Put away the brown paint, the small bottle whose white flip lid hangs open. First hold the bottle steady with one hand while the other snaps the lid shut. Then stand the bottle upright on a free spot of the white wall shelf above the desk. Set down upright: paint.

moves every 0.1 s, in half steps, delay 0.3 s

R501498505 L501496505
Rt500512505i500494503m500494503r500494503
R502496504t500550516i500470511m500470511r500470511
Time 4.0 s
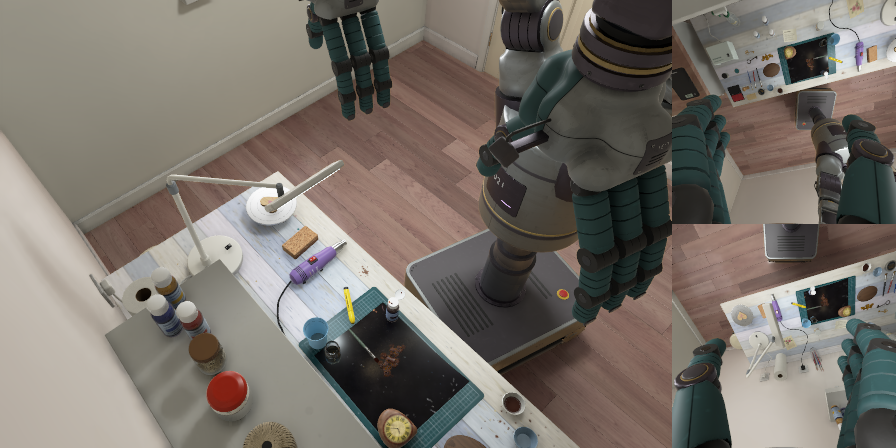C553 R497654464500600501543500410202t500381732i537616735m500616735r463616735e568586548 L564632347501600500456500590202t500620732i537383734m500383734r463383734e642589414

Rt500602513i500436516m500436516r500436516
Rt500641489i500418511m500418511r500418511 L502496504
Rt500637461i500429503m500429503r500429503
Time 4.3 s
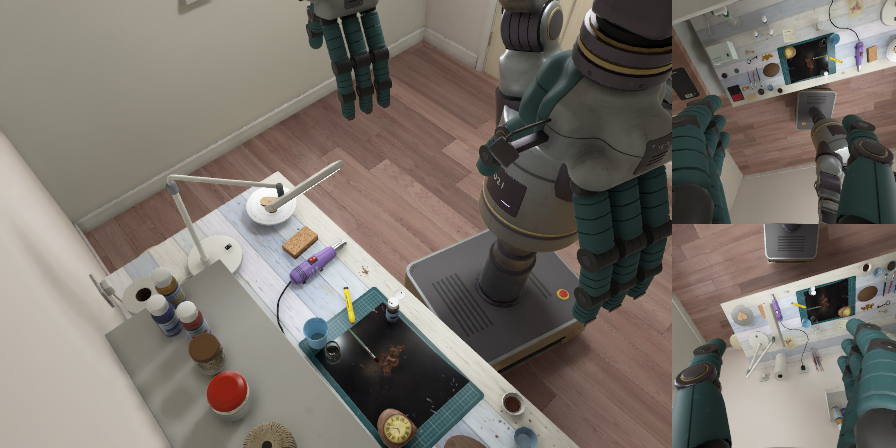C553 R497654464500600501543501410202t500383733i537615735m500615735r463615735e567586548 L564632347501600500456500590202t500620732i537383734m500383734r463383734e642589414

Ri500460499m500460499r500460499
Rt500538479i500490499m500496500r500490499
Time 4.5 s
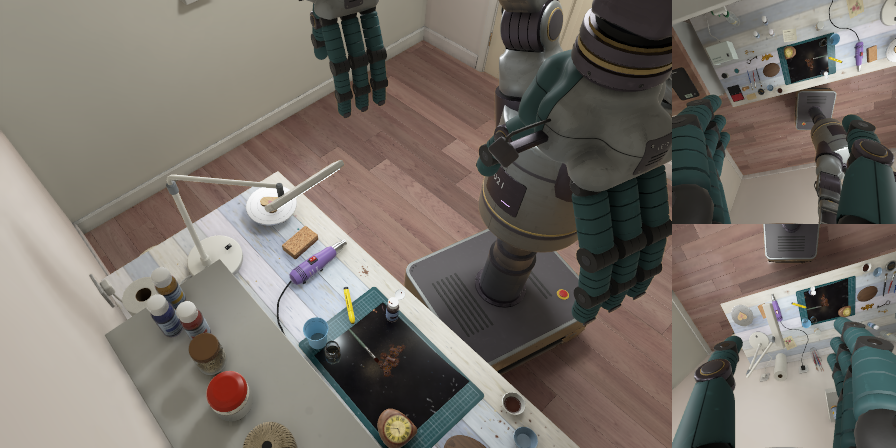C553 R497654464500600501543501410133t500425747i537587746m500587746r463587746e567586548 L564632347501600500456500590202t500620732i537383734m500383734r463383734e642589414

Rt500516490i500500499r500500499
Rt500509491i500485485m500465485r500485485
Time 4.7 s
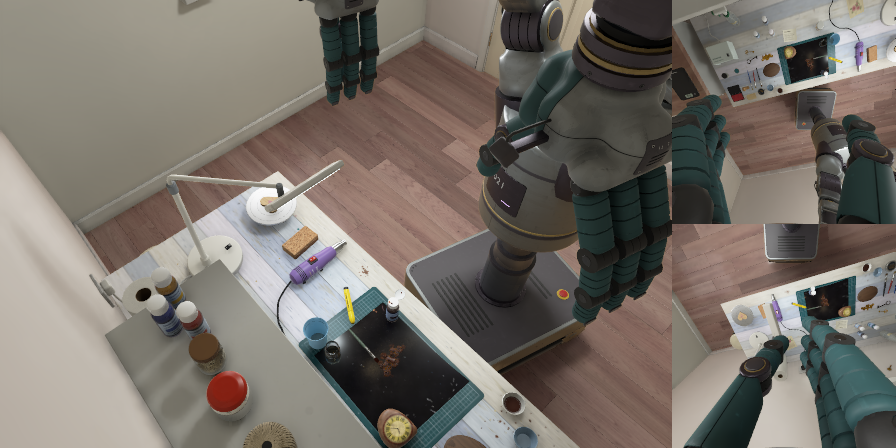C553 R497654464500600501543501410022t500495744i537545751m500545751r463545751e567586548 L564632347501600500456500590202t500620732i537383734m500383734r463383734e642589414

Rt500483502i500489459m500459457r500489459
Rt500472501i500500434m500464431r500500434
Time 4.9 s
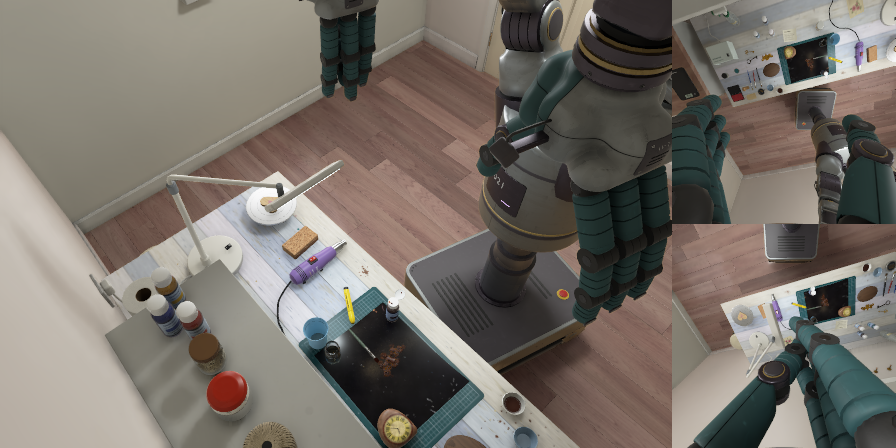C553 R497654464500600501543501410000t500530731i537521750m500550753r463521750e567586548 L564632347501600500456500590202t500620732i537383734m500383734r463383734e642589414

Rt500466503i500512443m500472436r500512443
Rt500467510i500512473m500469448r500512473
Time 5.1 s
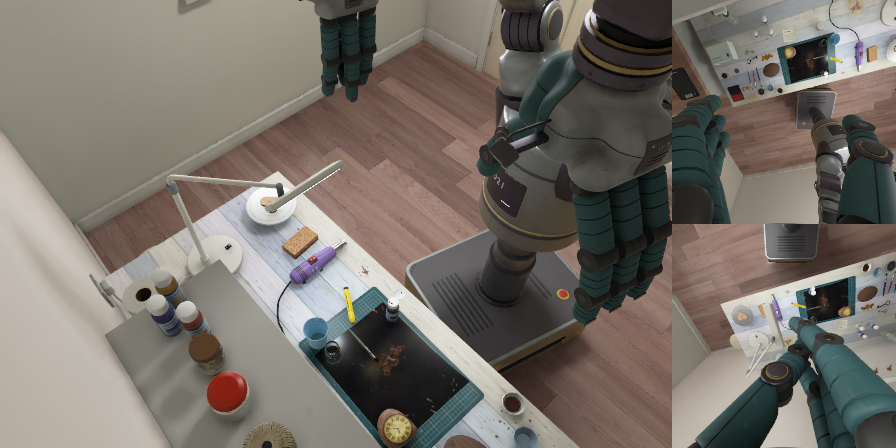C553 R497654464500600501543501410000t500532730i537516746m500549751r463516746e567586548 L564632347501600500456500590202t500620732i537383734m500383734r463383734e642589414

Rt500479507i500506490m500482469r500506490
Rt500490503i500503496m500501494r500503496
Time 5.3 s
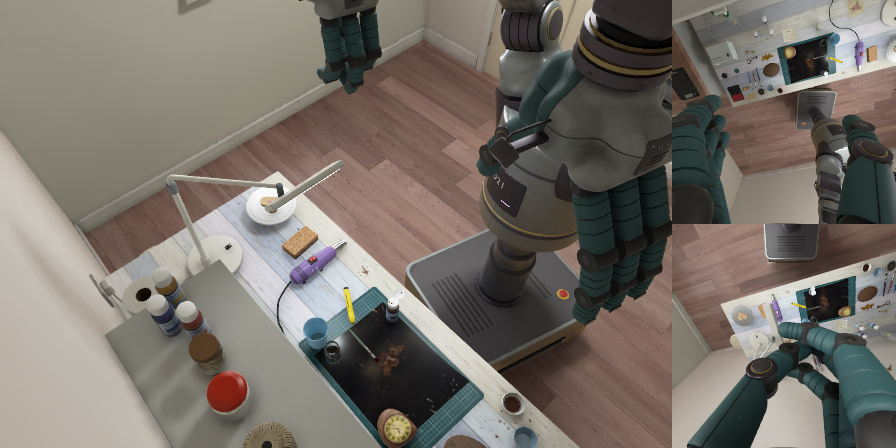C553 R497654464500600501543501410000t500533724i537503720m500548738r463503720e567586548 L564632347501600500456500590202t500620732i537383734m500383734r463383734e642589414

Rt500495502i500502496m500501494r500502496
Rt500498502m500498493 Li500497499r500497499
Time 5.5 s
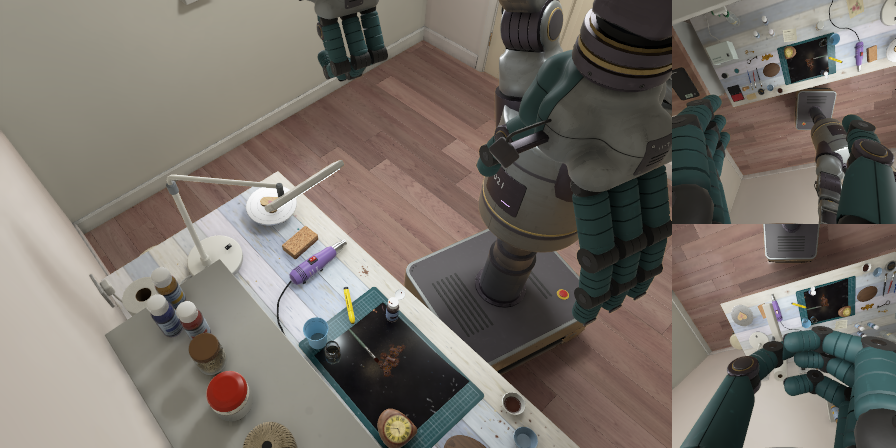C553 R497654464500600501543501410000t500511726i537513679m500527696r463513679e567586548 L564632347501600500456500590202t500620732i537383734m500383734r463383734e642589414

Rt500500501 Li500483493r500483493
Rt500501501m500498498 Li500472487r500472487
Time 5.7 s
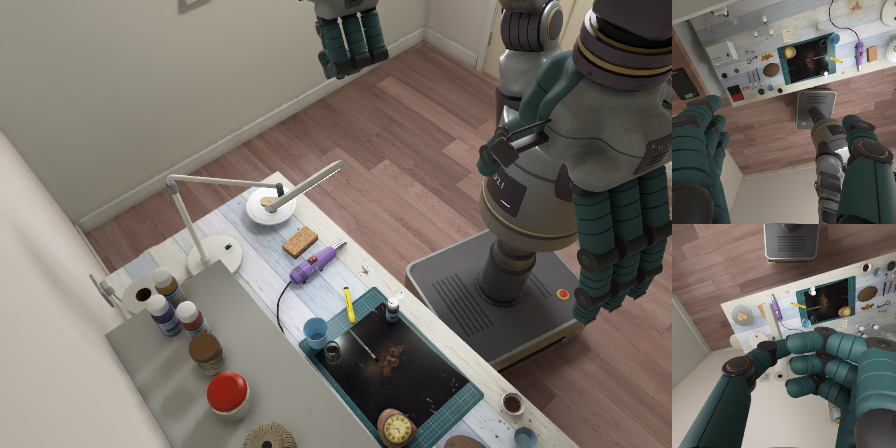C553 R497654464500600501543501410000t500500729i537516675m500522681r463516675e567586548 L564632347501600500456500590202t500620732i537383734m500383734r463383734e642589414

Rt500501501 Li500463478r500463478
Rm500499499 Li500474482r500474482
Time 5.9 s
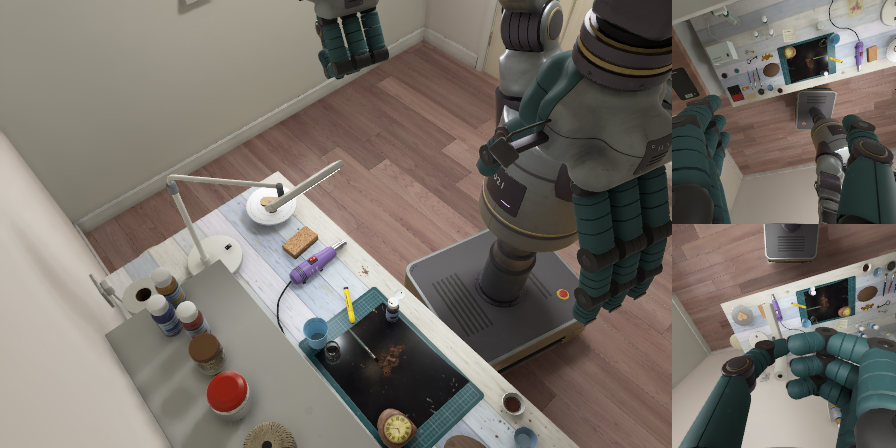C553 R497654464500600501543501410000t500497731i537517673m500521676r463517673e567586548 L564632347501600500456500590202t500620732i537383734m500383734r463383734e642589414

Rt500501500m500499499 Li500481485r500481485
Rt500501500
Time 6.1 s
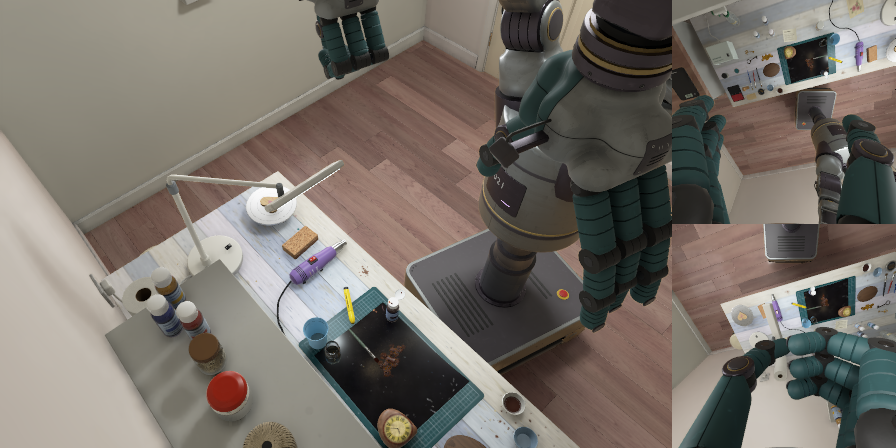C553 R497654464500600501543501410000t500498731i537517673m500520674r463517673e567586548 L564632347501600500456500590202t500620732i537367728m500383734r463367728e642589414

Rt500502500m500499499
Lt500499500m500501500
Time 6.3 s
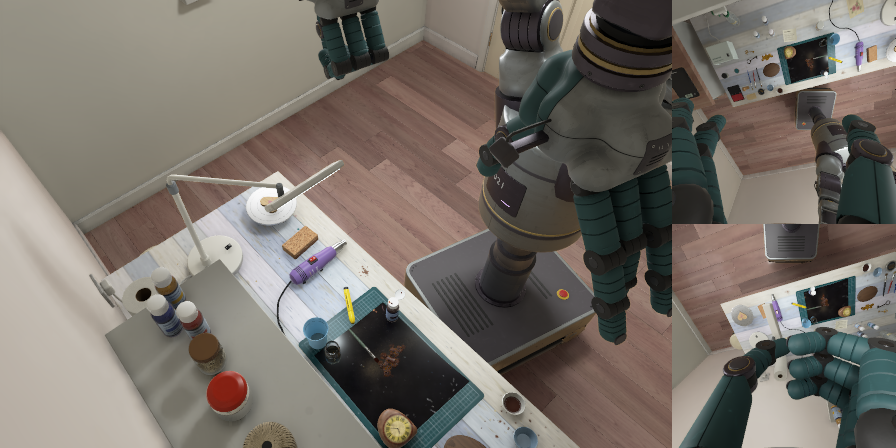C553 R497654464500600501543501410000t500498732i537517673m500519674r463517673e567586548 L564632347501600500456500590202t500619732i537345714m500383734r463345714e642589414

R503504502500502500500m500499500 L500506507502502501500t500494500m500506500
R506514501498508499500 L498520511502506504500t500489500m500512500
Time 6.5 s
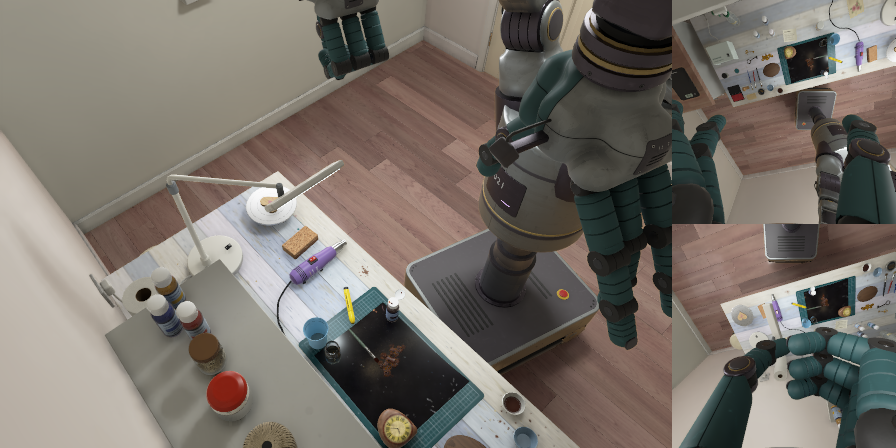C553 R497654464500600501543501410000t500499732i537517673m500519674r463518673e567586548 L564632347501600500456500590202t500620732i537337708m500383734r463337708e642589414

R511528497499514497500 L498538515504510505500t500489500m500512500
R514540496499522497500 L499554521506514506500t500491500m500511500
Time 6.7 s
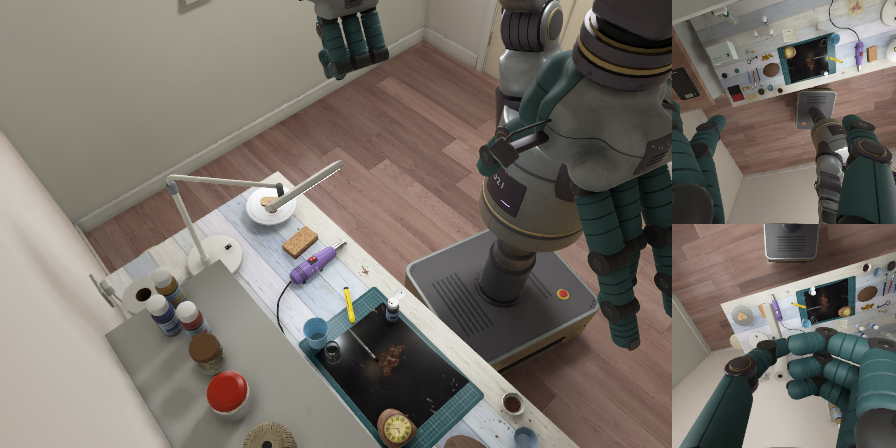C553 R497654464500600501543501410000t500499732i537517673m500518673r463518673e567586548 L564632347501600500456500590202t500620732i537336707m500383734r463336707e642589414

R518550492499526497500 L496570526508516510500t500493500m500511500
R520558491498530496500 L494580526509518512500t500494500m500511500
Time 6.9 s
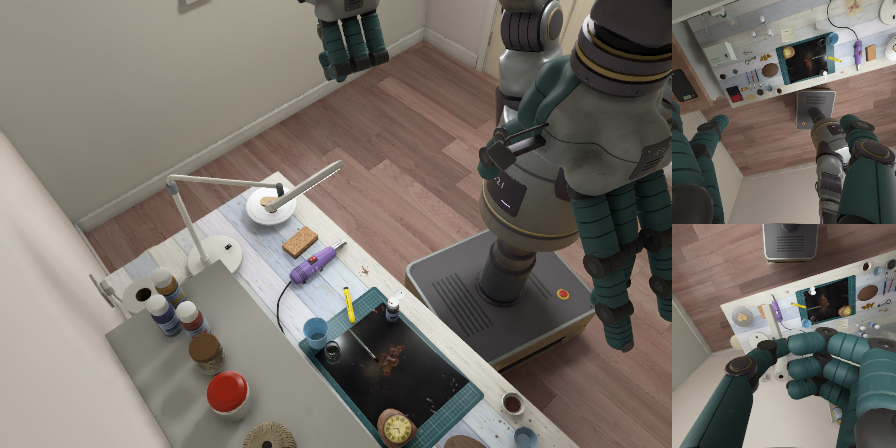C553 R497656464500600501541500409000t500500732i537518673m500518673r463518673e568586549 L563634348500600501458499591194t500613732i537336707m500390735r463336707e644588414

R521560492498532496500 L493584528511520513500t500494499m500511499
R520562493498532496500 L494586529511522513500t500493499m500511500
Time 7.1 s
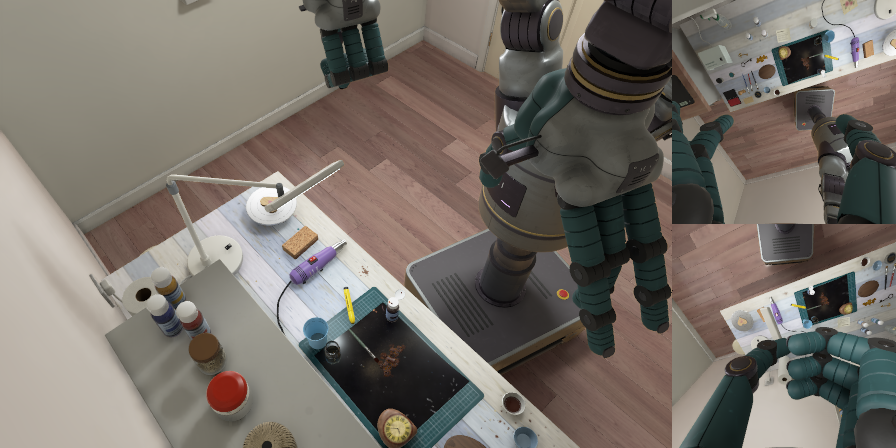C553 R498659463501600501536500407000t500500732i537518673m500518673r463518673e568586549 L563638349499600503462497592183t500608732i537336706m500397735r463336706e647587415

R521562492499530495500 L493588531510522515500t500492499m500512500
R521562492500530496500 L492586530510520515500t500491500m500513500
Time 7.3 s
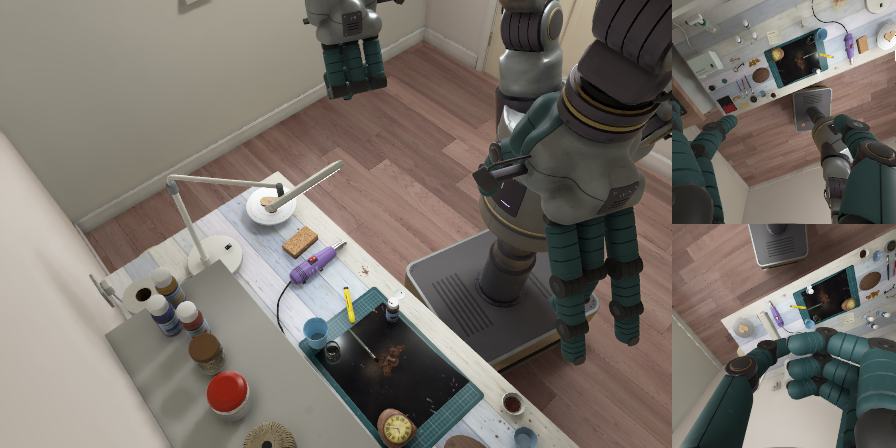C553 R500667461503600500523500403000t500500732i537518673m500518673r463518673e568586549 L562649352495600507470491595169t500603733i537336706m500405735r463336706e652586415

R521562492500532496500 L493586528508520514500t500491500m500512500
R520562491498532496500 L493588528507520516500t500491500m500512500
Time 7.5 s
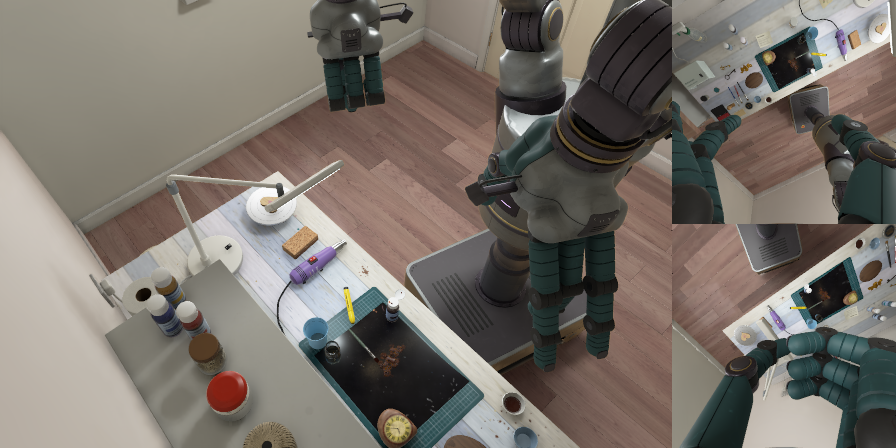C553 R503674460504600500511499401000t500500732i537518673m500518673r463518673e568586549 L561659355492599512478486597158t500599732i537336706m500412734r463336706e655586415

R520562491498532496500 L494590529507518516500t500491500m500512500
R521562492500530496500 L494588529507518516500t500490500m500512500
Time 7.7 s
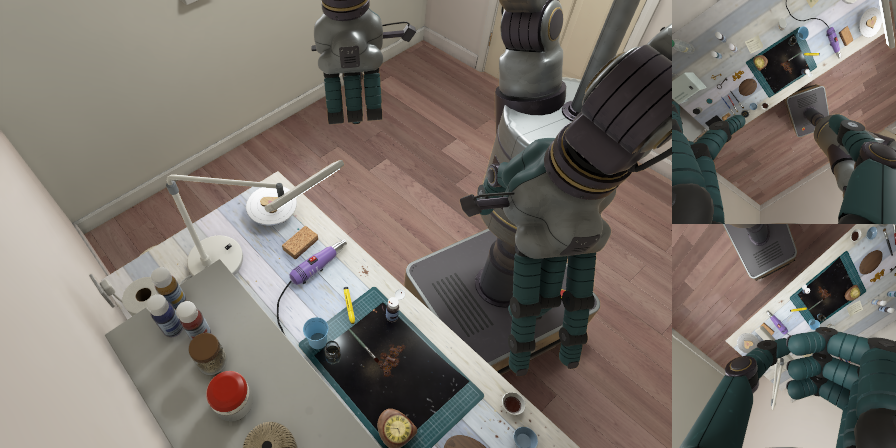C553 R505681459506600500500500400000t500500732i537518673m500518673r463518673e568586548 L560669358488598517487482597145t500594732i537336706m500420734r463336706e657586415

R522562490500530496500 L495588527506520517500t500489500m500512500
R521562489500532496500 L494590526506520517500t500489500m500512500
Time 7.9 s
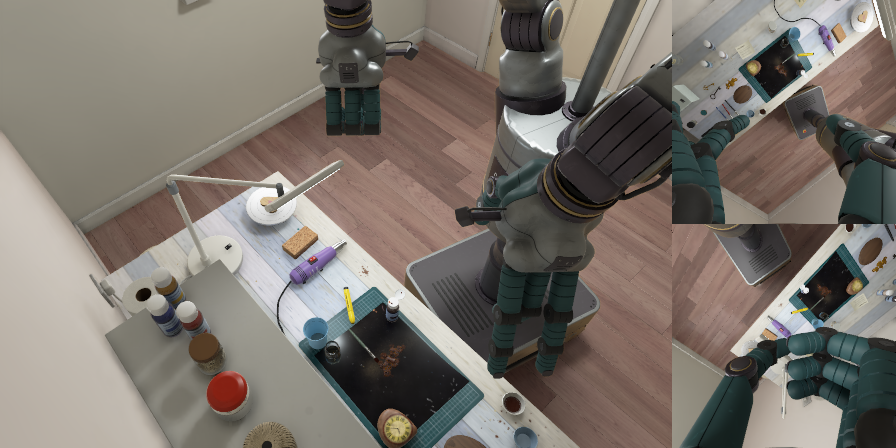C553 R507688457507600499487500401000t500500732i537518673m500518673r463518673e567587547 L559679360484596521496478597133t500589732i537336706m500428734r463336706e659586415

R521562492500532496500 L493590528506518517500t500489500m500512500
R521562492500530496500 L493588528504518516500t500490500m500505500
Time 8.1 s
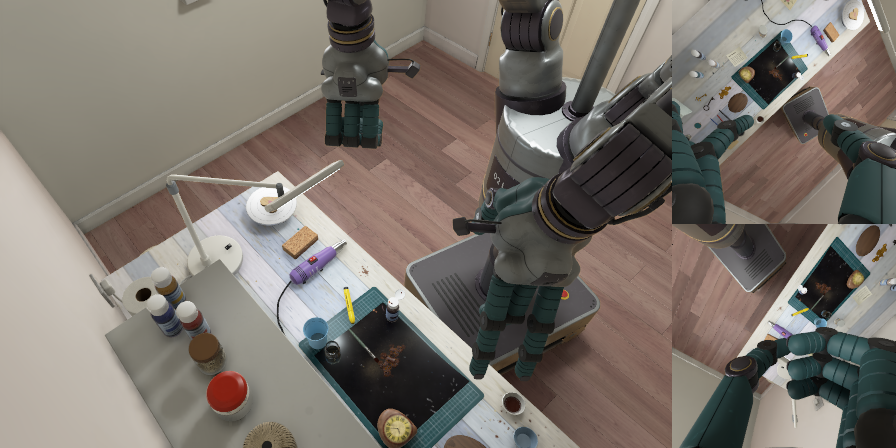C553 R509695456509600499476501403000t500500732i537518673m500518673r463518673e567587545 L558688363481595525504475597120t500584732i537336706m500435734r463336706e659586414

R521562492500530496500 L493588528503518518500t500490500m500505500
R521562492500532496500 L493590528505516519500t500488500
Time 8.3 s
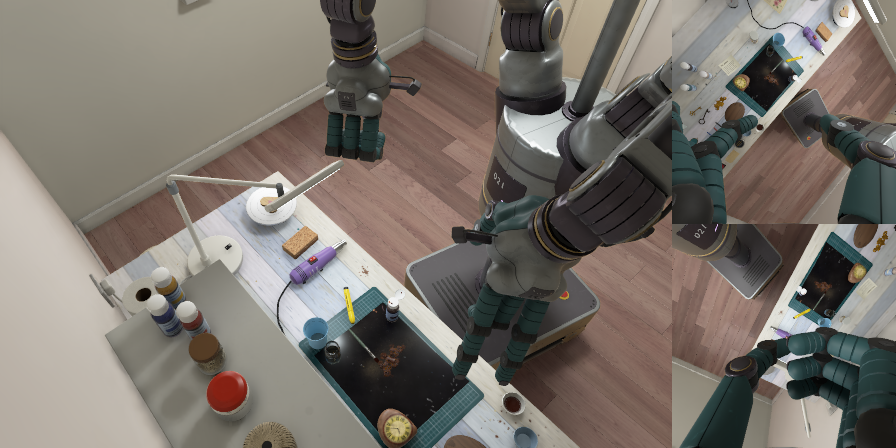C553 R511700455510600499467502405000t500500732i537518673m500518673r463518673e566588544 L557696365478593528512474596110t500579732i537336706m500441734r463336706e659587412

R520562491500532496500 L494590526505516519500t500488500
R521562489500530496500 L494590526503516518500t500488500
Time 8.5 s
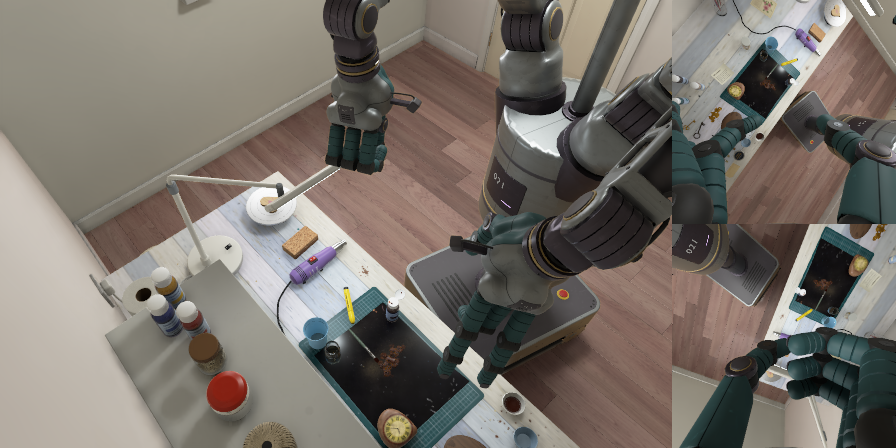C553 R513709453512599498454504411000t500500732i537518673m500518673r463518673e565588542 L556708369474591534522472593094t500571732i537336706m500448735r463336706e658589410

R521562492501530494500 L493590528502516520500t500498499i500501501m500505499r500501501
R521562492503532495500 L493590528502516520500t500490498i500507506m500519496r500507506
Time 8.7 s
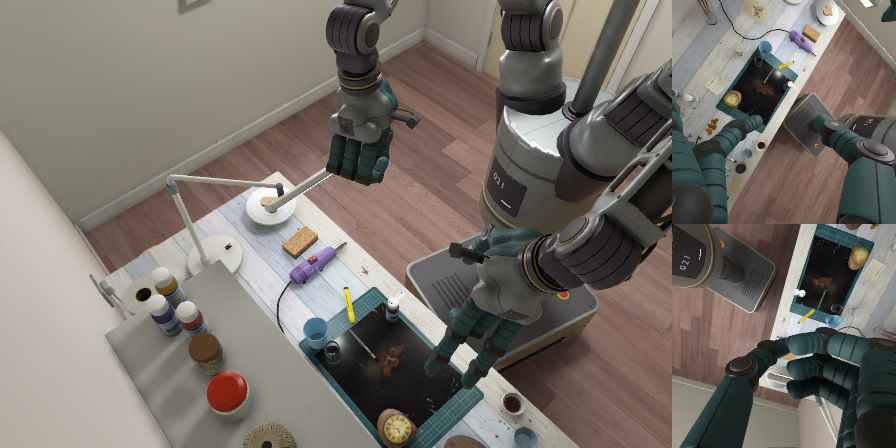C553 R515716452513599498444506418000t500500732i537518673m500518673r463518673e564589539 L555718372470588537531472591087t500565732i537336706m500450735r463336706e656591407

R520562491503532495500 L493590528502516520500t500495500i500499500m500499500r500499500
R521562492503530495500 L494592526502516520500t500491499i500501501m500505499r500501501e482556436
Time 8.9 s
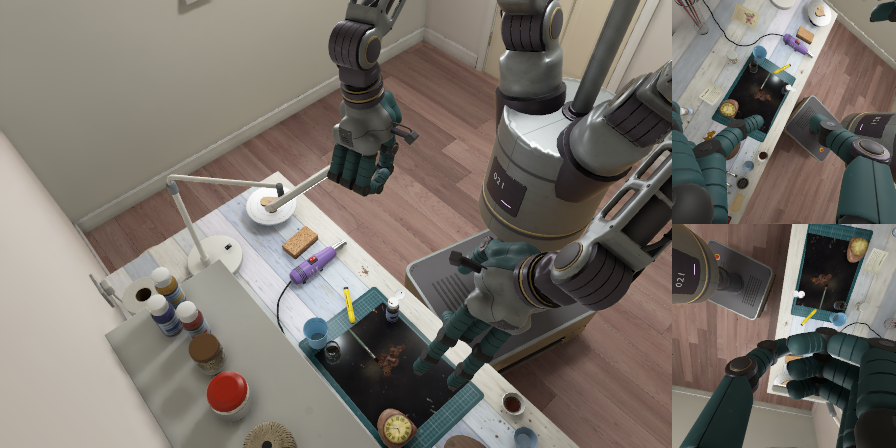C553 R518723450515599497434507425000t500500732i537518673m500518673r463518673e563591536 L554728374467585541539472588079t500558732i537336706m500451735r463336706e654594402

R521562489502530497500 L494592526502516520500t500499501i500497497m500490502r500497497
R522562490502532497500 L494592526502514520500
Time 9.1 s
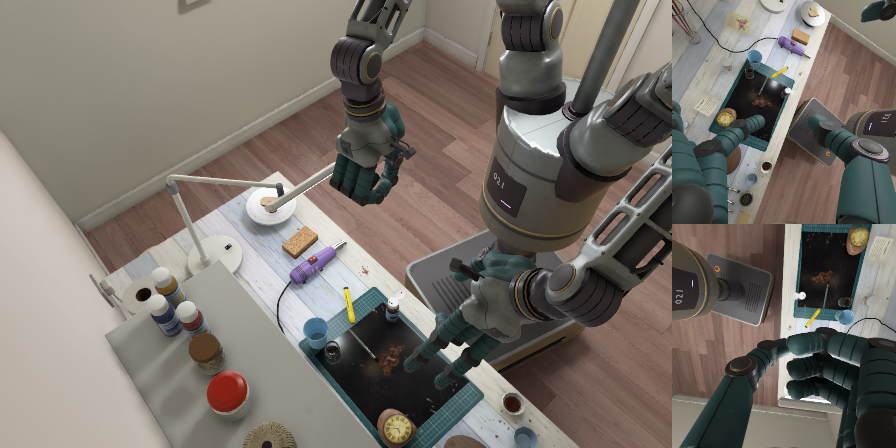C553 R520730449517599497426510433000t500500732i537518673m500518673r463518673e562592533 L553738378464582545547474585070t500556731i537338708m500458733r463338708e652598398

R521562492503532495500 L493590528501514522500i500498498r500498498
R520562491503530495500 L493592528501514522500
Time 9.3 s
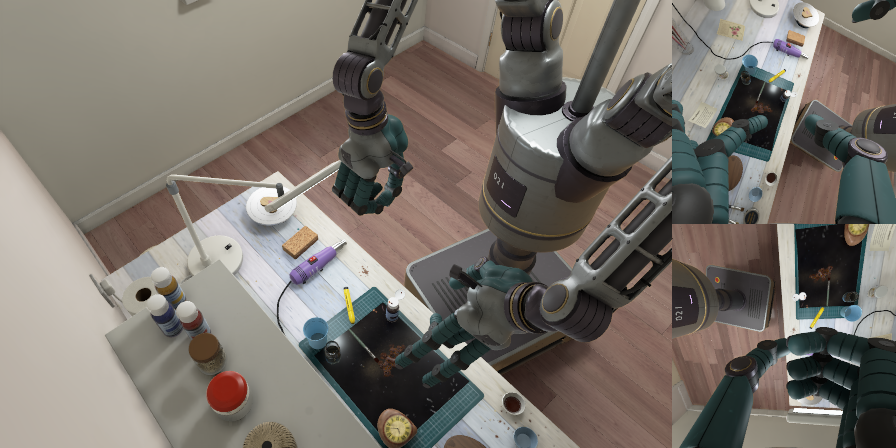C553 R522738447518598497419513442000t500500732i537518673m500518673r463518673e560594530 L552748380461579548554477581064t500551731i537338708m500458733r463338708e650603391

R521562492503530495500 L493592528500512523500
R521564492503530495500 L493592528500512523500
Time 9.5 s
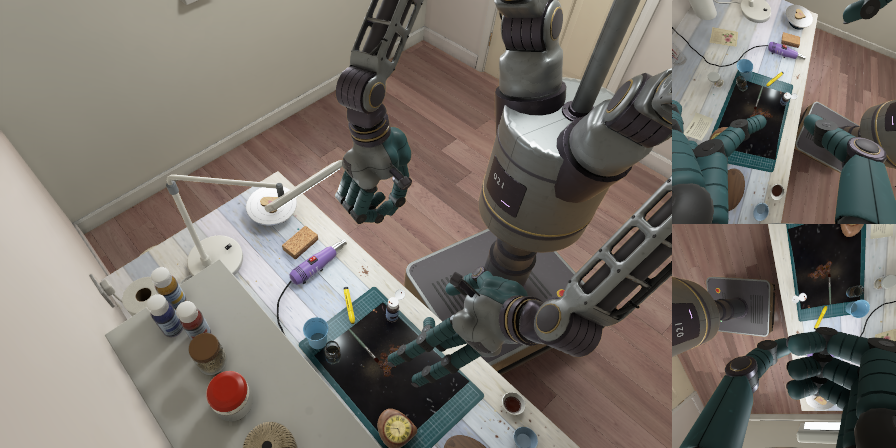C553 R524745446519598496413515453000t500500732i537518673m500518673r463518673e559596526 L551758383459575552561480577068t500550732i537337707m500454734r463337707e648610384

R522566490505532496500 L493590528501512522500
R522570490505532496500 L493590528499510521500
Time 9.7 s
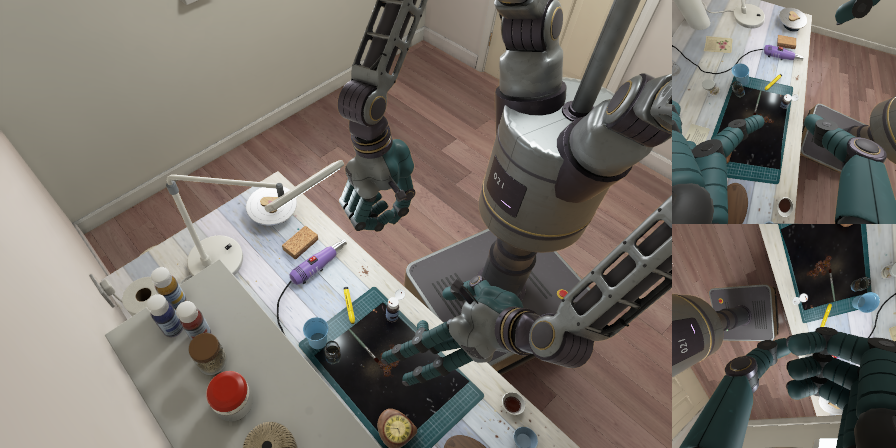C553 R526750445521598496410517461000t500500732i537518673m500518673r463518673e558598522 L550765385457572554565483574070t500551732i537336707m500452734r463336707e647618377

R522574490505528496500 L491590527499508521500
R524580491503526495500 L490588529498508520500
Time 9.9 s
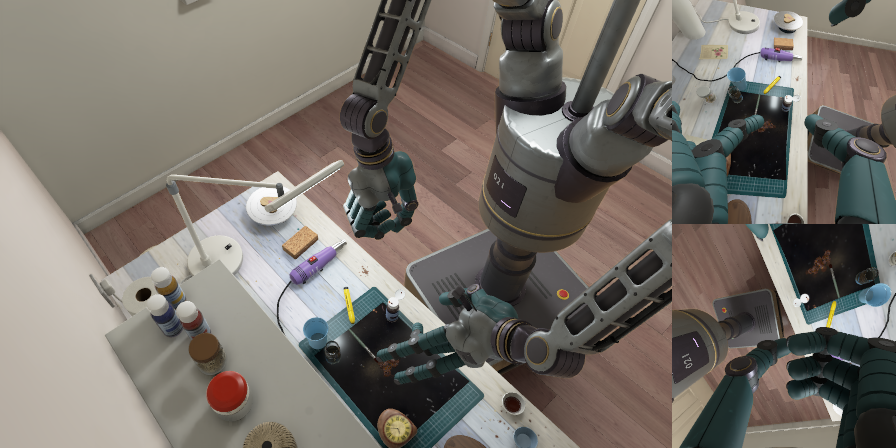C553 R529759443523597495406521474000t500500732i537518673m500518673r463518673e557601518 L549777389453567558572490569071t500551732i537336706m500452734r463336706e647628370

R523582493502522497500 L487584530499508518500
R522580494501518498500 L487582530498506515500
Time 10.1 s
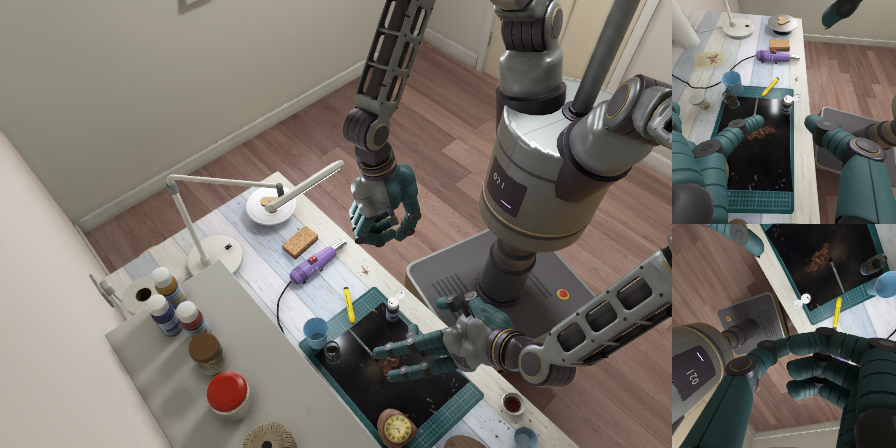C553 R531767442524597495404523487000t500500732i537518673m500518673r463518673e555604513 L548787392452563561576495565071t500551732i537336706m500452734r463336706e647638364

R519578495501514498500 L485578529497502512500
R521578496500510500500 L484576530498502511500
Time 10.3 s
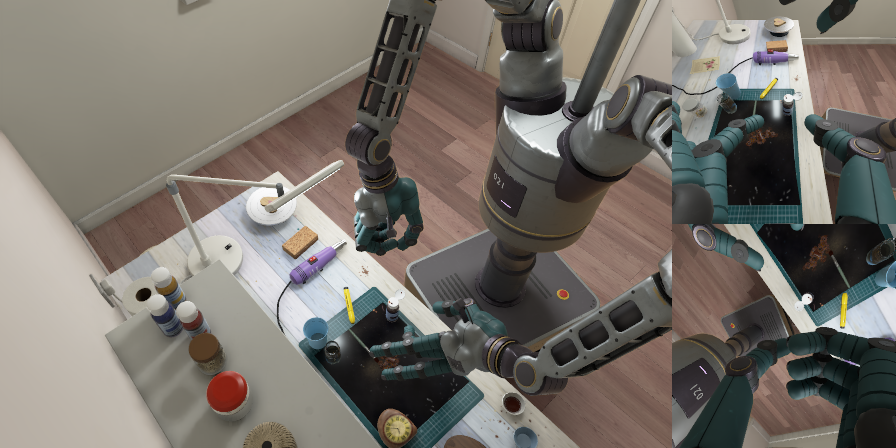C553 R533775440526597495403525496000t500500732i537518673m500518673r463518673e553609508 L546797395449559563578500562071t500551732i537336706m500452734r463336706e647650359

R518574497500508500500 L484570530
R517566499 L483564529498500503500
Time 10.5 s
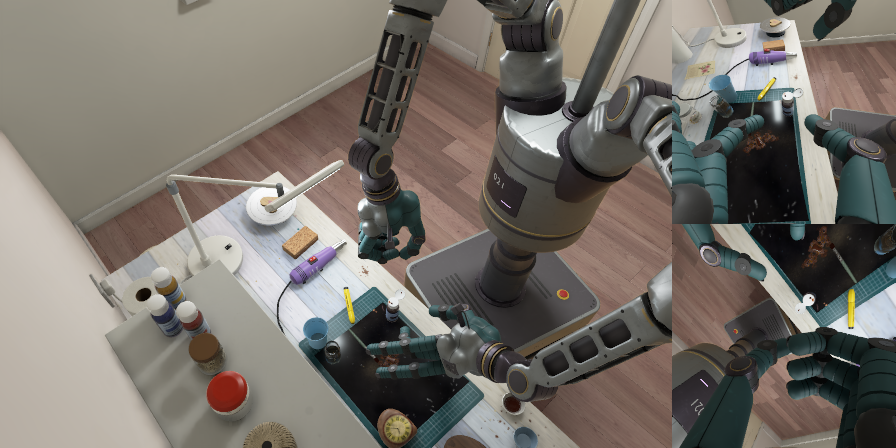C553 R535785439526596494404527504000t500500732i537518673m500518673r463518673e551613504 L545806398448556565580505560071t500551732i537336706m500452734r463336706e647661355

R512552500 L486548524
R509536501 L492532518
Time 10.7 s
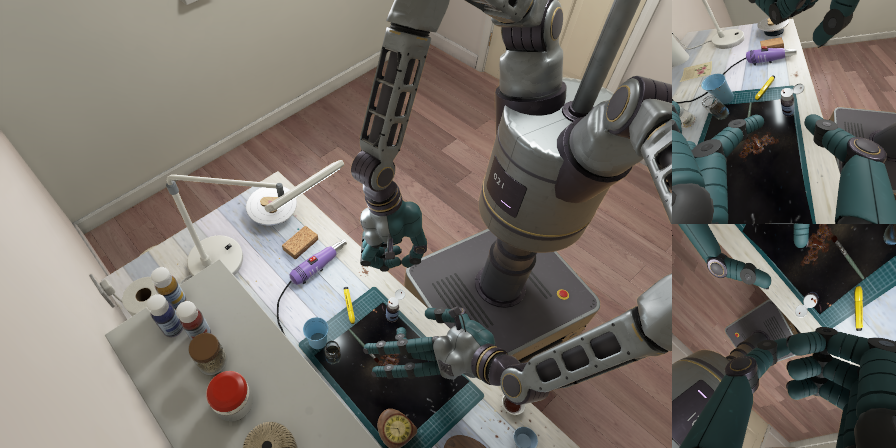C553 R537793438527596494404527508000t500500732i537518673m500518673r463518673e549619499 L543814401447553566581508558071t500551732i537336706m500452734r463336706e646671353

R506516501 L496516511497498501500
hold
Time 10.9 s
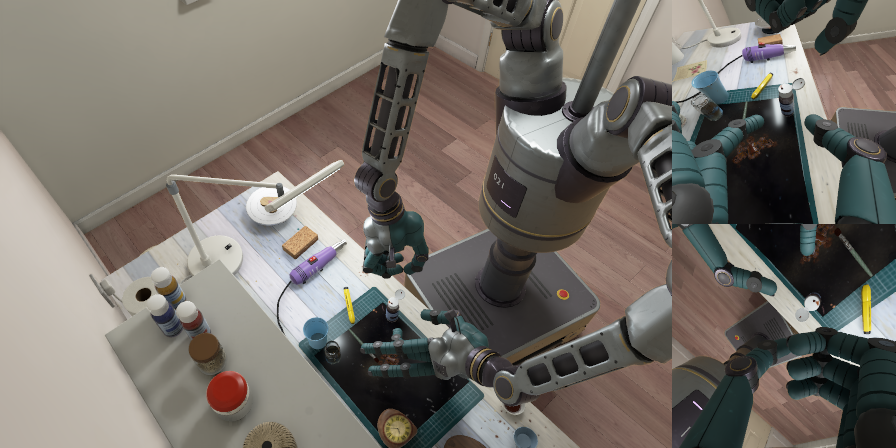C553 R539801438527596494404528510000t500500732i537518673m500518673r463518673e547624496 L541821404447552566581509558071t500551732i537336706m500452734r463336706e645679352

R501498503
hold
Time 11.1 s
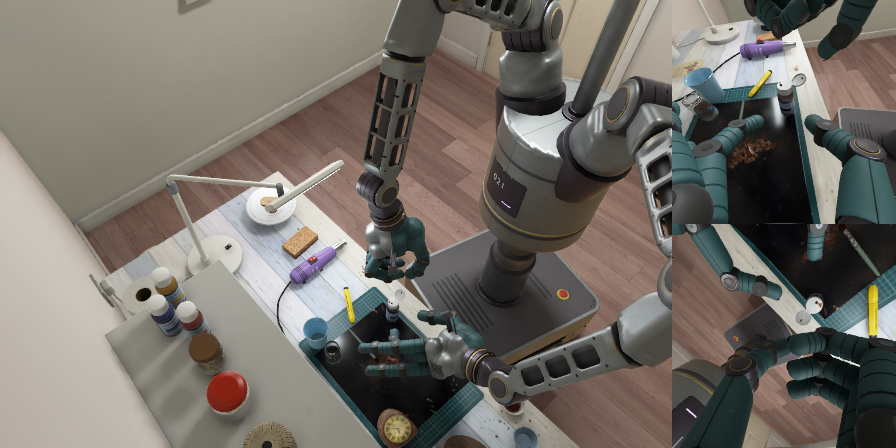C553 R540806438527596494404528509000t500500732i537518673m500518673r463518673e546627494 L540825405446552566581510558071t500551732i537336706m500452734r463336706e644683352

hold
hold
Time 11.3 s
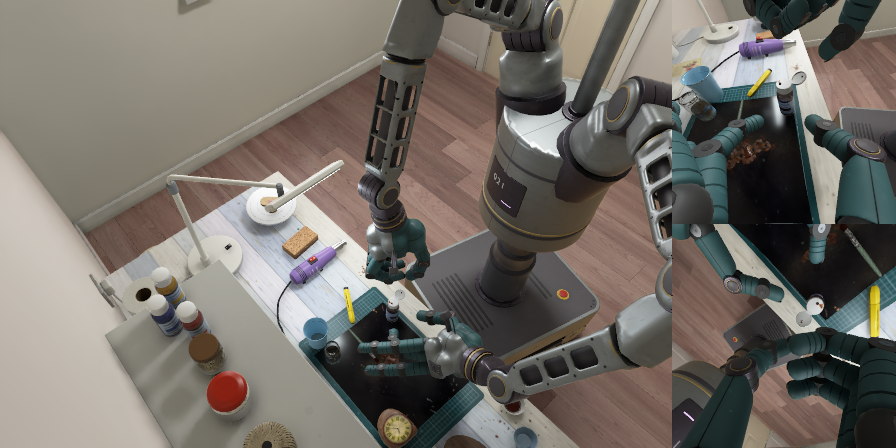C553 R540807438527596494404527509000t500500732i537518673m500518673r463518673e545627494 L540827406446552566581510558071t500551732i537336706m500452734r463336706e644684352

R502496504
R501492505 L501494503
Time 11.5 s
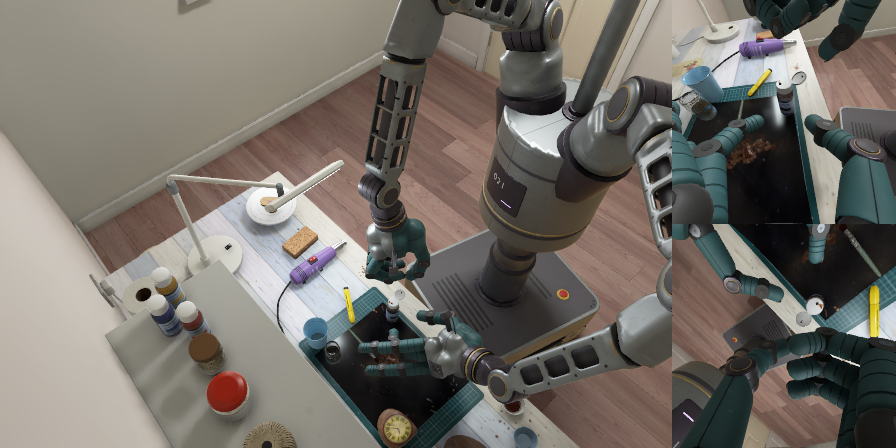C553 R540807438527596493404527509000t500500732i537518673m500518673r463518673e545627494 L540826406446553566581510558071t500551732i537336706m500452734r463336706e644684352

L501492503
hold
L501496503
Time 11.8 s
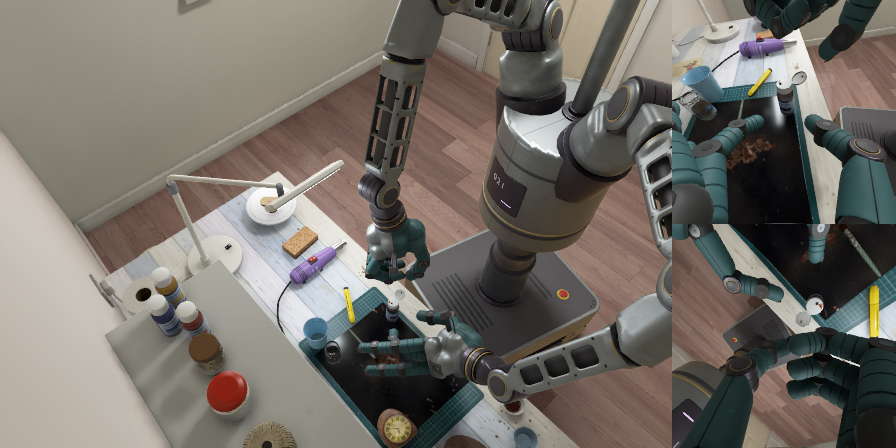C553 R540807438527596493404527509000t500500732i537518673m500518673r463518673e545627494 L540826406446553566581510558071t500551732i537336706m500452734r463336706e644684352

hold
L499498506t500497500m500503500
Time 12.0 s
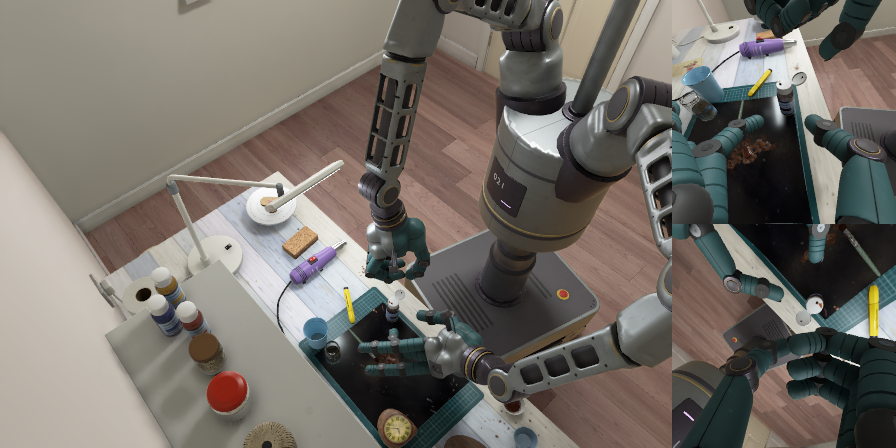C553 R540806438527596493404527509000t500500732i537518673m500518673r463518673e545626494 L540826406446553566581510558071t500551732i537336706m500452734r463336706e644683352

L493502517t500495500m500505500
L482508531t500495500
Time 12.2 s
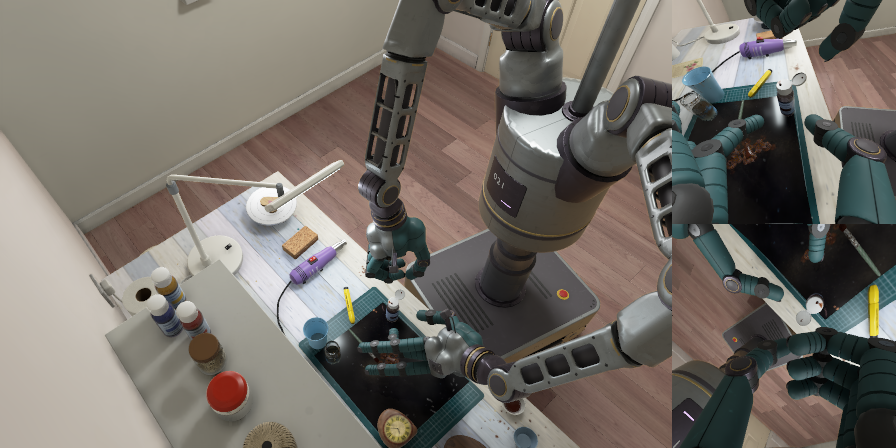C553 R540806438527596493404527509000t500500732i537518673m500518673r463518673e545627494 L540826406446553566581510558071t500551732i537336706m500452734r463336706e644683352

L475512543t500495500m500505500
L470514550t500498500i500500501m500502500r500500501
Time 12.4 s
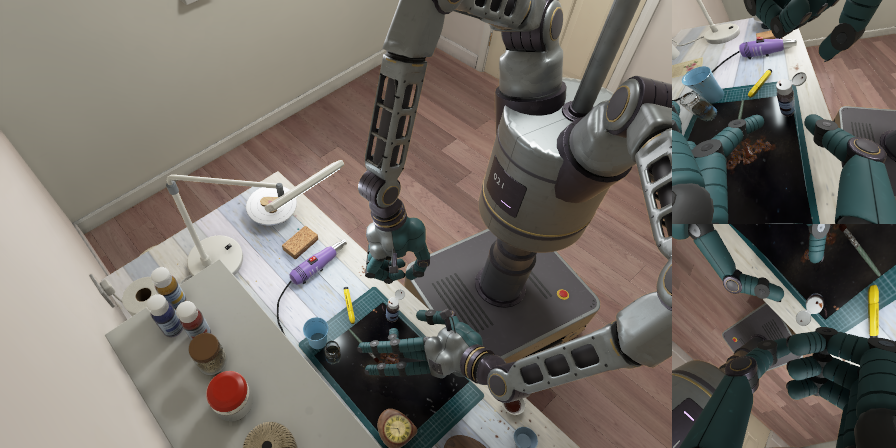C553 R540806438527596493404527509000t500500732i537518673m500518673r463518673e545627494 L540826406446553566581510558070t500551732i537336706m500452734r463336706e644683352

L471514548t500494499i500506505m500509498r500506505
L476510541t500495500i500500501m500504500r500500501
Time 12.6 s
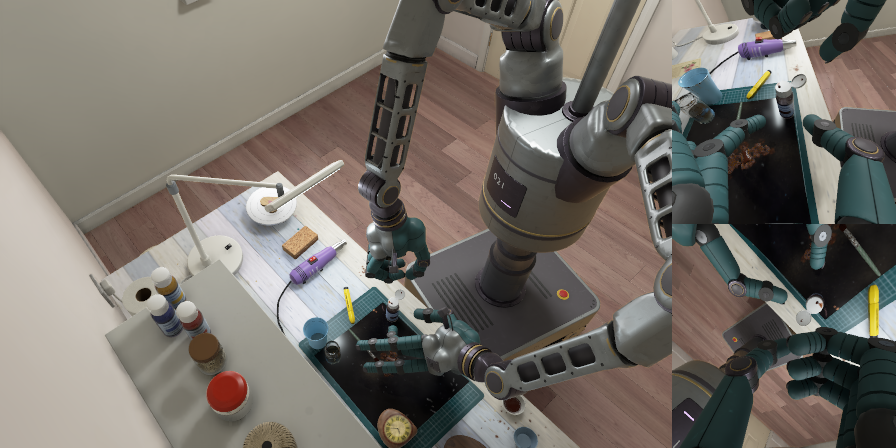C553 R540806438527596493404527509000t500500732i537518673m500518673r463518673e545627494 L538827409446553566581510558063t500547732i537336706m500456734r463336706e643685352

L481506533t500490500m500508501
L486502524t500489500m500509501
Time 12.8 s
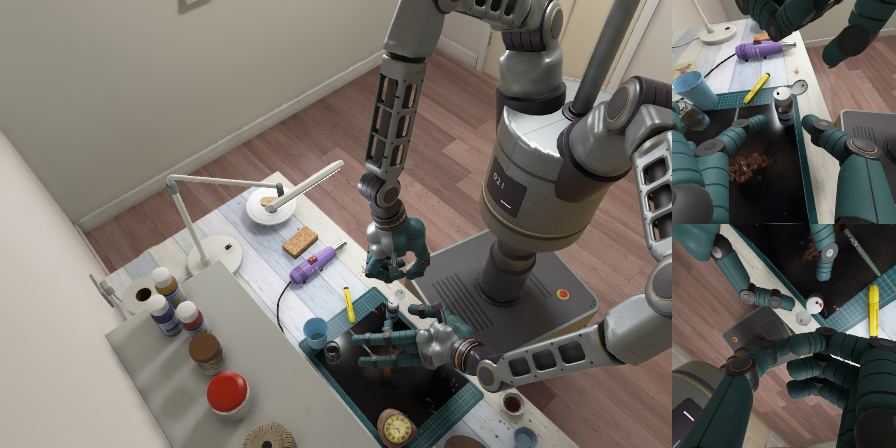C553 R540806438527596493404527509000t500500732i537518673m500518673r463518673e545627494 L534829414446552566581510558059t500545732i537336706m500458734r463336706e640688352

L492500514t500489500m500511500
Lt500499500m500502499
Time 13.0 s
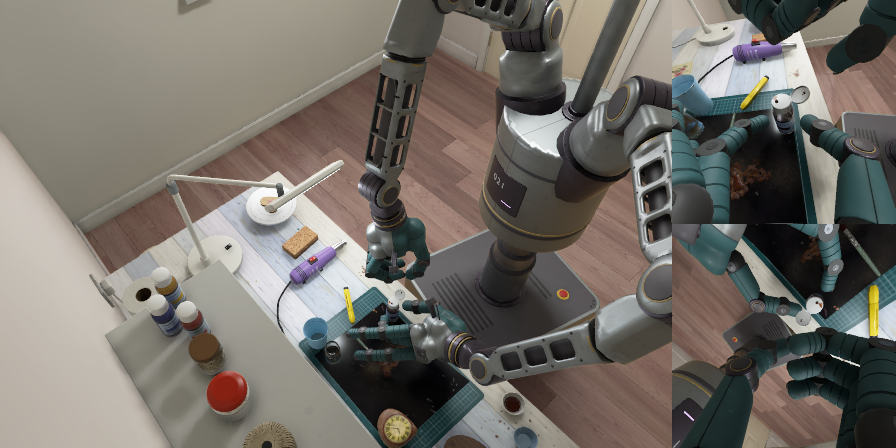C553 R540806438527596493404527509000t500500732i537518673m500518673r463518673e545627494 L532831418446552566581510558051t500542731i537339709m500463733r463339709e638690353

L501496503t500496499i500504503m500507498r500504503
Lt500492497i500510508m500514495r500510508
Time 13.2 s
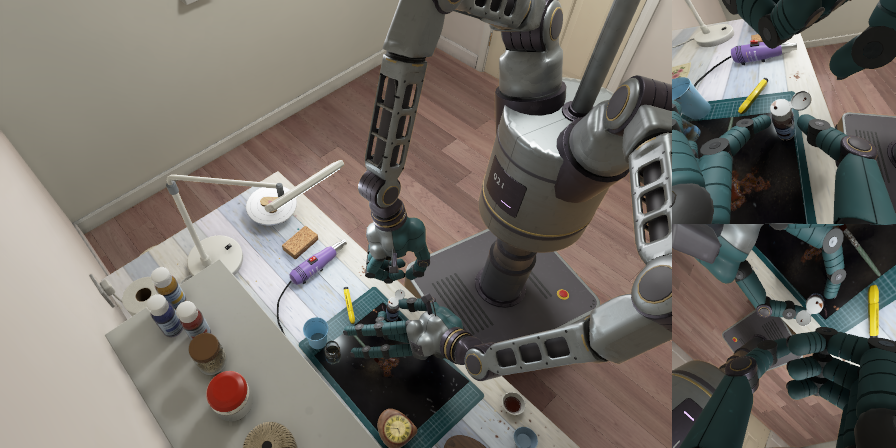C553 R540806438527596493404527509000t500500732i537518673m500518673r463518673e546627494 L530831420446553566581510558045t500538732i537337707m500465735r463337707e637691353

Lt500487496i500510508m500520494r500510508
Li500510508m500517494r500510508
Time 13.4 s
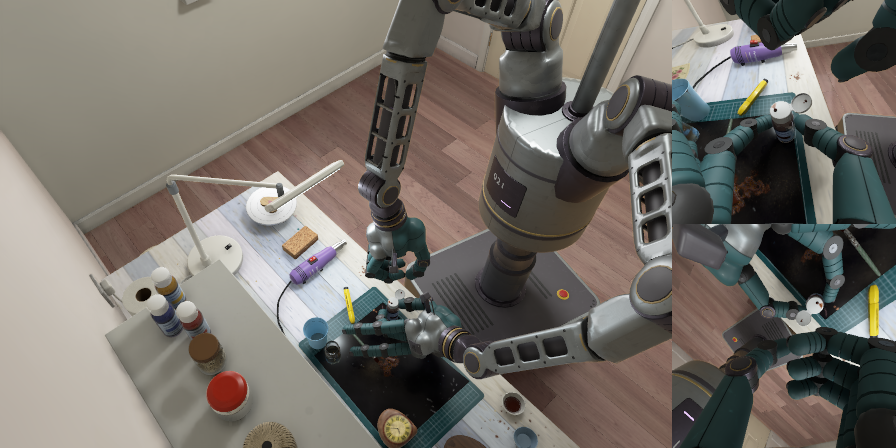C553 R540806438527596493404527509000t500500732i537518673m500518673r463518673e546627494 L529832421446553566581510558033t500532732i537337707m500471734r463337707e637692353

Lt500488496i500510507r500510507
Lt500488496i500511507r500511507
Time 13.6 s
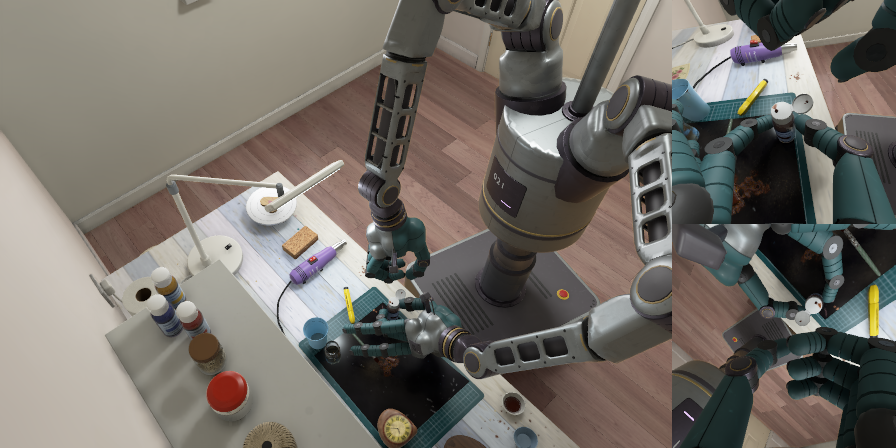C553 R540806438527596493404527509000t500500732i537518673m500518673r463518673e545627494 L529832421446553566581510558030t500532731i537341710m500473733r463341710e637692353

R502500501 Li500511507m500517494r500511507
R499512497 Li500511506r500511506
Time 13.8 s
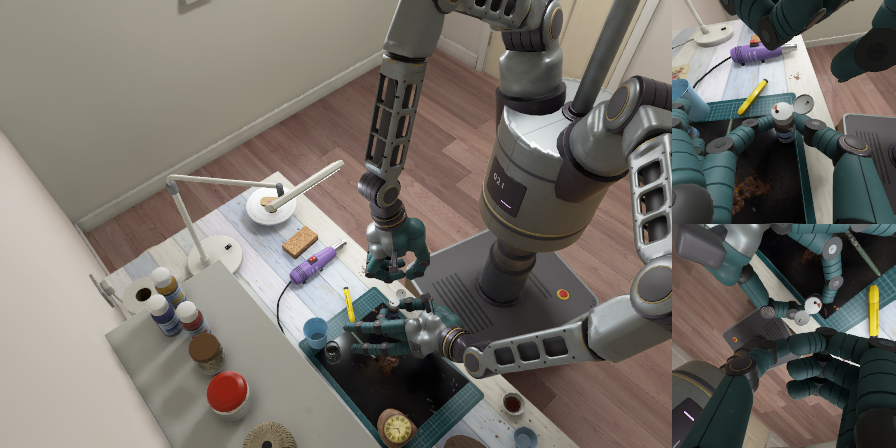C553 R540806438527596493404527509000t500500732i537518673m500518673r463518673e545627494 L529832421446553566581510558028t500531731i537346714m500475733r463346714e637692353

R500528493 Li500511506r500511506
R499544490 Li500511506r500511506
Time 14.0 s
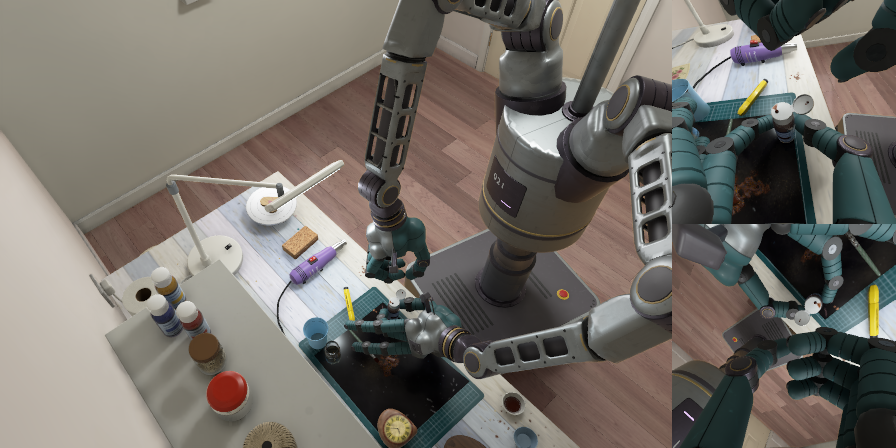C553 R540806438527596493404527509000t500500732i537518673m500518673r463518673e545627494 L529832422446553566581510558028t500531731i537352719m500475733r463352719e637692353

R495552488
R493550491 Li500508504r500508504
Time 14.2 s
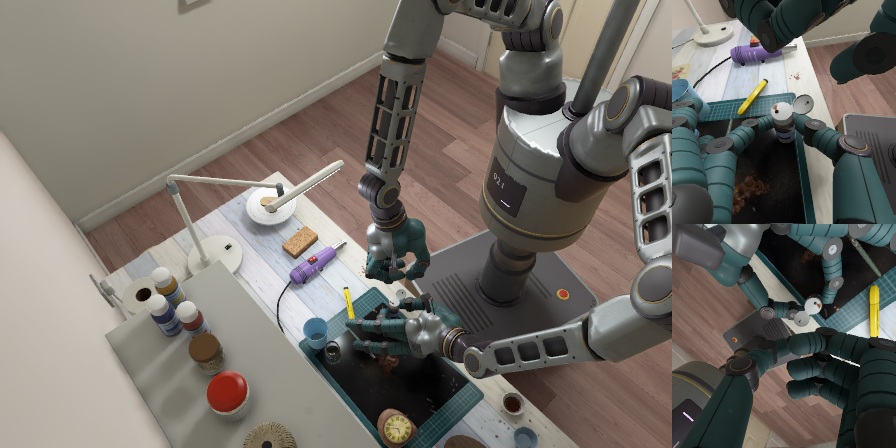C553 R540807437527596493404527509000t500500732i537518673m500518673r463518673e545628494 L529832421446553566581510558028t500531731i537361724m500475733r463361724e637692353

R492536490
R488512488
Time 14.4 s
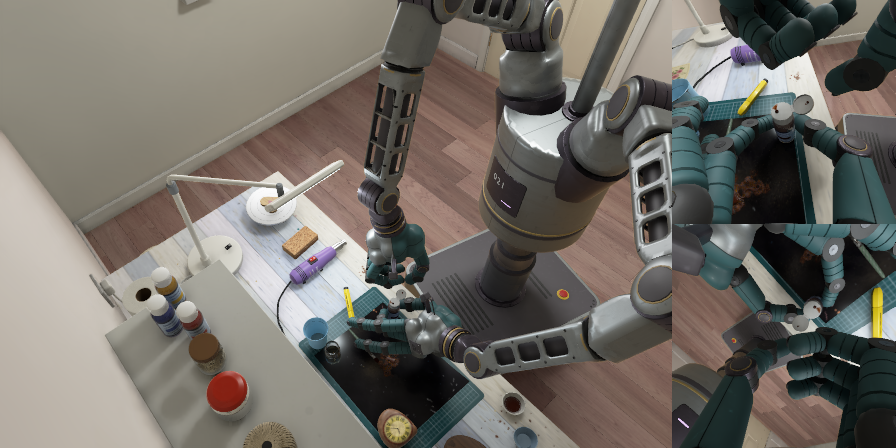C553 R540812436527596494404527509000t500500732i537518673m500518673r463518673e544632491 L529832421446553565581510558028t500531731i537368728m500475733r463368728e637692353

R486490485
R487476487
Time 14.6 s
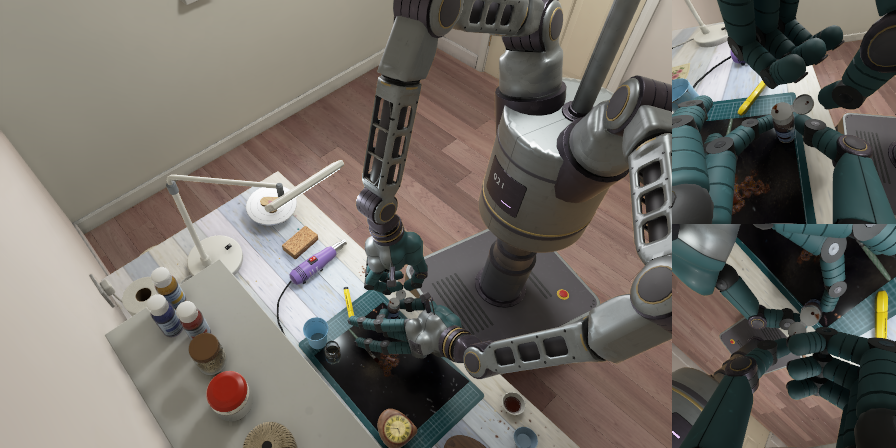C553 R539818435527596494404528509000t500500732i537518673m500518673r463518673e542637489 L529832421446553565581510558028t500531731i537372730m500475733r463372730e637692353

R488470488
R488468488
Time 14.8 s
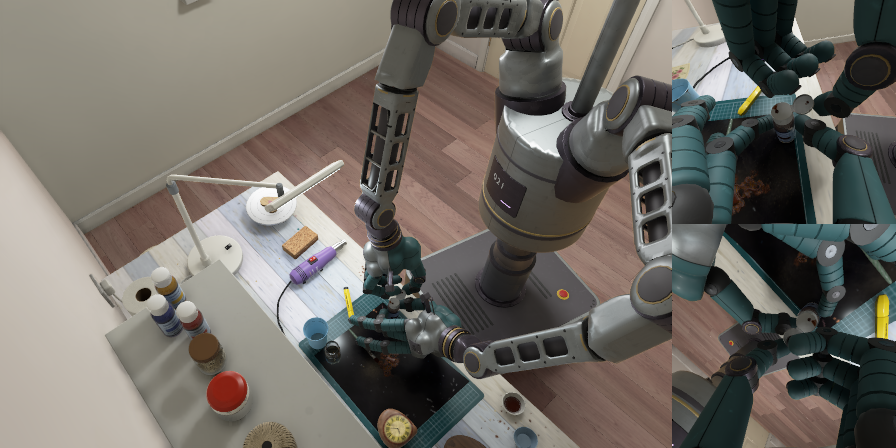C553 R538821433527596494404528509000t500500732i537518673m500518673r463518673e541640488 L529832421446553566581510558028t500531731i537375732m500475733r463375732e637692353

R490468489
R488470488
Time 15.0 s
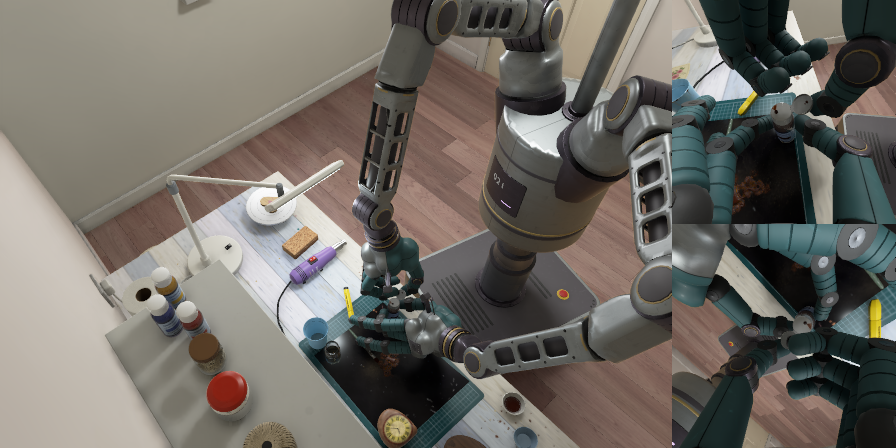C553 R536819432527596494404528509000t500500732i537518673m500518673r463518673e542639488 L529832421446553565581510558028t500531731i537375732m500474733r463375732e637692353

R487474487
R484480484
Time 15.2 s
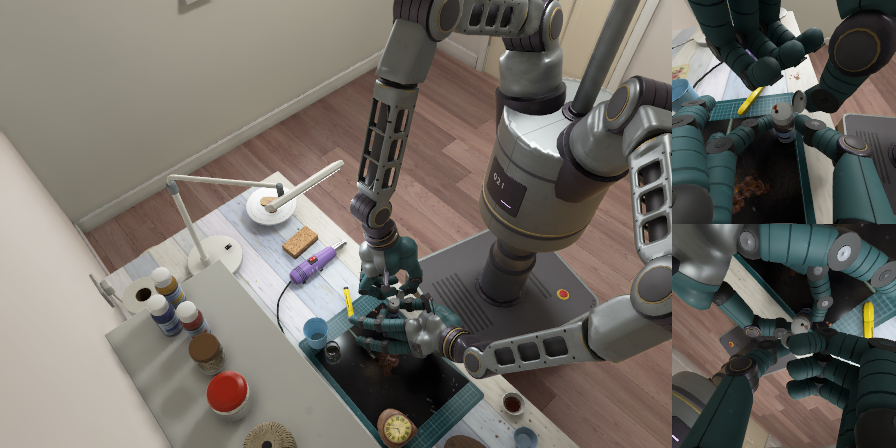C553 R535816430527596493404527509000t500500732i537518673m500518673r463518673e543637488 L529832421446553566581510558028t500531731i537375732m500474733r463375732e637692353

R482484483
R480492479
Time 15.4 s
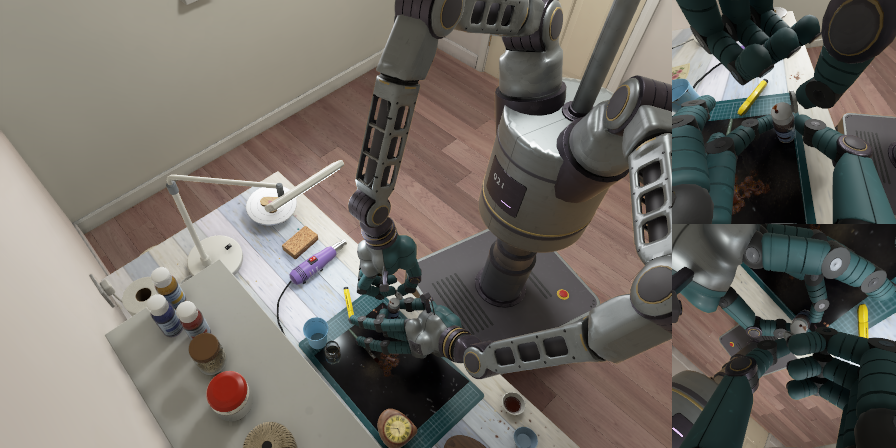C553 R534813429527596493404527509000t500500732i537518673m500518673r463518673e543636488 L529832421446553566581510558028t500531731i537375732m500474733r463375732e637692353

R481498482
R486508485
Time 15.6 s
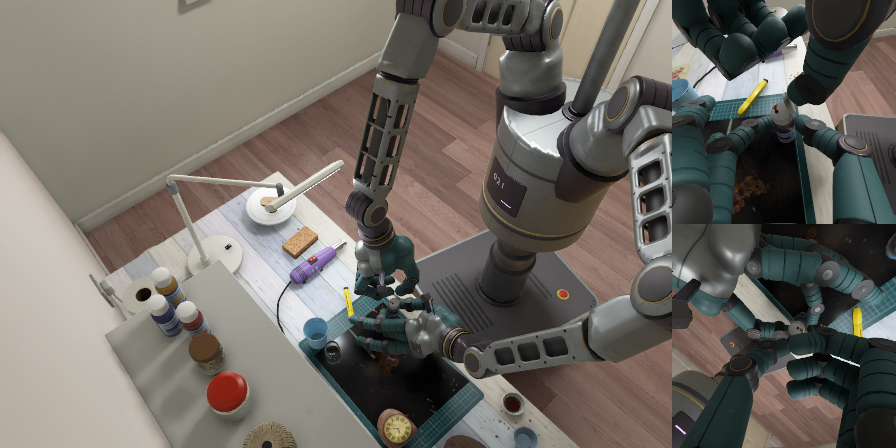C553 R532811427527596493404527509000t500500732i537518673m500518673r463518673e544636488 L529832421446553566581510558028t500531731i537375732m500474733r463375732e637692353

R488514488
R494516494
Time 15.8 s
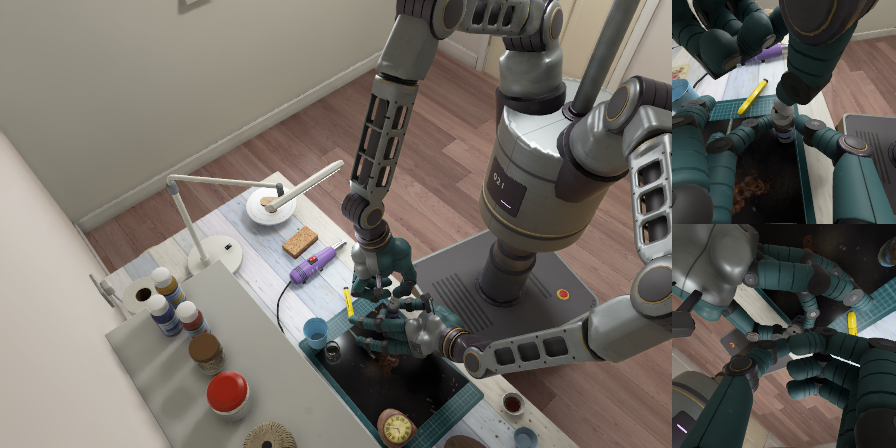C553 R530810425527596494404527509000t500500732i537518673m500518673r463518673e544637487 L529832421446553566581510558028t500531731i537375732m500474733r463375732e637692353

R498514499
R501514503
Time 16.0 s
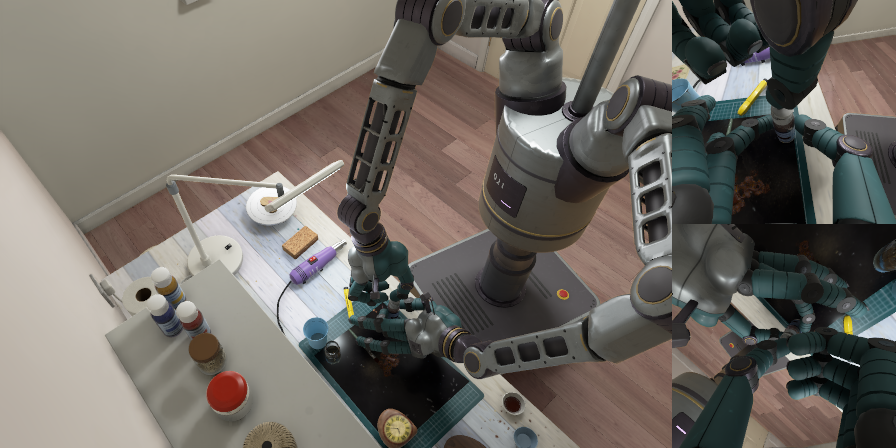C553 R528811423527596494404527509000t500500732i537518673m500518673r463518673e543639486 L529832421446553566581510558028t500531731i537375732m500474733r463375732e637692353

R501518503t500499501
R501518503t500498502
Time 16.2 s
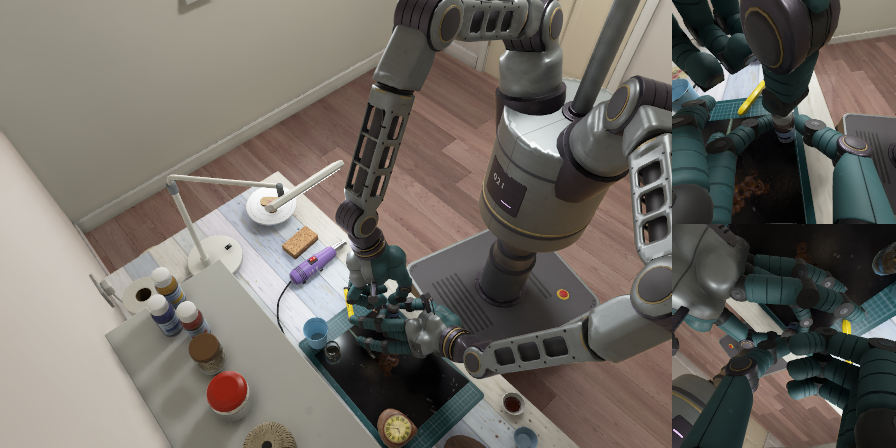C553 R527813421527596494404528509000t500501731i537518673m500518673r463518673e543641485 L529832421446553565581510558028t500531731i537375732m500474733r463375732e637692353

hold
Rt500498503
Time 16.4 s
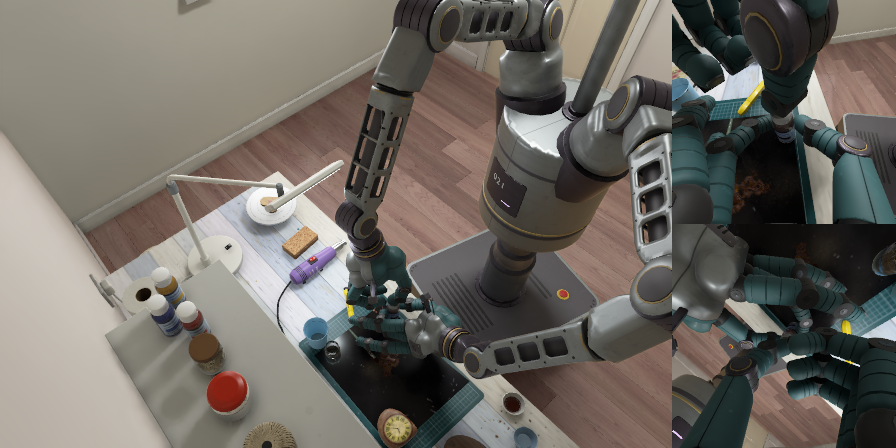C553 R527813421527596494404528509000t500501730i537518673m500518673r463518673e542642485 L529832421446553565581510558028t500530731i537375732m500474734r463375732e637692353

hold
Rt500497503
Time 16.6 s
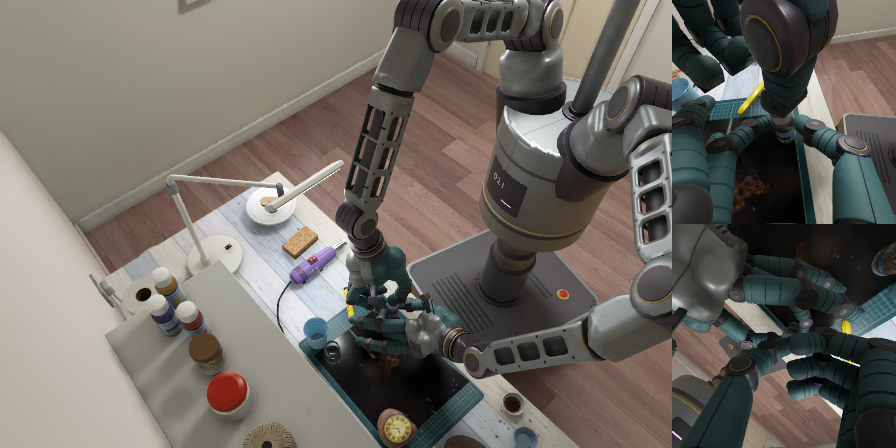C553 R527813421527596494404527510000t500501730i537518673m500518673r463518673e542642485 L529832421446553565581510558028t500530731i537375732m500474734r463375732e637692353

Rt500497504
hold
hold
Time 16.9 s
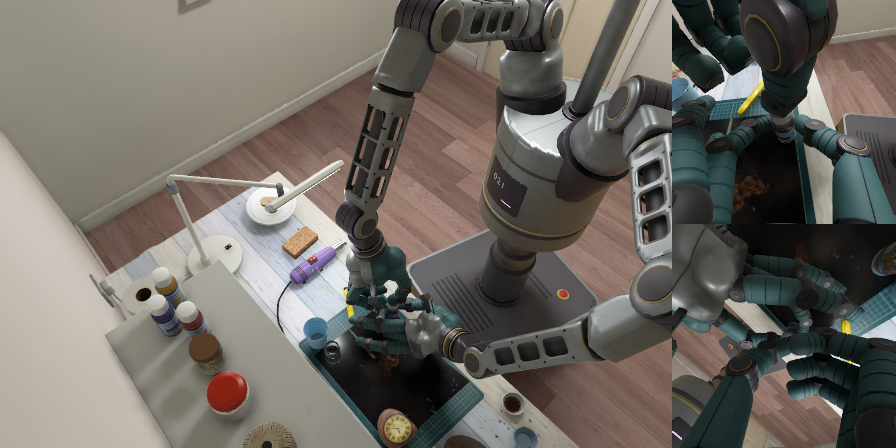C553 R527813421527596494404527510000t500501731i537518673m500518673r463518673e543642485 L529832421446553565581510558028t500530731i537375732m500474734r463375732e637692353

Rt500496503
hold
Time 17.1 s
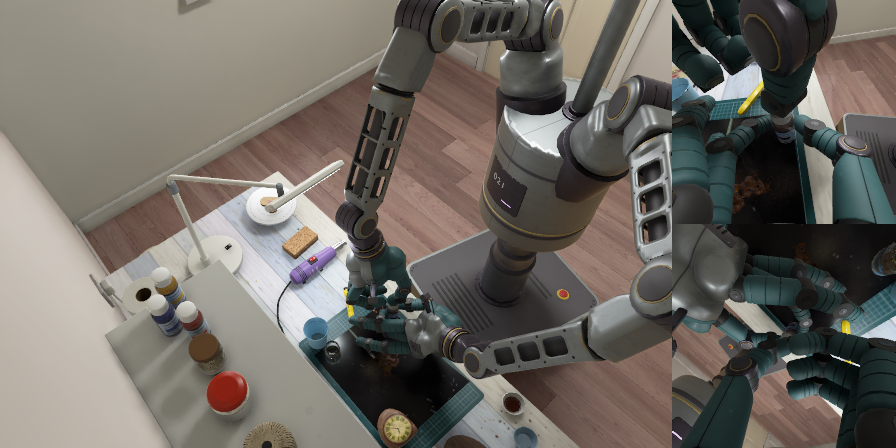C553 R527813421527596494404527510000t500501731i537518673m500518673r463518673e543642485 L529832421446553565581510558028t500530731i537375732m500474734r463375732e637692353

Rt500496503
hold
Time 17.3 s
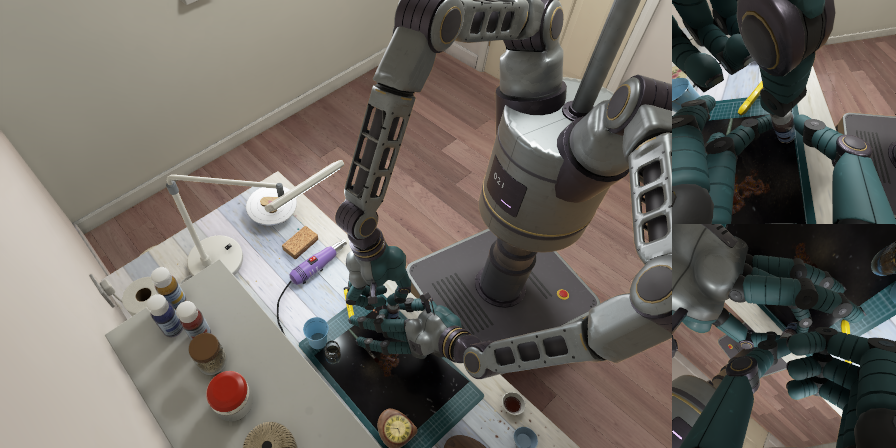C553 R527813421527596494404527510000t500501731i537518673m500518673r463518673e543642485 L529832421446553565581510558028t500530731i537375732m500474734r463375732e637692353

hold
hold
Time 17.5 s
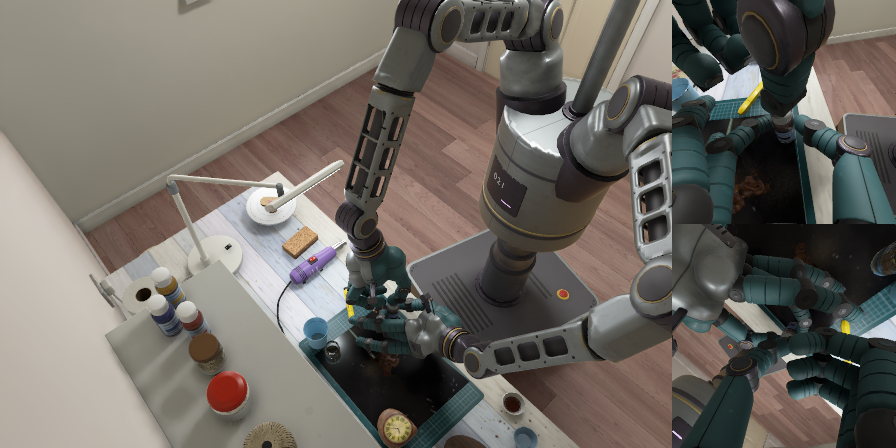C553 R527813421527596494404527510000t500501732i537518673m500518673r463518673e543642485 L529832421446553565581510558028t500530731i537375732m500474734r463375732e637692353

Rt500496504
hold
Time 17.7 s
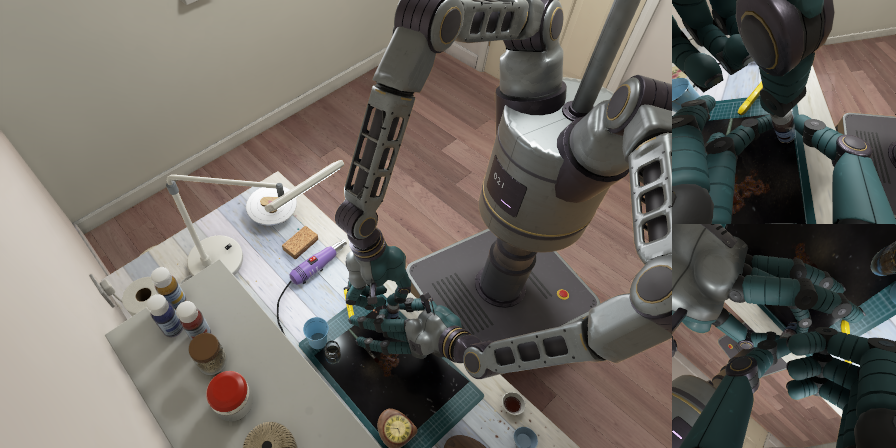C553 R527813421527596494404527510000t500501732i537518673m500518673r463518673e543642485 L529832421446553565581510558028t500530731i537375732m500474734r463375732e637692353

Rt500495504
hold
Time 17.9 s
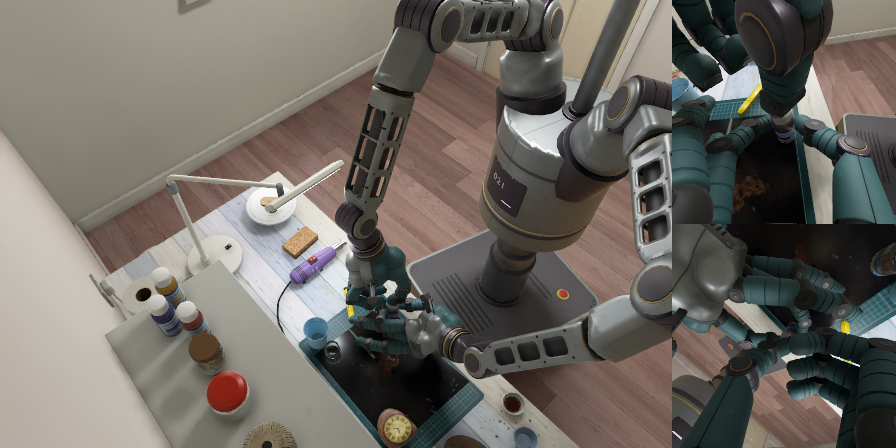C553 R527813421527596494404527510000t500501732i537518673m500518673r463518673e543642485 L529832421446553565581510558028t500530731i537375732m500474734r463375732e637692353

hold
hold
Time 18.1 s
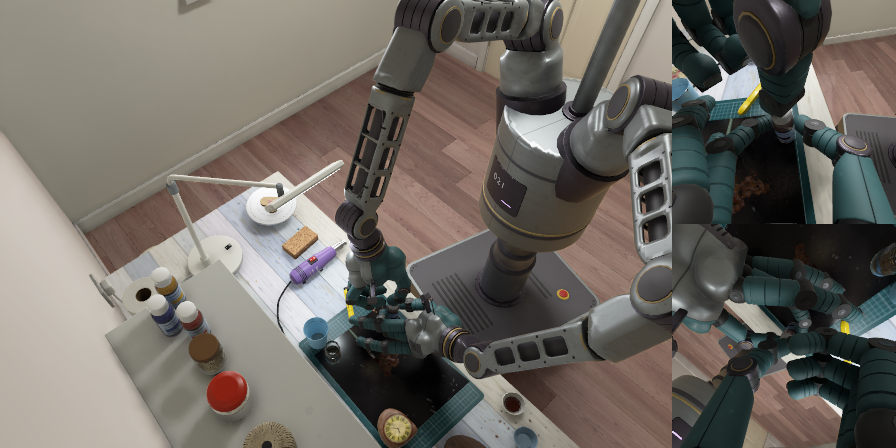C553 R527813421527596494404527510000t500501732i537518673m500518673r463518673e543642485 L529832421446553565581510558028t500530731i537375732m500474734r463375732e637692353

hold
Rt500494503
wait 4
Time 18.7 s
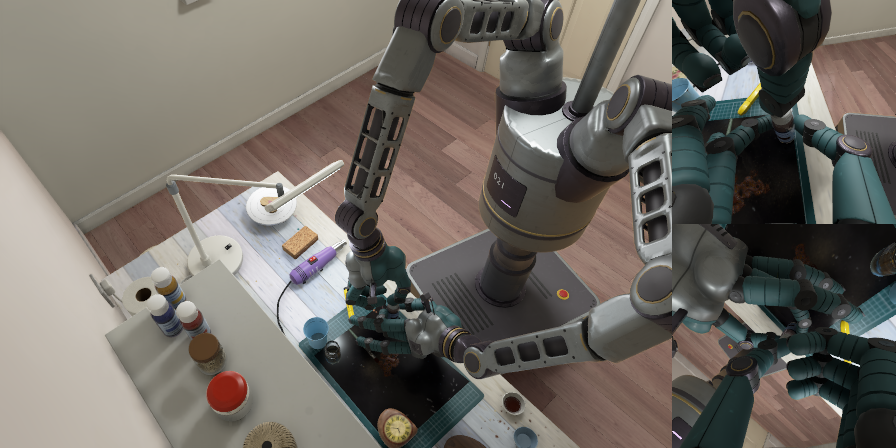C553 R527813421527596494404527510000t500501732i537518673m500518673r463518673e543642485 L529832421446553565581510558028t500530731i537375732m500474734r463375732e637692353

hold
hold
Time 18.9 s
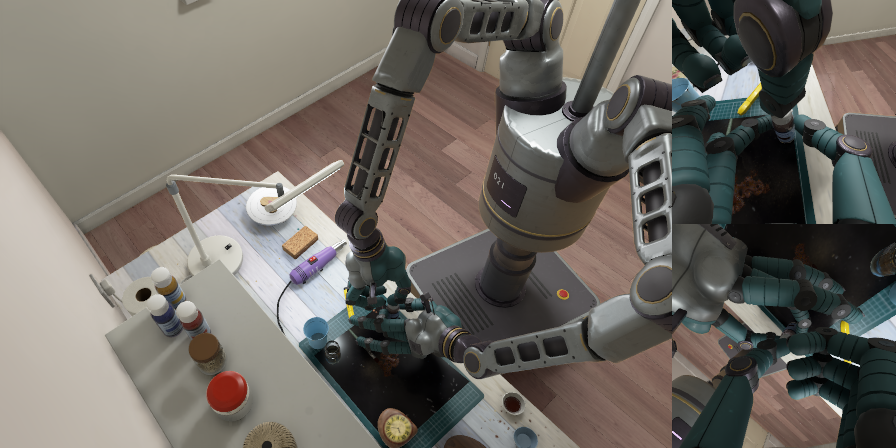C553 R527813421527596494404527510000t500500732i537518673m500518673r463518673e543642485 L529832421446553565581510558028t500530731i537375732m500474734r463375732e637692353

hold
Rt500495504
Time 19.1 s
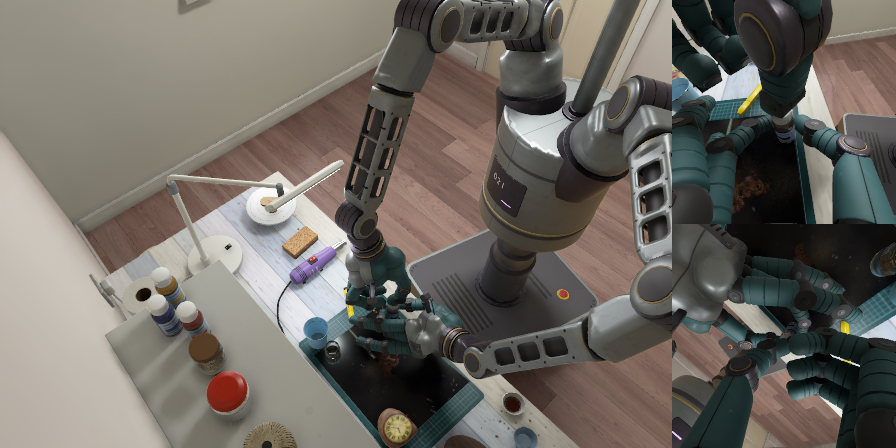C553 R527813421527596494404527510000t500500732i537518673m500518673r463518673e543642485 L529832421446553565581510558028t500530731i537375732m500474734r463375732e637692353

hold
hold
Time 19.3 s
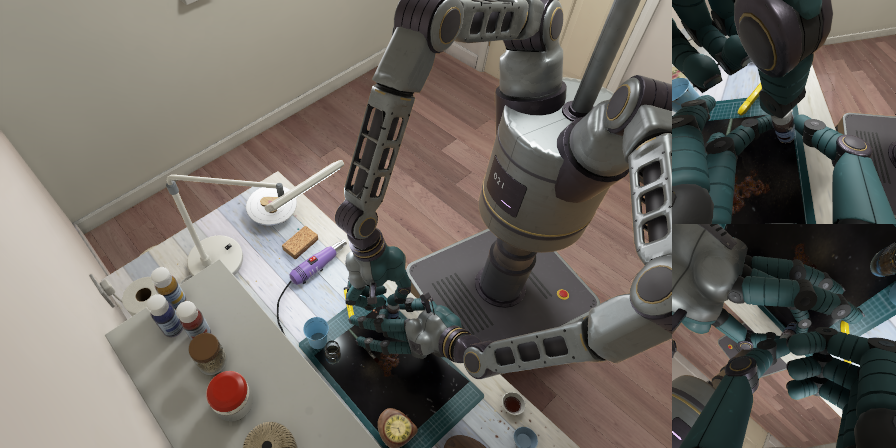C553 R527813421527596494404527510000t500500732i537518673m500518673r463518673e543642485 L529832421446553565581510558028t500530731i537375732m500474734r463375732e637692353

hold
hold
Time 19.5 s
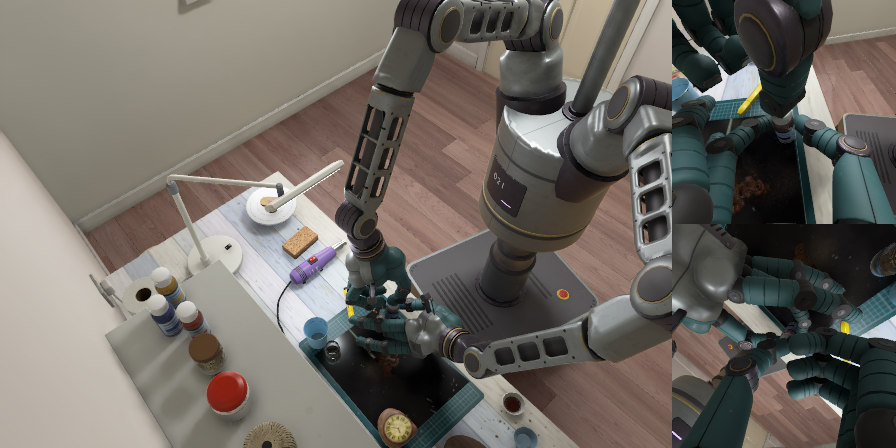C553 R527813421527596494404527510000t500500732i537518673m500518673r463518673e543642485 L529832421446553565581510558028t500530731i537375732m500474734r463375732e637692353

hold
hold
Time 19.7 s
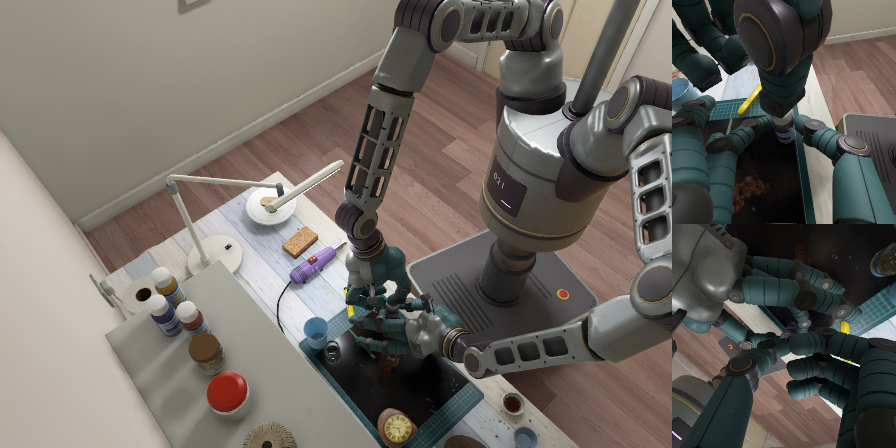C553 R527813421527596494404527510000t500500732i537518673m500518673r463518673e543642485 L529832421446553565581510558028t500530731i537375732m500474734r463375732e637692353

hold
hold
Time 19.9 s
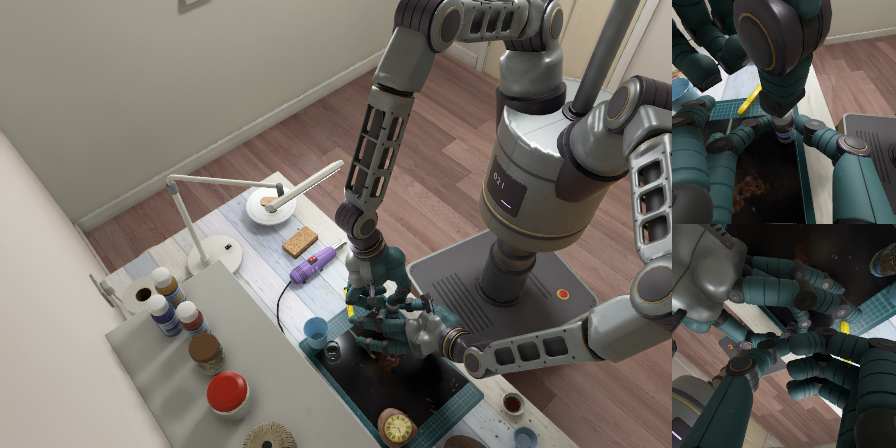C553 R527813421527596494404527510000t500500732i537518673m500518673r463518673e543642485 L529832421446553565581510558028t500530731i537375732m500474734r463375732e637692353

hold
Rt500496504
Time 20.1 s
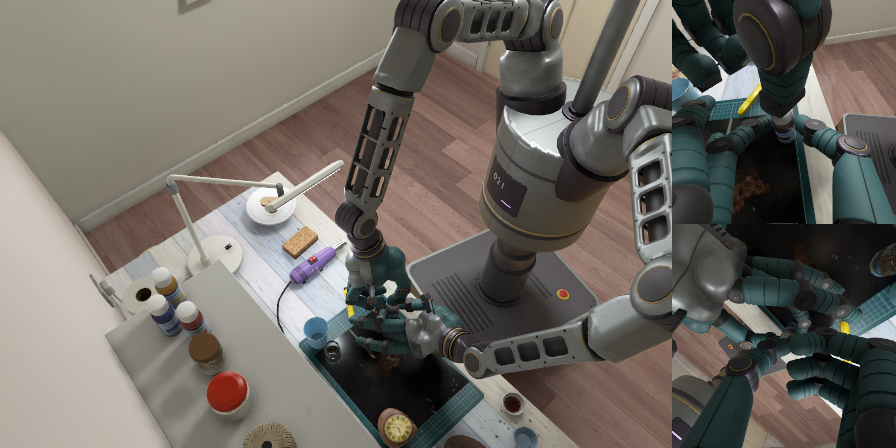C553 R527813421527596494404527510000t500500732i537518673m500518673r463518673e543642485 L529832421446553565581510558028t500530731i537375732m500474734r463375732e637692353

hold
hold
Rt500495503
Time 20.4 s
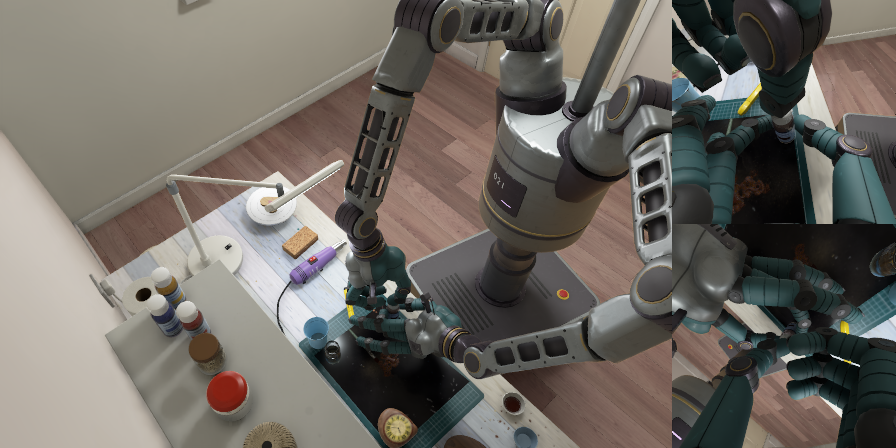C553 R527813421527596494404527509000t500500732i537518673m500518673r463518673e543642485 L529832421446553565581510558028t500530731i537375732m500474734r463375732e637692353

hold
hold
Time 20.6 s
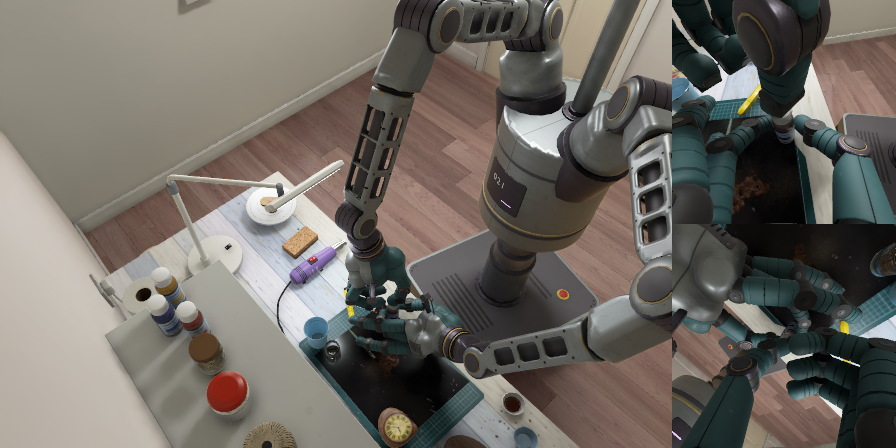C553 R526813421527596494404527510000t500500733i537518673m500518673r463518673e543642485 L529832421446553565581510558028t500530731i537375732m500474734r463375732e637692353

R504514505
R506498506
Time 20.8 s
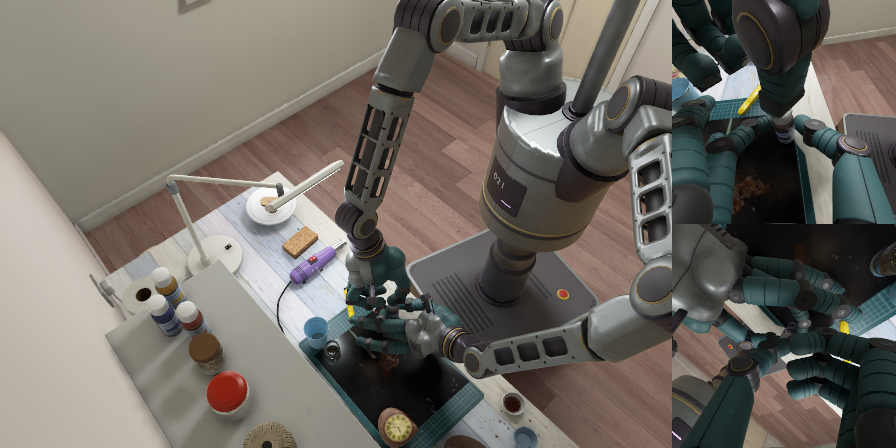C553 R527813421527596494404527510000t500500733i537518673m500518673r463518673e543642485 L529832421446553565581510558028t500530731i537375732m500474734r463375732e637692353

R507480509t500495502 Lt500492498m500514495
R514464531t500496502 Lt500497499m500505498
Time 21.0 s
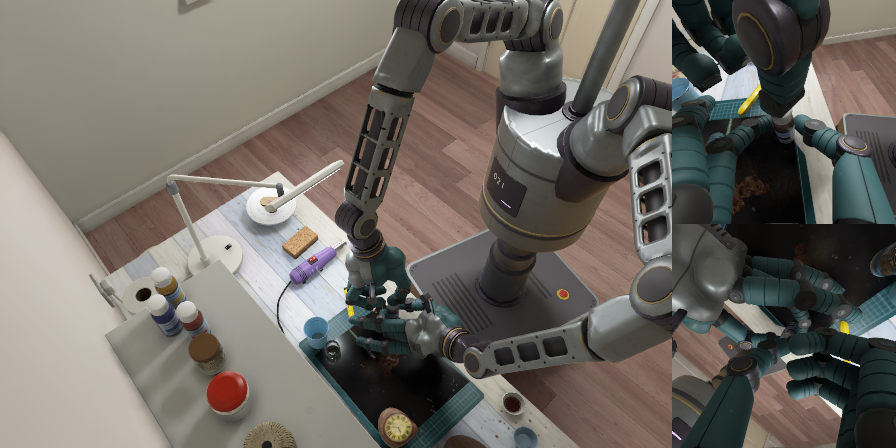C553 R527813421527596494404527510000t500500732i537518673m500518673r463518673e543642485 L529832421446553565581510558028t500530731i537375732m500474734r463375732e637692353

R522452557t500500499 Lt500501500m500499500
R529456585t500503498 Lt500501500m500499500
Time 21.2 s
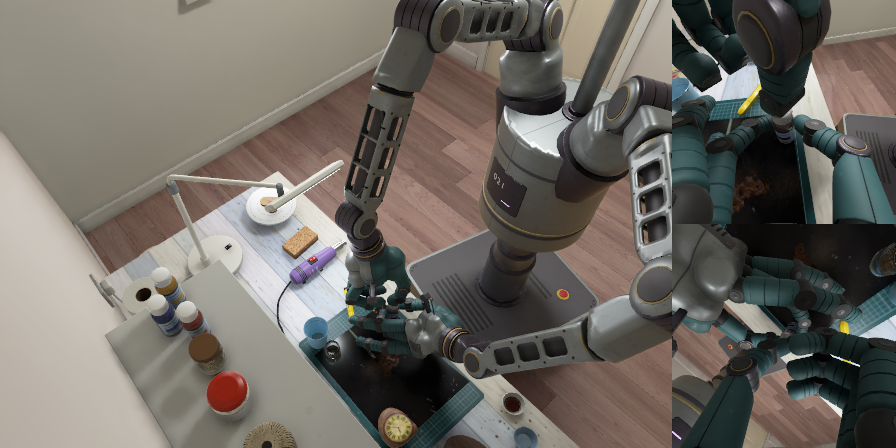C553 R527813421527596494404527510000t500500733i537518673m500518673r463518673e543641485 L529832422446553566581510558028t500530731i537375732m500474734r463375732e637692353

R534468599t500504498 Lt500502500m500499500
R533478601 L505498496t500502500m500498500
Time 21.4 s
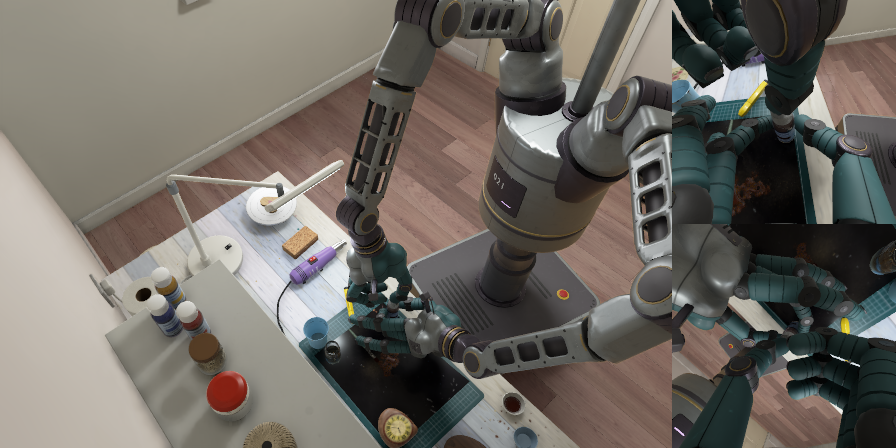C553 R528810423526596494404527509000t500496734i537518673m500518673r463518673e543638487 L529831422446552566581510558029t500531731i537375732m500474734r463375732e637691353

R530480587 L507498492t500499500i500461475m500502500r500461475
R524484565 L507498492t500494498i500467480m500510497r500467480
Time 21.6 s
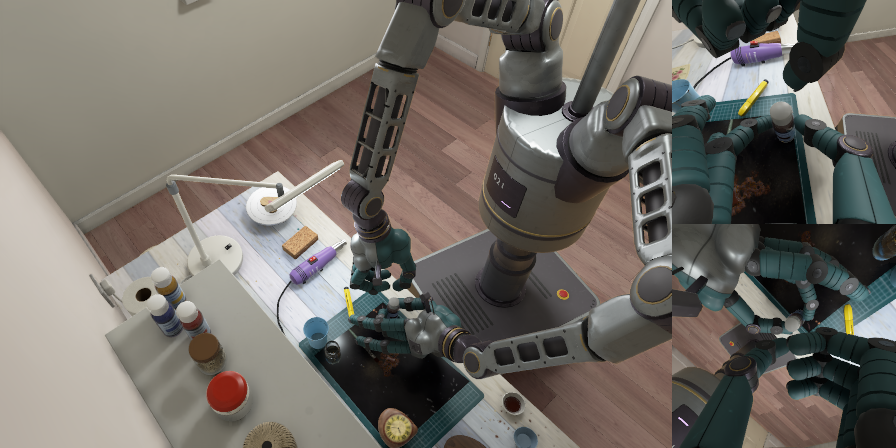C553 R531805432526596493404526509000t500497733i537518673m500518673r463518673e544630493 L529831422446552566581510558032t500532731i537375732m500472734r463375732e637692353

R516488544 Lt500489497i500486492m500517495r500486492
R507494523 Lt500487496i500511507m500518493r500511507
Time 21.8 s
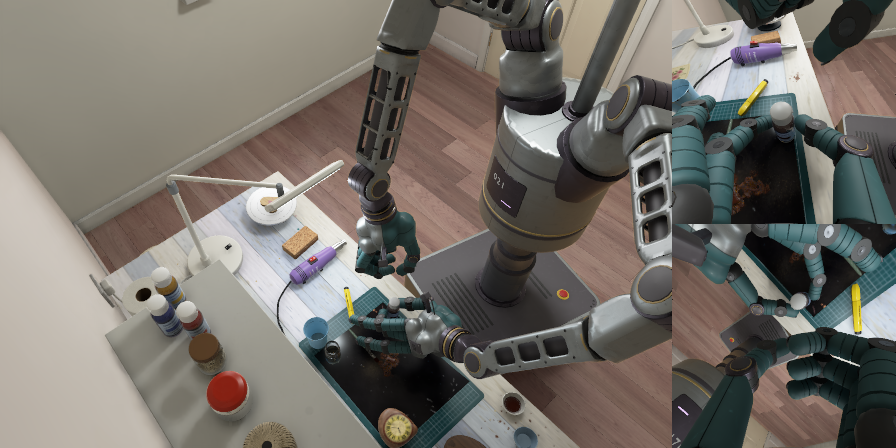C553 R534803442525596492404526509000t500499733i537518673m500518673r463518673e544624499 L530831421446553566581510558034t500533731i537375732m500471734r463375732e637692353

Li500510507m500517494r500510507
R502498501 Li500511507r500511507
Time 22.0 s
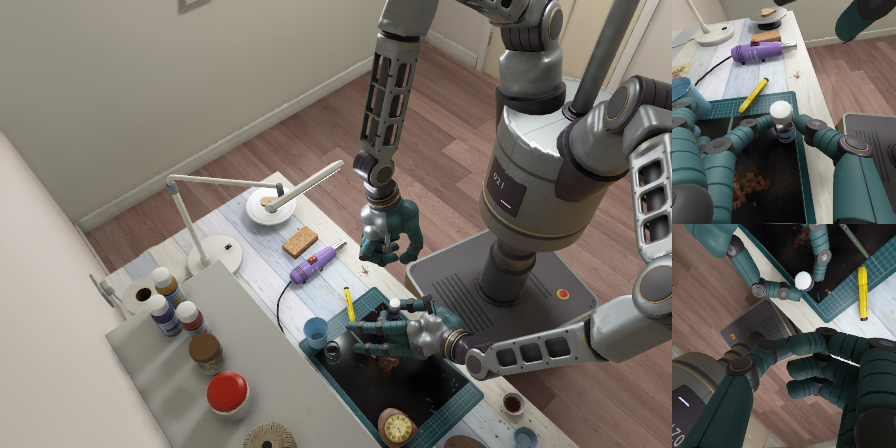C553 R537801450525596492404526509000t500500732i537518673m500518673r463518673e544620504 L530831420446553565581511558031t500532731i537347715m500473734r463347715e638691353

Li500511506r500511506
Li500511506r500511506
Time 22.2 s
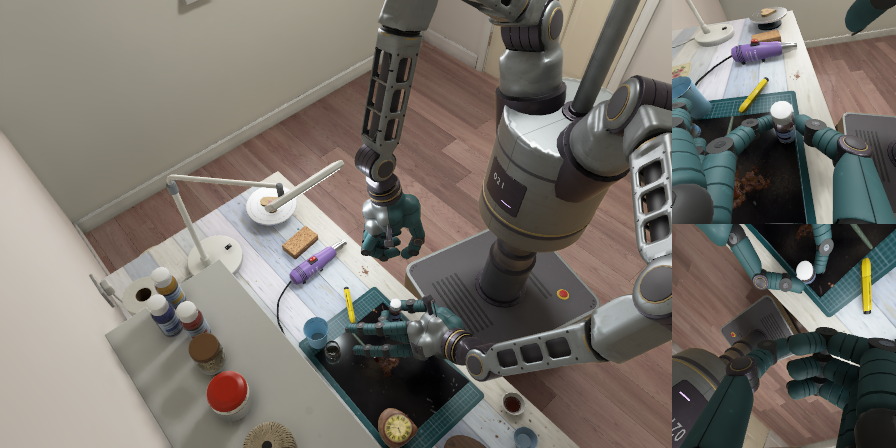C553 R538801452526596492404526509000t500500732i537518673m500518673r463518673e544619505 L530831420446553566581510558028t500531731i537351718m500474733r463351718e638691353

Li500511506r500511506
Li500509505r500509505
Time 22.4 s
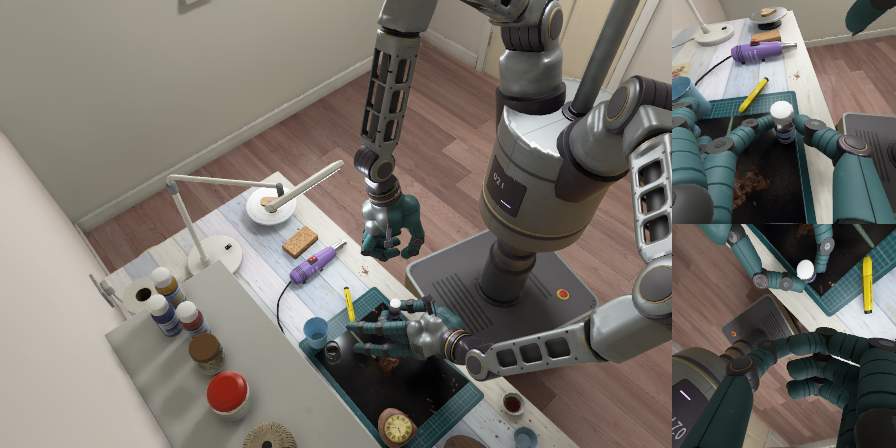C553 R538801452526596493404527509000t500500732i537518673m500518673r463518673e544619505 L530832420446553566581510558028t500531731i537356722m500474733r463356722e638691353

Li500508504r500508504
Lt500491497i500504502m500513496r500504502
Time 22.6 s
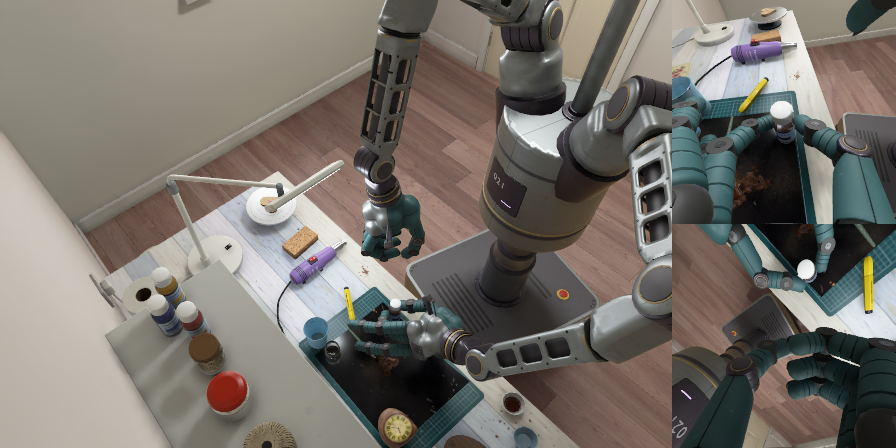C553 R538801452527596493404527509000t500500732i537518673m500518673r463518673e544619505 L530831420446553566581510558028t500531731i537365726m500474733r463365726e638691353

Lt500497499i500498499m500504499r500498499
Lt500501500i500495498m500499500r500495498
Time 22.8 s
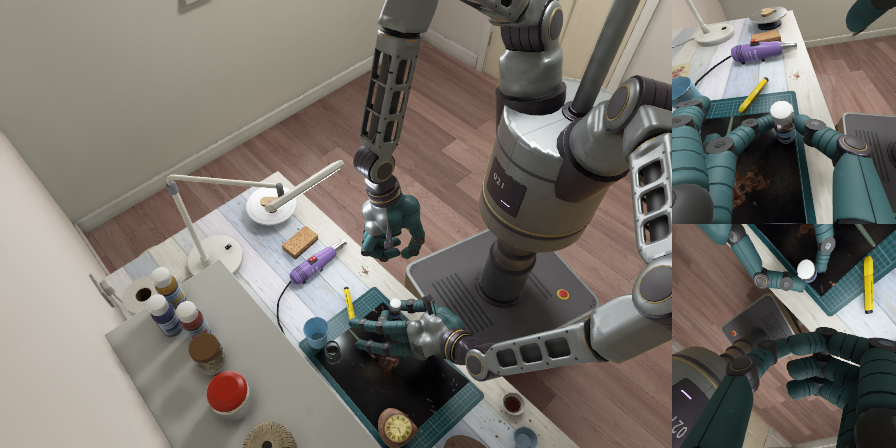C553 R538801452527596493404527509000t500500732i537518673m500518673r463518673e544620505 L530831420446553566581510558028t500531731i537370730m500474733r463370730e638691353

Lt500502500
Lt500502500m500499500
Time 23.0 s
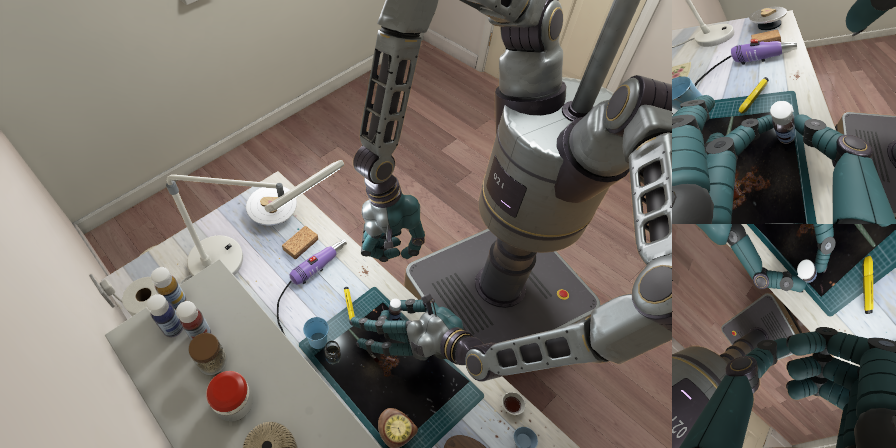C553 R538801452527596493404527509000t500500732i537518673m500518673r463518673e544620505 L530832420446553566581510558028t500531731i537374731m500474733r463374731e638691353

Lt500502500m500499500
Lt500506500i500494496m500493500r500494496
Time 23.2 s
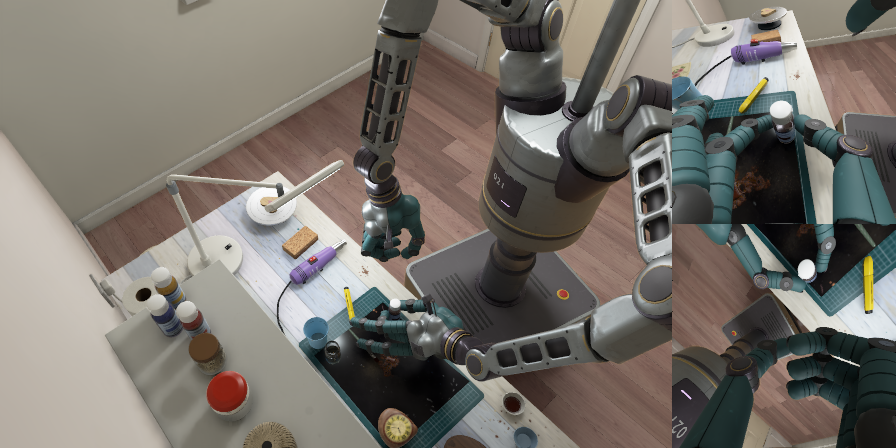C553 R538801452527596493404527509000t500500732i537518673m500518673r463518673e544620505 L530831420446553566581510558030t500531731i537371730m500473734r463371730e638691353

Lt500510500i500481488m500489500r500481488
Lt500508500i500478486r500478486
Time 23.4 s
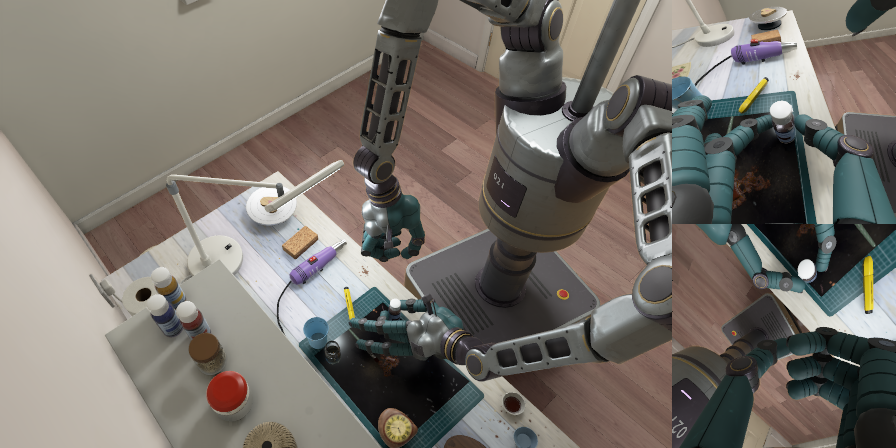C553 R538801452527596493404527509000t500500732i537518673m500518673r463518673e544620505 L530831420446553566581510558032t500533731i537369729m500472734r463369729e638691353

Lt500504501i500481487r500481488
Li500486490r500486490
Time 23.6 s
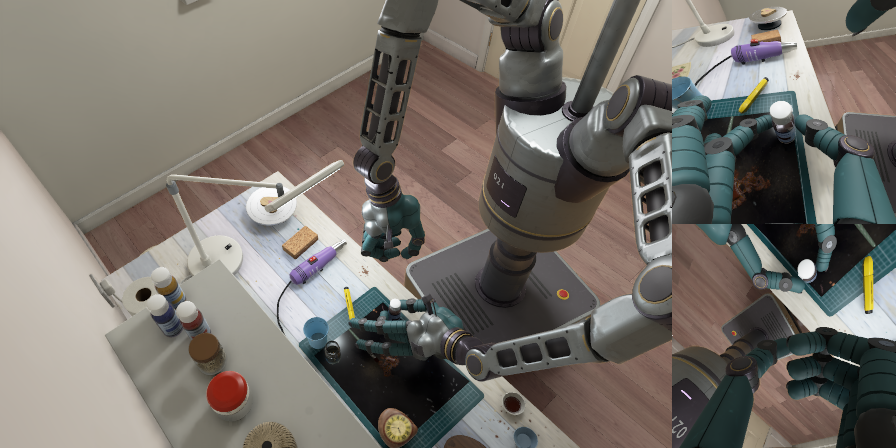C553 R538801452527596493404527509000t500500732i537518673m500518673r463518673e544620505 L530832420446553566581510558036t500535731i537368729m500470734r463368729e638691353

Li500489492r500490492
Lm500499501
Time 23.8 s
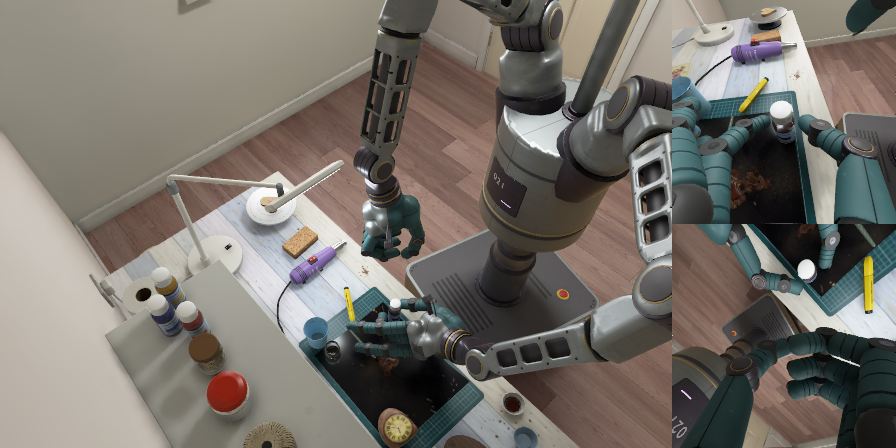C553 R538801452527596493404527509000t500500732i537518673m500518673r463518673e544620505 L530832420446553566581510558050t500541731i537353719m500462734r463353719e638691353

Li500497497r500496497
Lr500498498
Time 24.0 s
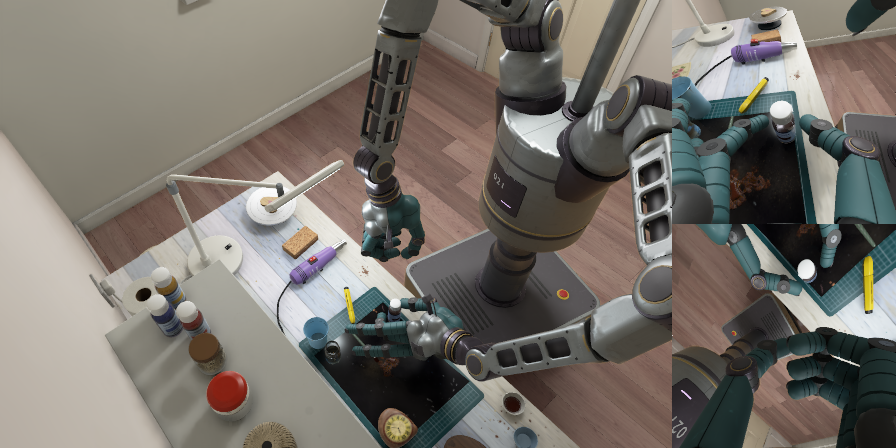C553 R538801452527596493404527509000t500500732i537518673m500518673r463518673e544620505 L530832420446553566581510558053t500542732i537343713m500461734r463343713e638691353

L505496499t500501500
L509496493t500497500m500504500
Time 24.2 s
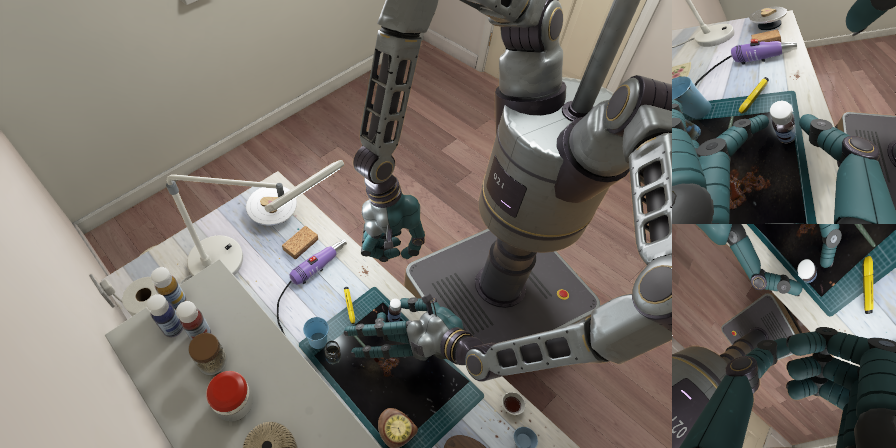C553 R538801452527596493404527509000t500500732i537518673m500518673r463518673e544620505 L530832420446553566581510558053t500542732i537337708m500460734r463338709e638691353

Lt500491500m500509500
Lt500487500m500513500
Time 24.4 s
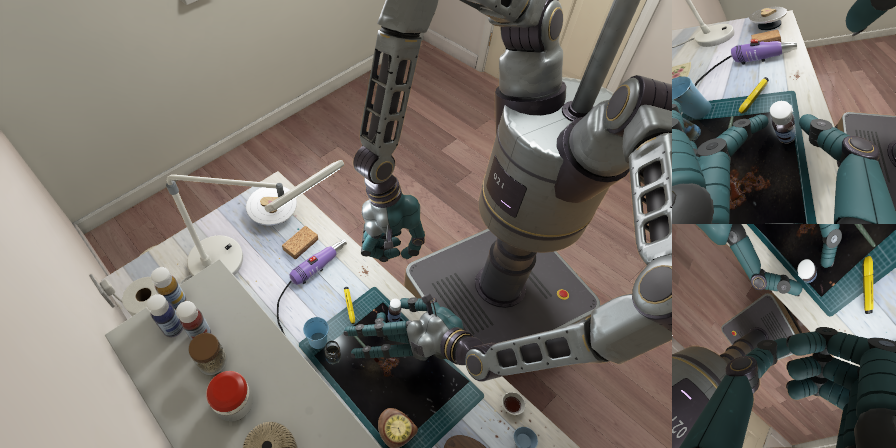C553 R538801452527596493404527509000t500500732i537518673m500518673r463518673e544620505 L530832420446553566581510558054t500542732i537337707m500460735r463336707e638691353

Lt500488500m500513500
Lt500496499i500501501m500506498r500496496
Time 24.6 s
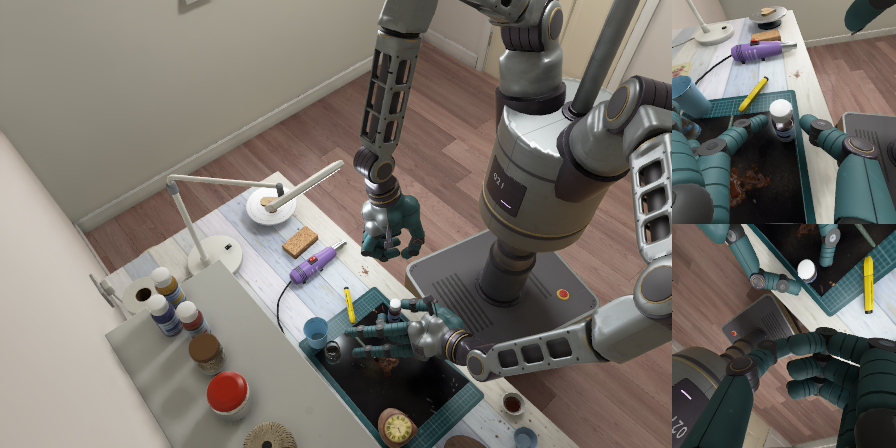C553 R538801452527596493404527509000t500500732i537518673m500518673r463518673e544620505 L531831419446553565581510558053t500542732i537336707m500461735r463340711e638691353

Lt500494497i500508507m500511495r500500499
Lt500489495i500510508m500518492r500505504
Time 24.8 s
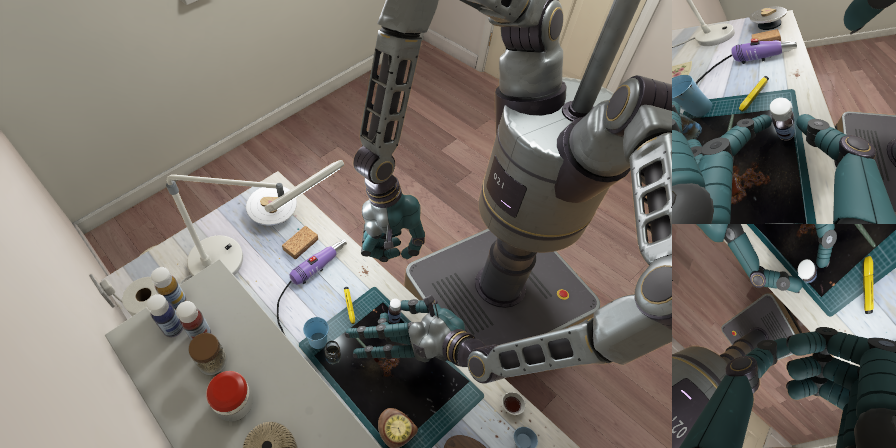C553 R538801452527596493404527509000t500500732i537518673m500518673r463518673e544620505 L531831419446553566581510558039t500535732i537336706m500468735r463341711e639691353

Lt500487495i500510508m500518493r500508506
Li500510508m500518494r500507505
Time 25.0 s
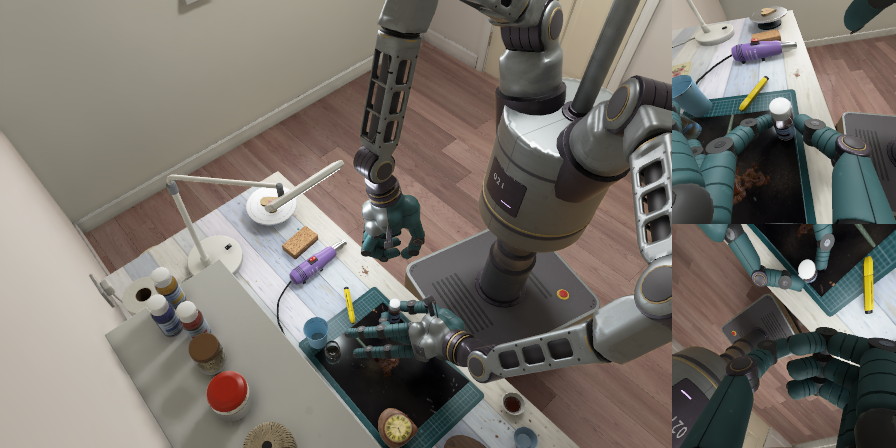C553 R538801452527596493404527509000t500500732i537518673m500518673r463518673e544620505 L531831419446553566581510558032t500532733i537336707m500471736r463341711e639691353

Li500510507r500505504
Li500511507r500501501
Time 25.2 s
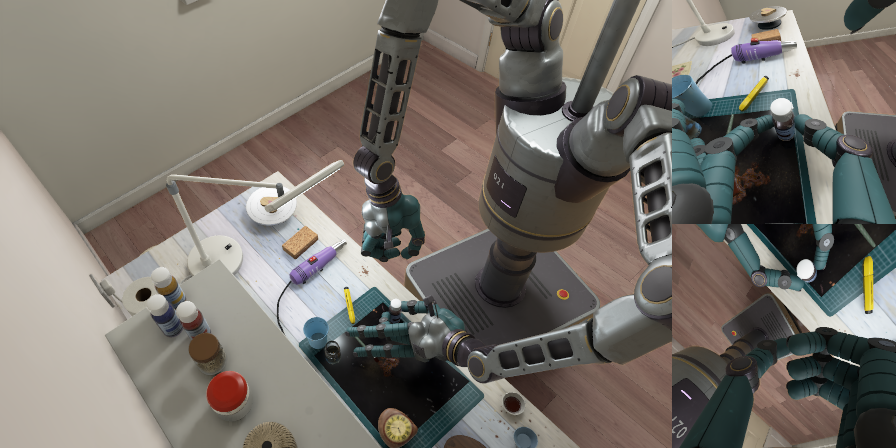C553 R538801452527596493404527509000t500500732i537518673m500518673r463518673e544620505 L531832419446553566581510558030t500531731i537342712m500473734r463346716e639691353

Li500511507
Li500511506r500501501
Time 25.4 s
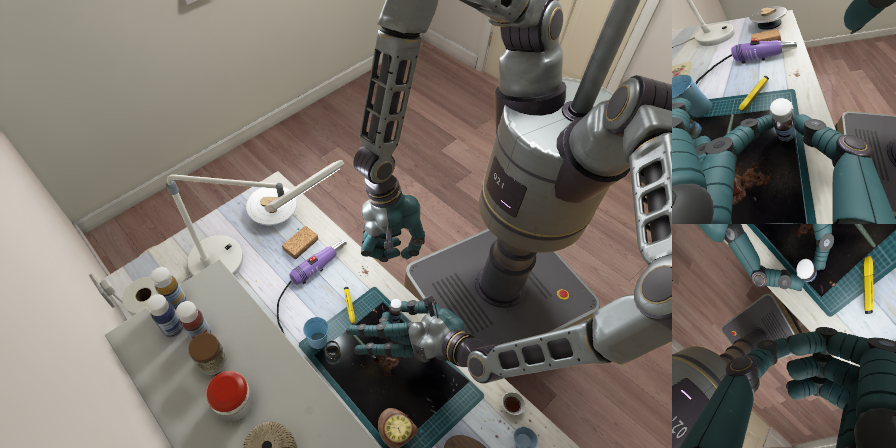C553 R538801452527596493404527509000t500500732i537518673m500518673r463518673e544620505 L531832419446553566581510558029t500531731i537348716m500473733r463355722e639691353

Li500511506
Li500511506
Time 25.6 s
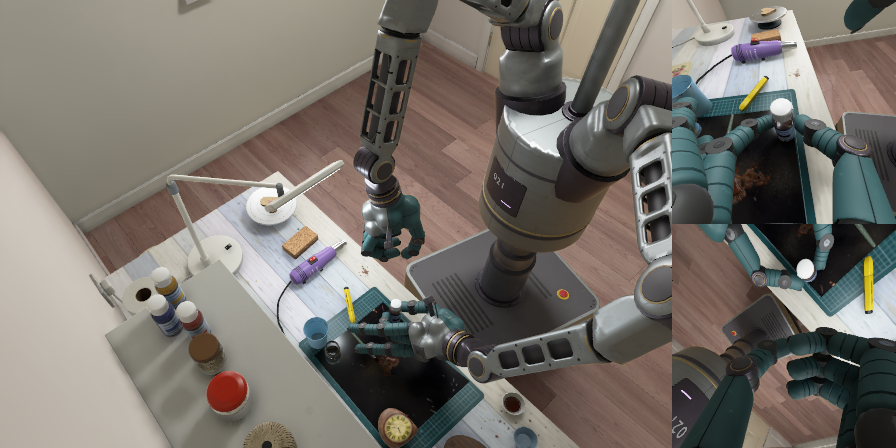C553 R538801452527596493404527509000t500500732i537518673m500518673r463518673e544620505 L531832419446553566581510558029t500531731i537353720m500473733r463357724e639691353

Li500510505
hold
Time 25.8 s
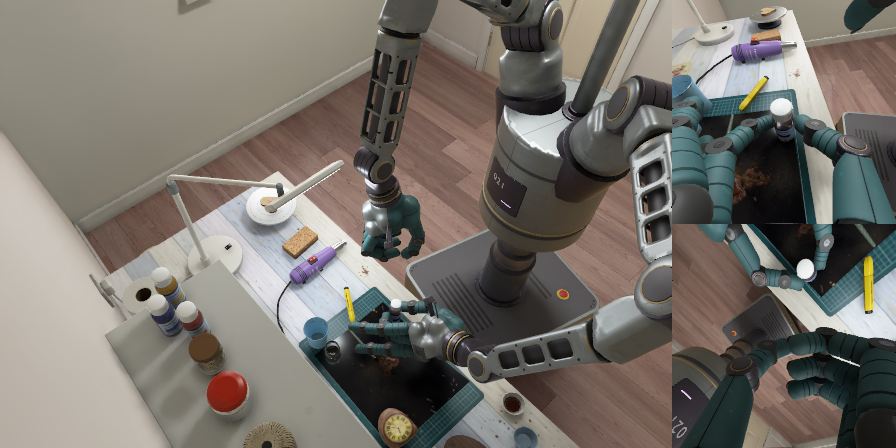C553 R538801452527596493404527509000t500500732i537518673m500518673r463518673e544620505 L531832419446553566581510558029t500531731i537360724m500473733r463357724e639691353

L502494501
L502478501r500501500
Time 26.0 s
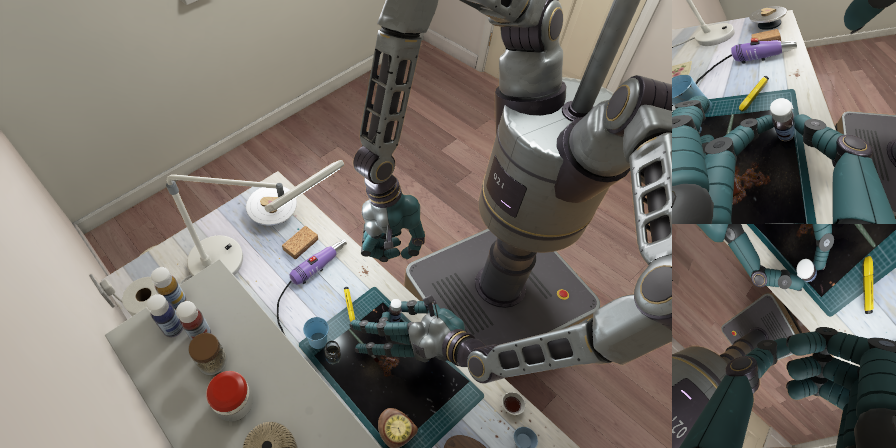C553 R538801452527596493404527509000t500500732i537518673m500518673r463518673e544620505 L531832419446553566581510558029t500531731i537369729m500473733r463358724e639691353

L501456503
L500432500498498499500r500503501
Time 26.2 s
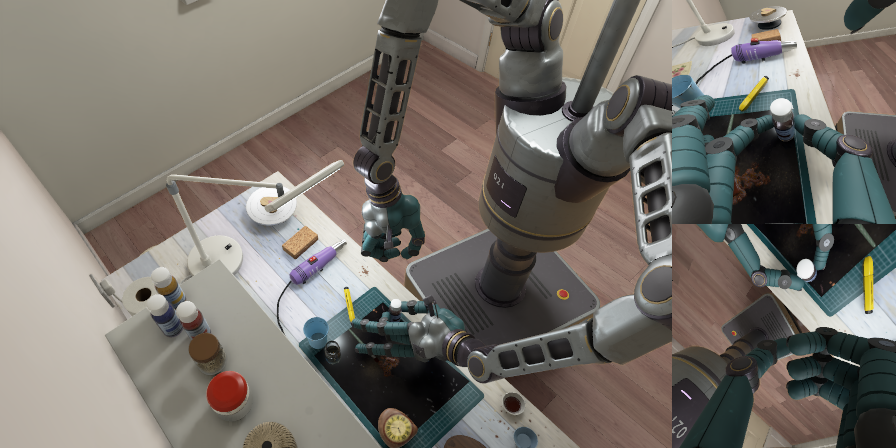C553 R538801452527596493404527509000t500500732i537518673m500518673r463518673e544620505 L531832419446553566581510558029t500531731i537374732m500473733r463358724e639691353

L498416496498496496500r500506504
L494406487497492493500r500508504
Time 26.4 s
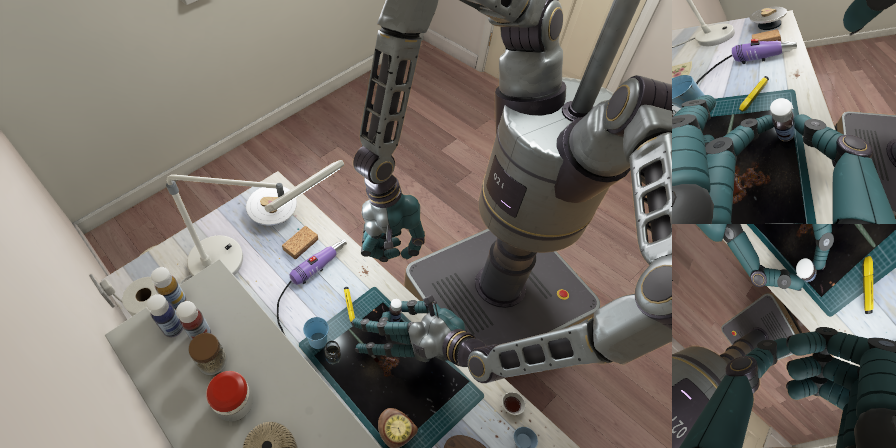C553 R538801452527596493404527509000t500500732i537518673m500518673r463518673e544620505 L531830419446553566581510558029t500531731i537375732m500473733r463359725e639690353

L487400478497488489500
L483396466495482485500e492378530
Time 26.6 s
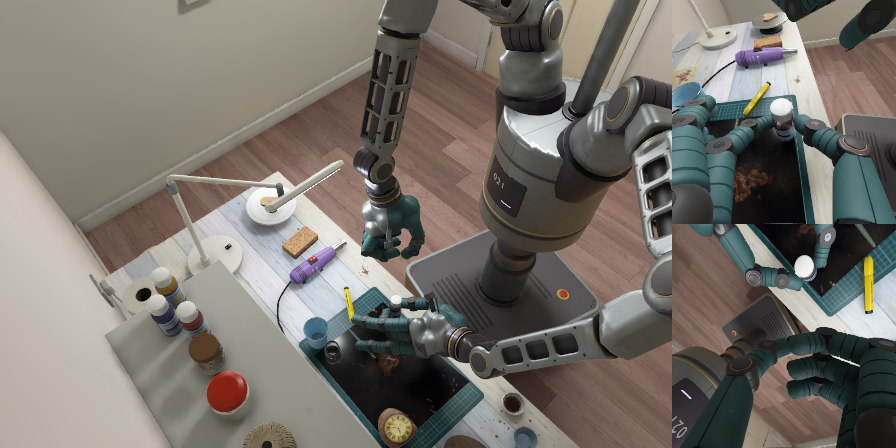C553 R538801452527596493404527509000t500500732i537518673m500518673r463518673e544620505 L531824419445553565580511559029t500531731i537375732m500473733r463360725e640684353

L479396457493476484500r500505502e490370541
L476396453493474484500e493374547
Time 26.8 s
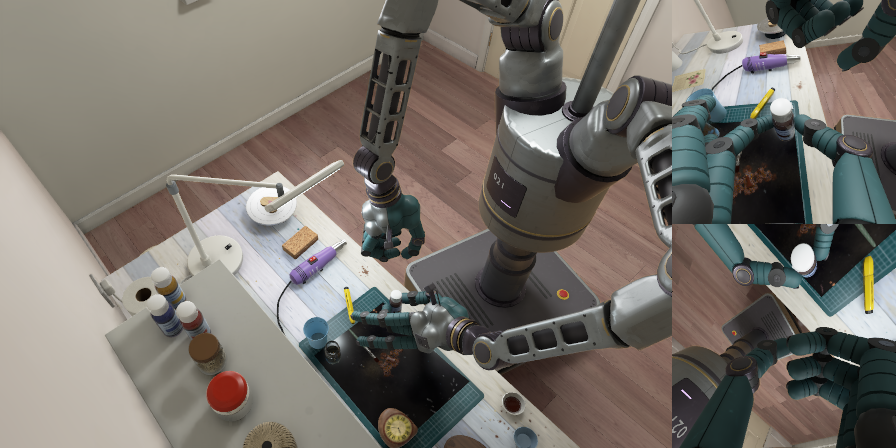C553 R538801452527596493404527509000t500500732i537518673m500518673r463518673e544620505 L531817418445555563579510561029t500531731i537375732m500473733r463363727e642674354

L476398453493472484500r500506502e496382554
L476396453494470487500e497386561
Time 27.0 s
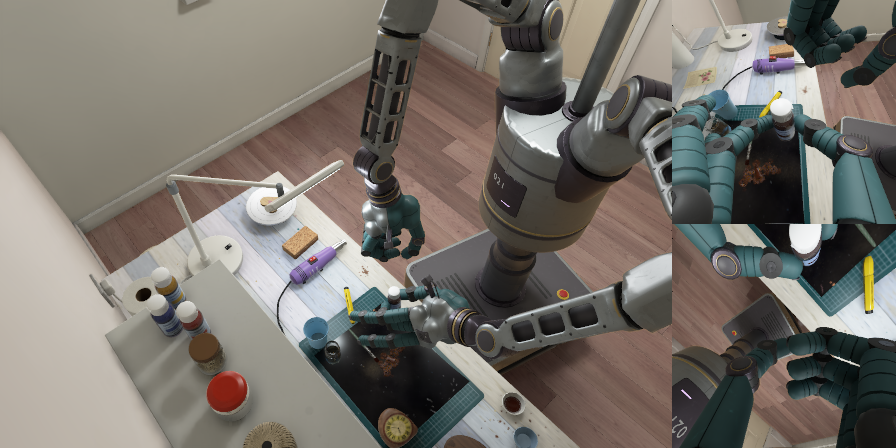C553 R538801452527596493404527509000t500500732i537518673m500518673r463518673e544620505 L529804413444560557574507567029t500531731i537375732m500473733r463368729e642660356

L476398453493470489500
L475398452492468490500
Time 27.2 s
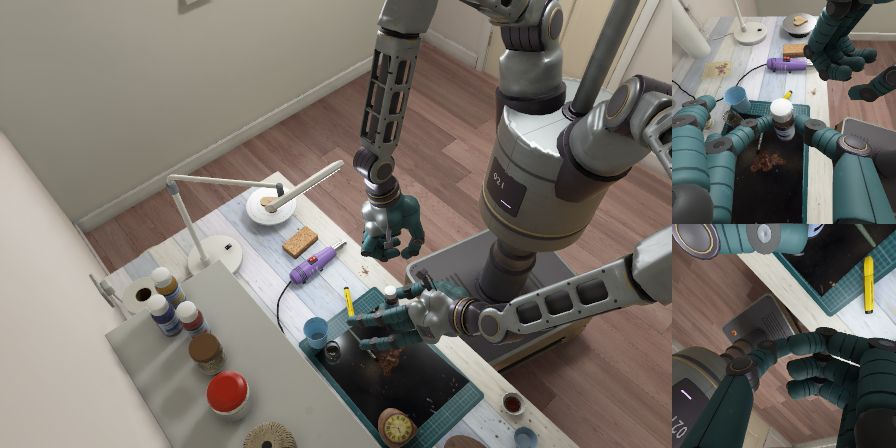C553 R538801452527596494404527509000t500500732i537518673m500518673r463518673e544620504 L526794408442565549567504574029t500531731i537375732m500473733r463371730e643646361

L474398454493468491500
L476398453492468493500
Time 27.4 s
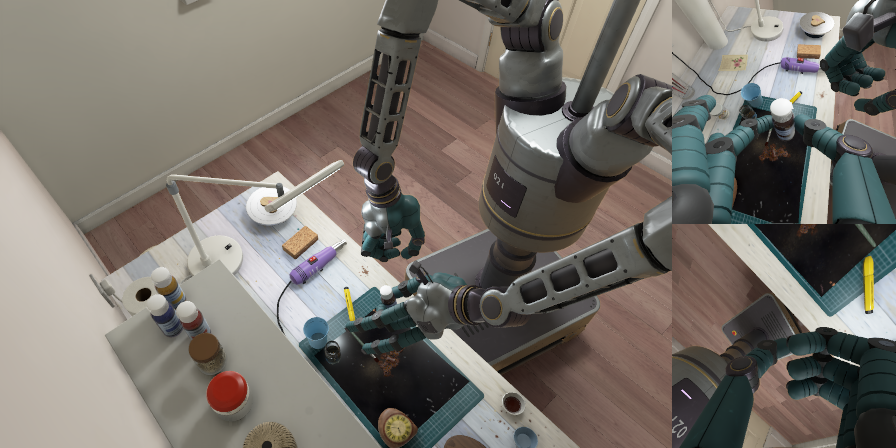C553 R538801452527596494404527509000t500500732i537518673m500518673r463518673e544620504 L524783402441570540558503581029t500531731i537375732m500473733r463375732e643633368

L475400455491468495500
L478408459492470498500
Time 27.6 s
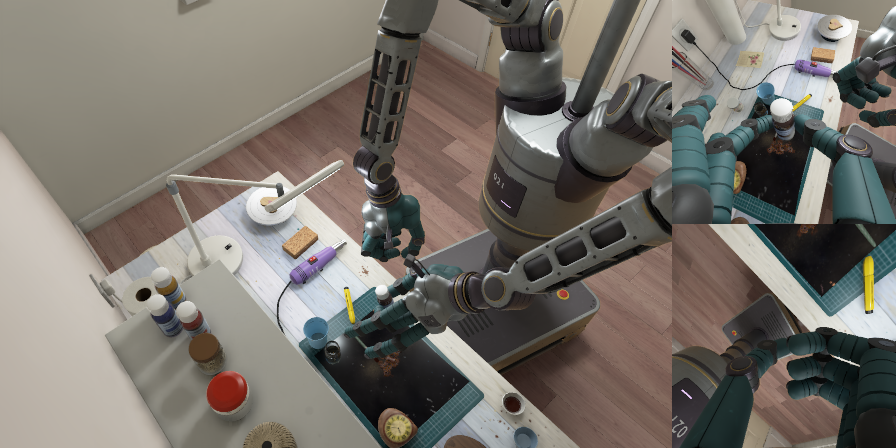C553 R538801452527596494404527509000t500500732i537518673m500518673r463518673e544620504 L521773396439573531548503588029t500531731i537375732m500473733r463375732e644621376

L479418464494474499500
L483426466496476500500
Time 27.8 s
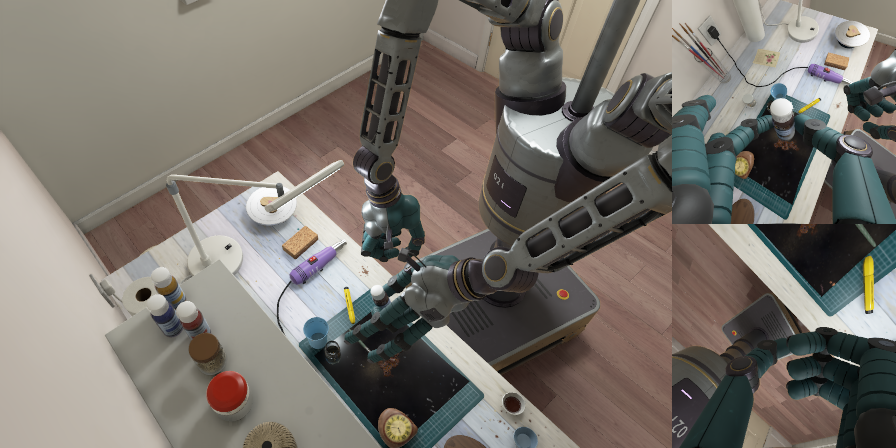C553 R538801452527596494404527509000t500500732i537518673m500518673r463518673e544620504 L519763391438576521536504593029t500531731i537375732m500473733r463375732e644611385

L483430469495476501500
L483434469493478500500e496470546
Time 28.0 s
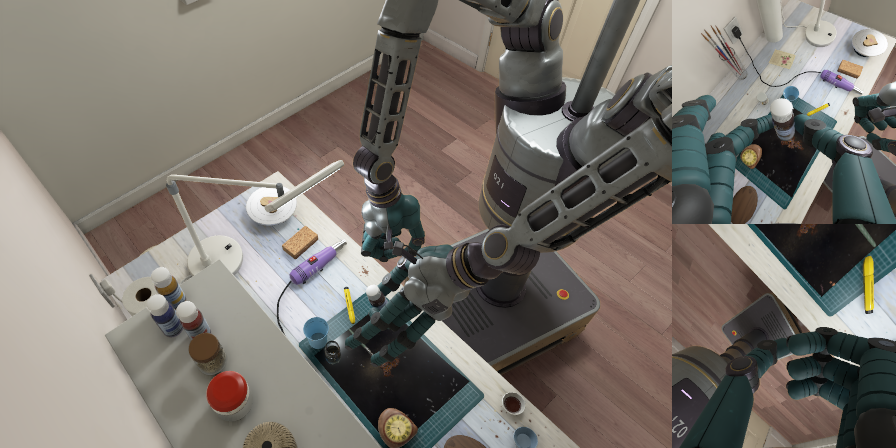C553 R538801452527596494404527509000t500500732i537518673m500518673r463518673e544620504 L516753386437577512525506597029t500531731i537375732m500473733r463375732e644603393

L484438472493478500500
L486444476495480501500
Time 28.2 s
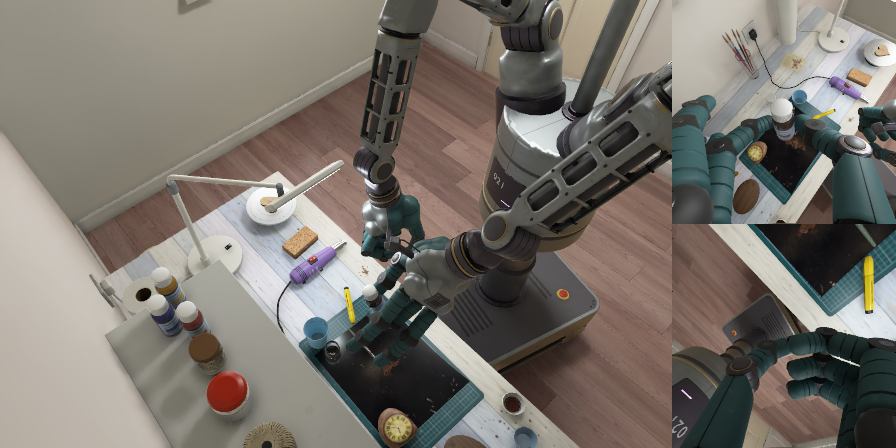C553 R538801452527596493404527509000t500500732i537518673m500518673r463518673e544620504 L514746382437577505516507598029t500531731i537375732m500473733r463375732e644597400

L486448480495484504500
L489454479496484502500e489484531
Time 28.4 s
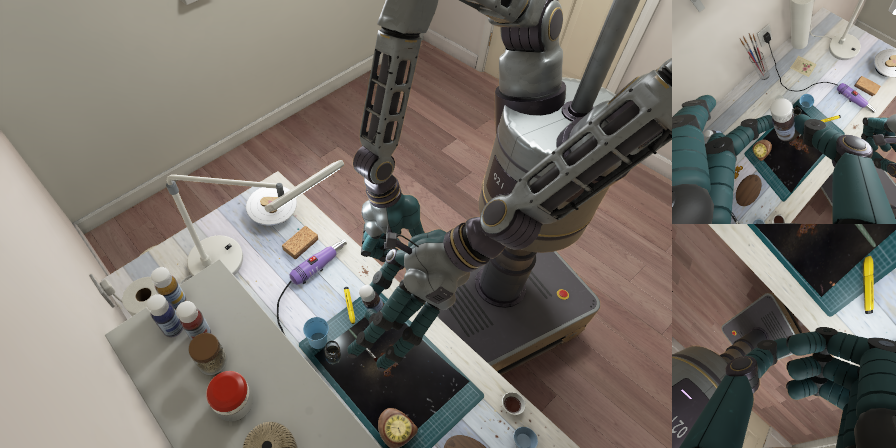C553 R538801452527596493404527509000t500500732i537518673m500518673r463518673e544620504 L513739378436577498508508599029t500531731i537375732m500473733r463375732e645593405

L492454479496484502500
L491452480495484504500
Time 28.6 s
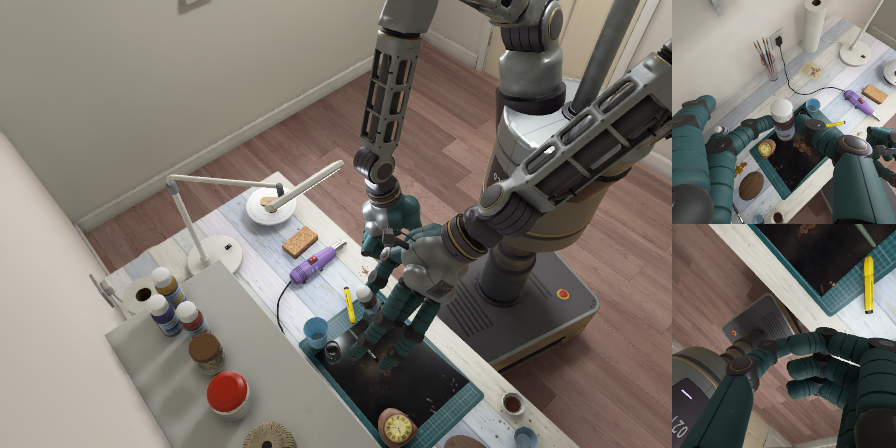C553 R538801452527596493404527509000t500500732i537518673m500518673r463518673e544620504 L511733375436577492500510600029t500531731i537375732m500473733r463375732e644590411

L490452482495484504500
L488454481495484504500
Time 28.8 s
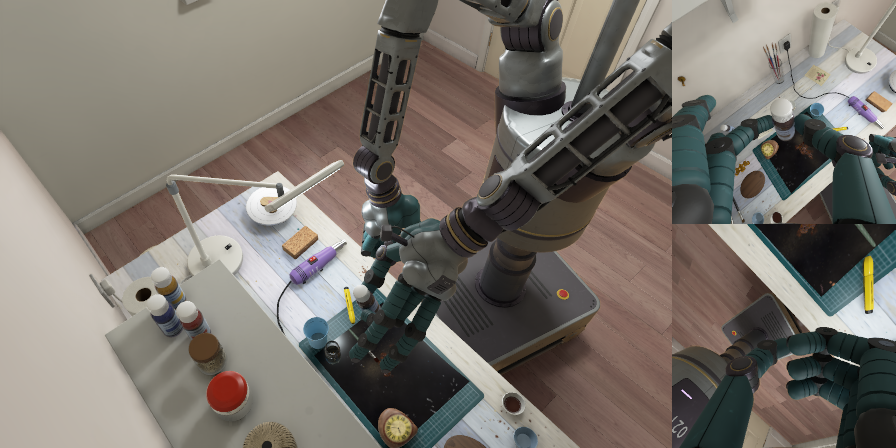C553 R538801452527596493404527509000t500500732i537518673m500518673r463518673e544620504 L510728372436576488494511599029t500531731i537375732m500473733r463375732e644588414

L488452481495484504500
L487452478495484504500e472488546
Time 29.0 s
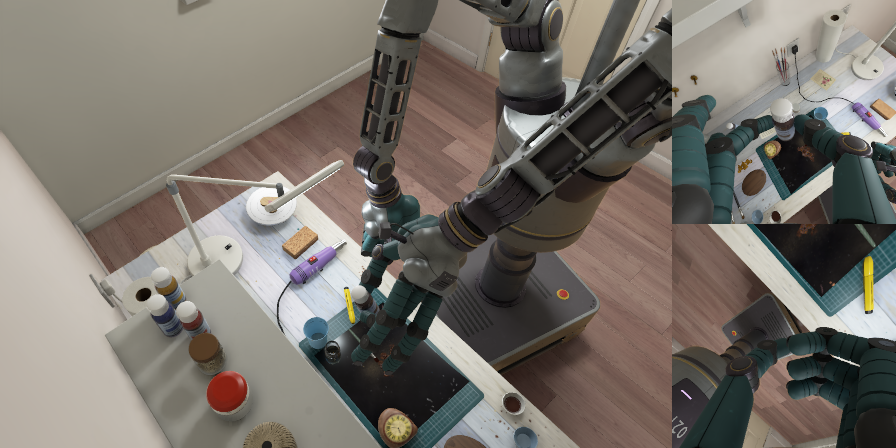C553 R538801452527596493404527509000t500500732i537518673m500518673r463518673e544620504 L509724369436575483488512599029t500531731i537375732m500473733r463375732e644586418

L487448478495482504500e471488548
L488446477494480506500
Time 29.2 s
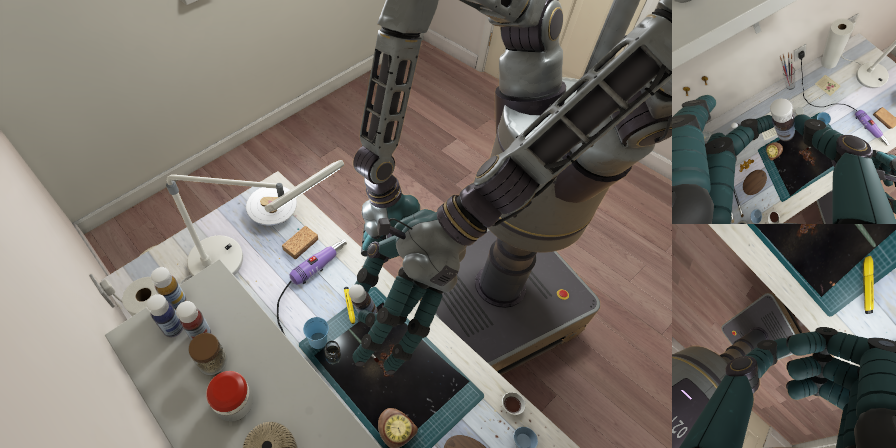C553 R538801452527596493404527509000t500500732i537518673m500518673r463518673e544620504 L508720367436574480484512598029t500531731i537375732m500473733r463375732e643584423

L486442476493480508500
L484438472493480508500
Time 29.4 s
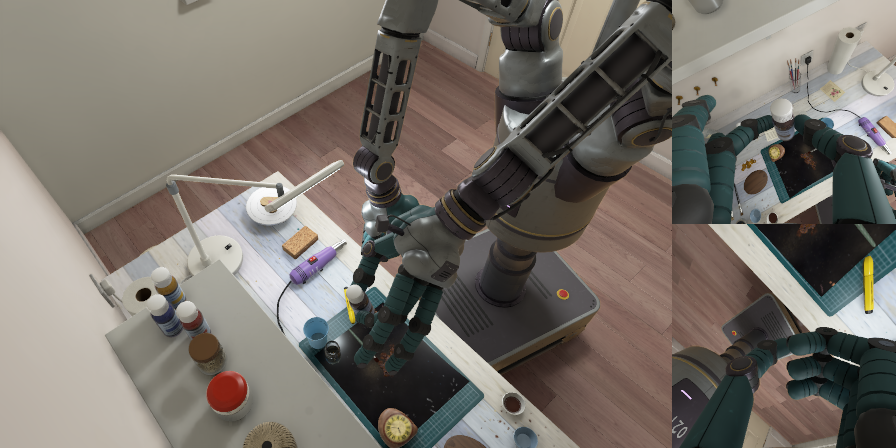C553 R538801452527596493404527509000t500500732i537518673m500518673r463518673e544620504 L506714364436572475476513596029t500531731i537375732m500473733r463375732e642583428

L482434468492478509500
L479426464493474512500
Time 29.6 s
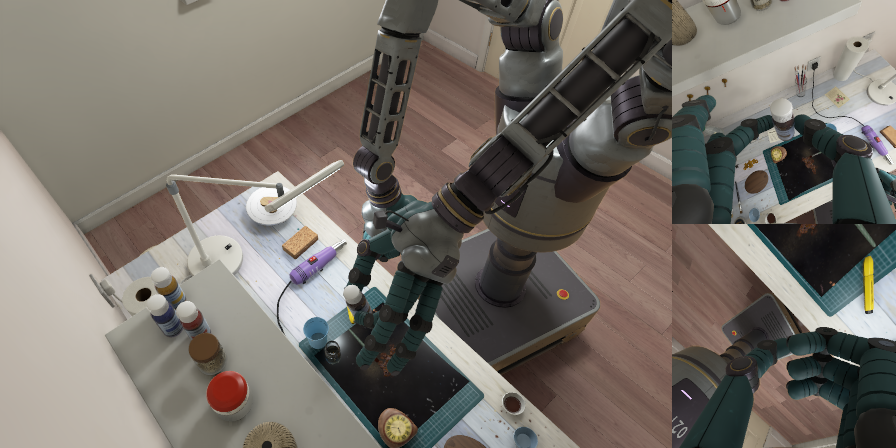C553 R538801452527596493404527509000t500500732i537518673m500518673r463518673e544620504 L505708361436571469469513594029t500531731i537375732m500473733r463375732e640581433

L475416460491472515500
L469414454490472517500
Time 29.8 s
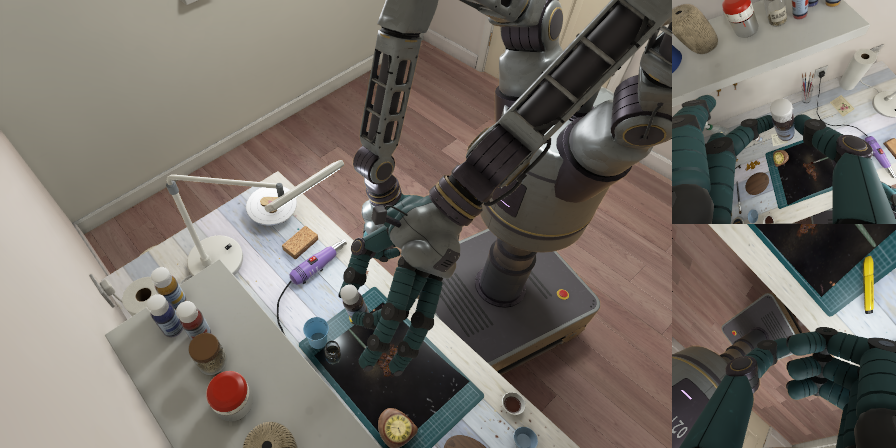C553 R538801452527596494404527509000t500500732i537518673m500518673r463518673e544620504 L503702357436568464462514592029t500531731i537375732m500473733r463375732e638580439

L460424446491474515500
L450444440492480514500
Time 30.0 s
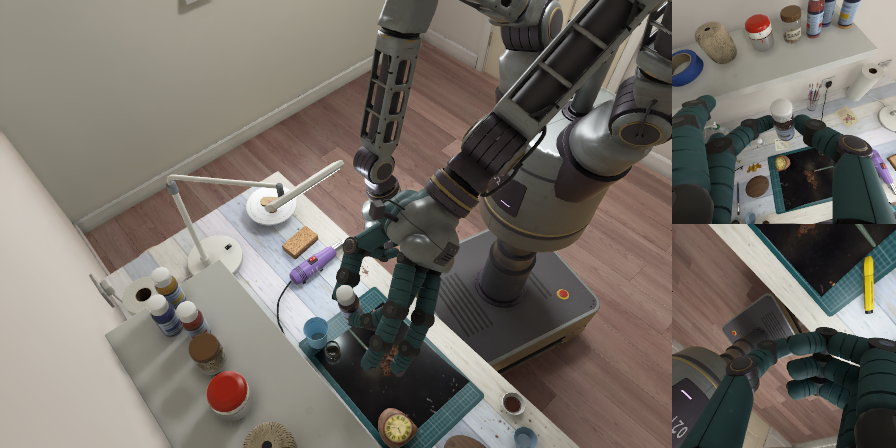C553 R538801452527596494404527509000t500500732i537518673m500518673r463518673e544620504 L502697354437566459456514589029t500531731i537375732m500473733r463375732e634579446

L442470438492486509500
L440490441494492506500
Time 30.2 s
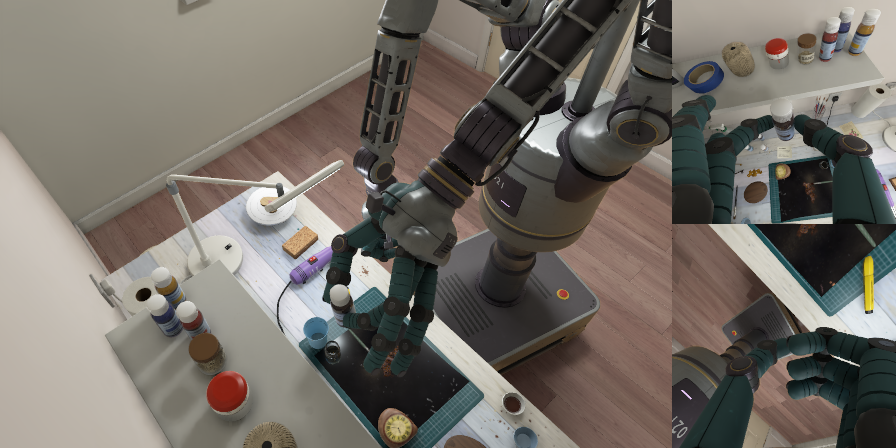C553 R538801452527596493404527509000t500500732i537518673m500518673r463518673e544620504 L498685347438560449445512582029t500531731i537375732m500473733r463375732e629579454

L439504445
L442512449
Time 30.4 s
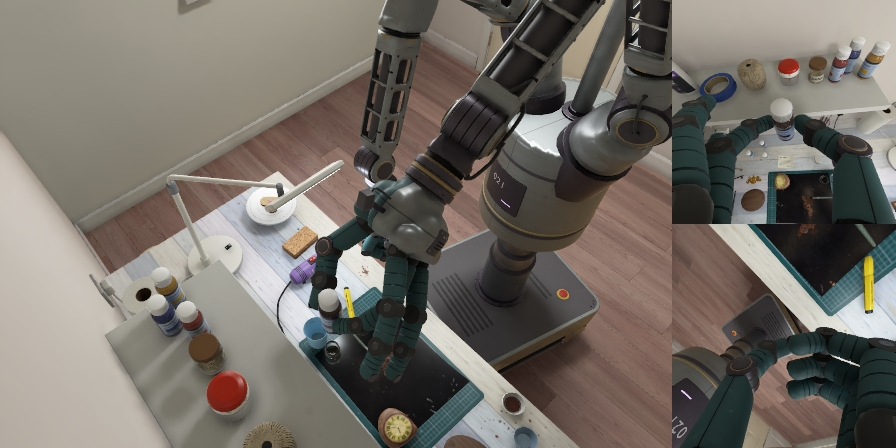C553 R538801452527596493404527509000t500500732i537518673m500518673r463518673e544620504 L494680342439557445439511579029t500531731i537375732m500473733r463375732e621582458

L448520455
L459524467
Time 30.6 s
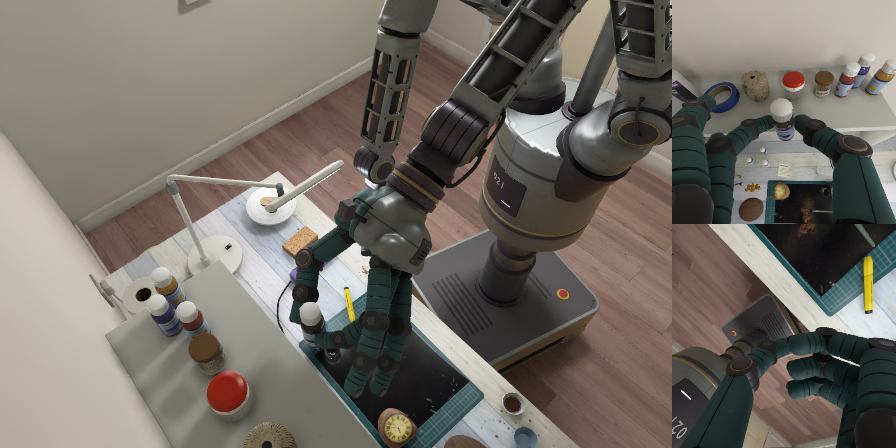C553 R538801452527596493404527509000t500500732i537518673m500518673r463518673e544620504 L486677334440554441435510575029t500531731i537375732m500473733r463375732e613585457

L478528482498502503500
L493526496
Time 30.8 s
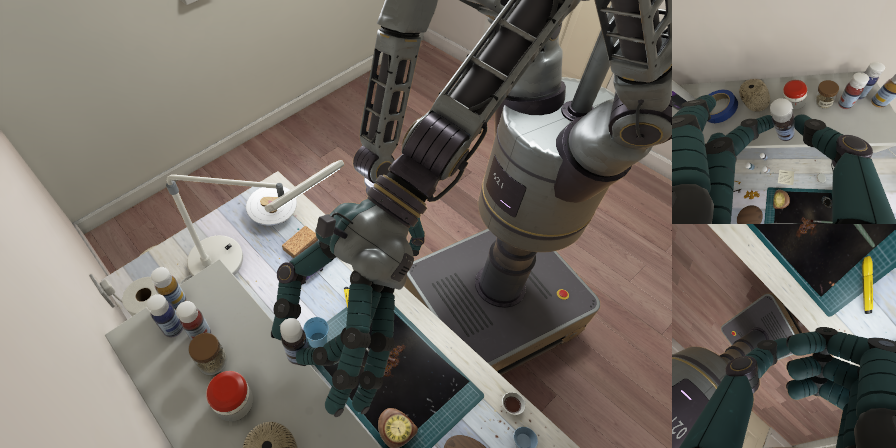C553 R538801452527596493404527509000t500500732i537518673m500518673r463518673e544619505 L479679328441554441435511575029t500531731i537375732m500473733r463375732e606590453

L503516502t500487496m500517495r500501501
hold
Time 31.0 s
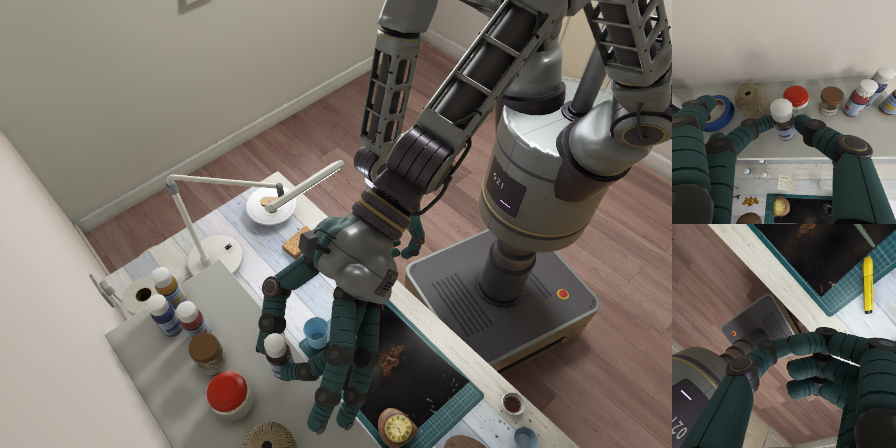C553 R538801452526596493404527509000t500500732i537518673m500518673r463518673e544619505 L474681324441554440435511575029t500531731i537375732m500473733r463375732e601593450

hold
L500498504
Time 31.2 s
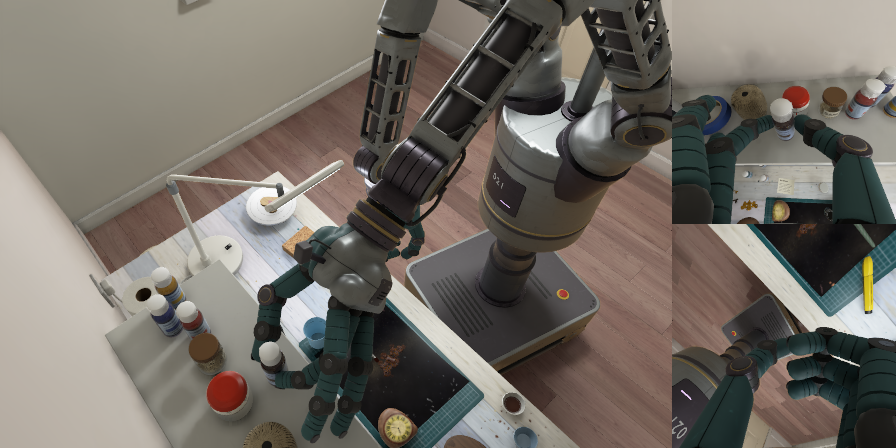C553 R538801452527596493404527509000t500500732i537518673m500518673r463518673e544619504 L473684323440553440435511575029t500531731i537375732m500473733r463375732e601594447

hold
hold
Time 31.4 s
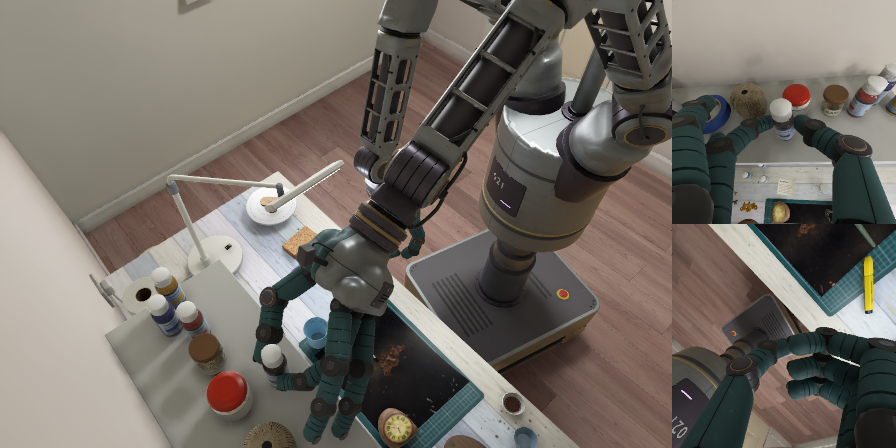C553 R538801452527596493404527509000t500500732i537518673m500518673r463518673e544619504 L473685323440553440435511575029t500530731i537375732m500472734r463375732e601594446

hold
hold
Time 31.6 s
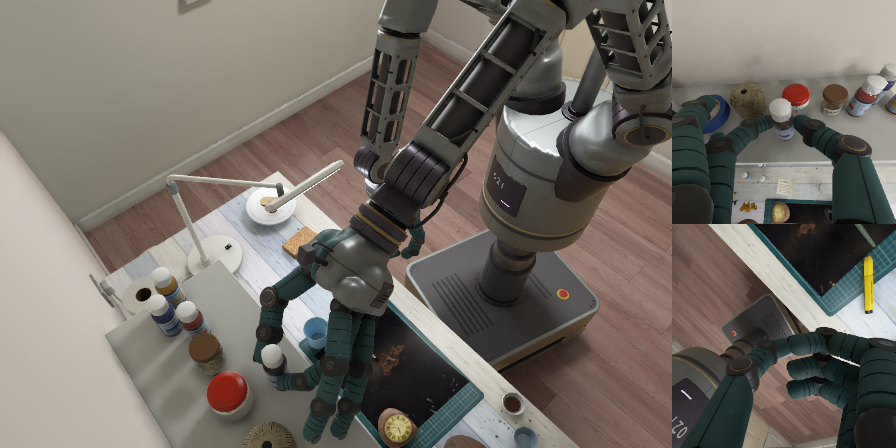C553 R538801452527596493404527509000t500500732i537518673m500518673r463518673e544619504 L473685323439553441435510575029t500530731i537375732m500472734r463376732e601594446

L502498504
L502502504
L502504504
L502504504
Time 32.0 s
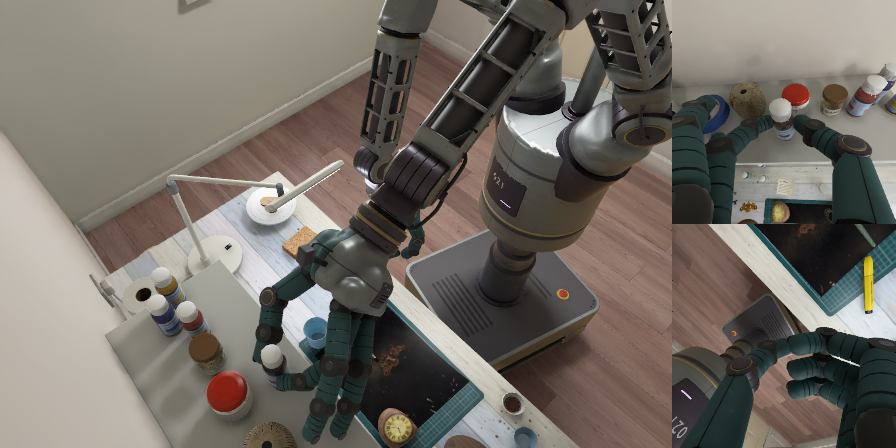C553 R538801452527596493404527509000t500500732i537518673m500518673r463518673e544620504 L473685323439553441435510575029t500530731i537375732m500472734r463376732e601594446

L502506504
L502506504
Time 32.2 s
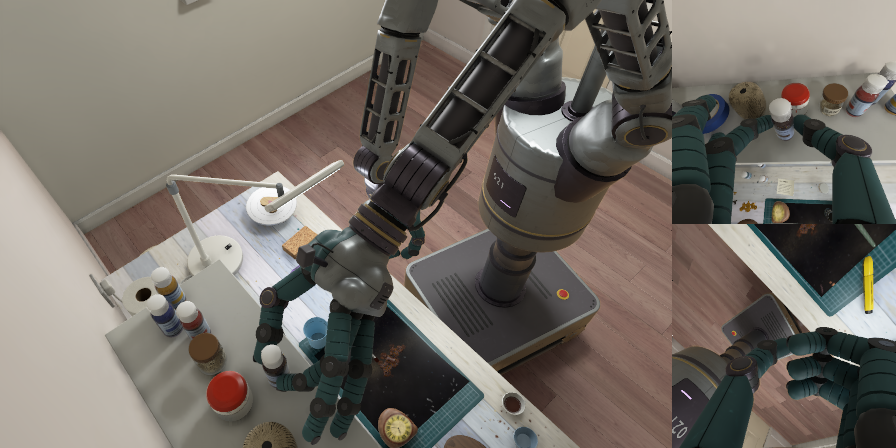C553 R538801452527596493404527509000t500500732i537518673m500518673r463518673e544619504 L473686323439553441435510575029t500530731i537375732m500472734r463376732e601594446

L501506505
L501506505
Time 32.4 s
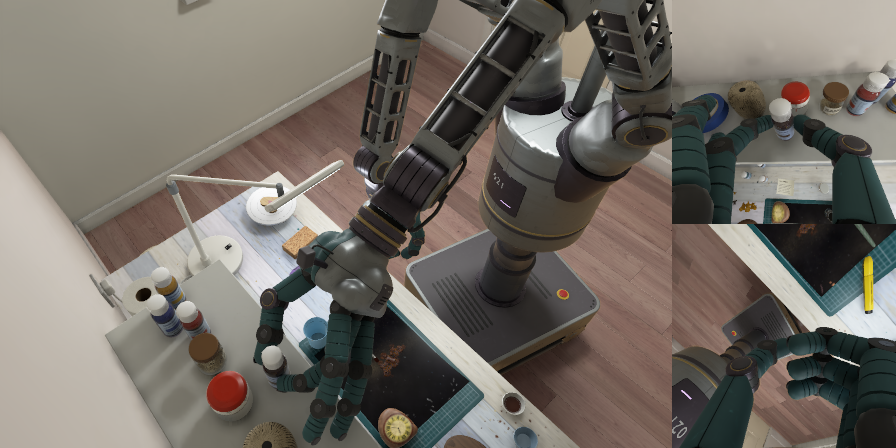C553 R538801452527596493404527509000t500500732i537518673m500518673r463518673e544619504 L473687323439553441435510575029t500530731i537375732m500472734r463376732e601594445

L501506505
L501506503
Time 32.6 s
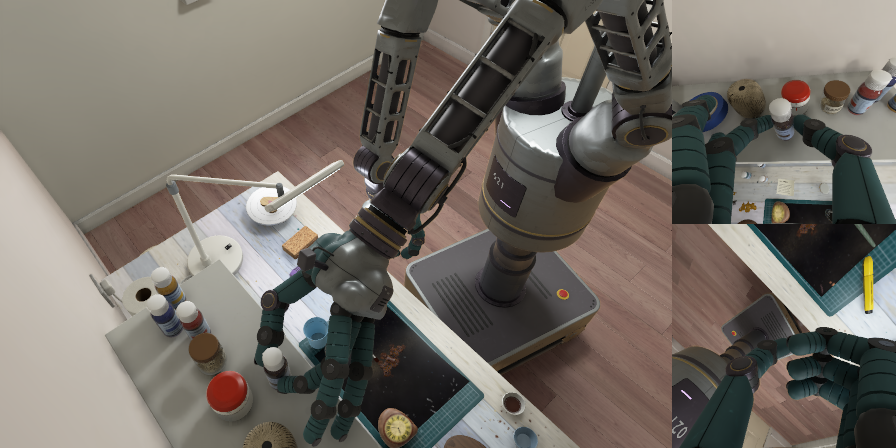C553 R538801452527596493404527509000t500500732i537518673m500518673r463518673e544619504 L473688323439553441435510575029t500530731i537375732m500472734r463376732e601594445

L501504503
L502506504
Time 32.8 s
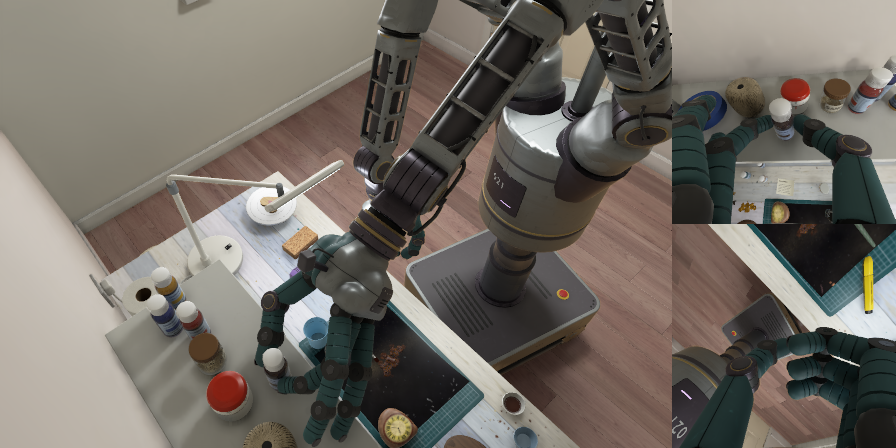C553 R538801452527596493404527509000t500500732i537518673m500518673r463518673e544619504 L473689323439553441435510575029t500530731i537375732m500472734r463376732e601595444

L502496504
hold
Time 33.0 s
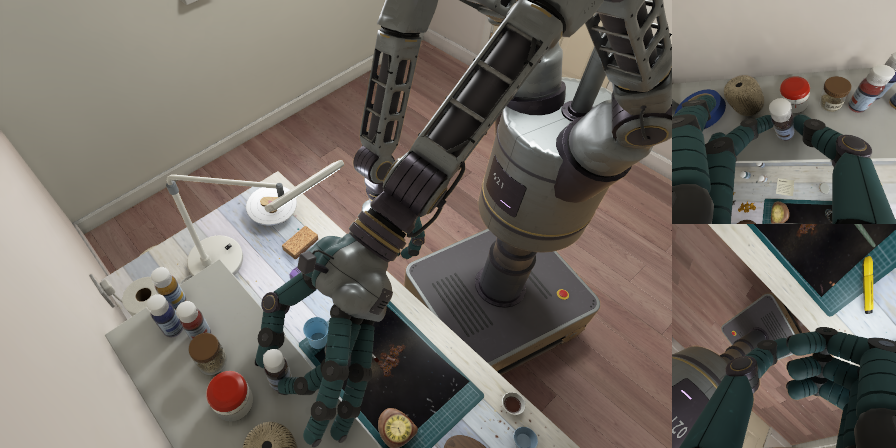C553 R538801452527596493404527509000t500500732i537518673m500518673r463518673e544619504 L473690323439553441435510575029t500530731i537375732m500472734r463376732e601595444

hold
hold
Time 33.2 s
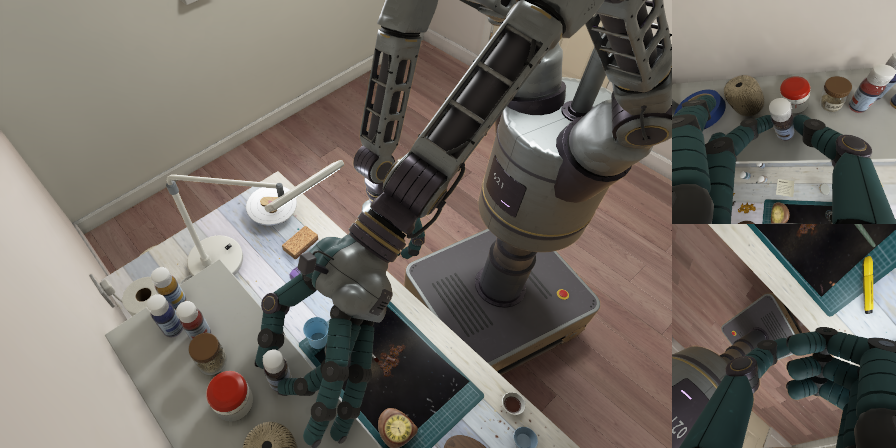C553 R538801452527596493404527509000t500500732i537518673m500518673r463518673e544619504 L473690323439552440435510575029t500530731i537375732m500472734r463376732e601595443

hold
hold
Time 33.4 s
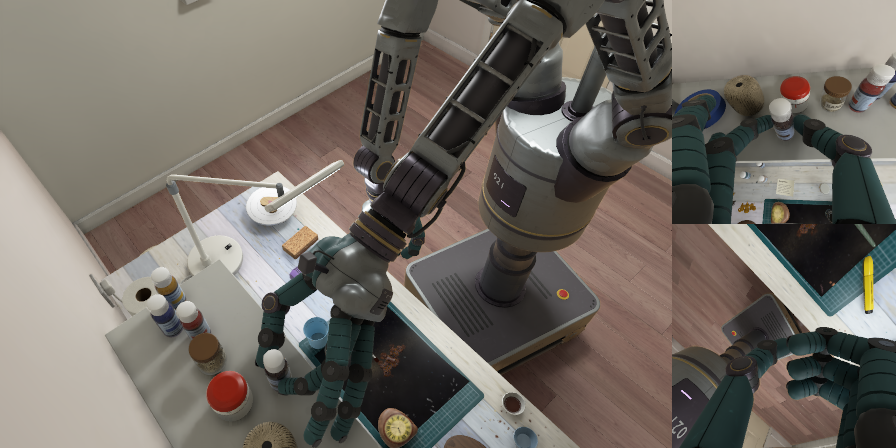C553 R538801452527596493404527509000t500500732i537518673m500518673r463518673e544620504 L473690323439553441435510576029t500530731i537375732m500472734r463376732e601595444

Lt500494498m500511497
Lt500499500m500501500
Lt500501500m500499500
Lt500501500m500499500
Lt500502500m500499500
Lt500503500m500498500
Lt500509500i500485493m500492500r500485492
Lt500515500i500475486m500487499r500475486
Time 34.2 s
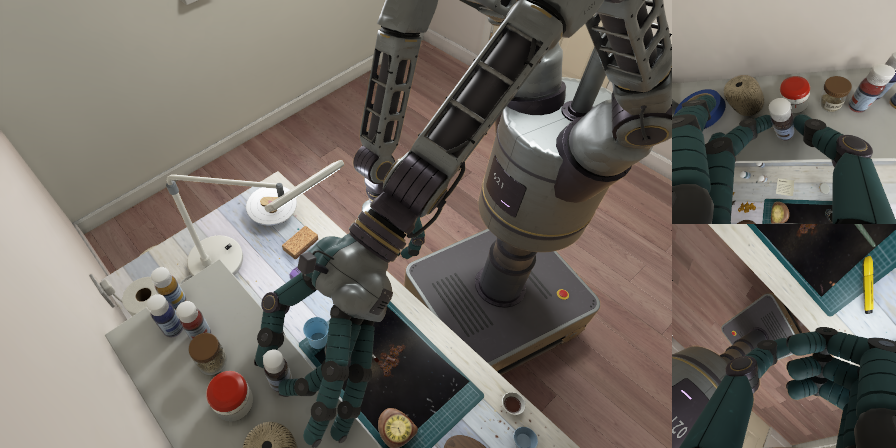C553 R538801452527596493404527509000t500500732i537518673m500518673r463518673e544620504 L473690323439553441435510575034t500532731i537375732m500469735r463376732e601595444

Lt500518500i500471482m500484499r500470482
Li500480486m500488500r500477484
Li500486489r500486489
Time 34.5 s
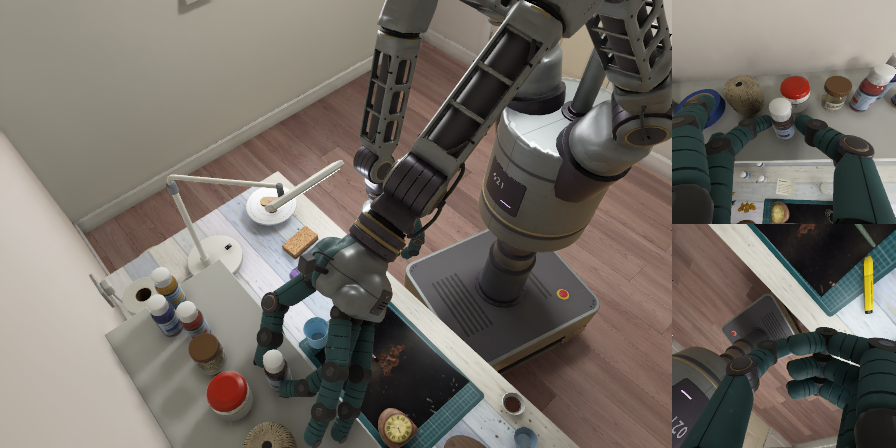C553 R538801452527596493404527509000t500500732i537518673m500518673r463518673e544620504 L473691323439553441435510575040t500535731i537372731m500467735r463373731e601595444

Li500492493r500492493
Li500495495r500495496
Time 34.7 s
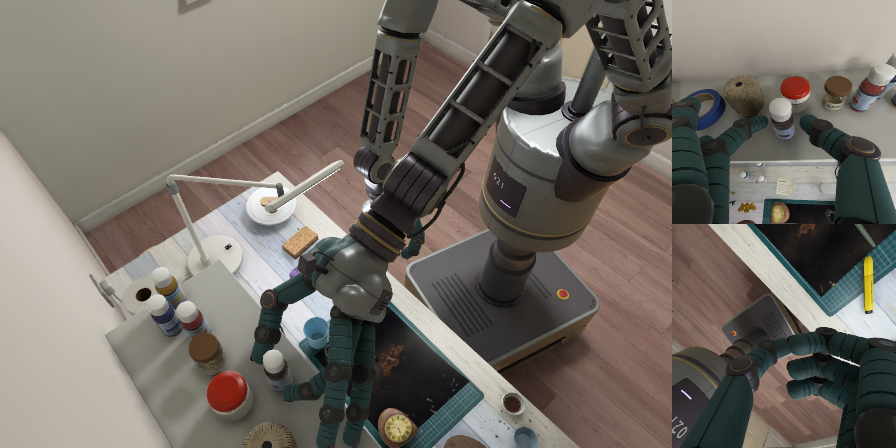C553 R538801452527596493404527509000t500500732i537518673m500518673r463518673e544620504 L473691323439553441435510575060t500545732i537352719m500457734r463352719e601595444

Li500497497m500499500
Lr500499499
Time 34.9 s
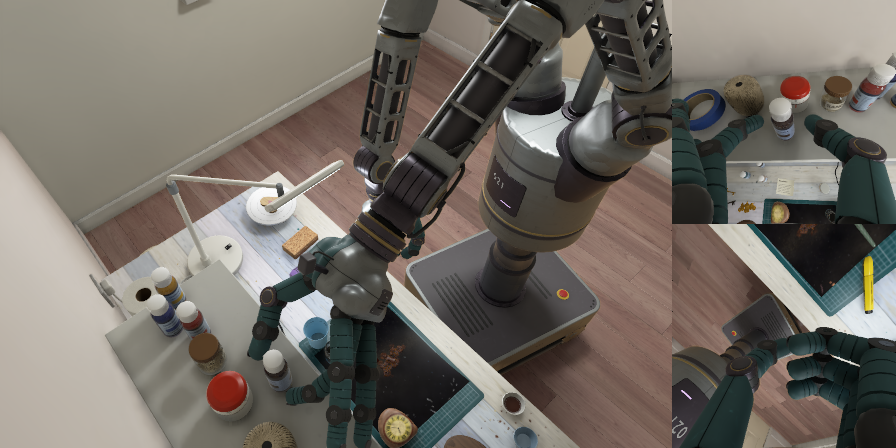C553 R538801452527596493404527509000t500500732i537518673m500518673r463518673e544619504 L473690323439553441435510575071t500551732i537343713m500452734r463343713e601595444

hold
hold
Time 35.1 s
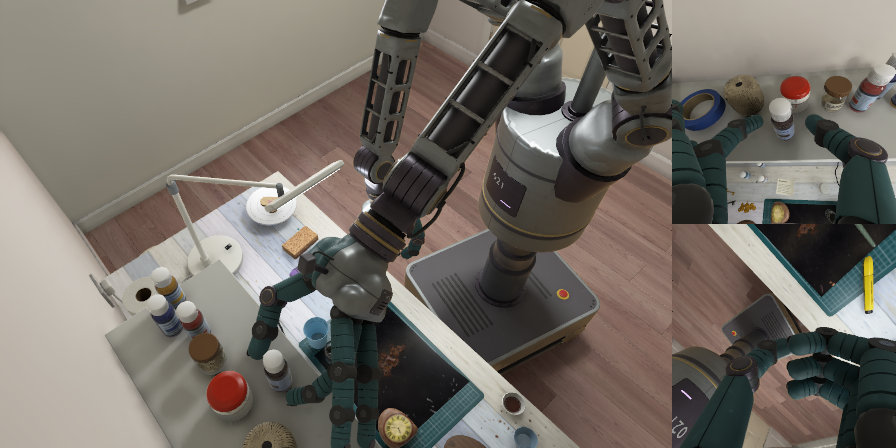C553 R538801452527596493404527509000t500500732i537518673m500518673r463518673e544619504 L473690323439553441435510575073t500553732i537338709m500451734r463338708e601595444

hold
L508494507
L515492514
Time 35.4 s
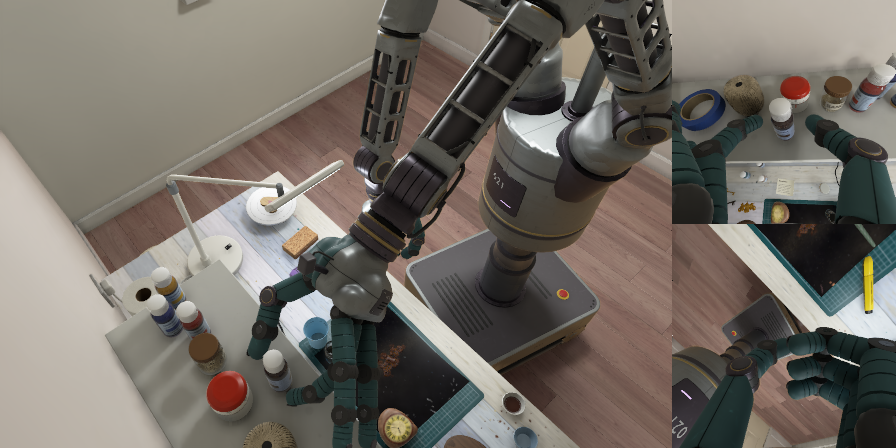C553 R538801452527596493404527509000t500500732i537518673m500518673r463518673e544619504 L473690323439553441435510575074t500553732i537336707m500450734r463336707e601595444

L525488524
L535484535
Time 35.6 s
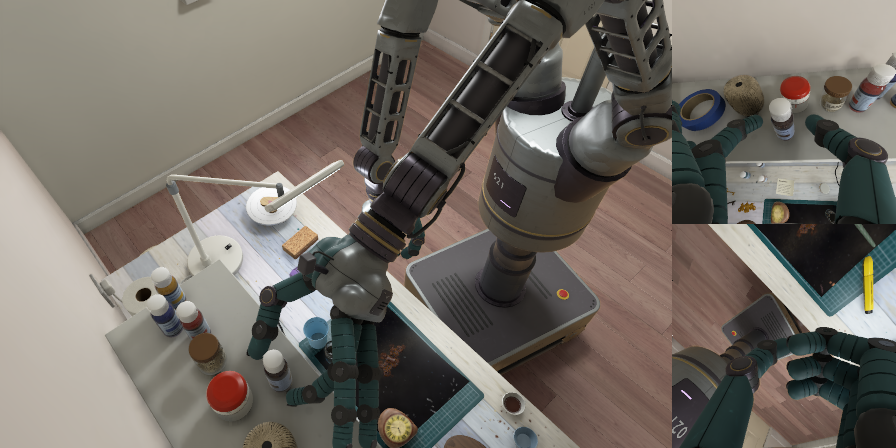C553 R538801452527596493404527509000t500500732i537518673m500518673r463518673e544619504 L473690323439553441435510575074t500553732i537336707m500450734r463336707e601595444

L544482540
L550478546
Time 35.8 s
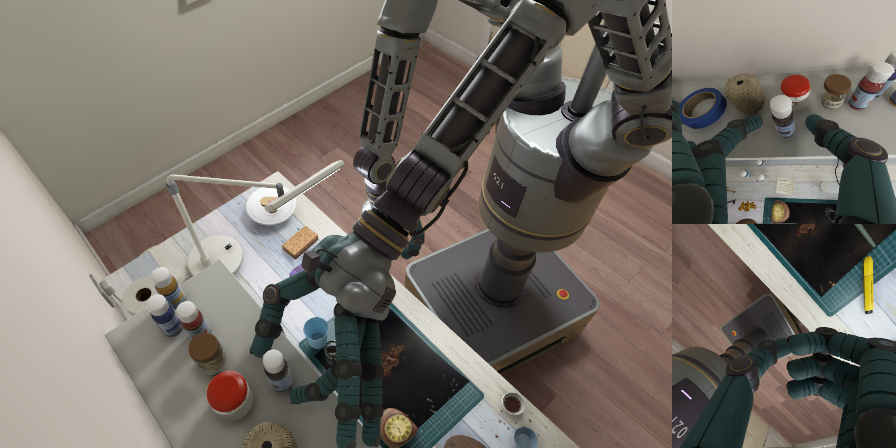C553 R538801452527596493404527509000t500500732i537518673m500518673r463518673e544620504 L474690324439553441435510576074t500553732i537336707m500450734r463336707e602594444

L555476549
L557470553
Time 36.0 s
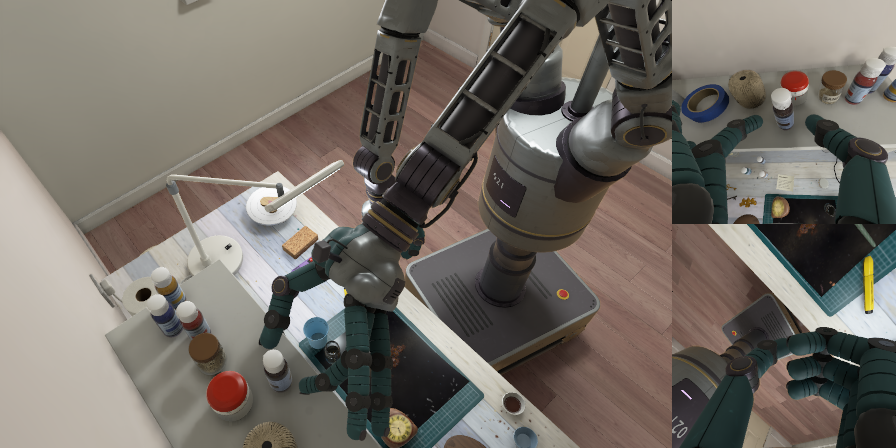C553 R538801452527596493404527509000t500500732i537518673m500518673r463518673e544620504 L479689328439552441435510576074t500553732i537336707m500450734r463336707e605591446

L555472549
L547476542
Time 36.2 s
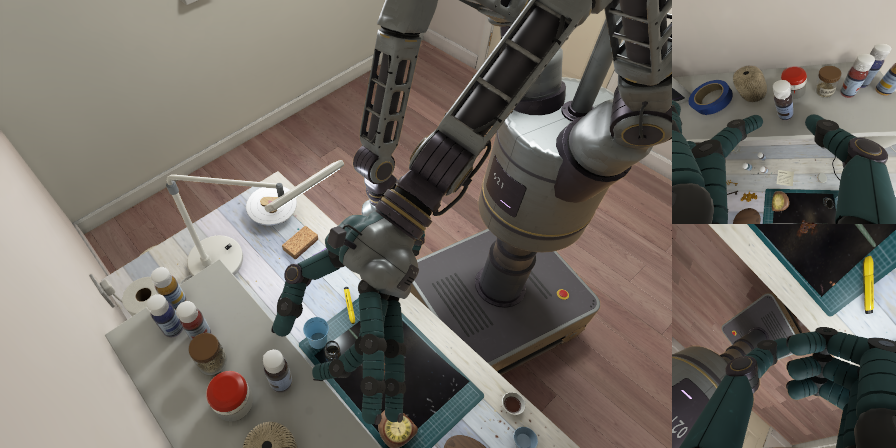C553 R538801452527596493404527509000t500500732i537518673m500518673r463518673e544620504 L483687331439552441435510576074t500553732i537336707m500450734r463336707e611588449

L536480533
L525486524
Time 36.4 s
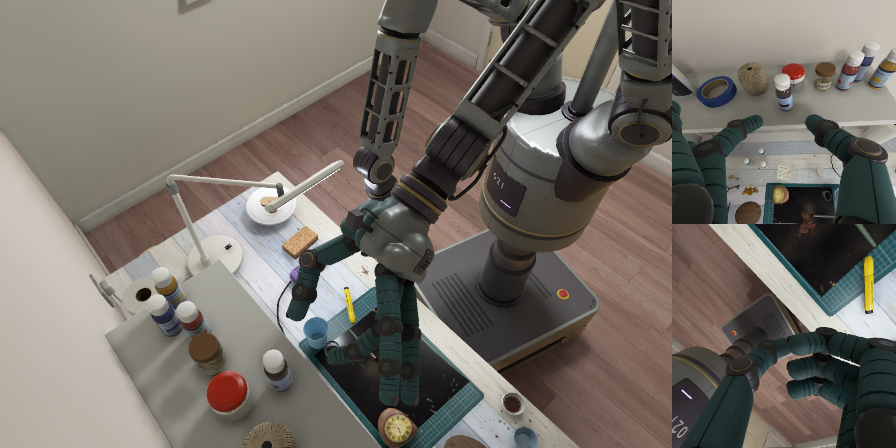C553 R538801452527596493404527509000t500500732i537518673m500518673r463518673e544620504 L490684338438552441436510576074t500553732i537336707m500450734r463336707e617584453

L516490516
hold
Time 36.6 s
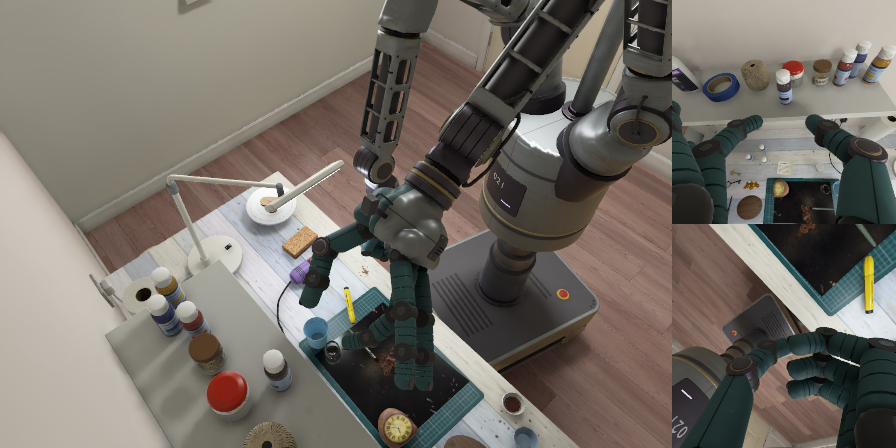C553 R538801452527596493404527509000t500500732i537518673m500518673r463518673e544620504 L494682341438552441436510576074t500553732i537336707m500450734r463336707e622581457

hold
hold
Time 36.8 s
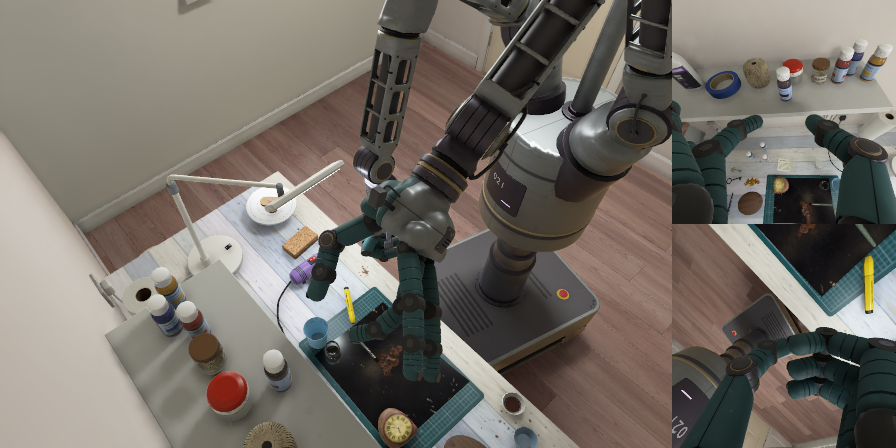C553 R538801452527596493404527509000t500500732i537518673m500518673r463518673e544620504 L498681344439552441435510576074t500553732i537336707m500450734r463336707e625580460

hold
hold
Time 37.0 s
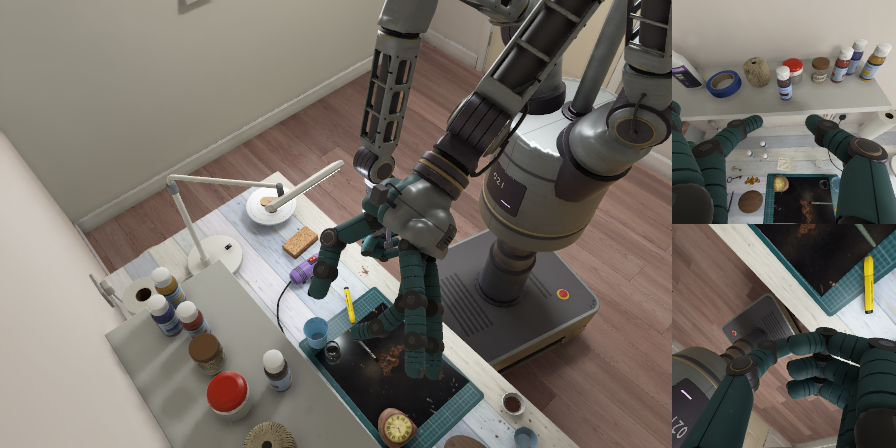C553 R538801452527596493404527509000t500500732i537518673m500518673r463518673e544620504 L498680344439553441435510576074t500553732i537336707m500450734r463336707e625580461

hold
hold
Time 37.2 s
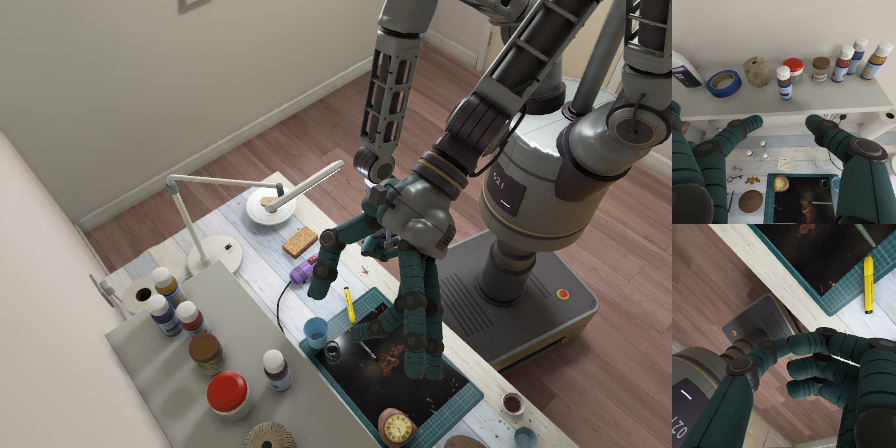C553 R538801452527596493404527509000t500500732i537518673m500518673r463518673e544620504 L498681344439553441435510576074t500553732i537336707m500450734r463336707e624580461

hold
hold
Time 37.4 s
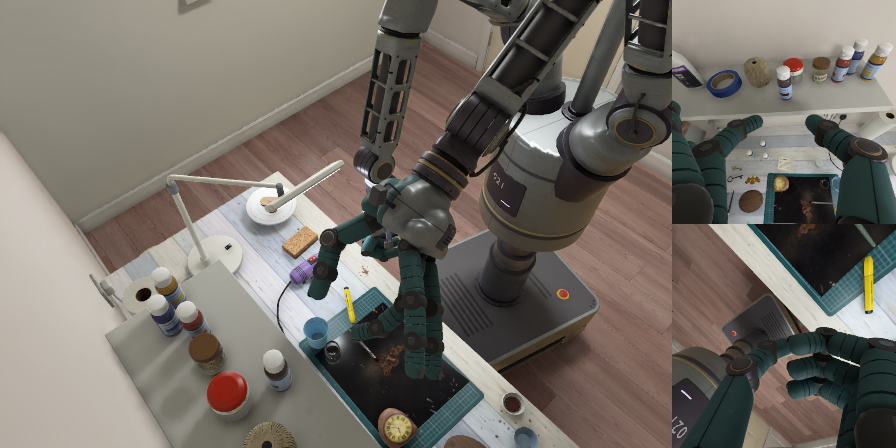C553 R538801452527596493404527509000t500500732i537518673m500518673r463518673e544620504 L498680344439553441435510575074t500553732i537336707m500450734r463336707e624580461

hold
hold
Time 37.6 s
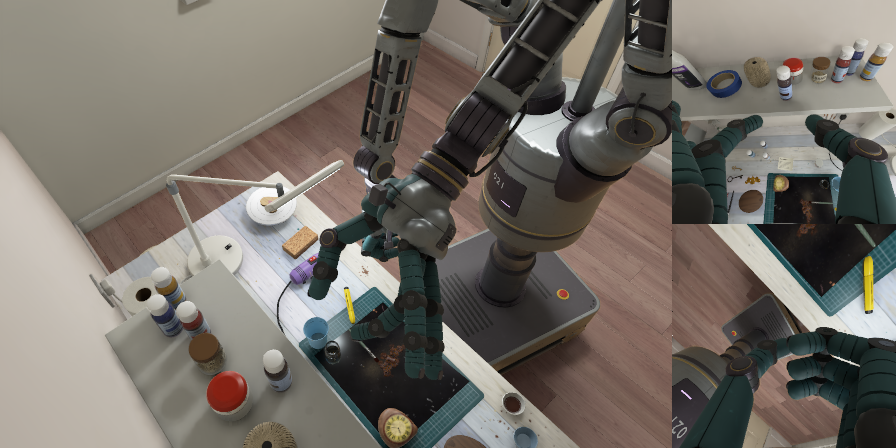C553 R538801452527596493404527509000t500500732i537518673m500518673r463518673e544620504 L498680344439553441435510575074t500553732i537336707m500450734r463336707e624580462

hold
hold
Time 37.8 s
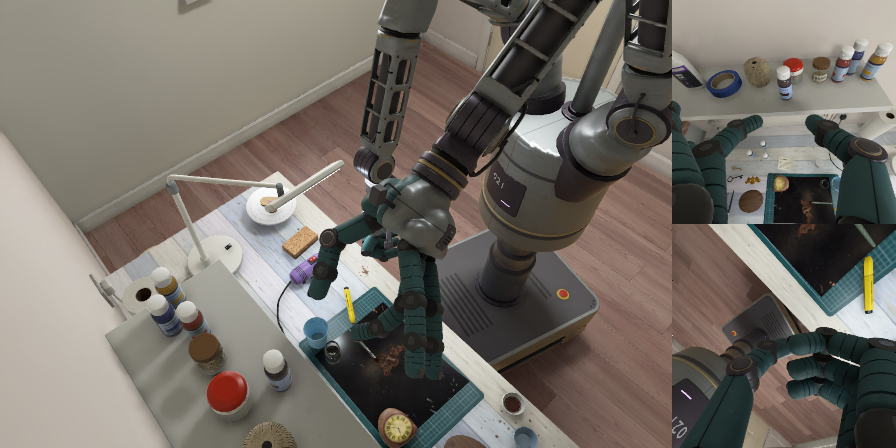C553 R538801452527596493404527509000t500500732i537518673m500518673r463518673e544620504 L498680344439553441435510575074t500553732i537336707m500450734r463336707e624580462

hold
hold
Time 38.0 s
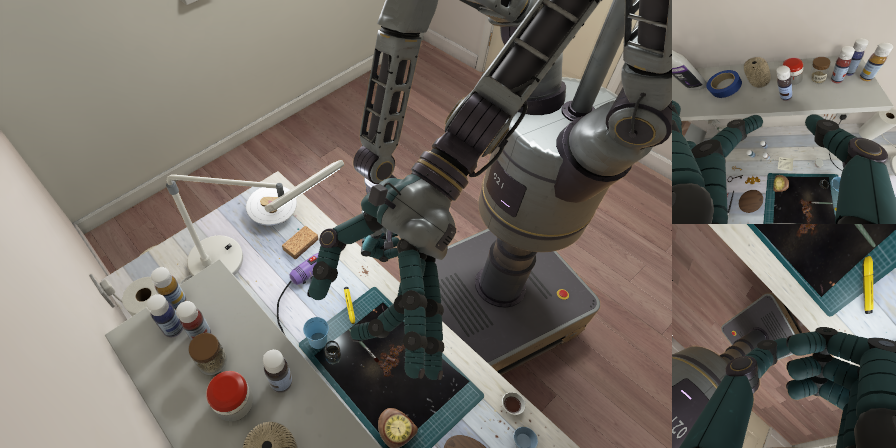C553 R538801452527596493404527509000t500500732i537518673m500518673r463518673e544620504 L498680344439553441435510575074t500553732i537336707m500450734r463336707e624580462

done
